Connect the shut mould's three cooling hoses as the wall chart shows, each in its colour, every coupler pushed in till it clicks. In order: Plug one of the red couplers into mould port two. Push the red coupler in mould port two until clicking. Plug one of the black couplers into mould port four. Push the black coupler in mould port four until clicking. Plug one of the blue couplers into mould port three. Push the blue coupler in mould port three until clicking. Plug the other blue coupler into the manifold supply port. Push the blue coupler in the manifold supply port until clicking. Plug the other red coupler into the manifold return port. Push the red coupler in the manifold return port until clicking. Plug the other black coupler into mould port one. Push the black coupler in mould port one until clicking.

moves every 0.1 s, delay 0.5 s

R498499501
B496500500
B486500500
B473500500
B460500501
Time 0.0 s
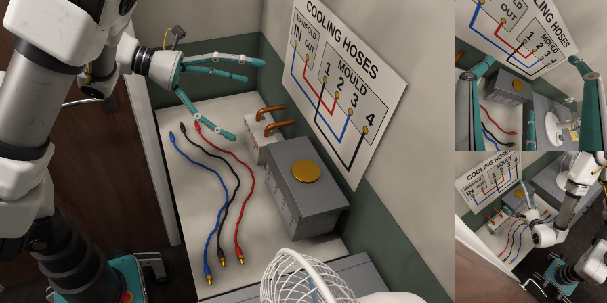C548 R502616394595529488497469405175t500404700i583548700m417548700e458531341

B449499501
B442499501
B438499500
B437500500
B440500501
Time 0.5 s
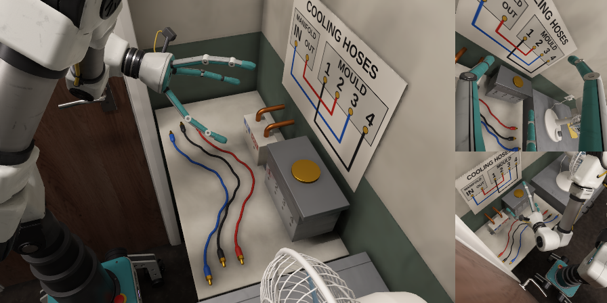C548 R495616392595530488497469405175t500404700i583548700m417548700e452531339

B446500501
B455499501
B467499500
B481500500
hold
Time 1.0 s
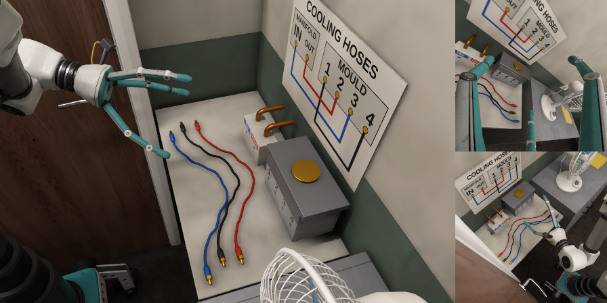C548 R465615380595529488498469405175t500404700i583548700m417548700e424531329

R501500502
hold
hold
hold
hold
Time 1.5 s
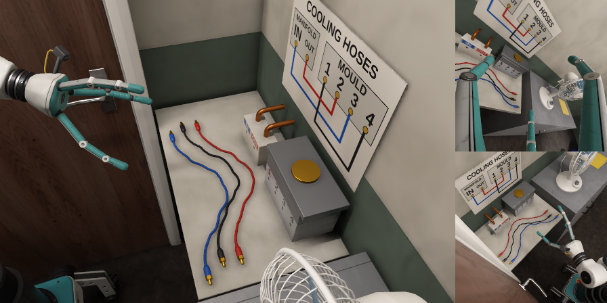C548 R448615374595529488498469405175t500404700i583548700m417548700e404531321

hold
R498501501
R499507501e509512499
R499517501e517525499
R500527501e523536500
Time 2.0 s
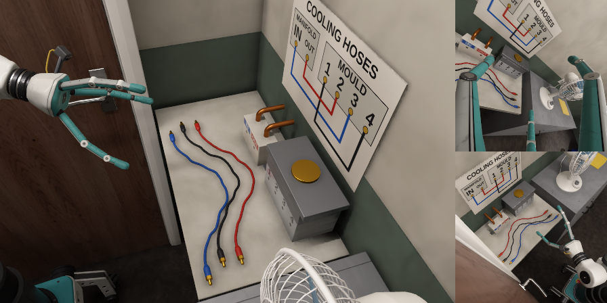C548 R448616374595529488498469405175t500404700i583548700m417548700e404531321

R501531501e523540502
R499531501500500500500e522540502
R498526501e521538500
R497517500e518531499
R497507500500500499500e512519498
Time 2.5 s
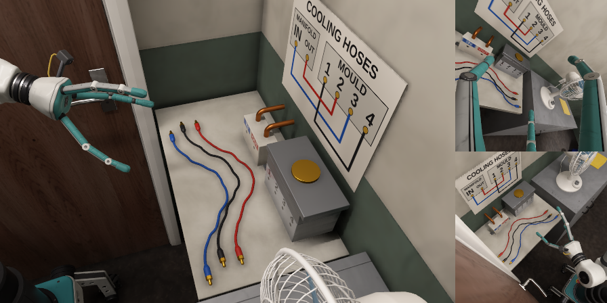C548 R448619375595530488498469405175t500404700i583548700m417548700e407534322

Re506509499
hold
hold
hold
Rt500502499i497499499m503499499
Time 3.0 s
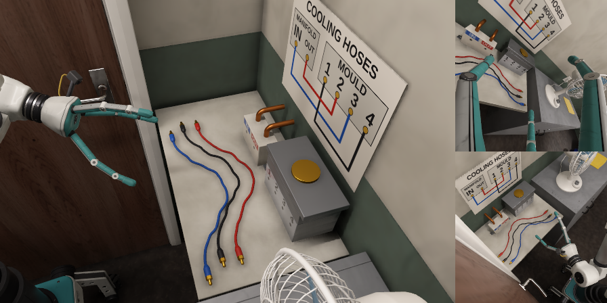C548 R449630375595530488498469405175t500404700i583548700m417548700e415549322

Rt500514503i486492504m514492504
Rt500522506i481489506m519489506
Rt500522505i481489505m519489505
Rt500522503i481489503m519489503
Rt500523502i481489502m519489502
Rt500522501i481489501m519489501
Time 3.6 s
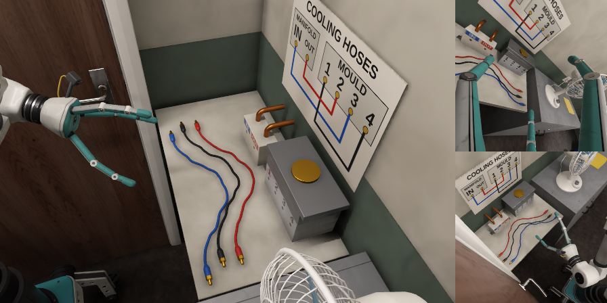C548 R448630375595529489498469405175t500404699i582548700m418548700e416551322

Rt500522500i481489500m519489500
Rt500517499i484491499m516491499
Rt500513498i488493498m512493498
Rt500509497i491495497m509495497
Rt500507497i493496497m507496497
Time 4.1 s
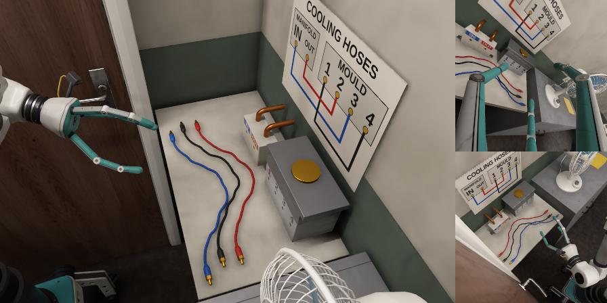C548 R448630375595529489498469405100t500444706i549529706m451529706e416551322

Rt500507497i494496497m506496497
Rt500507497i494496497m506496497
Ri495497497m505497497
hold
R497498501t500501499
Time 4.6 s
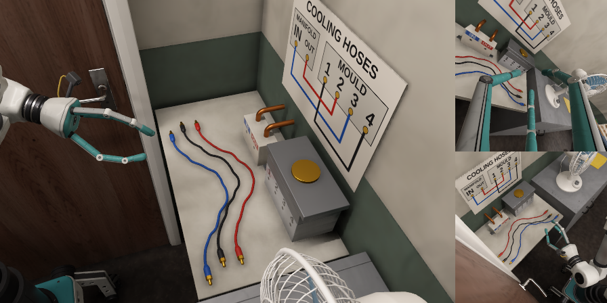C548 R448630375595529489498469405052t500468704i528517704m472517704e416551322

hold
hold
hold
hold
hold
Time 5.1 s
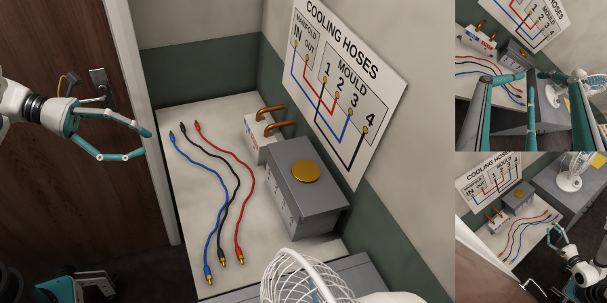C548 R448630375595529489498469405032t500477700i519511699m481511699e416551322

R500499504503500500500
R502498509508499501500
R505498516514498501500e504499492
R508496523521496502500e504498487
R511493531528495502500e505497483
R513489538534493504500e507498478
R514484544539491505500e508498474
R514477549543489506500e509499470
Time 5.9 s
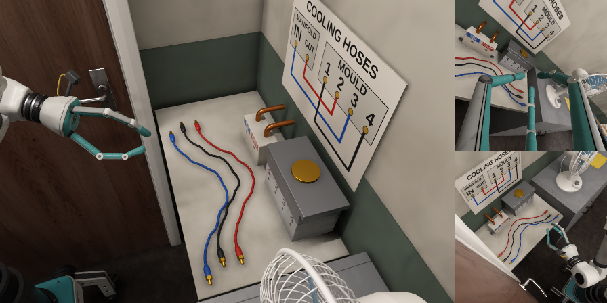C548 R448630376595530490499474404031t500478699i519511699m481511699e417551321

R513470553546487508500e509500467
R511463554548485509500e510500463
R507456553549482511500e509501460
R502451549547479512500e509503457
R496449543544477514500e509505455
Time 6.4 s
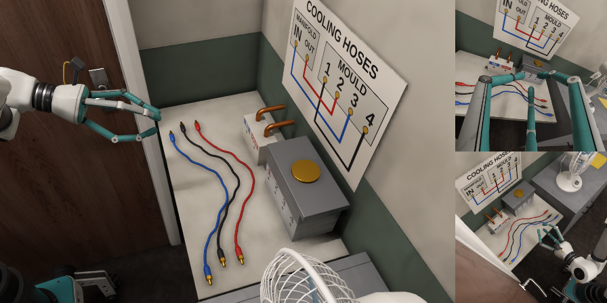C548 R453628390593535509506511401031t500478699i519511699m481511699e418550315

R492450535540475515500e509506453
R487454526535473516500e508508453
R483462516529473516500e508510452
R481473506521473516500e507512452
R482486497514475516500e506514453
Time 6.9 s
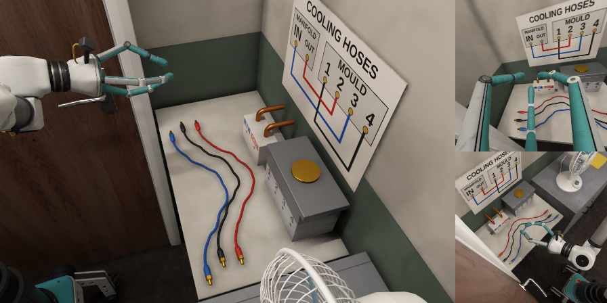C548 R457610416581525553518576437031t500478699i519511699m481511699e422550298

R485499488507477516500e505515454
R489512481501480516500e504516455
R495523474496484515500e503517457
R502532469492488514500e502517460
R508538466489493513500e501517463
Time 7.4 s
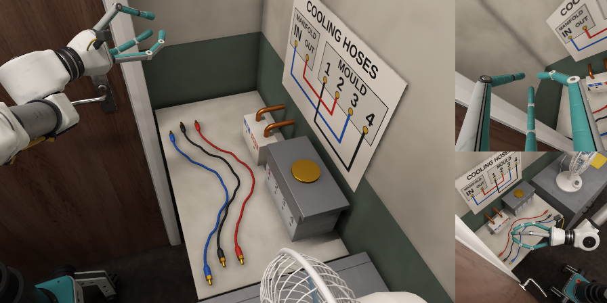C548 R451594427555510583512597480031t500478699i519511699m481511699e423551284

R513541464487497512500e500516467
R516541463486500510500e500516470
R519538464487502509500e499514473
R519535466488503508500
R517530471490504506500
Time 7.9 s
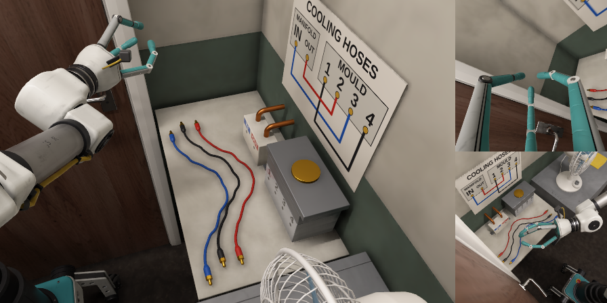C548 R445599419528516595495599484031t500478699i519511699m481511699e424556267

R515524476491504505500
R510516483493503503500e500507490
R505509490e502507493
Re502506495
R500501499499501500500
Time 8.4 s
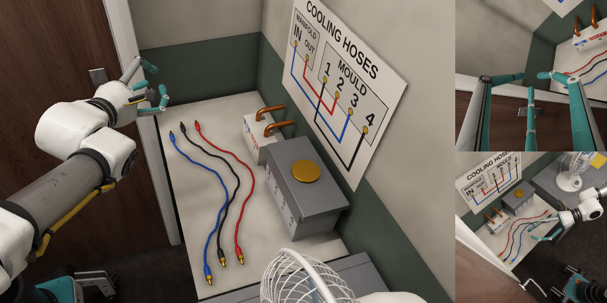C548 R452617404524536590481593468031t500478699i519511699m481511699e423561255

hold
hold
hold
hold
R497501502499500501500
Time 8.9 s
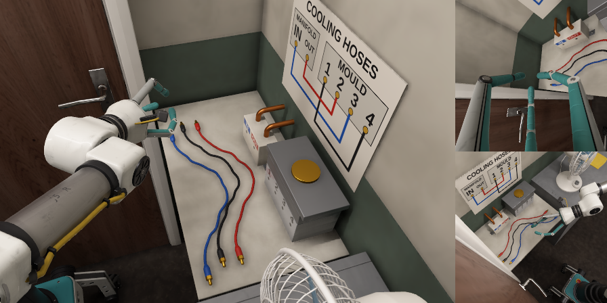C548 R457625396525544586476589461031t500478699i519511699m481511699e422563252

R492508502497499502500e507508499
R486519503493498505500e511510503
R481532502489498507500e515512507
R478543499484499509500e518514512
R479551495480501509500e521516516
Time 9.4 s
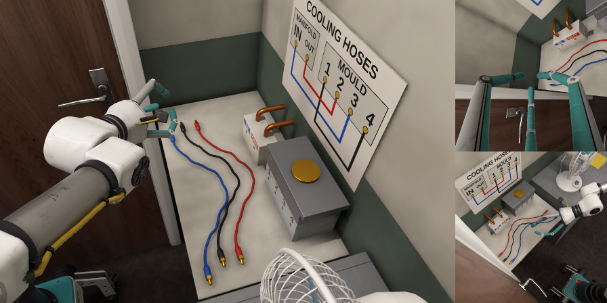C548 R457625396525545586475589461031t500478699i519511699m481511699e422562252

R484556490477505509500e524519519
R494556486476511506500e526522522
R507552483476517503500e527524526
R521542483479523499500e527526527
R532530484484528494500e526528528
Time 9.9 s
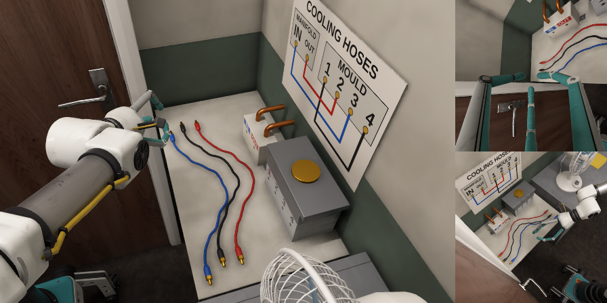C548 R451637396519558579469581449031t500478699i519511699m481511699e425564255

R540517487490532490500e525530527
R546504490496534487500e522529526
R547493494502535486500e519527525
R543485496506534486500e517527523
R537482497509530487500e514525519
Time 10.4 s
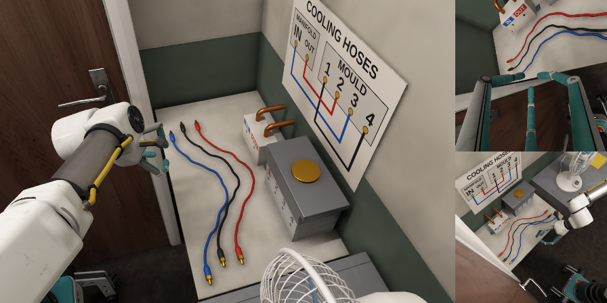C548 R453660388528580553453559435031t500478699i519511699m481511699e435572265

R530481498510526488500e511520516
R521483498509520490500e508516512
R512488499506513493500
hold
hold
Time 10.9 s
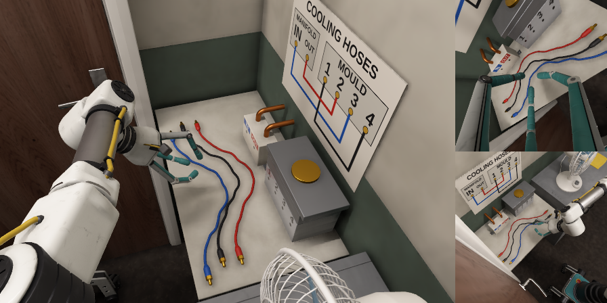C548 R473661383560574530437567460031t500478699i519511699m481511699e444583276

hold
hold
hold
R501502495500505500500
R504506490500511500500
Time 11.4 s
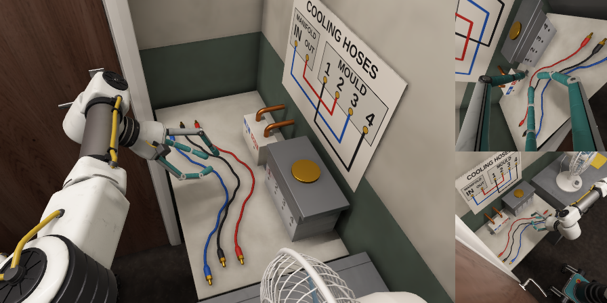C548 R482655382573565522438576481031t500478699i519511699m481511699e447589281

R507510485500517500500
R508512484500521499500
R508512484500523499500
R507512484500524499500
R508511485500524500500
R507511486500525500500
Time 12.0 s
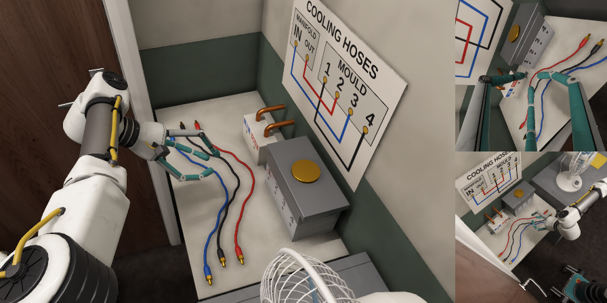C548 R483656380574565519437576484031t500478699i519511699m481511699e447589282

R507511487500525500500e502509527
R507511488500525500500e499502529
R507510489500524500500e497498529
R507510489499524500500e496494528
R508510489499524500500e495495529
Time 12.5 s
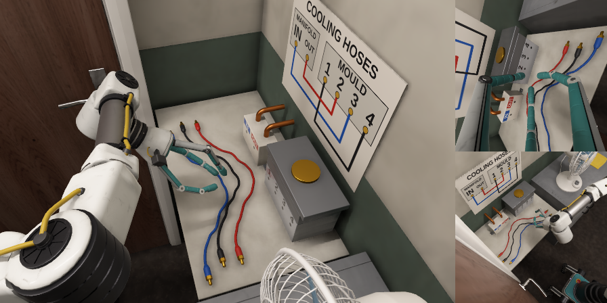C548 R487662371576564493436577507031t500478699i519511699m481511699e449593293

R508511489500524499500e495496527
R508511488500524499500e495499526
R508511488500525500500e495501526
R509511488500525500500e495503526
R508512489500524500500e498511522
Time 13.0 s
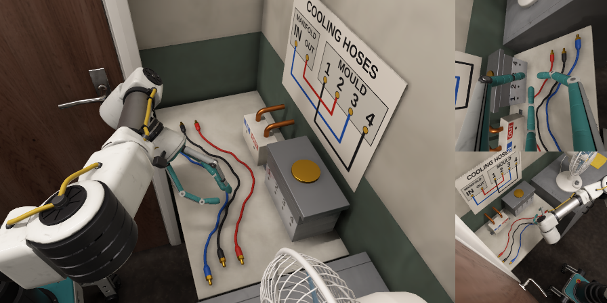C548 R490667364569565467442576528031t500478699i519511699m481511699e448592305

R509513489500524500500e500517518
R509513488500524500500
R509514487500524499500
R509516487500524499500
R510518486500524499500
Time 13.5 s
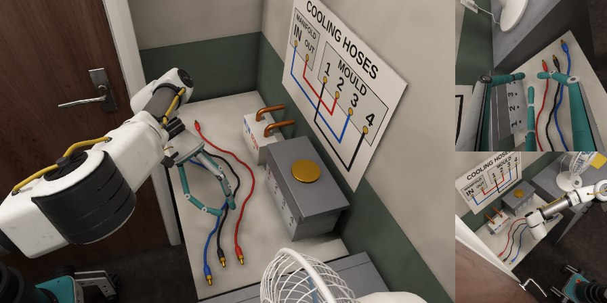C548 R493671358555564447454577545031t500478699i519511699m481511699e446591314

R510519485500524500500
R510520485500522500500
R508520486500518500500
R506521488500511499500
R504519490
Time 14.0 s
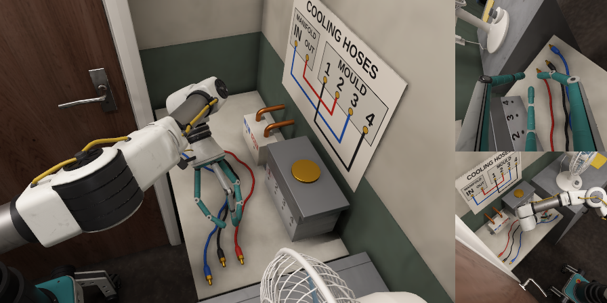C548 R496677352534564431472577558031t500478699i519511699m481511699e446599321

R502514494
hold
hold
R498499500500500500500
R498499500
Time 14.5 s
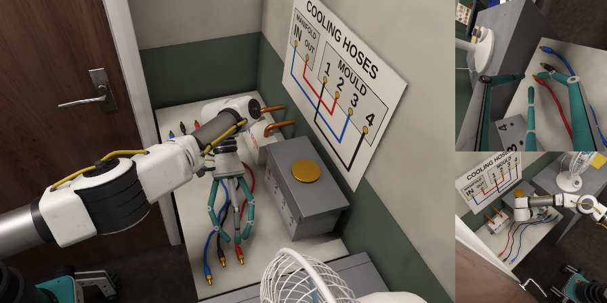C548 R499687345512564424490577563031t500478699i519511699m481511699e447613326

hold
R499503500
R499510500500501500500
R499515500
R499516500
R498514500
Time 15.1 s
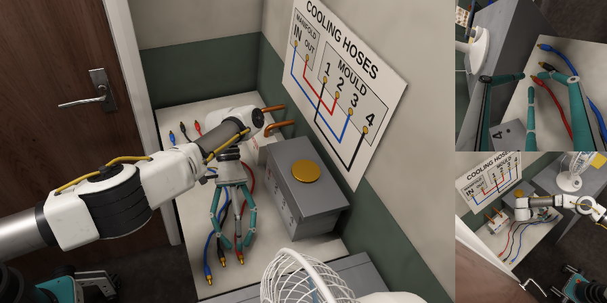C548 R499690344511564424491577563031t500478699i519511699m481511699e447614326

R498511500
R498508500
hold
R499504500i500504501m500504501
hold
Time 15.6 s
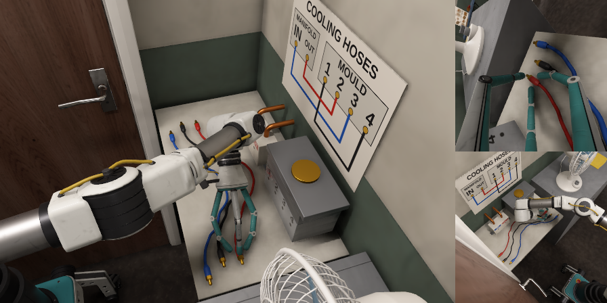C548 R499695344510564424491577564031t500478699i519511699m481511699e447617327

Ri501507502m500506502
Rm500508502
Rt500502500i498505501m502505501
Rt500504500i496502501m505502501
Rt500504500
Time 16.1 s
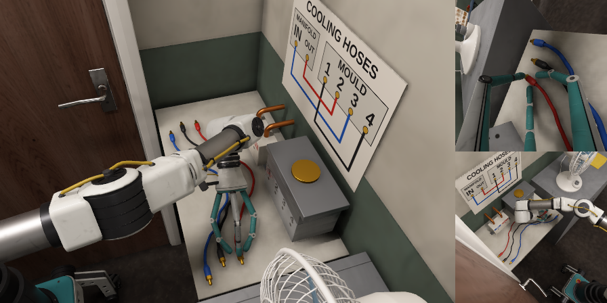C548 R499697344511564424491577564029t500478699i519507698m481507698e447619328

Rt500504500i495502501m505502501
Rt500504500i495502501m505501501
Rt500504501i495502501m505501501
Rt500504500i495501500m505501500
Rt500504498i493500498m507500498
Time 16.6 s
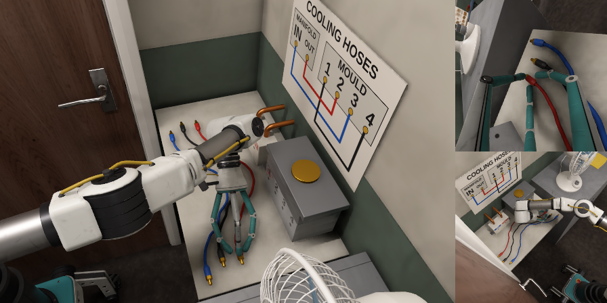C548 R499697344511564424491577563023t500481699i517505699m484505699e447619328

Rt500513495i483494494m517494494
Rt500520492i474489489m526489488
Rt500521492i472488488m528487487
hold
hold
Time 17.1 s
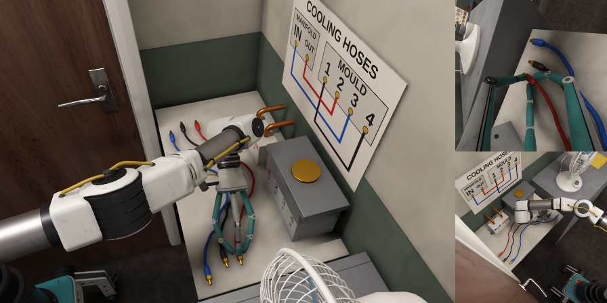C548 R499697344511564424491577563015t500485700i513503699m488503700e447619328

Rm528488488
Rt500493500i483493493m517493493
hold
Rt500494499
Rt500496499i483497494m518496494
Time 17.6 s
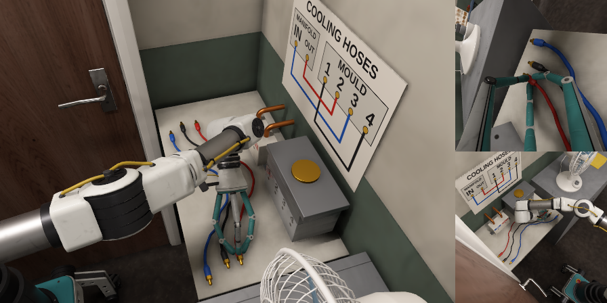C548 R499697344511564424491577563010t500489698i512502699m489502699e447619328

Rt500499500m518497494
Rt500502502i483498495
hold
hold
Rt500503499
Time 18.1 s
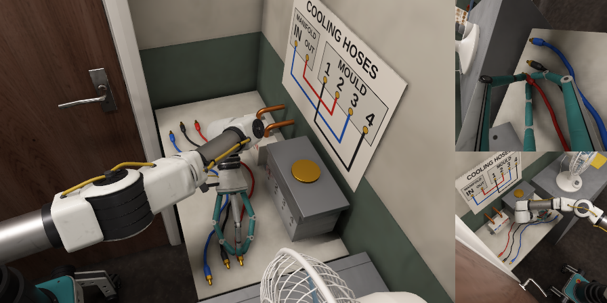C548 R499698344511564424491577564015t500482697i512499698m488499698e447619328

Rt500505498
Rt500507497
Rt500508497
Rt500507497m515496495
Rt500506498i485497495
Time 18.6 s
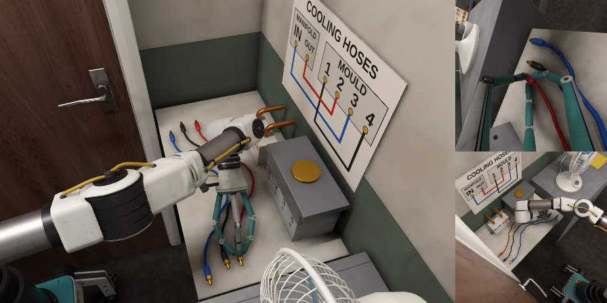C548 R499698344511564424491577564015t500482699i512499698m488500698e447619328

hold
hold
hold
R499496500
R498491500
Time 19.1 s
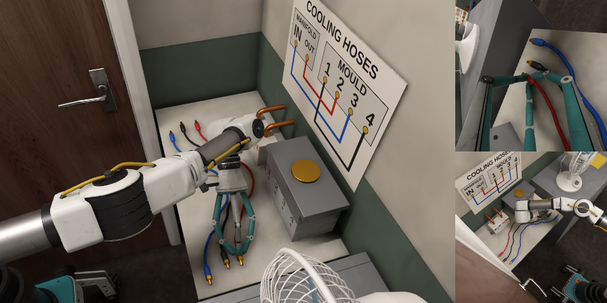C548 R499698344511564424491577564012t500486696i512500699m488501699e447619328

R498484501500498500500
R497478503500494500500
R496477506501489500500
R494479508501484500500
R494481510500480501500
R493484512500477501500
R494486513500476501500
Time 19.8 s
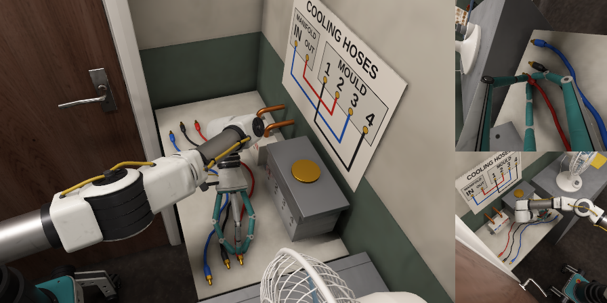C548 R499696344511564424491577564012t500486696i512500699m488501699e447618327

R494488514501476501500
R495490514501475501500
R495492514500475501500
R496493513500475501500
R496494513500475501500
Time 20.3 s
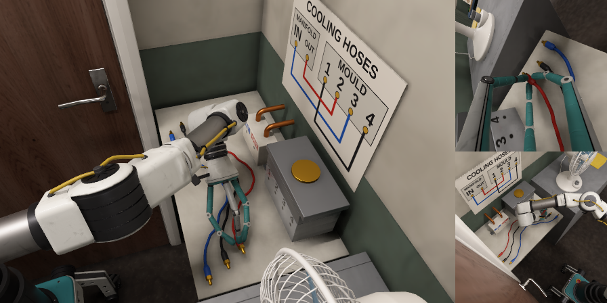C548 R499688347527565429476576560012t500487696i512501699m488501699e448607321

R497495512501475501500
R497496513501475500500e499483481
R498496512501475500500
R499497513501475500500
R500497512501475501500
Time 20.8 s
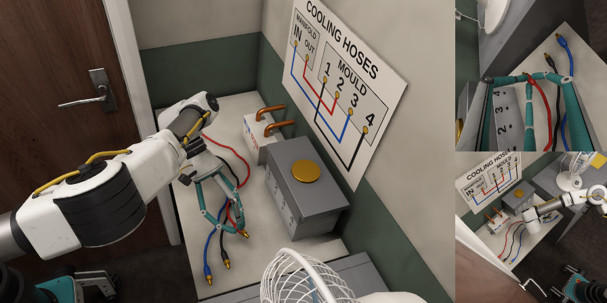C548 R499685354550566443455575548012t500487696i512501699m488501699e448599315

R501498512500475501500
R502498512500475501500
R503499513500475501500
R504500513501475501500
R506500512501475501500
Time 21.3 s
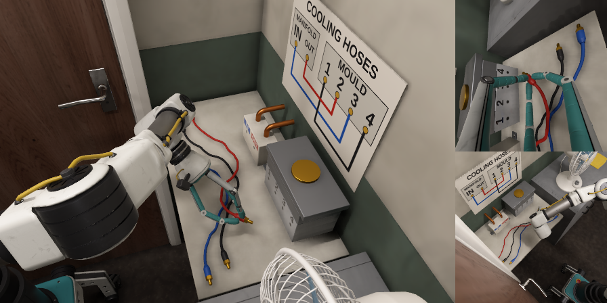C548 R500683361567567467440575528012t500487696i512501699m488501699e448591305

R508501512501474500500e500499470
R510502513501474500500
R512502512501477500500
R513503512501480501500
R515504511500486501500
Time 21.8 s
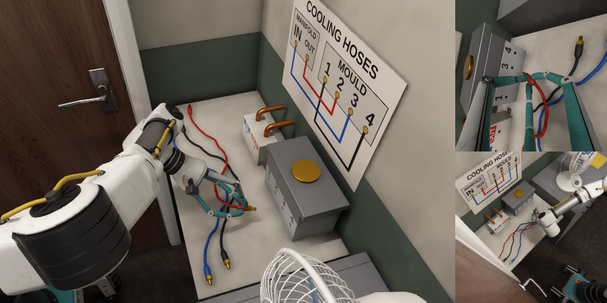C548 R502684367573568490433574508012t500487696i512501699m488501699e448589297

R517505511500492500500
R513504508
hold
hold
hold
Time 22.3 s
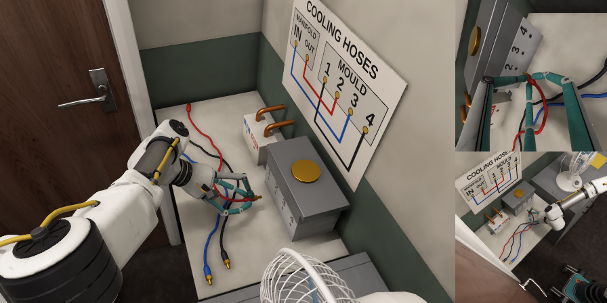C548 R506685373571568516433573486012t500487696i512501699m488501699e448589286

R502499501501501499500
R506499501501502498500
R509500502
R509500502500502498500
R508500502e501503507
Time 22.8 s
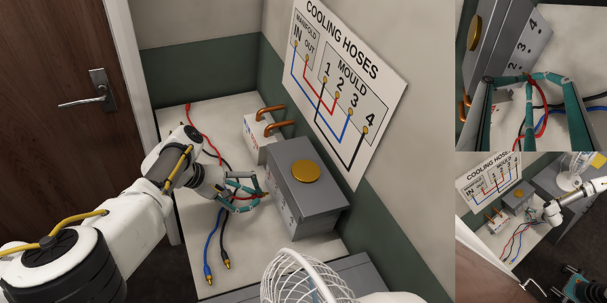C548 R511687377570568520434573481012t500487696i512501699m488501699e449592285

R507499503
R506498503500501499500
R505498502
R505498502
R507497503
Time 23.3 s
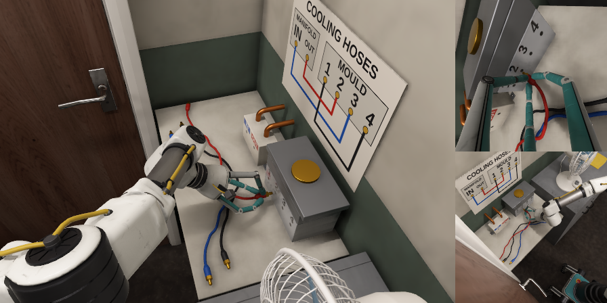C548 R514687377572567520435574483012t500487696i512501699m488501699e449593286

R507497503
R508497503
hold
hold
hold
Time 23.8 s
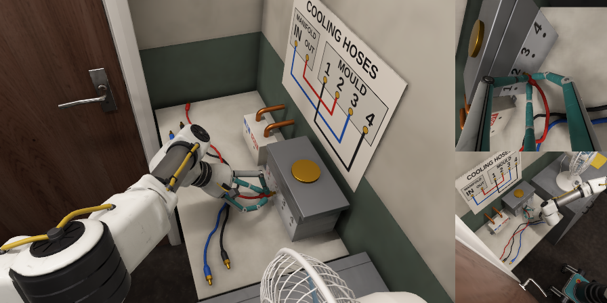C548 R516687378573566519436575484011t500488696i512502699m488502699e449593288

R502499500t500496502i489495496m512494496
R500499500t500499501i496498499m504498499
R497498499500499499500t500500499i500501500m499500500
R493498499500498498500t500501499i501501500m499501500
R490498498500497498500t500499500i501501500m499501500
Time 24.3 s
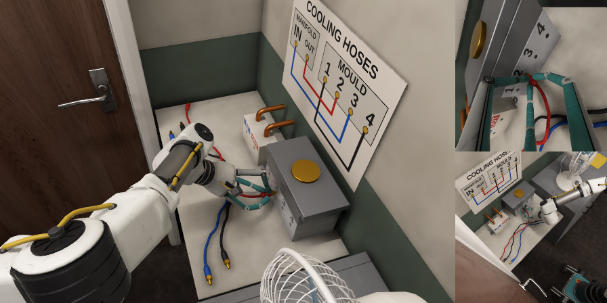C548 R518686378572566519436575484010t500489695i512503699m488504699e449593289

R488499498501497498500t500497501i502501500m499501500
R490498498t500498500
R494499500500499499500i503502500m498502500
Rt500497502i503504500m496504500
Rt500496503i502505500
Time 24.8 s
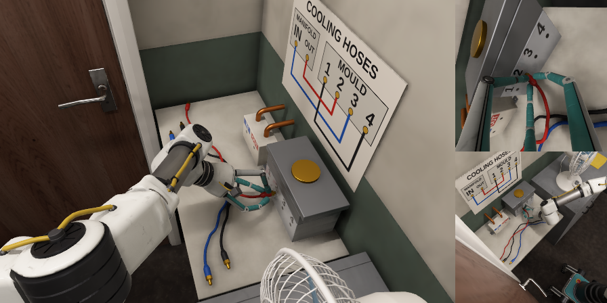C548 R517686378573566520437575483014t500488695i514504699m486505700e449593288

Rt500496503m498503500
Rt500497501
R498498500
R499497500e500498499
R499496499e499496500
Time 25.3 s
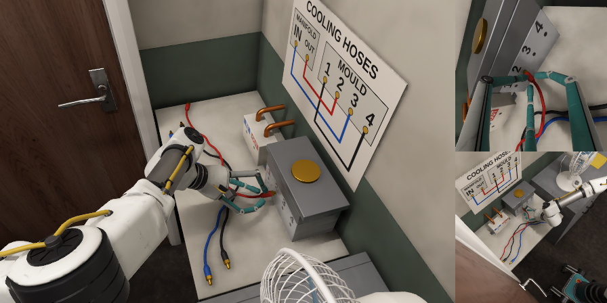C548 R515686378573564522438577482024t500483698i517508699m482509700e449593286

Re500498498
hold
hold
hold
hold
Ri482490494m518490494
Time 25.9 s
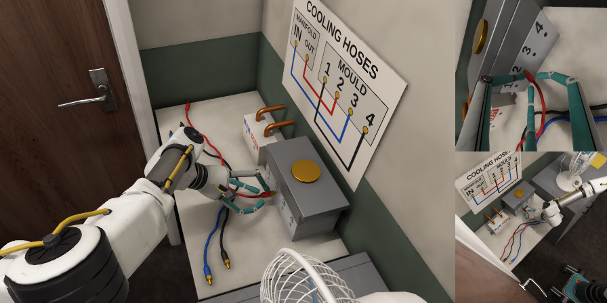C548 R515686377573564522438577482028t500480699i517510699m482510700e449592286

hold
Ri483490493m517490493
Ri483491492m518492492
Ri482493492
R500498501m518495493
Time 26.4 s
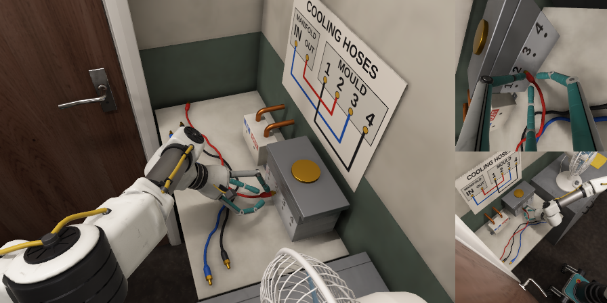C548 R515686377573564522438576482027t500480699i517509699m482510700e449592286

Ri482495493
hold
hold
R503498502
R507498502
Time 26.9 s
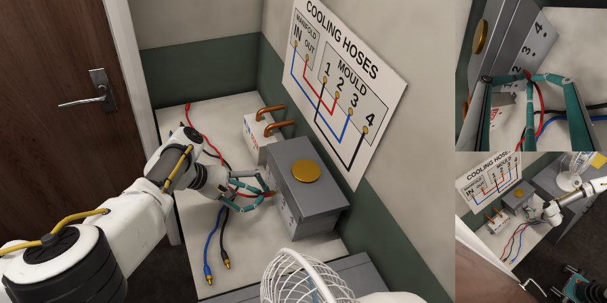C548 R514686377573565522438576482011t500480699i508501696m492501696e449592286

R510498503
R513498503
R514498504
R515498504m518491493
R514498504m518491493
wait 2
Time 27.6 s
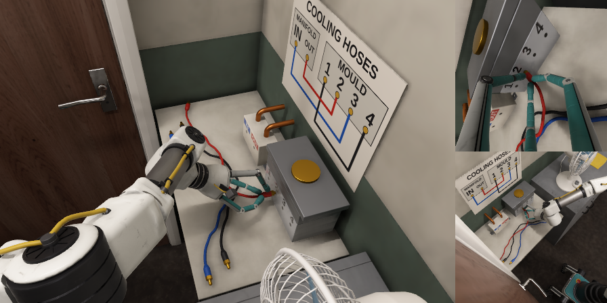C548 R515686378573565522438576482013t500480699i508505696m491505697e449593286

hold
R505499501t500498500i512504503m488504503
R501498500i514505504m486505504
R494491497500502498500i515505504m484505503
R481482493500505499500i505502501m494503501
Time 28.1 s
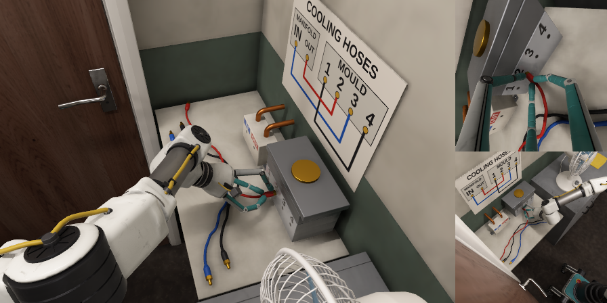C548 R517685378573565521437576481015t500480699i509508696m492507697e449593287

R475474490500511499500i499499500m501500500e494482503
R475476488500517500500i497499499m504499499e494481512
R477481488500522500500
R478485487500524500500
R480488486500525500500
R482491486500525500500
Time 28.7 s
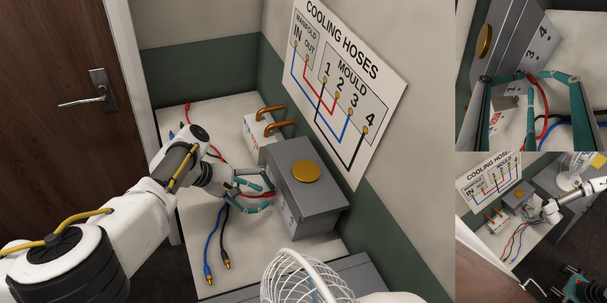C548 R516683377574564520438577483036t500478699i523512700m477512700e449592286

R484493486499525500500
R484495486499525500500
R485496486499525500500
R486497486500525500500e499504524
R487498485500525500500
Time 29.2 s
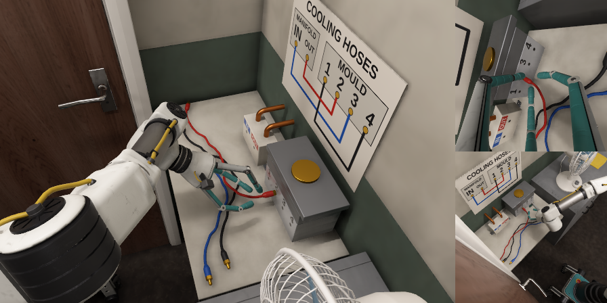C548 R507676369577564497436577504032t500478699i520511699m481511699e447586295

R488499484500525500500
R489501484500525500500
R490502484500525500500
R490503484499525500500
R490504483499525500500
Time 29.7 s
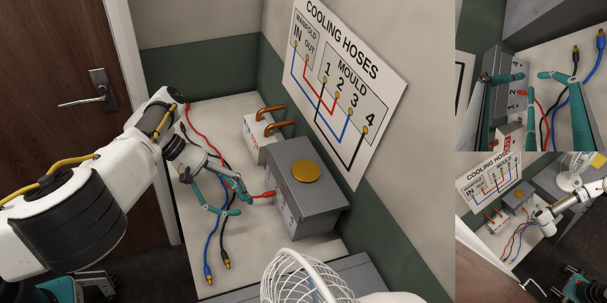C548 R501674362570564470441576526032t500478699i520511699m481511699e446586305

R491507482499524500500
R492510482500524499500
R493514482500524499500
R493518483500524500500
R495522485500522500500
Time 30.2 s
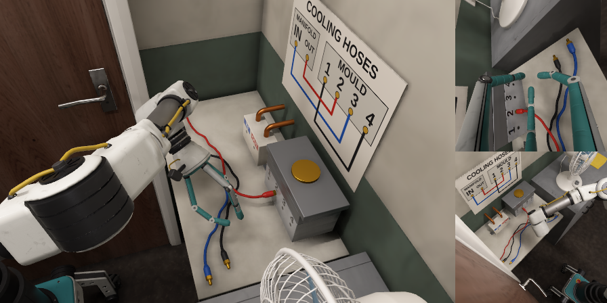C548 R496675354557565450452576543032t500478699i520511699m481511699e446590310

R496524488500519500500
R497524492500512500500
R497522495
R498515498
R498508499
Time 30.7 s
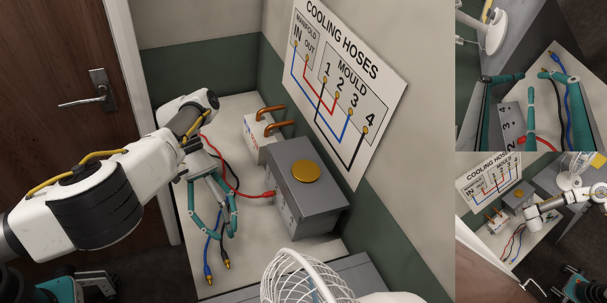C548 R492680345537564433470577557032t500478699i520511699m481511699e448598314

hold
hold
hold
R499507499
R500514498500499500500
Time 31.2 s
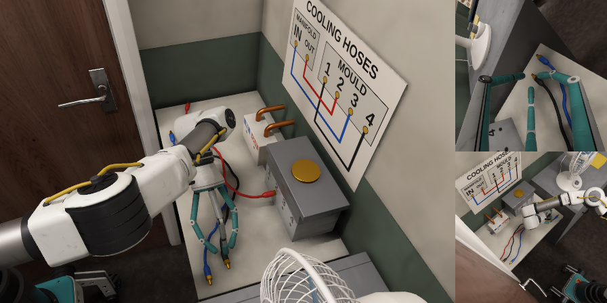C548 R491690341524564428479576561032t500478699i520511699m481511699e449606315

R500518498
R499516499
R499512501
R498509501
R499508500m500502501
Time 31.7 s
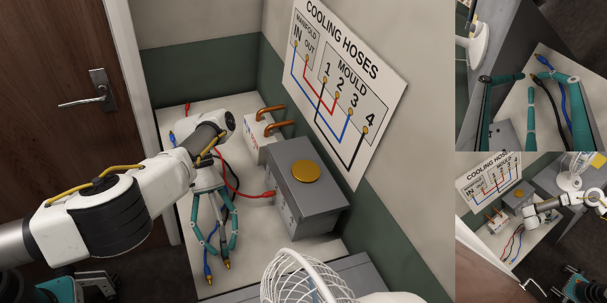C548 R491692341525564428479576561032t500478699i520511699m481511699e450608315

Ri500504501
Ri500507502m500507502
Ri499509502m500509502
hold
Ri500511503m500511503
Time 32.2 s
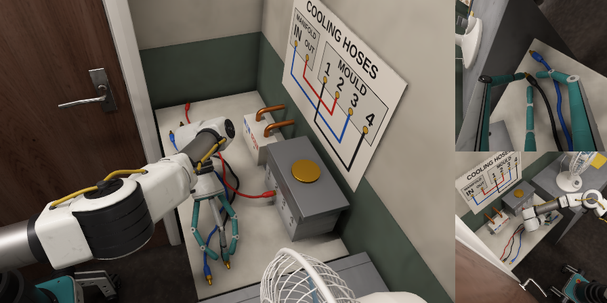C548 R491697341525564428479576561029t500478699i519507698m481507698e450610316

Rt500504501i495505502m505505502
Ri495504501m505503501
Rt500504500i494503500m506502500
Rt500506500i494503501m506503501
Rt500506500m505503501
Rt500500499i495503501m500505501
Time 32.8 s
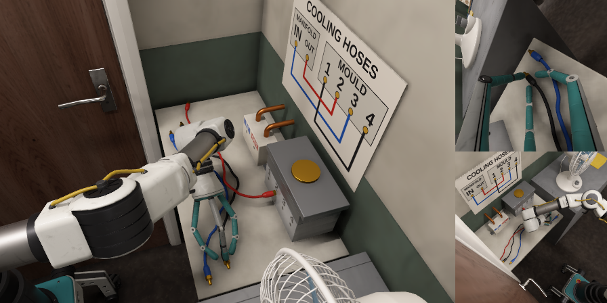C548 R491697341525564428479576561028t500478699i519505699m481505699e450611316

Rt500499499i494502500
Ri498504500
Rt500510498i490500497m511499498
Rt500518494i480494492m520494493
Rt500523492i473490488m527490489
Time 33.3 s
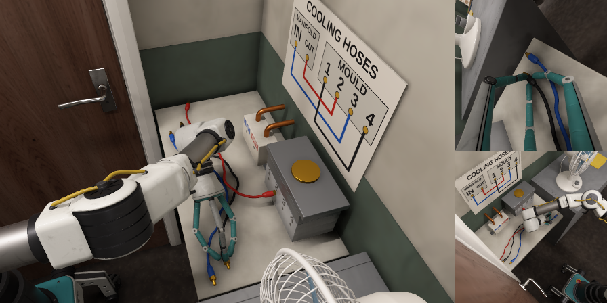C548 R491698341525564428479576561016t500484701i513502699m487503699e450611316

hold
hold
hold
hold
Rt500493500i484494494m516494494
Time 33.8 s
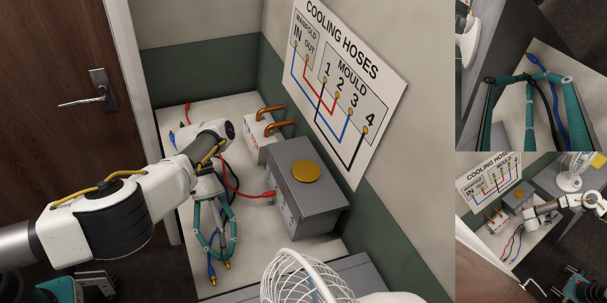C548 R491698341525564428479576561013t500485699i511501698m488502698e450611316

Rt500494499
Rt500494499
Rt500497499i483498494m516498495
Rt500500501
Rt500502501m513500496
hold
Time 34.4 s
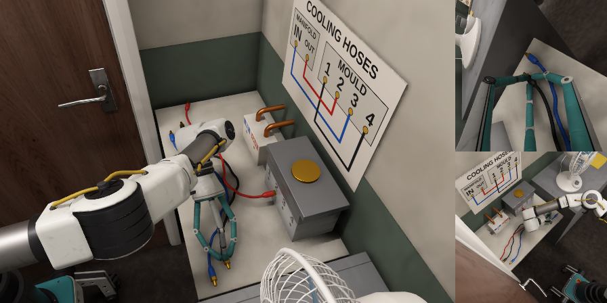C548 R491698341525564428479577561013t500485698i511501698m488502698e450611316

hold
hold
hold
R499499500
R499496500
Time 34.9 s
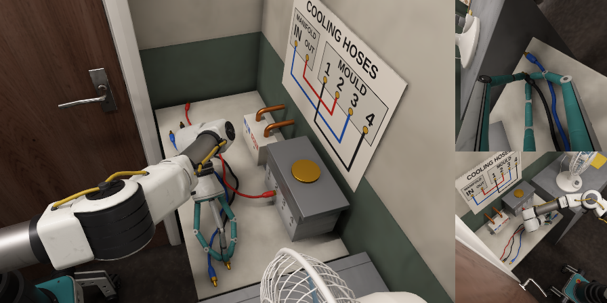C548 R491698341525565428479576561016t500480698i511498698m488499698e450611316

R499491500
R499484500499497500500
R499479500500494500500
R499478501500488500500
R500479501500484500500
R501481502500480500500
R503483503500478501500e498476485
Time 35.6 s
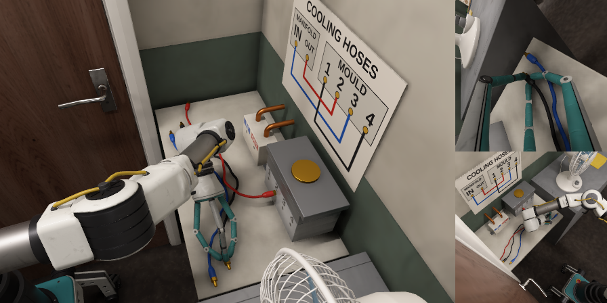C548 R491698341525565428479576561016t500480698i510499698m487500698e450611316

R505485503500477501500
R506487503500476501500
R508489503500476501500
R508491503500476501500
R509493504501476501500
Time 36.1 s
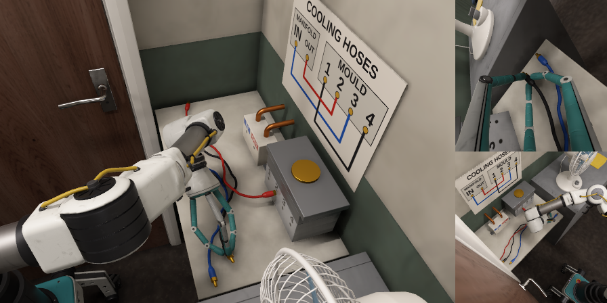C548 R492690341537565433469576557016t500480698i510499698m487501698e450603311

R509494504501476501500
R509495503501476501500
R510496503500476501500
R510497502500475501500
R511498503501475500500e496493466
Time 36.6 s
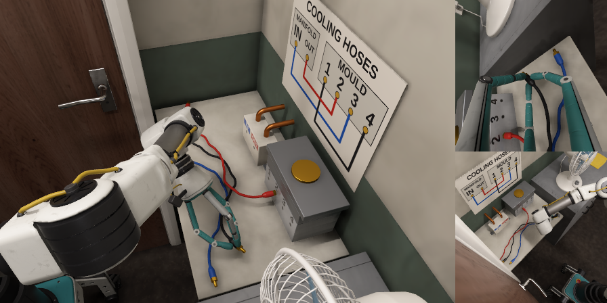C548 R497685343556565449451576543016t500480698i510499698m487501698e449594303

R511499502501475500500
R512499503501476500500
R513499503500476501500
R514500503500476501500
R515501503501475501500e495512457
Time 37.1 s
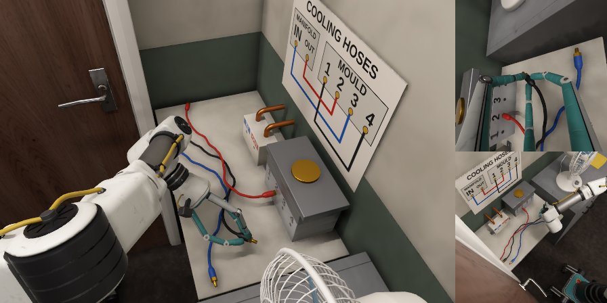C548 R502684346569567471438574524016t500480698i510499697m487501698e448589290

R515502503501476501500e495518455
R516502503501478500500
R516502503501481500500
R517503504500487500500
R517504505500492500500
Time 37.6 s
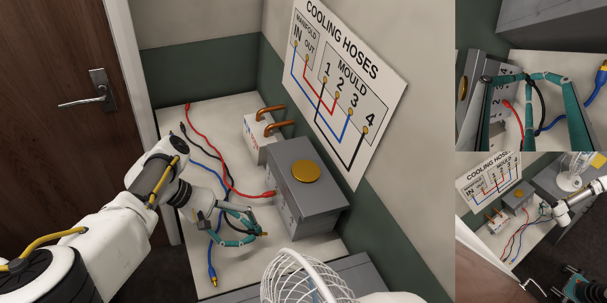C548 R509684349574568499432574499016t500480698i510499697m487501698e446588272

R512503505
hold
hold
R499499501
hold
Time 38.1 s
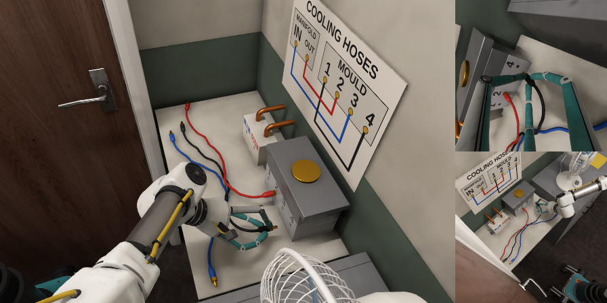C548 R516686351571568519434573482016t500480698i510499697m486501698e444593262

hold
R502499501500500499500
R506500501501499499500
R509501501501499498500
R509501500501498498500
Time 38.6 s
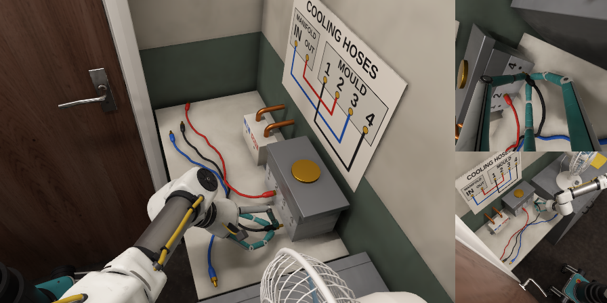C548 R518687352570568521435573481016t500480698i510499697m486501698e445594262

R508500501
R508499501
R506499502
R505498502
R505498502
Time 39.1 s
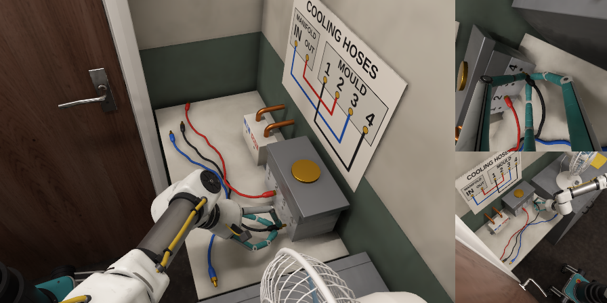C548 R521688353571567522436574481016t500480698i510499697m486501698e445595262

R506497502
R507498503e502498505
R507497503e501499506
hold
hold
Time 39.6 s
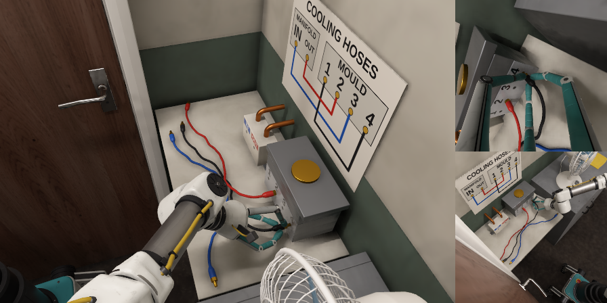C548 R524688353571566523437575480016t500481698i510499697m486501698e445596263

hold
hold
hold
Rt500495501i506503499m493504500
Ri505503498m494504499
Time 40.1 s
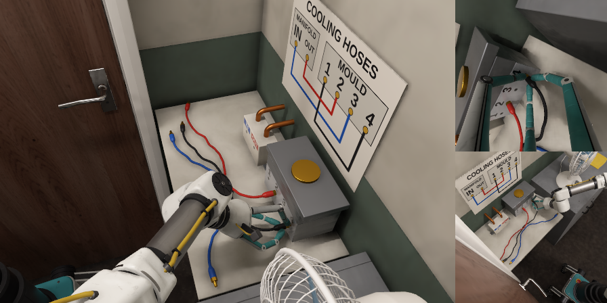C548 R525687354571567523436575480016t500481698i509501697m485504699e446596264

hold
Rt500497501i508505501m496502500
Rt500495502i508505502m499501501
Rt500493502i506503502m500500501
Rt500492502i502501501
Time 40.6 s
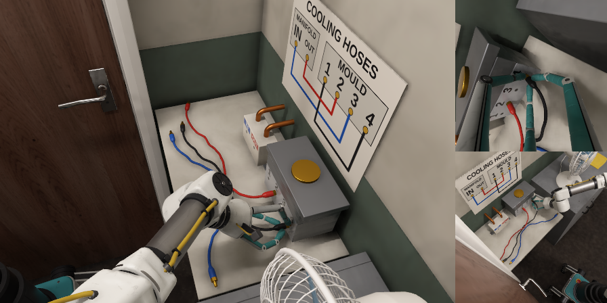C548 R526687354571566523437575480021t500478699i510503696m483506698e446596264

Rt500491501m501499500
Rt500490501
Rt500489501
hold
Rt500490502
Rt500491502
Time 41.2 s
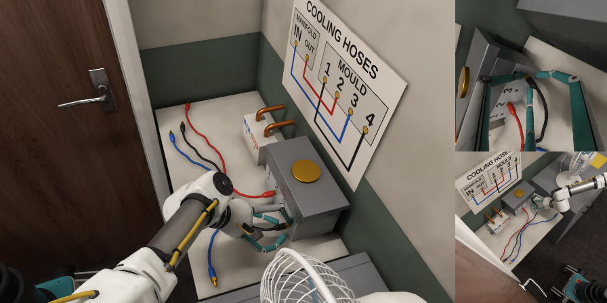C548 R526687354571566523437575480033t500476699i520508698m479508699e446596264

Rt500493502
R498497501500501499500t500494503
R493497500
R489497500500501498500t500495502
R487496500501501497500t500497500
R488497500t500503498
Rt500505498i499501501m501502500
Ri499502502m501502501
R497499501m501502501
Rt500501500
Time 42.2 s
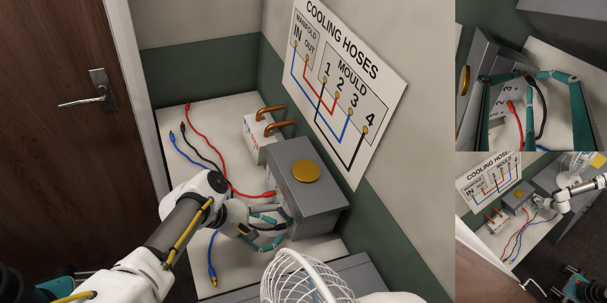C548 R524687354573565522438576481036t500470702i520508698m479508699e446596263

Rm501501500
Ri490495500m511495500
Ri482491494m518490494
Ri482490494m518490494
Ri483490493m517490493
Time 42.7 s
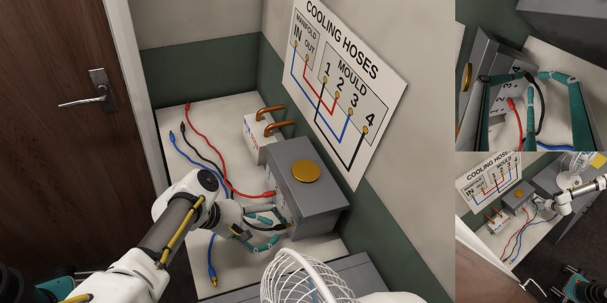C548 R522687353573564522438577482033t500475700i520510699m480510700e445596263

Ri482492492m518492492
Ri482494492m518494492
Ri482496493m518496493
Ri482496493
Rm518496493
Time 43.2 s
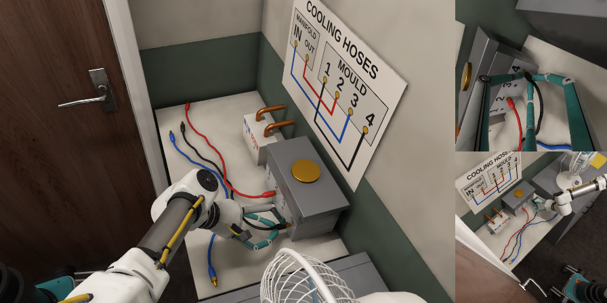C548 R522687354573564522438577482016t500476700i509503697m491503697e445596263

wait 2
R503497501
R506497501
R509496502
R512496502
R514496503500501499500
R515497503
R514497502
hold
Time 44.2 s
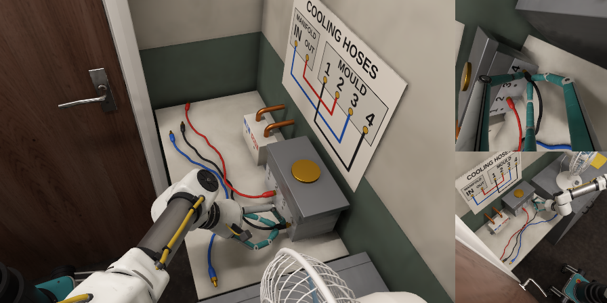C548 R522687354573564522438576482016t500476700i509502697m491502697e445596263

hold
hold
R508498502
hold
R506498501t500502500i513504503m488503503e501499501
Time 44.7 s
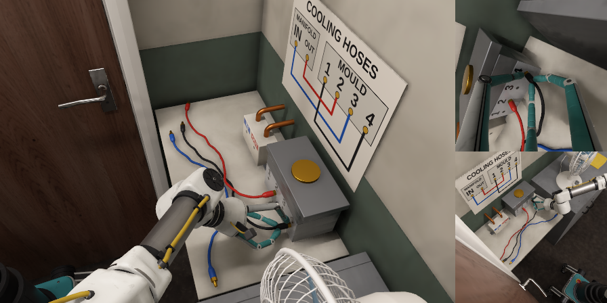C548 R524686354573565522438576482019t500476700i509508697m491507697e446596264

R503498500i515504504m486504503e500497500
R496494498500501499500i516504504m485504503
R483484496500503500500i504502501m495502501
R474476494500508500500i497500499m502500500
R472476493500515500500m504499499
R472480493500520500500i497499499
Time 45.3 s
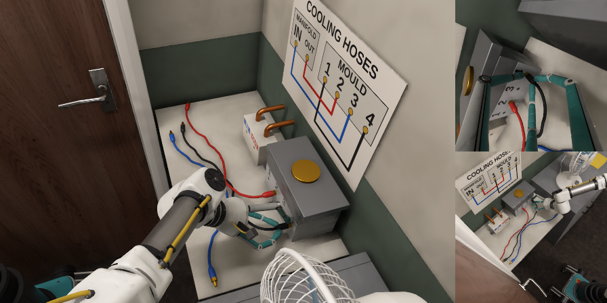C548 R526686354574564522438577482029t500477700i518510699m483510699e446596265

R472483493500523500500e503487526
R474486493499525500500
R475489493499525500500
R476492494499525500500
R477494493500525500500
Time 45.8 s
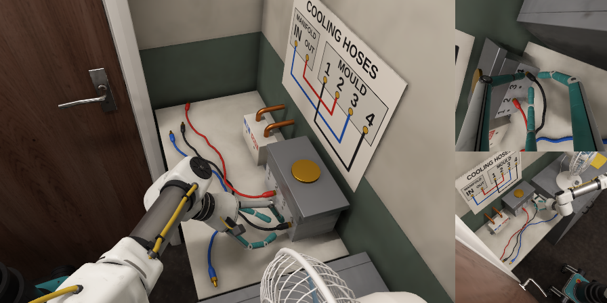C548 R518679351576564512436577491033t500478700i520512700m480511700e445591265

R478495493500525500500
R479496493499525500500
R480497493499525500500
R480498493499525500500e504505530
R480499493500525500500e504506529
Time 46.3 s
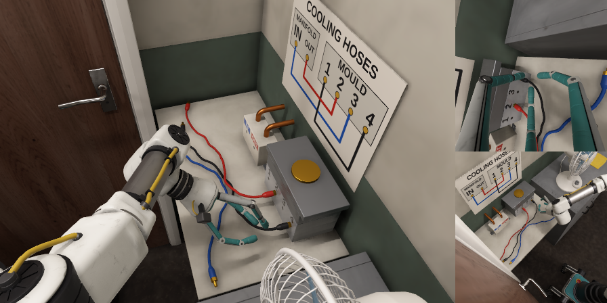C548 R508675346575564485437576513032t500478700i519511699m480511699e446587277

R480500492500525500500e503507525
R480502492500525500500
R481504491500525500500
R481506491500525500500e502509522
R481508490499525500500e501507522
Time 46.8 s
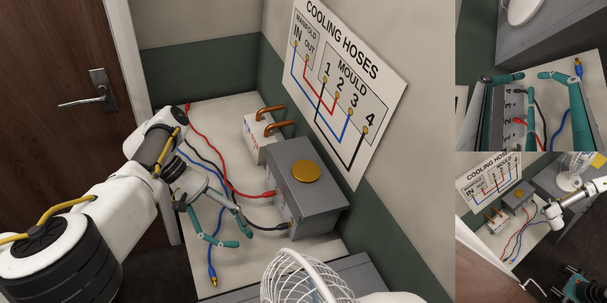C548 R500674341567564462444576532032t500478700i519511699m480511699e448588287

R482511490499525500500e501508521
R483515490500525500500
R485520491500523500500
R488524493500521500500
R491525495500515500500
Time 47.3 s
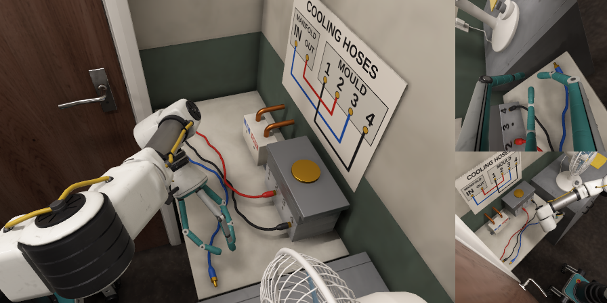C548 R491677336547565440460576551032t500478700i519511699m480511699e449592299

R493525497500509500500
R495520498
hold
hold
R499500500
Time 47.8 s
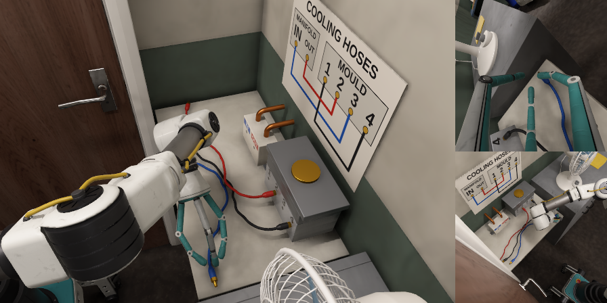C548 R484685331526565428478576561032t500478700i519511699m480511699e450599304

hold
hold
hold
R500506499
R502513498
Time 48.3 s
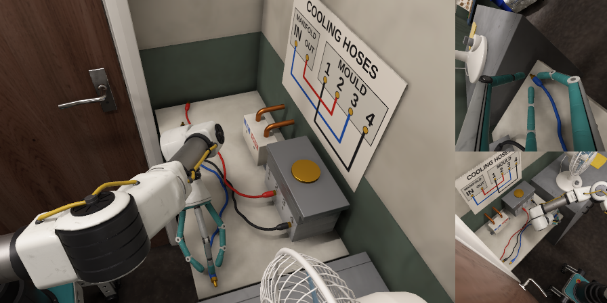C548 R483691331524564427480576561032t500478700i519511699m480511699e451603305

R502517498
R501515500
R499512500
R498510501
R499508500
Rm501504501
Ri500507502m501507502
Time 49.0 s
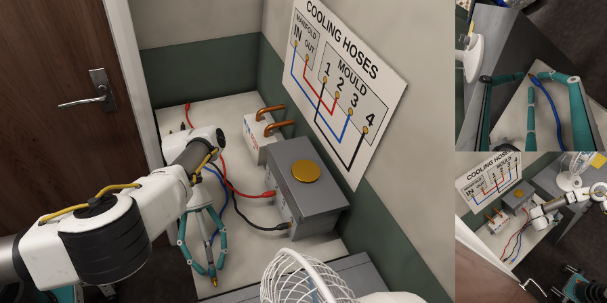C548 R484695330523565427480576561032t500478700i519511699m480511699e451606305

R500504498500499500500i500509502m501508502
Ri500510503m500510502
Ri500511503m500511502
Ri500512503m500512502
R499504498t500505500i495505502m505505502
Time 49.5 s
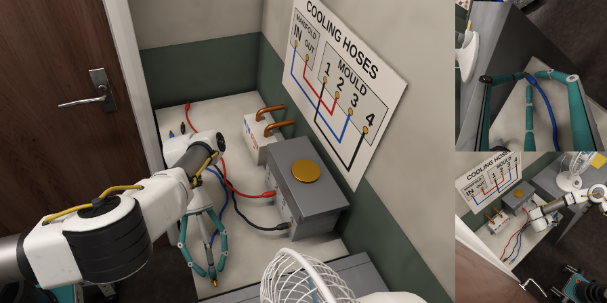C548 R484697331524564427480576561029t500478700i519505698m481505698e451607306

Ri495503501m505503501
Rt500505500i494502501m505502501
Rt500505500i494502501m505502501
Rt500501500i495503501m505503501
Ri499505501m505502501
Rt500506498i493501498m506502498
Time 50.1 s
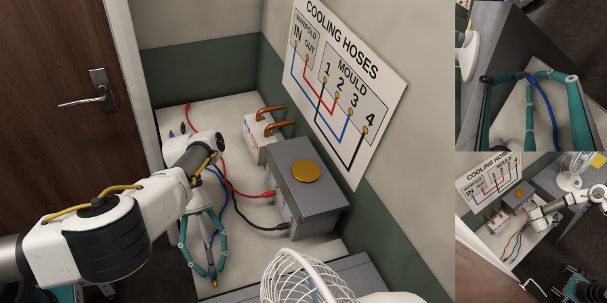C548 R484697331524564427480577561027t500479700i518505699m481505699e451607306

Rt500515495i484496494m515497494
Rt500522492i474491489m524491490
Rt500522492i473489488m525490489
R499502500500500500500t500520493m525489489
hold
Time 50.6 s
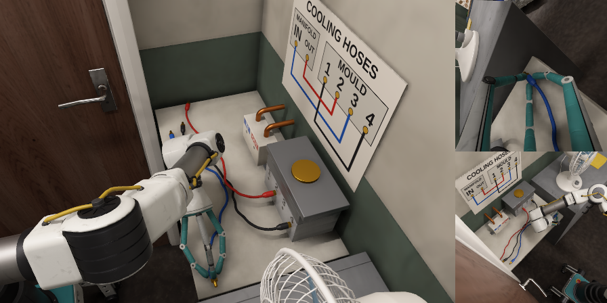C548 R484698330524564427480577561016t500483700i513502699m487502699e451607306

hold
Rt500493500i483493494m516494494
Rt500494499
Rt500494499
Rt500497499i484498494m516498494
Rt500500501i484499495m516499495
Rt500503501i486499496m514499496
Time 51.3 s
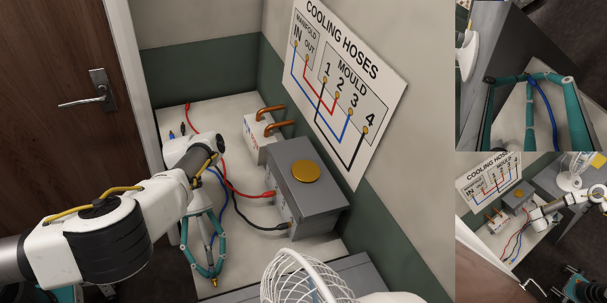C548 R484698330524564427480577561012t500486698i512502698m489502698e451607306

hold
hold
Rt500503500
Rt500505499
Rt500506499
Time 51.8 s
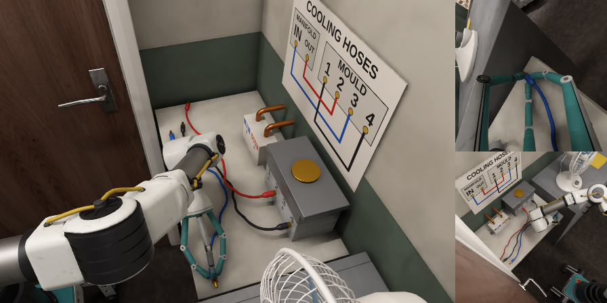C548 R484698330524564427480577561017t500479698i512498698m488499698e451608306

Rt500507498
Rt500508498
Rt500508497
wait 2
R499497501
R499493501
R497488502500498500500
R494482503500494500500
R490479505500489500500
R487479507501484500500
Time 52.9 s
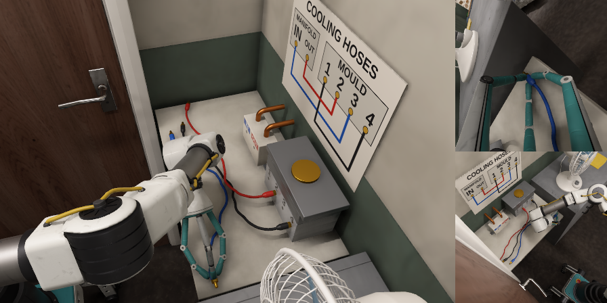C548 R484698330524564427480577561014t500483698i512500699m488500698e451607306

R484482509501481501500
R482486510501478501500
R482489511501477501500
R482492511501476501500
R484494511501476501500e496482491
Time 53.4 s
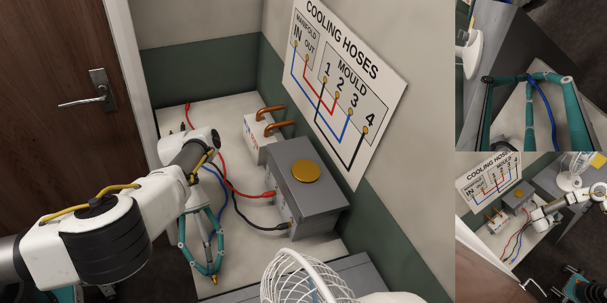C548 R483694331528564429476577560013t500486697i512501699m488501699e451604305

R486495510501476501500
R488495510500476501500
R491495509500476501500
R494494509500476501500
R497493509501476501500
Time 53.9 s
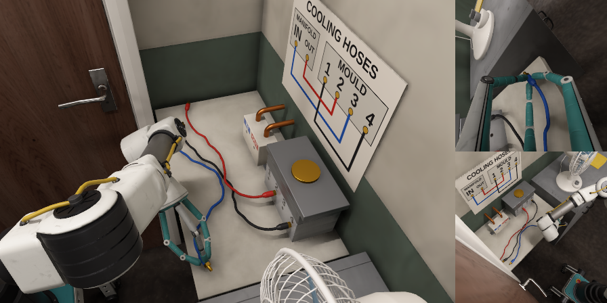C548 R477688336550566444457575550012t500486697i512501699m488501699e449594300

R500491509501476501500
R502491509501476502500
R505490509500476501500e494488469
R507490509500476501500e493489467
R510490510500476501500e492489464
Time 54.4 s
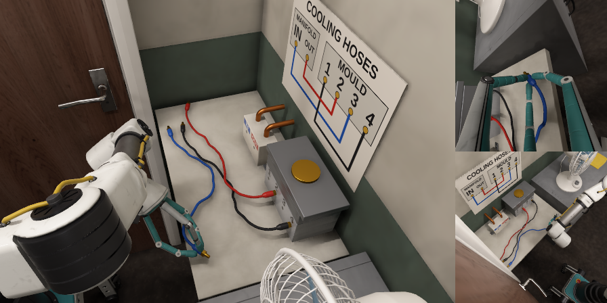C548 R475687340564567462442574534012t500486697i512501699m488501699e448589296

R513490510500476501500e491491461
R517490510500475501500
R521489511500475501500
R527490513500475500500
R536493517500476500500e495515459
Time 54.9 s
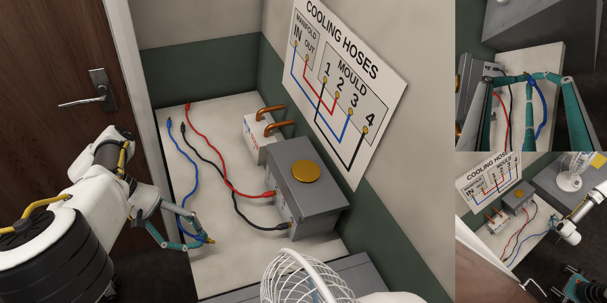C548 R477684346572568486433573513012t500486697i512501699m488501699e446584285

R545499520501480500500e501524472
R554506522501487499500e507524491
R556511522
R552515521501499498500
R542514518501503498500
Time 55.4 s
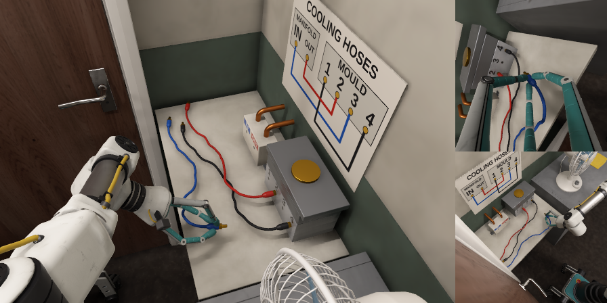C548 R485680352571570511431572489012t500486697i512501699m488501699e442582269

R532512514501504499500
R520508510501504499500e507508518
R511504506e505503511
R503501503500501499500e502502505
hold
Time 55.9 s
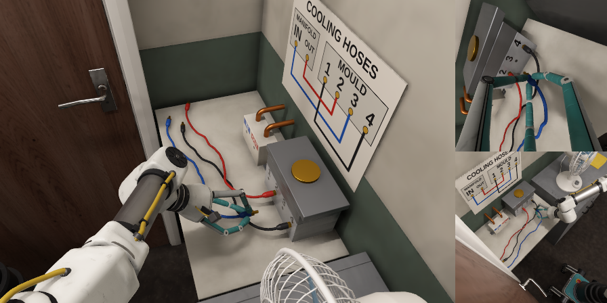C548 R506683361568569523435572477012t500486697i512501699m488501699e445590267

hold
R498499500
R499499500
R502499500500499499500
R505499501501499498500
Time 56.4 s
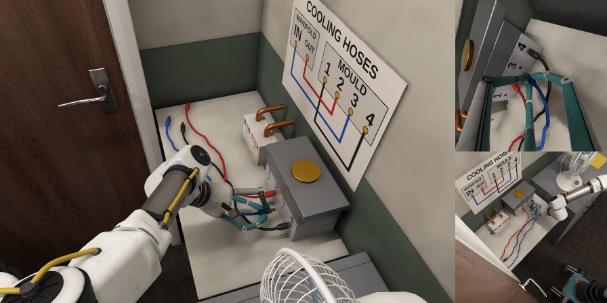C548 R515687365570568521435573481012t500486697i512501699m488501699e447593274

R508500501501499497500
R509500501501499496500
R508500502
R507499502
R506499502
R505498502
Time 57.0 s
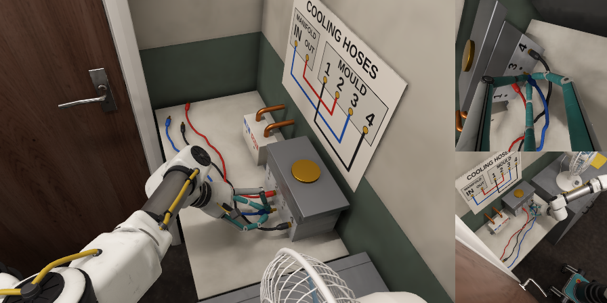C548 R516687365571567521435574481012t500486697i512501699m488501699e448593273

R505498502
R505497503
R506498503
R507498503
R506498502
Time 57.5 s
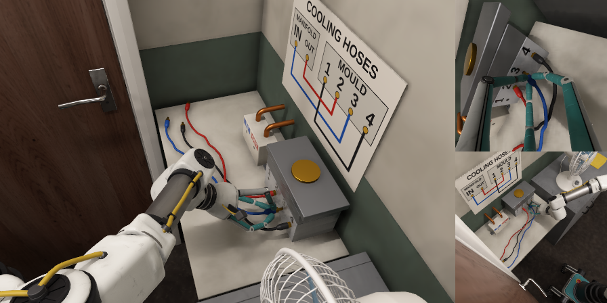C548 R520687365573565522438576481012t500486697i512501699m488501699e448595274

Rt500493503
Rt500489504
Rt500487504
Rt500496501
Rt500503499
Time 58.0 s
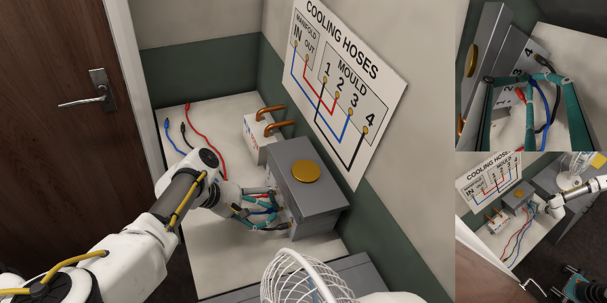C548 R522687366573565522438576481012t500488696i511503699m488503699e448595275

R502498501t500503499i493497498m507497498
R500498500t500499500i500500501m500500501
R498498500t500497501i501500500m499500500
R493498499t500496501i501501500m499501500e499498500
R489498498500501499500t500497500i501501499m499501499
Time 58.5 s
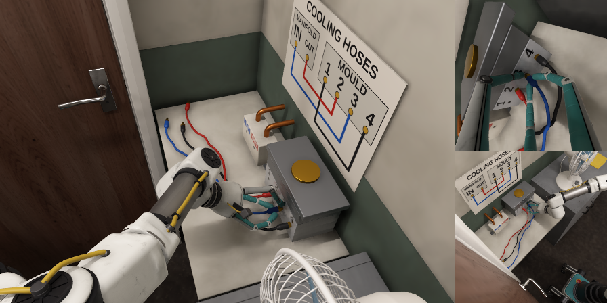C548 R522687366572565522438576481020t500475700i511503699m488503699e448595275

R486498498t500499500
R487498499t500502500
Rt500504500i501501500
Ri505504500m497504500
Rt500503499i504505500
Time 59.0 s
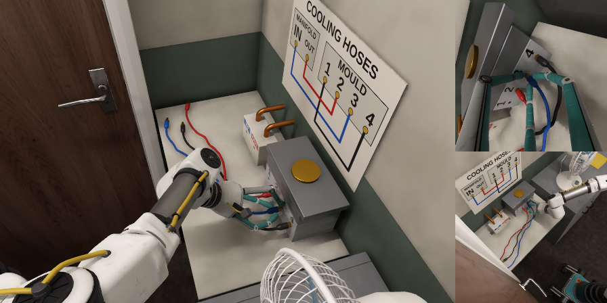C548 R522687366573565522438576481022t500476700i513504700m486504700e448595275

Rm497504501
Ri501502501
Ri491496501m510496501
Ri482490493m518491493
Ri482490493m518490493
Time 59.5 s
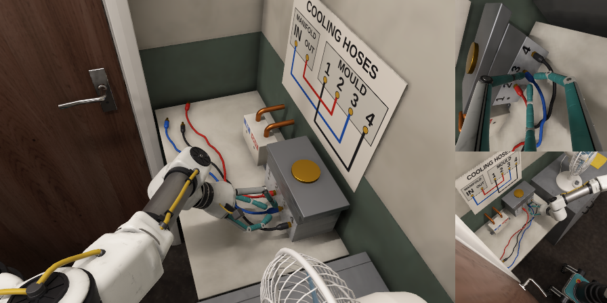C548 R518686365573564522438577481025t500478700i516507699m484507699e448594274

Ri483490492m517490492
Ri482493492m518493492
Ri481495492m519494492
Rm518496492
hold
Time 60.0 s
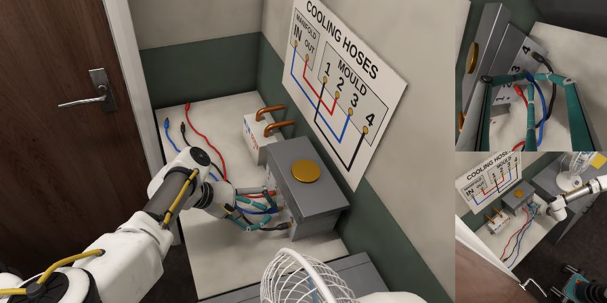C548 R518687365573564522438576481016t500480699i510505699m490505699e448594274

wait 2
R502497501
R505497502
R508497502
R511497503
R513497503
R514497503
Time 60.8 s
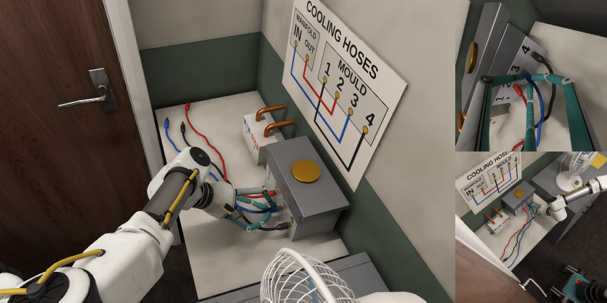C548 R518687365573565522438576481013t500480699i508502697m491502697e448594274

R513498503
hold
hold
hold
R504498501t500498500i512503503m489503503
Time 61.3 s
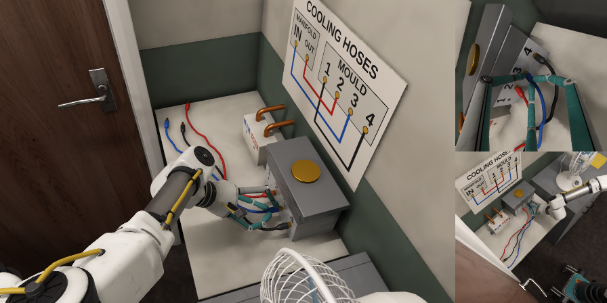C548 R520686366573565522438576481016t500480699i508507696m491507697e448595275

R499496500i514504504m487504504
R489489503i516503504m486503503e498492499
R474481507i505502501m495502501
R461473518500496499500i498500500m501500500
R453474530500491500500i496499499m503499499e495483504
R450480539500484500500e496486505
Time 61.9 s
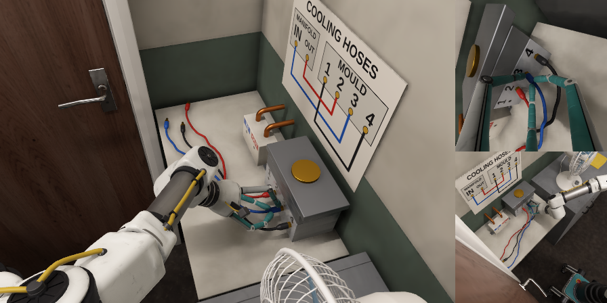C548 R522686366573565522438576481023t500478699i512509698m487509698e448595275

R450484544501480500500e497490504
R452489545501477500500e498493504
R455492546501476500500e499495505
R458495545500475500500e500497507
R461496545500474499500e501500507
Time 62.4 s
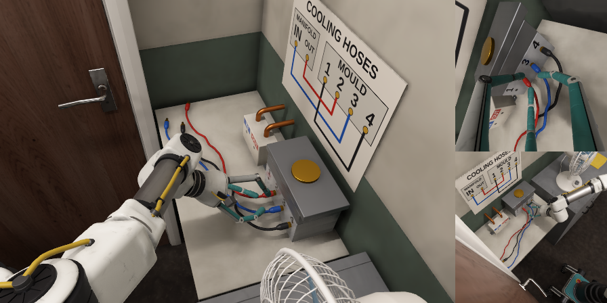C548 R510678373572564526440577478033t500478699i520511700m480511700e446588276

R463498543501474499500e501500508
R465499543501474500500
R466499543501475500500
R467499543501475500500e500495519
R467501544501475500500e498490527
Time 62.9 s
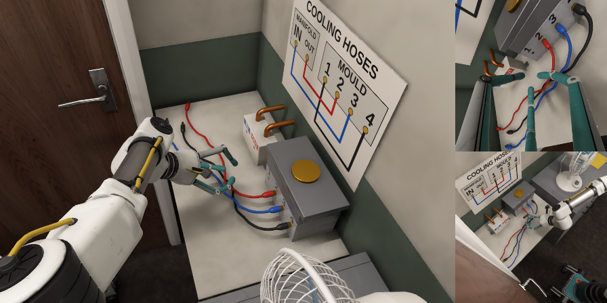C548 R492675390562564546449577462032t500478699i519511699m480511699e446586279

R468503544501475500500e498491530
R469504543501476500500e500498529
R472503541501478500500e506514520
R472504542501479499500e516544510
R470506547502478499500e522570507
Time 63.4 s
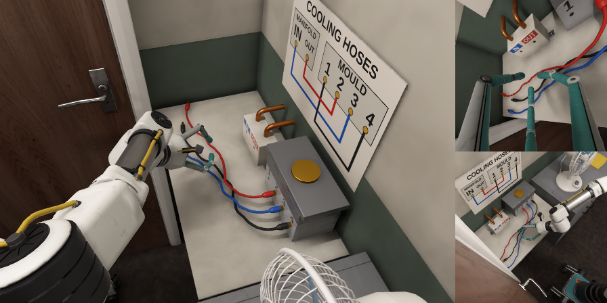C548 R476674409542563565466578447032t500478699i519511699m480511699e446585284

R466511552502476499500e522586512
R465514554502477500500e516587522
R464518553502480500500e508576531
R468523547502486500500
R475525537
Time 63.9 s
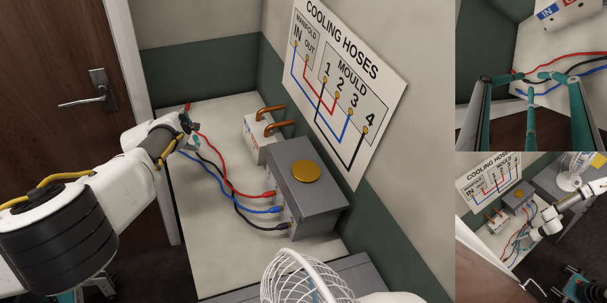C548 R463676428519563575484578439032t500478699i519511699m480511699e447586295

R482525524501496499500
R489520513
R495513505
hold
hold
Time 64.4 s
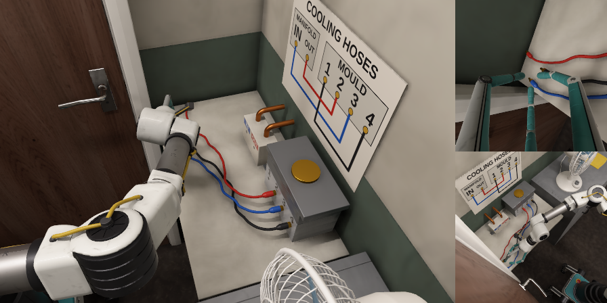C548 R447684450495562578503578438032t500478699i519511699m480511699e452618309

hold
R494504497
R490508493500499500500
R490512493
R494512497
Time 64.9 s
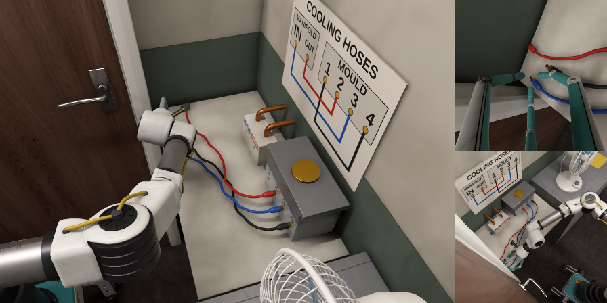C548 R444690455494562578505579439032t500478699i519511699m480511699e451622312

R500510503
R503507508
R502505507
R498505504
R497507502
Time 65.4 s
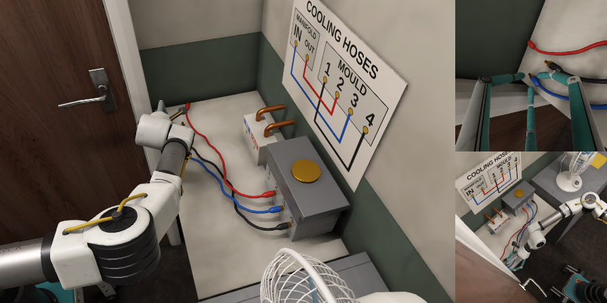C548 R442693453493562579506579439032t500478699i519511699m480511699e452622311

R496510501m500501501
R497512501i500503501
R497514501m499505502
Ri500507502m499508502
Ri501510502
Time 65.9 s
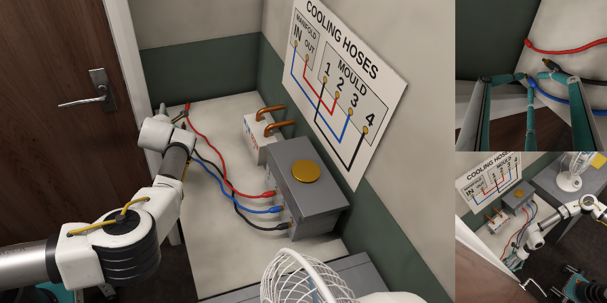C548 R442696455493562578506579439031t500478699i519510699m481510699e451626312

Ri502511503m497512503
Ri502513503m497513503
Ri502514503m497515503
Ri503515503m496516503
Rt500504500i496507502m504507502
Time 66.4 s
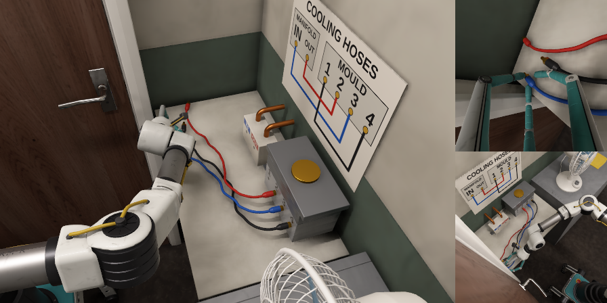C548 R442698454493561579506579439027t500478699i518503698m482503698e451627313

R497511502i496505502m504505502
Rt500504500i495504501
Rt500504500i495505501m505505501
Rt500499500i495505501m505506501
Rt500499500m501508502
Ri495505502
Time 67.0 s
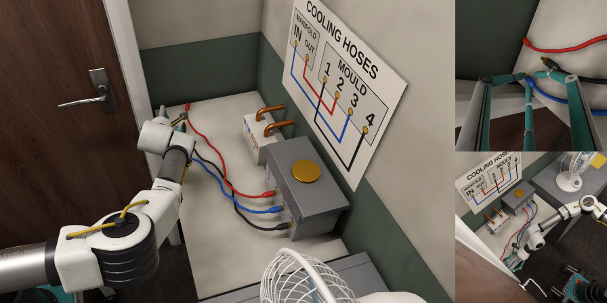C548 R442698455493561579506579439022t500481699i517502698m483502698e451628313

Rt500504499i496506501m504507501
Rt500510497i490503498m512503498
R497508501499499500500t500515495i484499494m518499494
Ri482498494m519498494
hold
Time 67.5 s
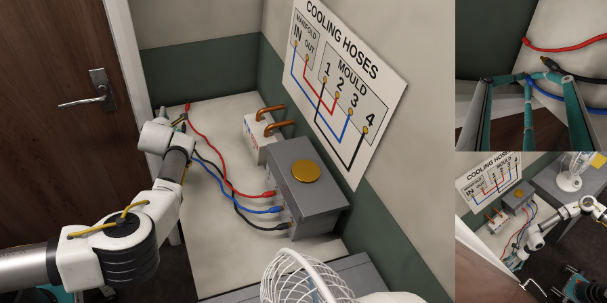C548 R442698455493561579506579439018t500480700i513499698m486499698e451628313

hold
hold
R498502500i484498495m517498495
R498497500
R498491500t500511497i485498495m516499495
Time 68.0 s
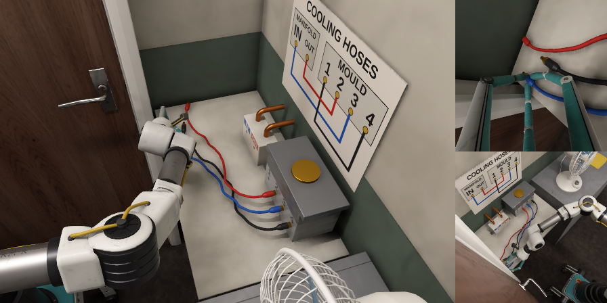C548 R442698455493561579506580440015t500482698i511499698m487499697e451629313

R498485499499501500500
R501479496500504500500t500506499i484495494m516495495
R504476493501508500500i483494493m517494494
R507477490502511500500e497442501
R506482490502512500500t500504499m518494493
R506485489502512500500m517494493
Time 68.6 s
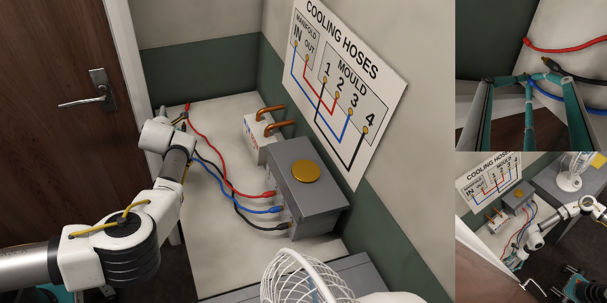C548 R442697455492561579506579439011t500488697i511501698m487502698e451627313

R503488487501511501500t500503499
R508488485502512500500e452411547
R510488485502514500500e469447523
R516489485502516499500i483495493e494484495
R518488484502517499500e509502479
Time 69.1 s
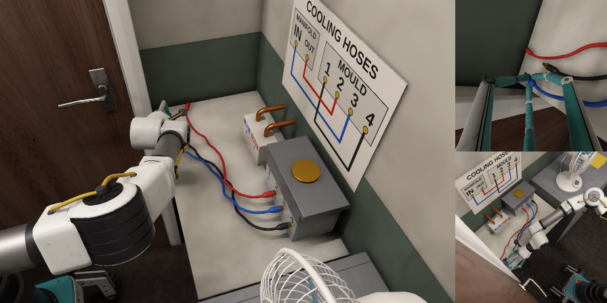C548 R445689452502559580498580441012t500487698i511501698m487502698e450609313

R516487483501518498500m518496494e507499481
R511485482500520498500i484494493m518497494e497489492
R507481483500522499500m518498494e485477504
R503477484499524500500e473466514
R500474485498525500500t500503500m519498494e465460519
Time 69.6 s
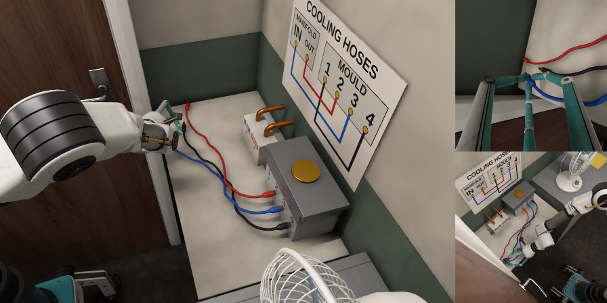C548 R450683447518557580486582445012t500486698i510502698m487500698e437578324

R497472486497525501500e460459521
R497471487497525501500i485493493e458462520
R498471488497525502500e458466518
R499473489496525502500m519498493e460471517
R502476490496525503500i484493493e464477516
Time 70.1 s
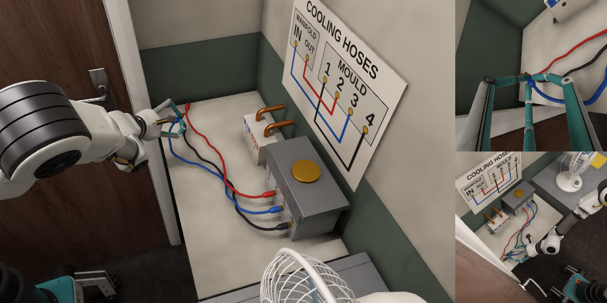C548 R455676440539557573472582451012t500487698i510502698m486500698e434572323

R505480491496524504500e471485516
R511485493497524504500i483494493e482494515
R518491494497524504500i482495493e495505515
R527500496498524504500e513520514
R538510497498524503500e532537512
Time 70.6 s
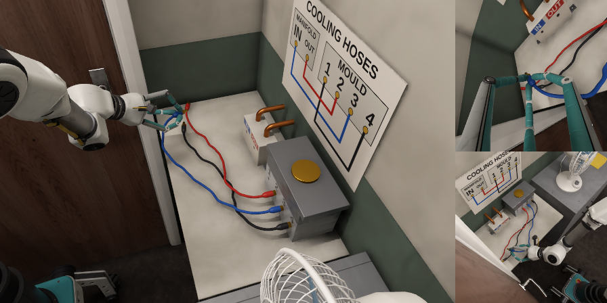C548 R456665433559561553454580460012t500487698i511501698m487501698e417556330

R547520500499522502500e547554509
R552530502500517499500m518496494e554568507
R553538505501510495500i482496493e554576502
R550544508502501490500e552583497
R544544509503494487500e546582490
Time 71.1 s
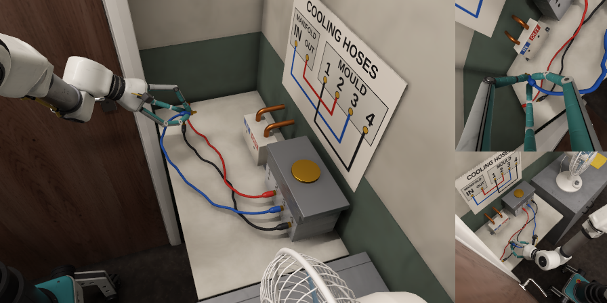C548 R466662429570566526438575477012t500487698i511501698m488502698e414557337

R534541510503490486500m518496493e539579485
R525533509503489488500m519496493e529565483
R517524507503490490500e520550486
R510515505503492493500i483494493m519497493e512532490
R504508503e507520494
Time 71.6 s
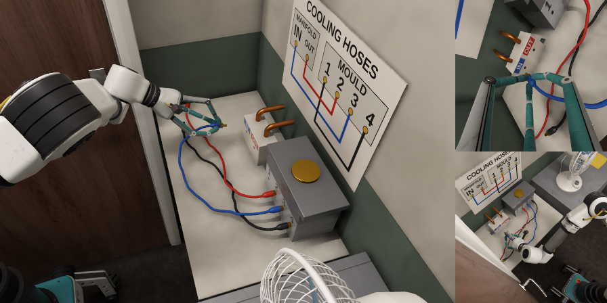C548 R486675430576563517438577486012t500487698i511502698m487502698e431580338

hold
hold
hold
Rm520497493
R499499501
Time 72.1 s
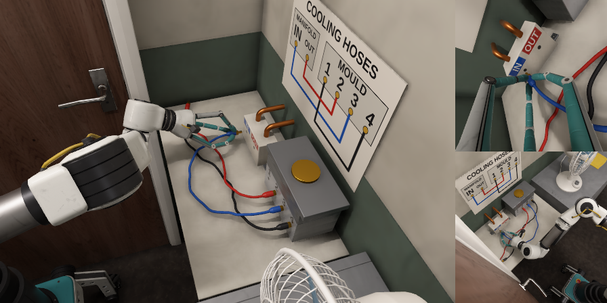C548 R496687434581551529452586482012t500487698i510502698m487502698e443606332

R503499501i483495493
R507500501e503511497
R509500502e504514495
R508500502e504515496
R507499502e503512497
R506497502
R505497502
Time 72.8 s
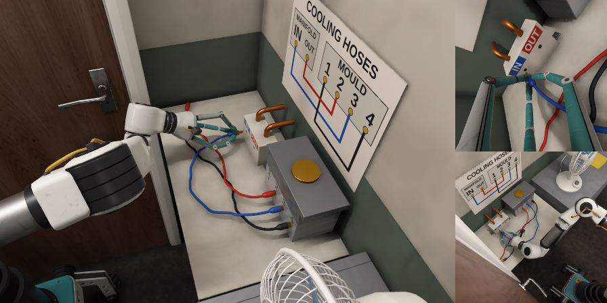C548 R496687434581550530453586482012t500487698i511502698m487502698e444607332

R506498502
R507498502500501500500
R508498502
hold
hold
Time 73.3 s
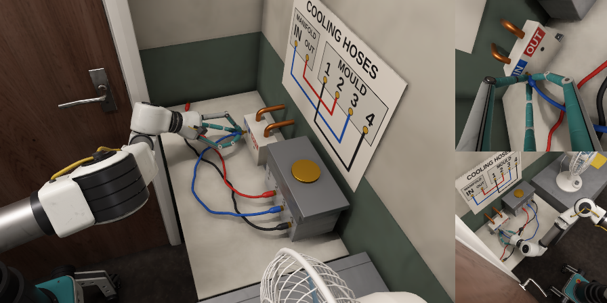C548 R500687435581551530453586482011t500487698i511502698m487502698e445611330

hold
R503499500i488494495m515497495
R501499500500500500500t500501500i496498499m505499499
R497498500499502504500t500499500i501500500m499500500
R493497501498504508500t500498500i501500500m499500500
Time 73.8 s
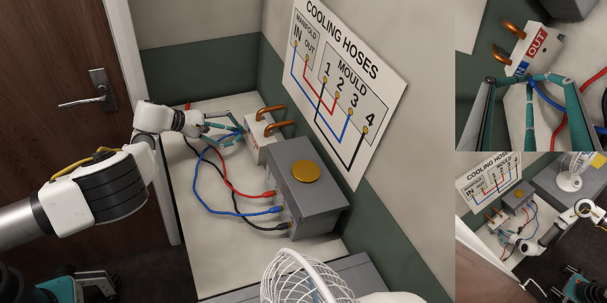C548 R501687436581551530452586483011t500488698i511504698m488503698e445611331

R490496501496505511500t500497500i501501500m499501500
R487496502496505512500t500497500i502502500m499501500
R489496501497503509500t500497500i503502500m498502500
hold
R497499500499501502500t500497501i502502501m498503500
Rt500497501i502503501m499504500
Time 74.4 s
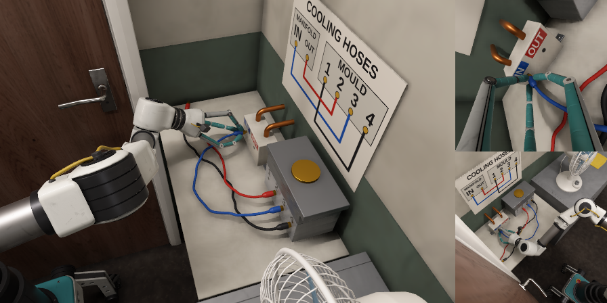C548 R501687435579555527447583483015t500487698i512505698m485503699e444610332

Rt500497501m499504501
hold
hold
Rt500499500
Ri487493498m514493497
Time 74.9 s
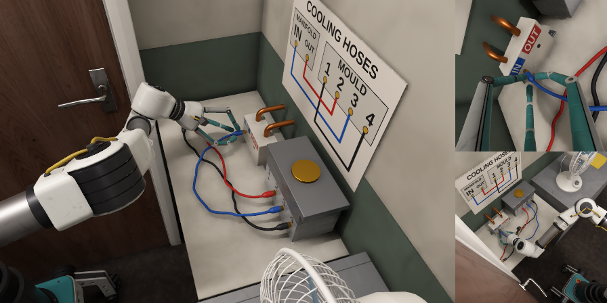C548 R497686435574564522439577482023t500483699i516508699m483507699e443608333

Ri482490493m518490493
Ri483490493m517490493
R499498501i483491492m517491492
Ri482493492m518493492
Ri481494492m518494492
hold
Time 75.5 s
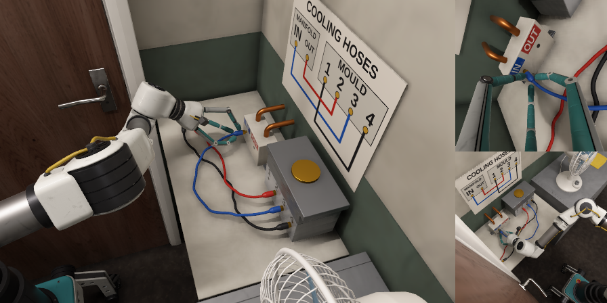C548 R497687435574564522439577482015t500480699i510505698m491505698e443608333

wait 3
R503497501
R506496501
R509496500
R512496500
R515496500
R516496500
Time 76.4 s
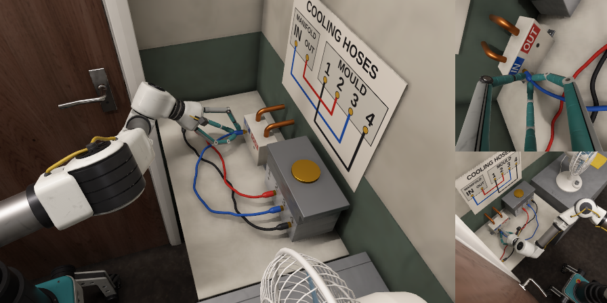C548 R497687435574564522438577482013t500480699i509502697m492502696e443608333

R516497500
hold
hold
hold
hold
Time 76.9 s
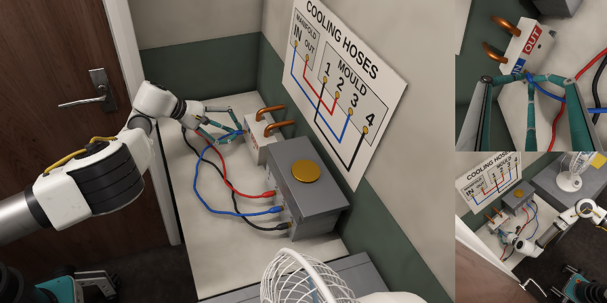C548 R498686435573564522438576482015t500480699i508507696m491506696e443608333

hold
hold
R505498499t500498500i513503504m488504504
R501496498i515503504m486505504
R491488499500499499500i516503504m485505504
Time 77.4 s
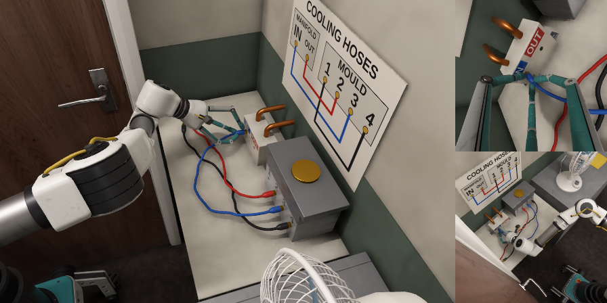C548 R500686435573565522438576482017t500480699i509509696m491508696e443608333

R476479502500496500500i504502501m493502502e499482496
R466471508500490499500i497500499m501499500
R462473515500483499500m504498499
R463480520500478500500m504499499
R466485523500476500500
R469490524500475500500m501500500
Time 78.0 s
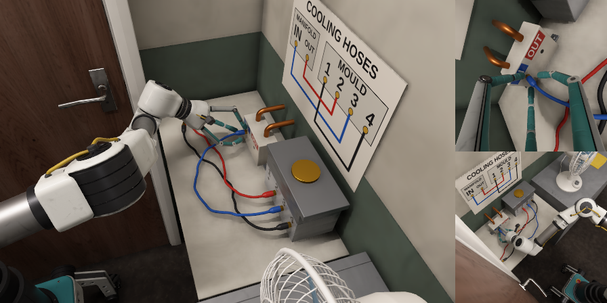C548 R500684435573564523439577482037t500478699i524512700m477513700e444606331

R473493524501474499500
R476496525501474499500
R477498525501474500500
R478499526501475500500
R479500526501475500500
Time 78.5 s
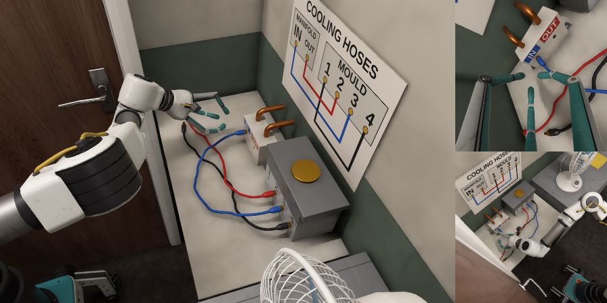C548 R487676442567564538445577469033t500478699i520511699m480511700e444600327

R480502527501474499500
R481503528501474499500
R481505529501474499500
R480508531501475500500
R480513532500475500500
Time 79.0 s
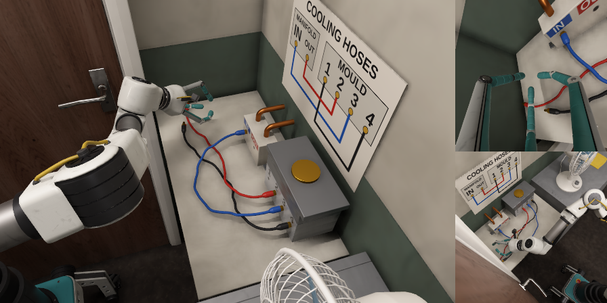C548 R476674453550563560459578452032t500478699i520511699m480511700e446600323

R481517533501475500500
R483522532501478499500
R486526528501482499500
R490527519
R493525511
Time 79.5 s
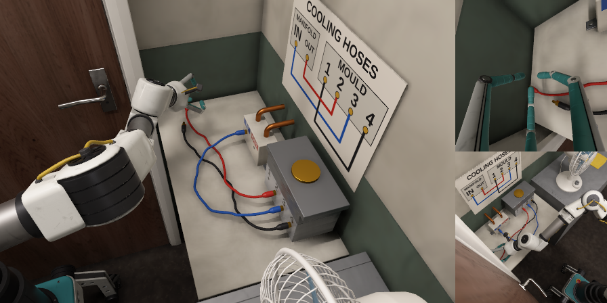C548 R465677467523562575482579441032t500478699i520511699m480511700e444601327

R496517505500498500500
hold
hold
hold
hold
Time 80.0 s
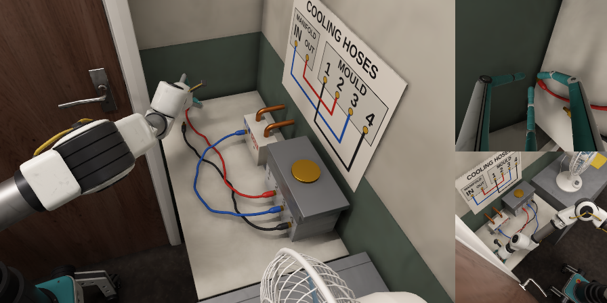C548 R459686478504561579498579439032t500478699i520511699m480511700e439602339

hold
hold
R496504497500503500500
R494507494500505500500
R494510494500505500500
R497510496
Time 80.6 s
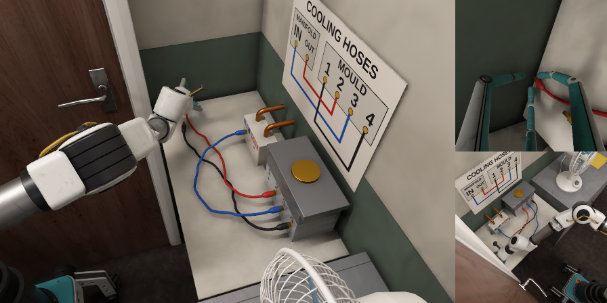C548 R458690479502561579499579439032t500478699i520511699m480511700e439606341

R498511499
R498513500
R499512501
R499512500
R499512500
R499514501i500503501
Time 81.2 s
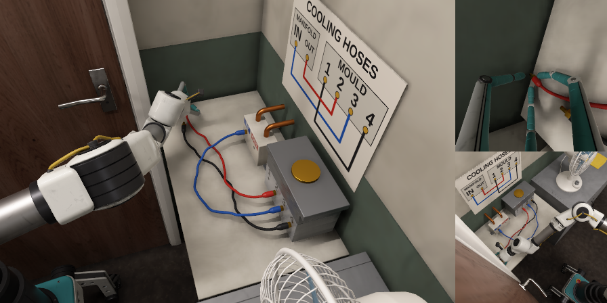C548 R457693478506561579496579439032t500478699i520511699m480511700e442612337

Ri500506502m500507501
Ri501508503
Ri502510503m499510502
R499510502i502512503m499511502
Ri503513503m499513503
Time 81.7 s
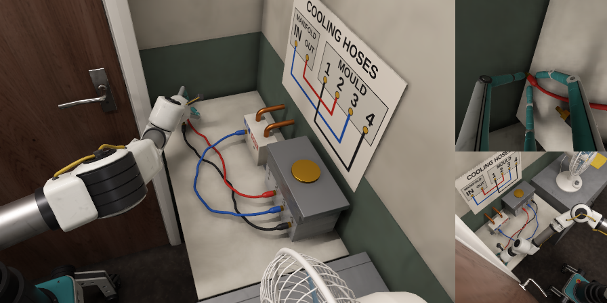C548 R457697477506561579496579439029t500478699i519507698m481506699e443616336

Ri503515503m499514503
Rt500504500i496506502m504507502
Ri495505502m505505502
Rt500504500i495504501
Rt500504500i494504501m506505501
Rt500499500i495505501m506506501
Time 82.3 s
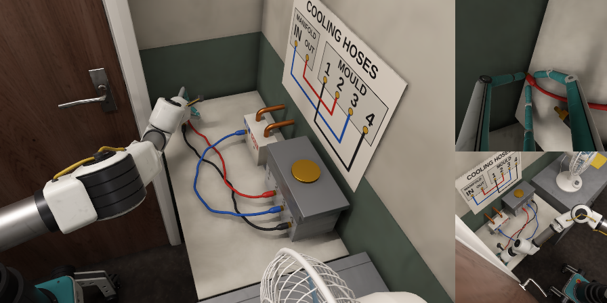C548 R457698477506561579496579439027t500478699i518504698m481503698e442617337

Rt500499500i495505501m506506501
Rt500501500i498507501m502508501
Rt500508498i492504499m507505499
Rt500514496i485500496m514501496
Rt500516495i481497494m519498494
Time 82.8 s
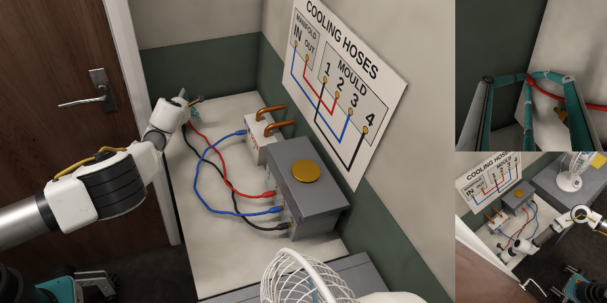C548 R457698477506561579496579439017t500481700i513500698m486499698e442618337

Rm518497494
Rt500514496i482496494
hold
hold
hold
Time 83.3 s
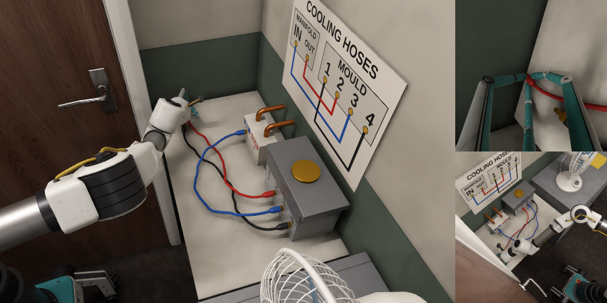C548 R457698478506561579496580440014t500483699i511499698m487499698e442618337

Rt500513496i484497494m516498495e497496506
hold
Re495493508
Rt500512497i485497495
hold
Rm515498496
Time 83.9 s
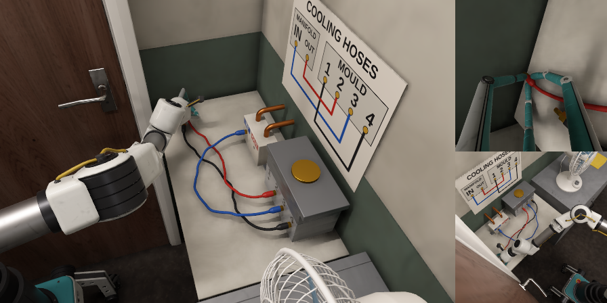C548 R457698478506560580496580440014t500483699i511499698m487499697e443618337

hold
hold
Re498505505
Re499509504
R498507500
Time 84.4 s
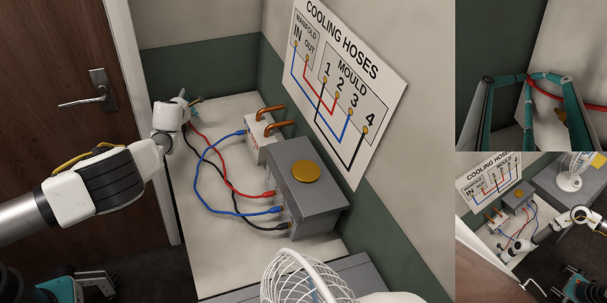C548 R457698478506560579496580440014t500483699i511499698m487499697e442616338

Rt500510497i485495494m515496495e500511501
Re501513500
Re501515498
Re502518497
Re502520496
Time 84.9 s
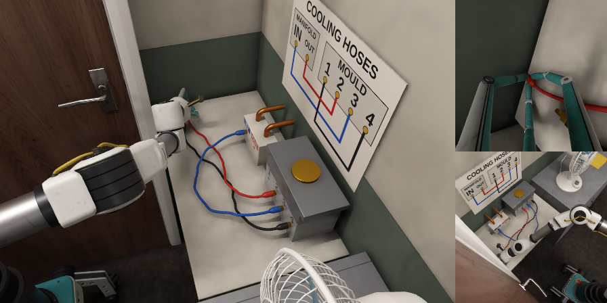C548 R457698478506560580496580441013t500484699i511500698m488500698e441617338

Re502523496
Re502525495
Re501528495
Re501530494
Re500533494
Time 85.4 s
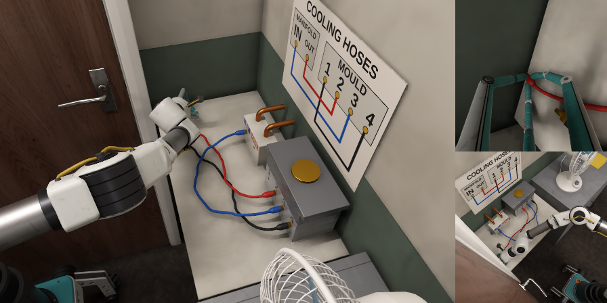C548 R457698478506560580496580440014t500483699i511499698m487499698e442621338

Re499536494
R499503499e498529495
R499499499e499516497
R499493499e500503499
R499487499e501495499
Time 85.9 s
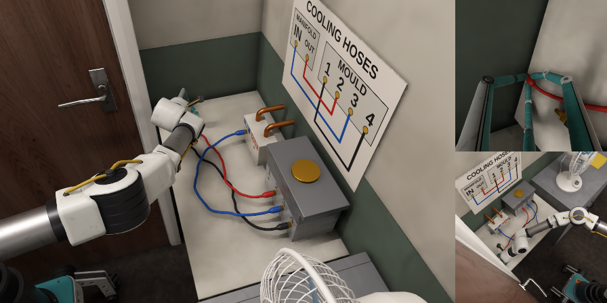C548 R457698478506560580496580440014t500483699i511499698m488499698e443628336

R498481494499501500500m515495494e505486493
R495477485501503500500t500506498m516494493
R493476472502506500500i484494494
R492475458503508499500
R490479450504509499500e513446461
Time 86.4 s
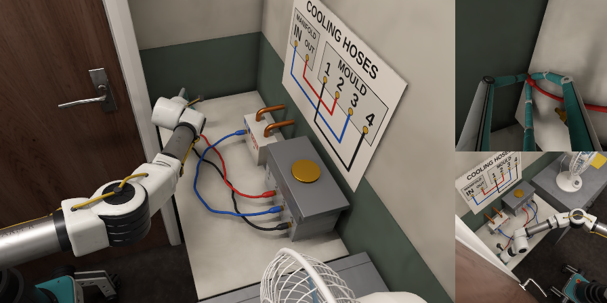C548 R457698478506561579495579439012t500486698i511500698m488501698e443636333

R488486445504510500500e512465455
R486492444504510500500
R482494442503509500500
R476494440502507499500
R469492441e507509445
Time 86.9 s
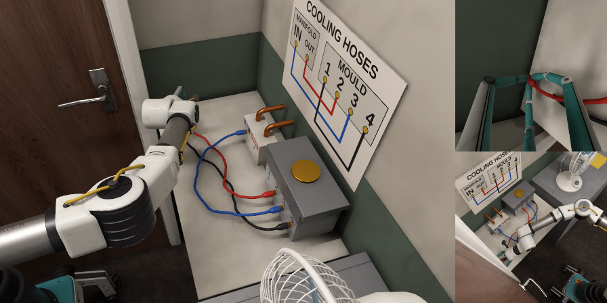C548 R456687466513558580492582443012t500487698i511501698m487501698e448616323

R463492442499502500500e503502452
R460489444498502500500t500505499m517493493e501496457
R460487445496504501500e500493461
R464483443496508501500e498492466
R472479443496513501500e497489472
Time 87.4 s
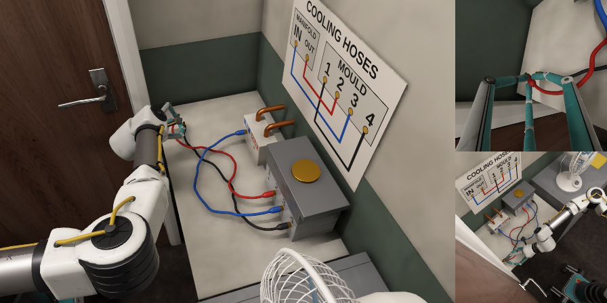C548 R450685444522554581486584447012t500487698i511501698m487501698e452617305

R481476445496519502500e498487480
R490474451496522502500e498485490
R499473459496524502500t500505499i483494493m517494493e499482499
R508472467497525501500e499480507
R515471477497525502500e499478512
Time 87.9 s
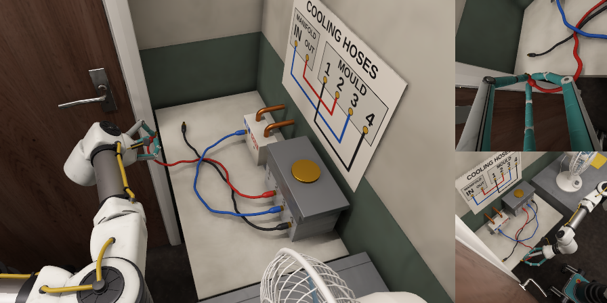C548 R436680420526557578482582446012t500487698i511501698m488501698e453617287

R522470486497525502500
R530469495496525502500
R537470502496524502500
R546472510497524503500
R553477516497523504500i482493493m516495494e497488525
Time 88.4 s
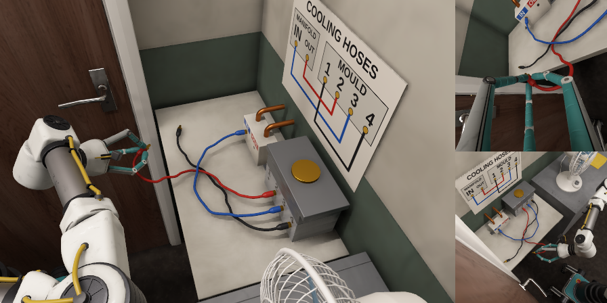C548 R435670401547561564464580452012t500486698i511501698m488501698e452611283

R559485521497522504500e499493524
R561494524498519504500t500504499i483492492m517497494e499500525
R561506525499515503500m518498494e500509524
R560517525499511501500e501515522
R557528524501506497500m518499494e501515517
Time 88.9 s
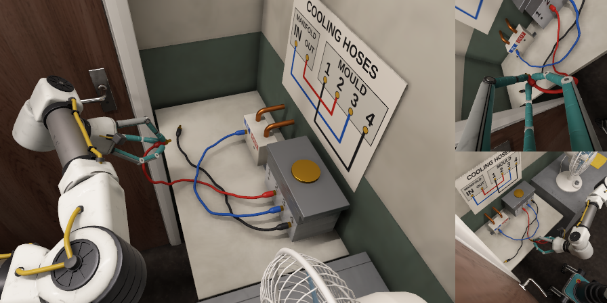C548 R451658398563565542446576464012t500487698i511501698m488500698e452603292

R552537522502502494500e502520512
R546545520504498490500i484491493m519500494e503526507
R541550517505496487500i485491493e503531505
R533551514505494486500
R526546512505493487500m519501494
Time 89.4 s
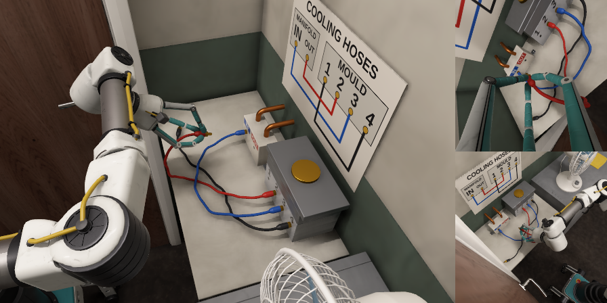C548 R479661408568570524434572476011t500487698i510501698m487499697e451604304

R518537509505494489500
R512528506504495491500m520501494
R506517503
hold
hold
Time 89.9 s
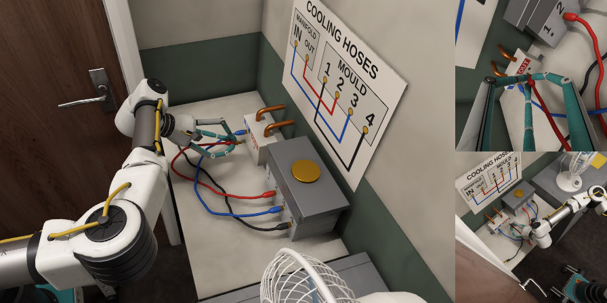C548 R496678415576559529446581479011t500487698i510501698m487499698e452612307

hold
R499499501
R503500502501503498500
R506501504502507496500
R508502505
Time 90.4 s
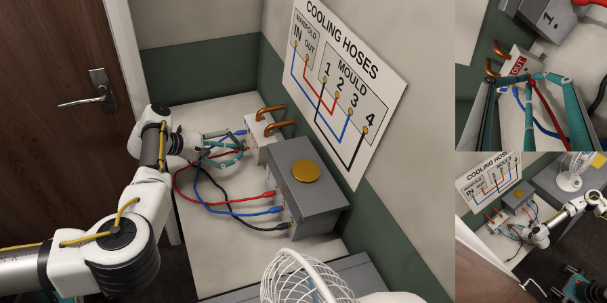C548 R501687417579550535454587479011t500487698i511500698m487500698e452621307

R507501504i483493493
R507499502500502499500
R505499502
R505499503i484494493
R506499503m520499493
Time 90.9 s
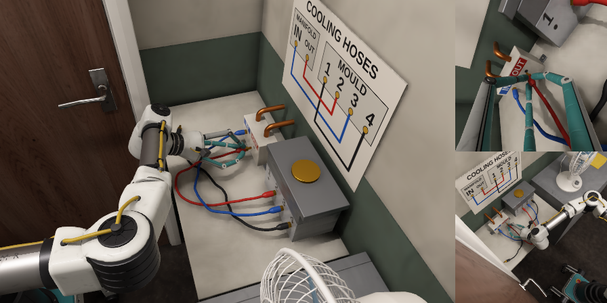C548 R503687418582547532456588483011t500487698i511500698m488501698e452623310

R507498503
R507498502t500502499
hold
R504498501
hold
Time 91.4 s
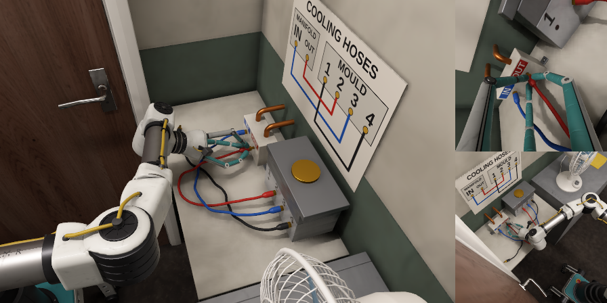C548 R505687418583547531456588484011t500488698i511501698m488501698e451623311

hold
R502498500t500501500i492496497m510499497
R501498500500500500500t500499500i499500500m500499500
R497497500498502505500i501500500m499500500
R493496500496503511500t500498500i501501500m499501500e499491506
R490494501495505515500t500498500i502501500m499502500
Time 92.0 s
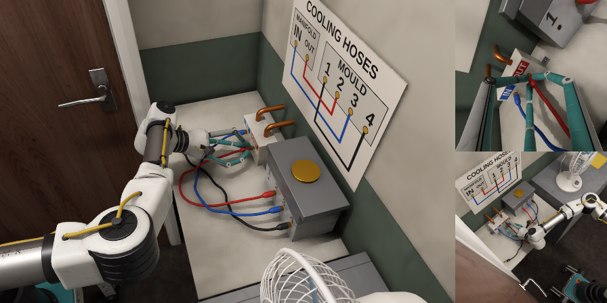C548 R506687419583547531456588484010t500489697i511502697m488502698e451624312

R488494501495504516500t500497500i502502500
R490496501496503512500t500498500i502501500m499502499
R494497501t500498501i503503501m498503500
Rt500497501i503504501m498504501
Rt500496501i502505501m498504501
Rt500497501m499503501
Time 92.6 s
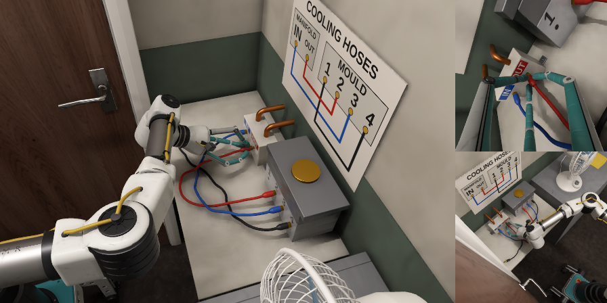C548 R505687419579555527448583483015t500487697i513503698m485503699e451621313

Rt500498501i501502501
Ri501501501
hold
Ri485492496m515492496
Ri482490494m518490494
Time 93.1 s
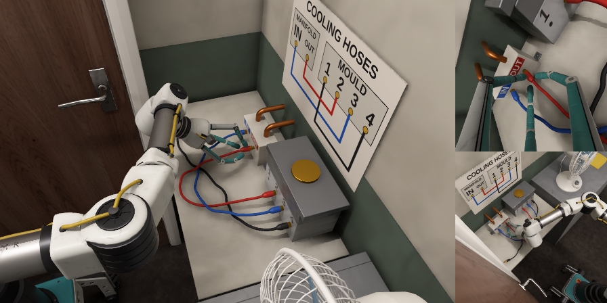C548 R502687418573564523439577481024t500482698i517508699m483508699e451620315

Ri483490493m517490493
Ri482491492m517491492
Ri482493493m518493493
Ri482495493m517494493
Rm517495493
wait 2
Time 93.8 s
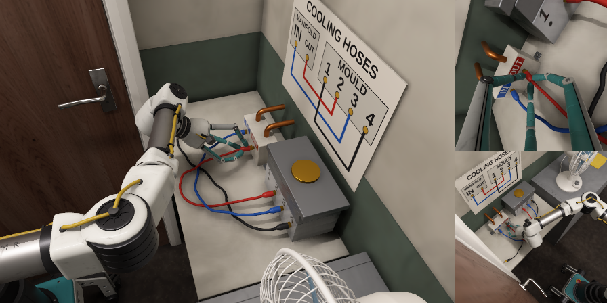C548 R502687418573564523439577481013t500480699i509503697m491503697e451620315

hold
R503497501
R507496500
R510496500
R513496500
R515496500
R516497500i483491493m518491492
R515498500i483491493m518491493
hold
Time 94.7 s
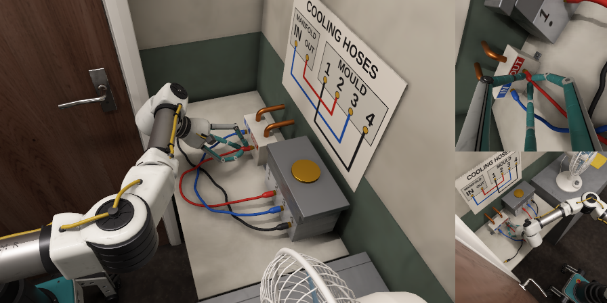C548 R502687418573565523438576481013t500480699i508504697m491503696e451620315

hold
hold
R509498500
hold
R507498500t500498500i513504503m488505504
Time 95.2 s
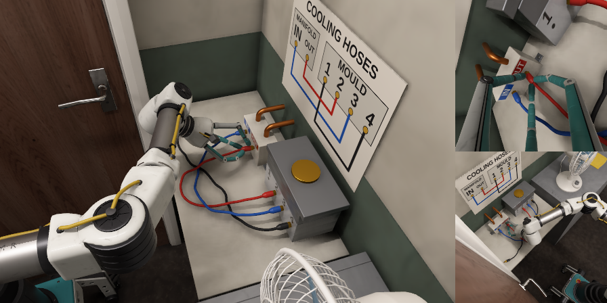C548 R505686418573565523438576481016t500480699i508508697m490507696e451620314

R504498499i516504504m486506504
R496493498500500499500i517504504m486506504
R480484498500498500500i505502501m495502501
R469473500500493499500i497500499m502499499
R462473504500486499500i495499499m504498499
R460478507500480499500e504486475
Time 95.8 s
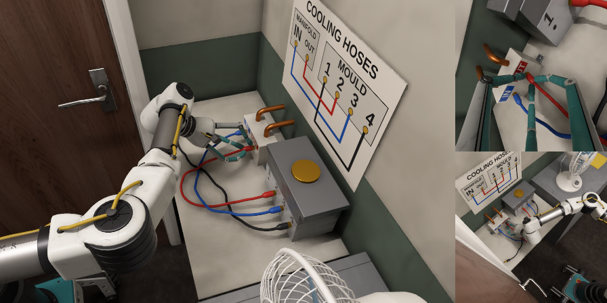C548 R506686418573564523438577481023t500479699i513509698m485509698e451620314

R460482510500476500500
R463487512500475500500
R465491514501475500500
R468494515501474500500
R470496515501474500500
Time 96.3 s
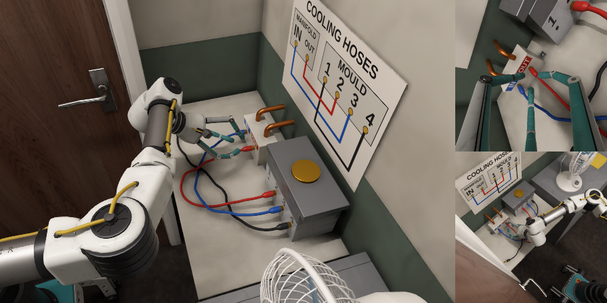C548 R497679419571564530441577476033t500478699i520512700m480512700e452616311

R471498516501474500500e501502482
R472499516501474499500
R472501517501474499500
R473503518500474499500
R473505519500474500500
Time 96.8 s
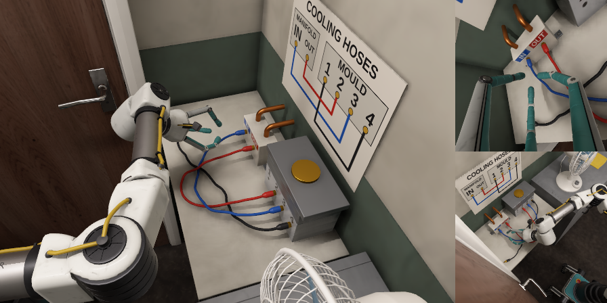C548 R481674426555563555455578456032t500478699i519511700m480511700e453614299

R473506521501474500500
R472509522501474500500
R472514524501474500500
R474520523501476500500
R478525522502480499500
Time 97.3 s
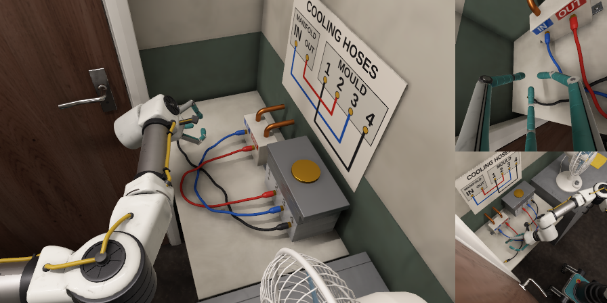C548 R469675433534563570473578444032t500478699i519511700m480511700e453615295

R483528517502485499500
R488528511
R492522506
R495513502
hold
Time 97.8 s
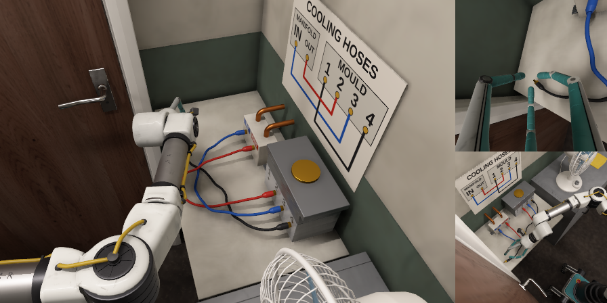C548 R456682444506562578495578438032t500478699i519511700m480511700e453625299

hold
hold
hold
R498506500500504500500
R497513499500507501500e501492504
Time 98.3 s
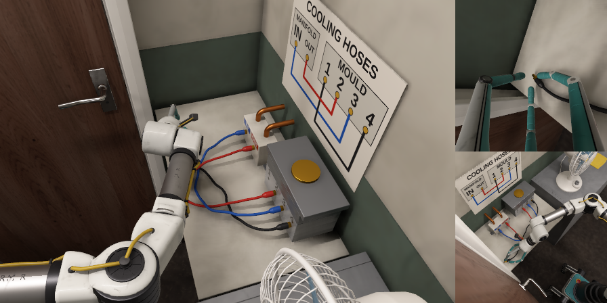C548 R453690446500561579500579439032t500478699i519511700m480511700e452633301

R497517500
R497515500499504500500
R498514500
R498512500
R498513500
R499514500
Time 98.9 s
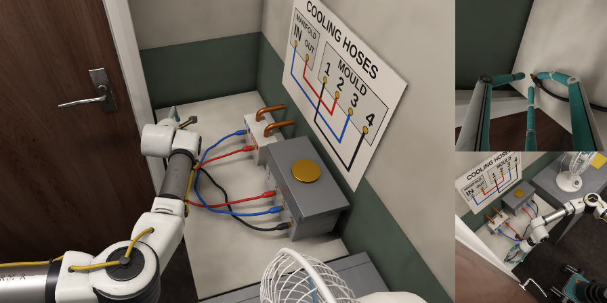C548 R453692446503561579498579439032t500478699i519511700m480511700e452632301

R499513501i500506501m500506501
Ri501509502m499509502
Ri502510503
Ri502512503m498512503
Ri502513503m498513503
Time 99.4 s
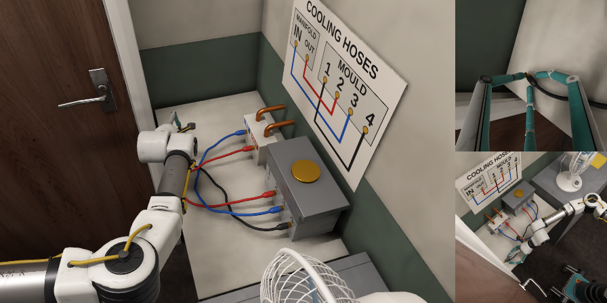C548 R453697446505561579496579439028t500478699i519505698m481505698e452632302

Ri503514503m498514503
Rt500505500i496507502m504507502
Ri496505502m504505502
Rt500505500m504505502
Rt500501500i495505502m505505502
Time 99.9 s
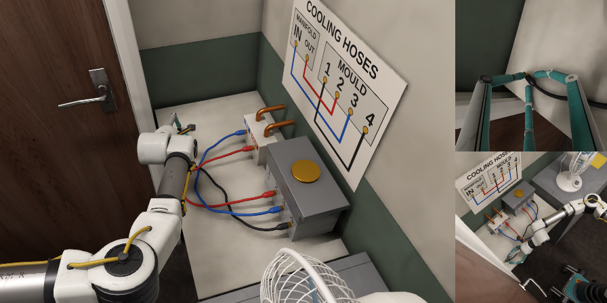C548 R453697446505561579496579439027t500478699i519504698m481504698e452633303

Rt500500499i495505502m505505502
Rt500500499i494505501m505505501
Ri494504501m502507501
Rt500504499i494505499m506505499
Rt500510498i488501497m513501497
Rt500515496i482498494m520498494
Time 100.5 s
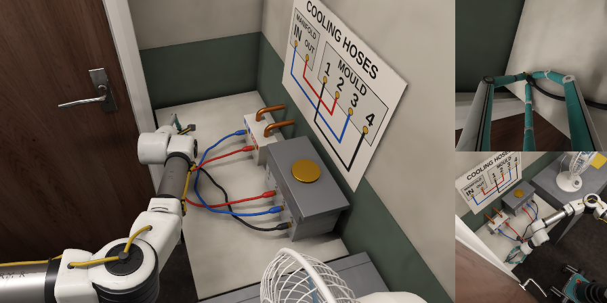C548 R452698446505561579496579439018t500482700i514500699m486500698e452633303

Ri482497494m520497494
R499507500499500500500m519497494
Rt500513496
hold
hold
R499502500
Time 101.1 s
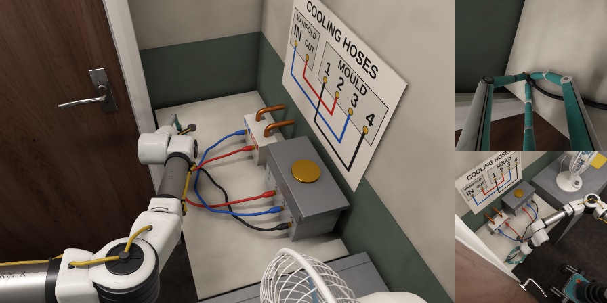C548 R452698446505561579496579439014t500483699i511499698m488499698e452633303

R499497500t500512496i483497494m518497494
R499491500
R497485498t500510497i484496494m517497494
R492481490500498500500m516495494
R486479481501495500500t500505499
R478480469502492500500i483494493m517494494
R472480461503490500500t500505499
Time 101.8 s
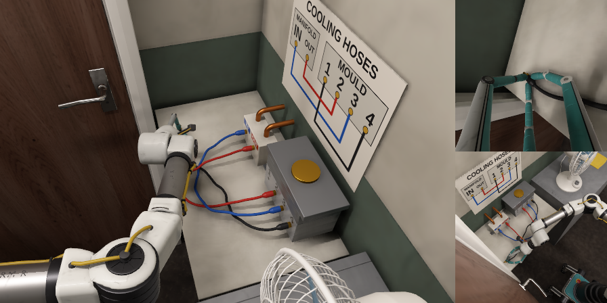C548 R453698446505561579496579439013t500484698i511500698m488500698e452633303

R465484453504488500500
R461490448505487500500e493514441
R459498445505486501500
R459502444505485501500t500504499m518493493
R460506443504483501500
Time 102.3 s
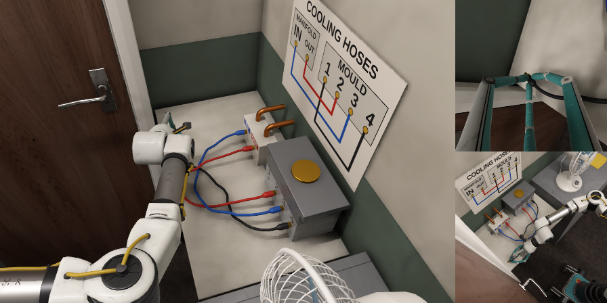C548 R447690438500560580500580440011t500487697i511501699m488502699e453630292

R462508443503482501500
R464509442502480501500
R466509441502479501500
R469507440502478501500
R471505439501478500500
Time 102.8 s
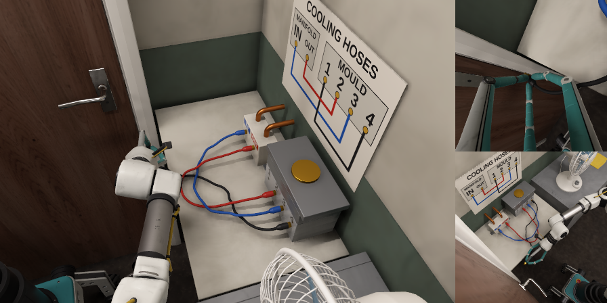C548 R432688418486555582510583446012t500487697i511501699m488502699e450635273

R474501437500480500500
R479497436499484499500e473491455
R488490438498493499500i482496493e470480450
R497483443498503499500
R506477457498513499500
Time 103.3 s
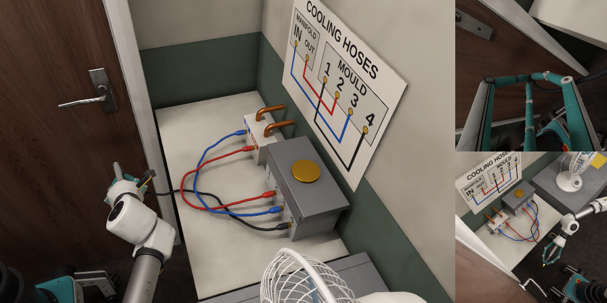C548 R416692390461553575524585453012t500487698i511501699m488502699e438649247

R512475471498519499500
R515475483497522499500
R517476491497524500500t500503500
R518476495498524500500
R519475498498524500500
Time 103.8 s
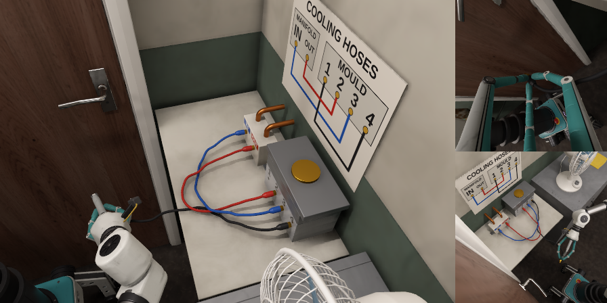C548 R411689367455554571530584454012t500487698i511501699m488502699e428644231

R519474500498525500500t500504499i481496493
R520473502498525499500
R520471504498525499500
R521470505498524500500i482494493m518495493
R522469506498525500500m519495493
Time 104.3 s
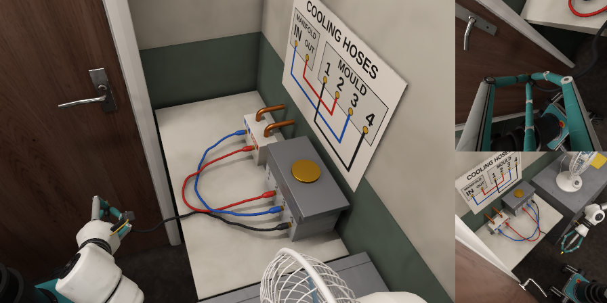C548 R421678361482557580512582444012t500486698i511501699m488501699e416632216

R524467508497525500500m519496493
R526466510497525500500e525483520
R528465512497525501500i482493492e530480526
R530466513497526501500m520496493
R532468514497526501500m520497493
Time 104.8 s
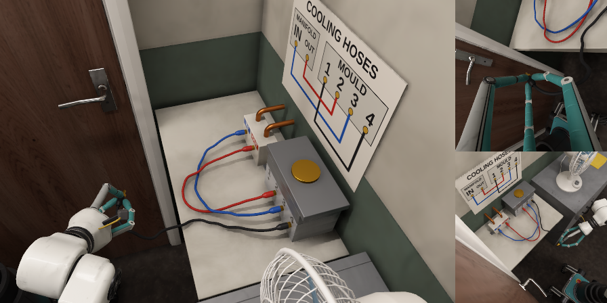C548 R432667362510560579492580441012t500487698i510502699m487500699e416626216

R534471516497526501500
R536475517497525502500i482492492
R538481518497525502500
R539487519497525502500
R541494520497525502500e526486550
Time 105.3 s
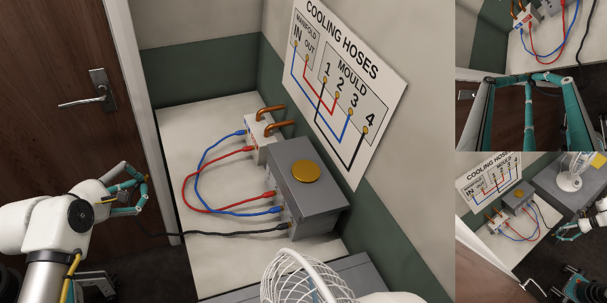C548 R445654365536563569471577444012t500487698i510502699m487500698e430618229

R543500520497525502500m521498493e523489550
R547507521498525502500e519491550
R550514522498524502500
R552523523499522500500i483492493
R552531522500519498500i482492492
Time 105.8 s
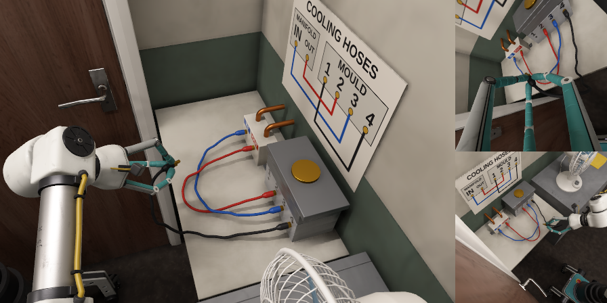C548 R461648371553567552452574453012t500487698i511502699m487500698e441612246

R550540521502514495500m521498492
R546546519503508492500
R542552517504502489500
R537556515504497487500i483493493e501535501
R531554513504494487500e499534496
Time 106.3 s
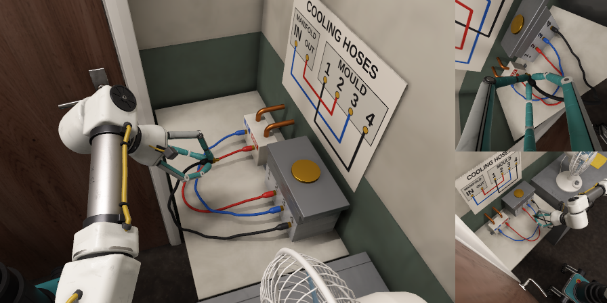C548 R482653378565570530436571470012t500487698i511501699m488501699e449609267

R525549510504493488500e498531493
R518538508504493490500
R513529505503494493500m521499493
R507517504502496495500i482492492
hold
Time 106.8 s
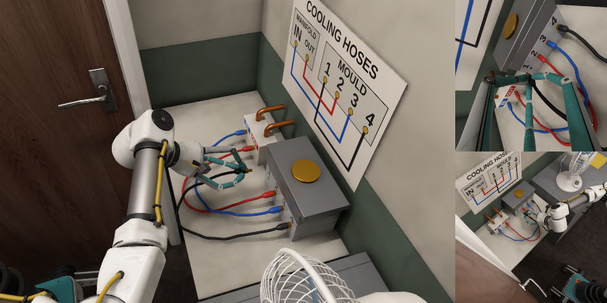C548 R502673385575561527443579479011t500487698i511501699m488501698e452621277

R500502501t500502499i484493493m519499493
Rm519500494
hold
Rt500503499i482492492m520499493
Ri481491492m521499493
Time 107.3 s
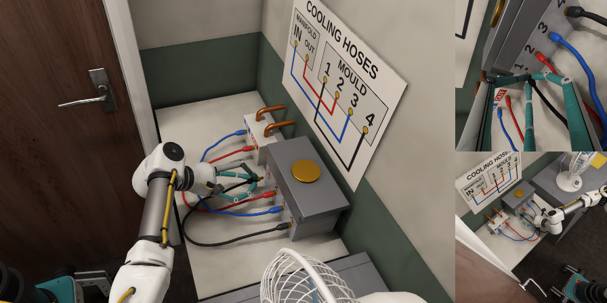C548 R509686389579550536454586479011t500487698i511501699m488501698e452631275

Ri482492492
hold
hold
R500499501501503499500
R502500502501506498500
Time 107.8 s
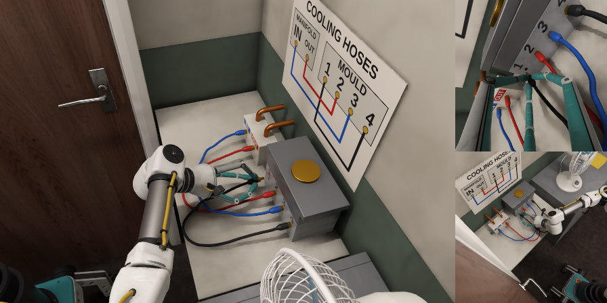C548 R510687389579550536455587479011t500487698i511501698m488501698e451631275

R503501503502508498500
R504501503501508498500
R505500503501506498500
R505499502
R505499503i482493492
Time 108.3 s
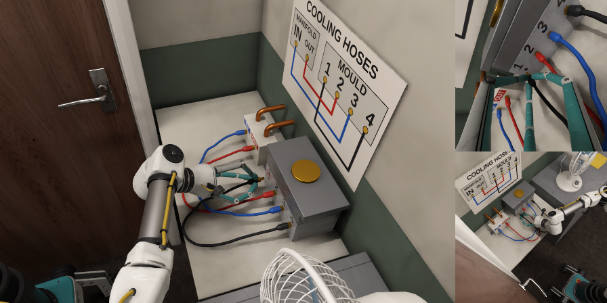C548 R510687389579550535455587480011t500487698i511501698m488501698e451632275

R505498502
R505498502
R506498502
R506498503m520497493
R507498503
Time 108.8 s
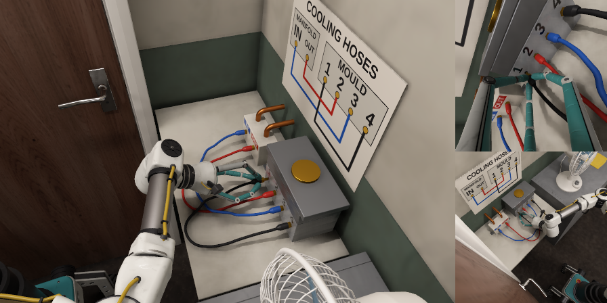C548 R513687389583547529455588485011t500487698i512501698m488501698e452634281

Ri481493493
hold
hold
Rt500502500
hold
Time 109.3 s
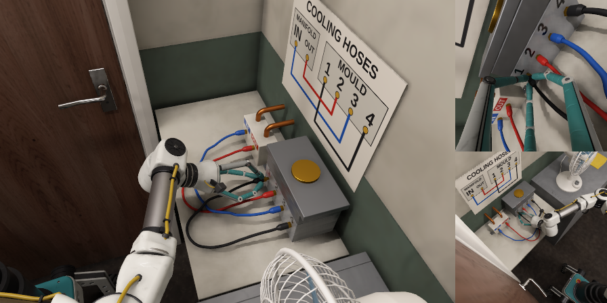C548 R514687390583547529455588485011t500488697i512502698m489502698e452634282

hold
R502499500t500501500i490496497m510498497
R500499500500500501500t500500499i500499500m501500500
R497497500498501505500t500499500i501500500m499500500
R494496500496502511500t500498500i501501500m499501500e502488505
R490494500495503515500t500497501i501501500m499501500e502485508
R488493500495503516500t500497500i502502500m499502500e502485508
R490495501496502512500i502501500
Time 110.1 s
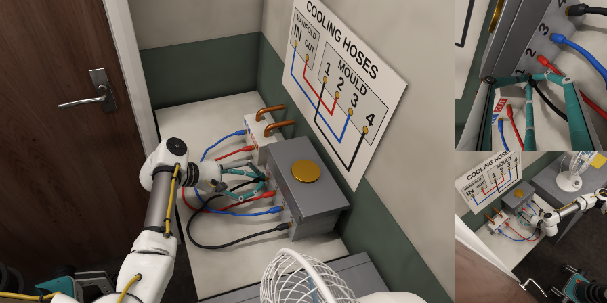C548 R515687390583547529455588485011t500488698i512502698m488502698e452634282

Rt500499500i503503500m497503500
Rt500498501i503504501m497504500
R498498500t500497502i502504501m498504501
Rt500497502i501503501m499503501
Ri501502500m500502500
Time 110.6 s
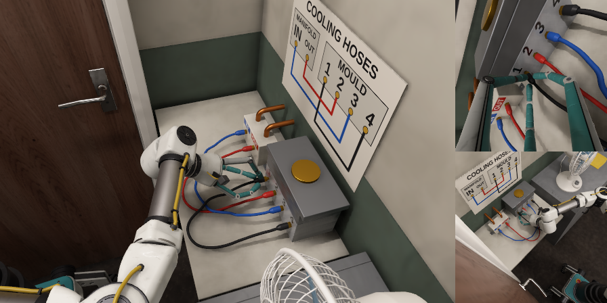C548 R511686390575563523440578482018t500484698i515504698m485504699e453629284

Rt500499500
hold
Ri490495501m510495500
Ri482491494m518490494
Ri482491493m517490493
Ri483491492m517490492
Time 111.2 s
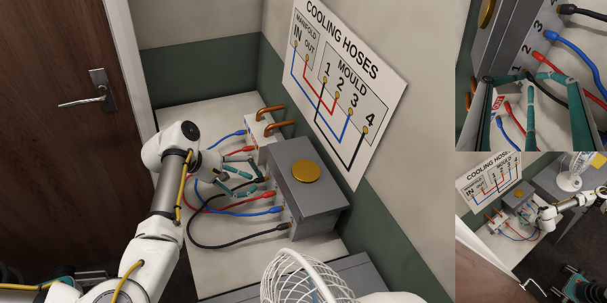C548 R511686390573565522438576481027t500480700i518509699m482510699e453628285

Ri481493492m518492492
Ri481494492m518494492
Ri481495492
hold
hold
hold
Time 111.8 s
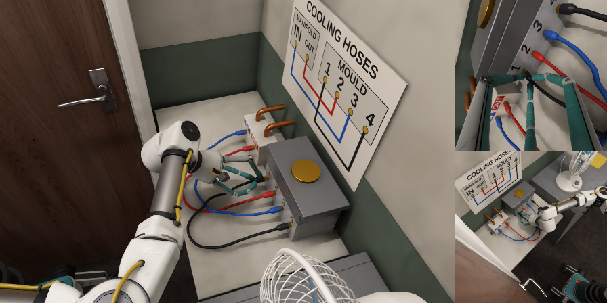C548 R511687390573565522438576481013t500480699i509503697m492502697e453629285

R503498501
R506497501
R509497500
R512496500
R514497500
R516497501i482491492m519491492
Ri482489492
Ri482490492m519490492
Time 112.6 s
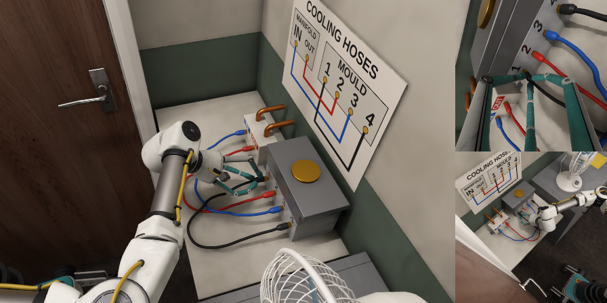C548 R511686390573565522438576481013t500480699i508504697m491504696e453628285

hold
hold
R505498500t500496500i515505503m485506504
R501496498i517506504m483507505
R492487497i519506504m482507505
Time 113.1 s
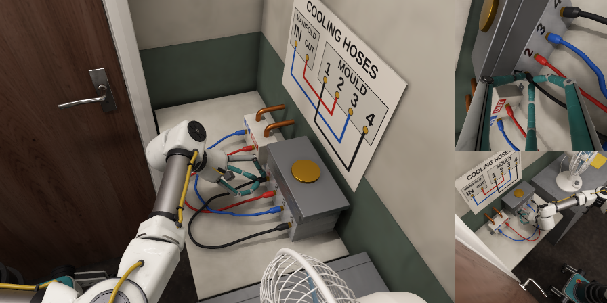C548 R513686390572565522437576481015t500480699i508507697m491507696e453628285

R479476497500500500500t500499500i505502501m494503501
R468460498500500502500i498499499m502499499
R462451499499500504500i495498499m505498499e501473497
R457447501498500506500
R454446501497500507500
R452447502497500508500
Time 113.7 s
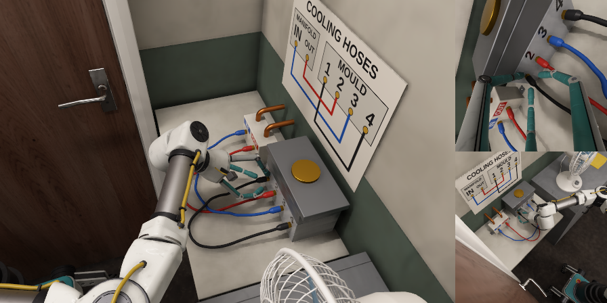C548 R514685389573565522438576482040t500476700i524513700m475514701e453628284

R451448502497500508500
R450450501497500508500
R449453500497500507500
R452459498498500507500
R456466496498500505500
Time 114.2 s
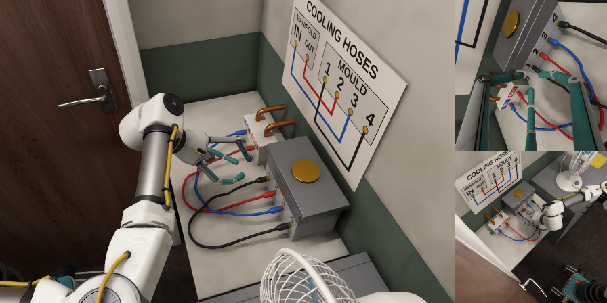C548 R500667388569569522434573481036t500476700i521512700m478513700e453618284

R464475495498500504500
R472482496
R482489497499500502500
hold
hold
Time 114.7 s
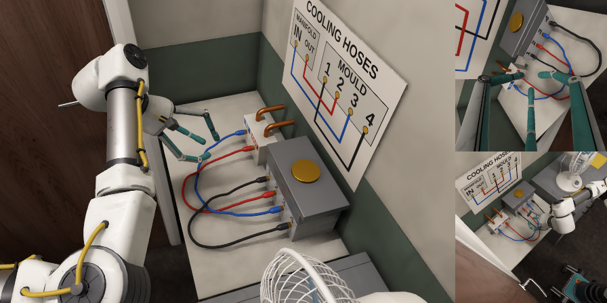C548 R477646388561577519426564478036t500476700i521512700m479513700e452605289

hold
hold
hold
hold
hold
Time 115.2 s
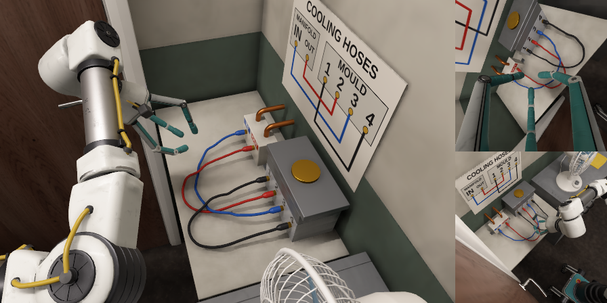C548 R469641386559579518425562477036t500476700i521512700m479513700e452602290

hold
hold
hold
hold
hold
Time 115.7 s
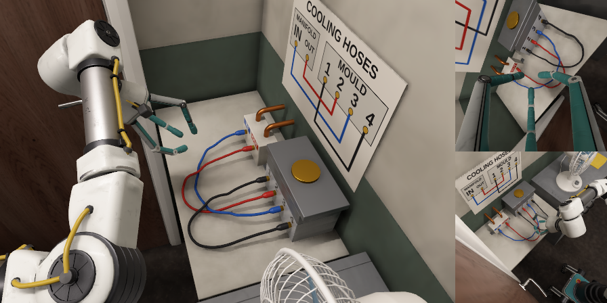C548 R468641386558579518424561477036t500476700i521512700m479513700e452602290

hold
hold
hold
hold
hold
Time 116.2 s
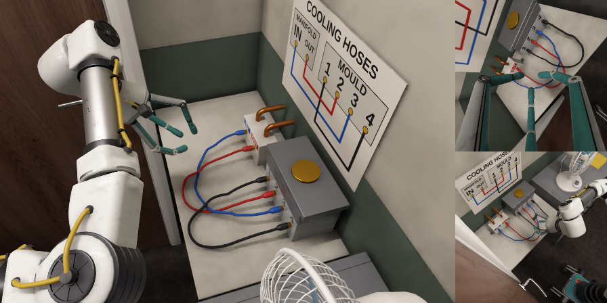C548 R468641386558579518424561477036t500476700i521512700m479513700e452602290

done
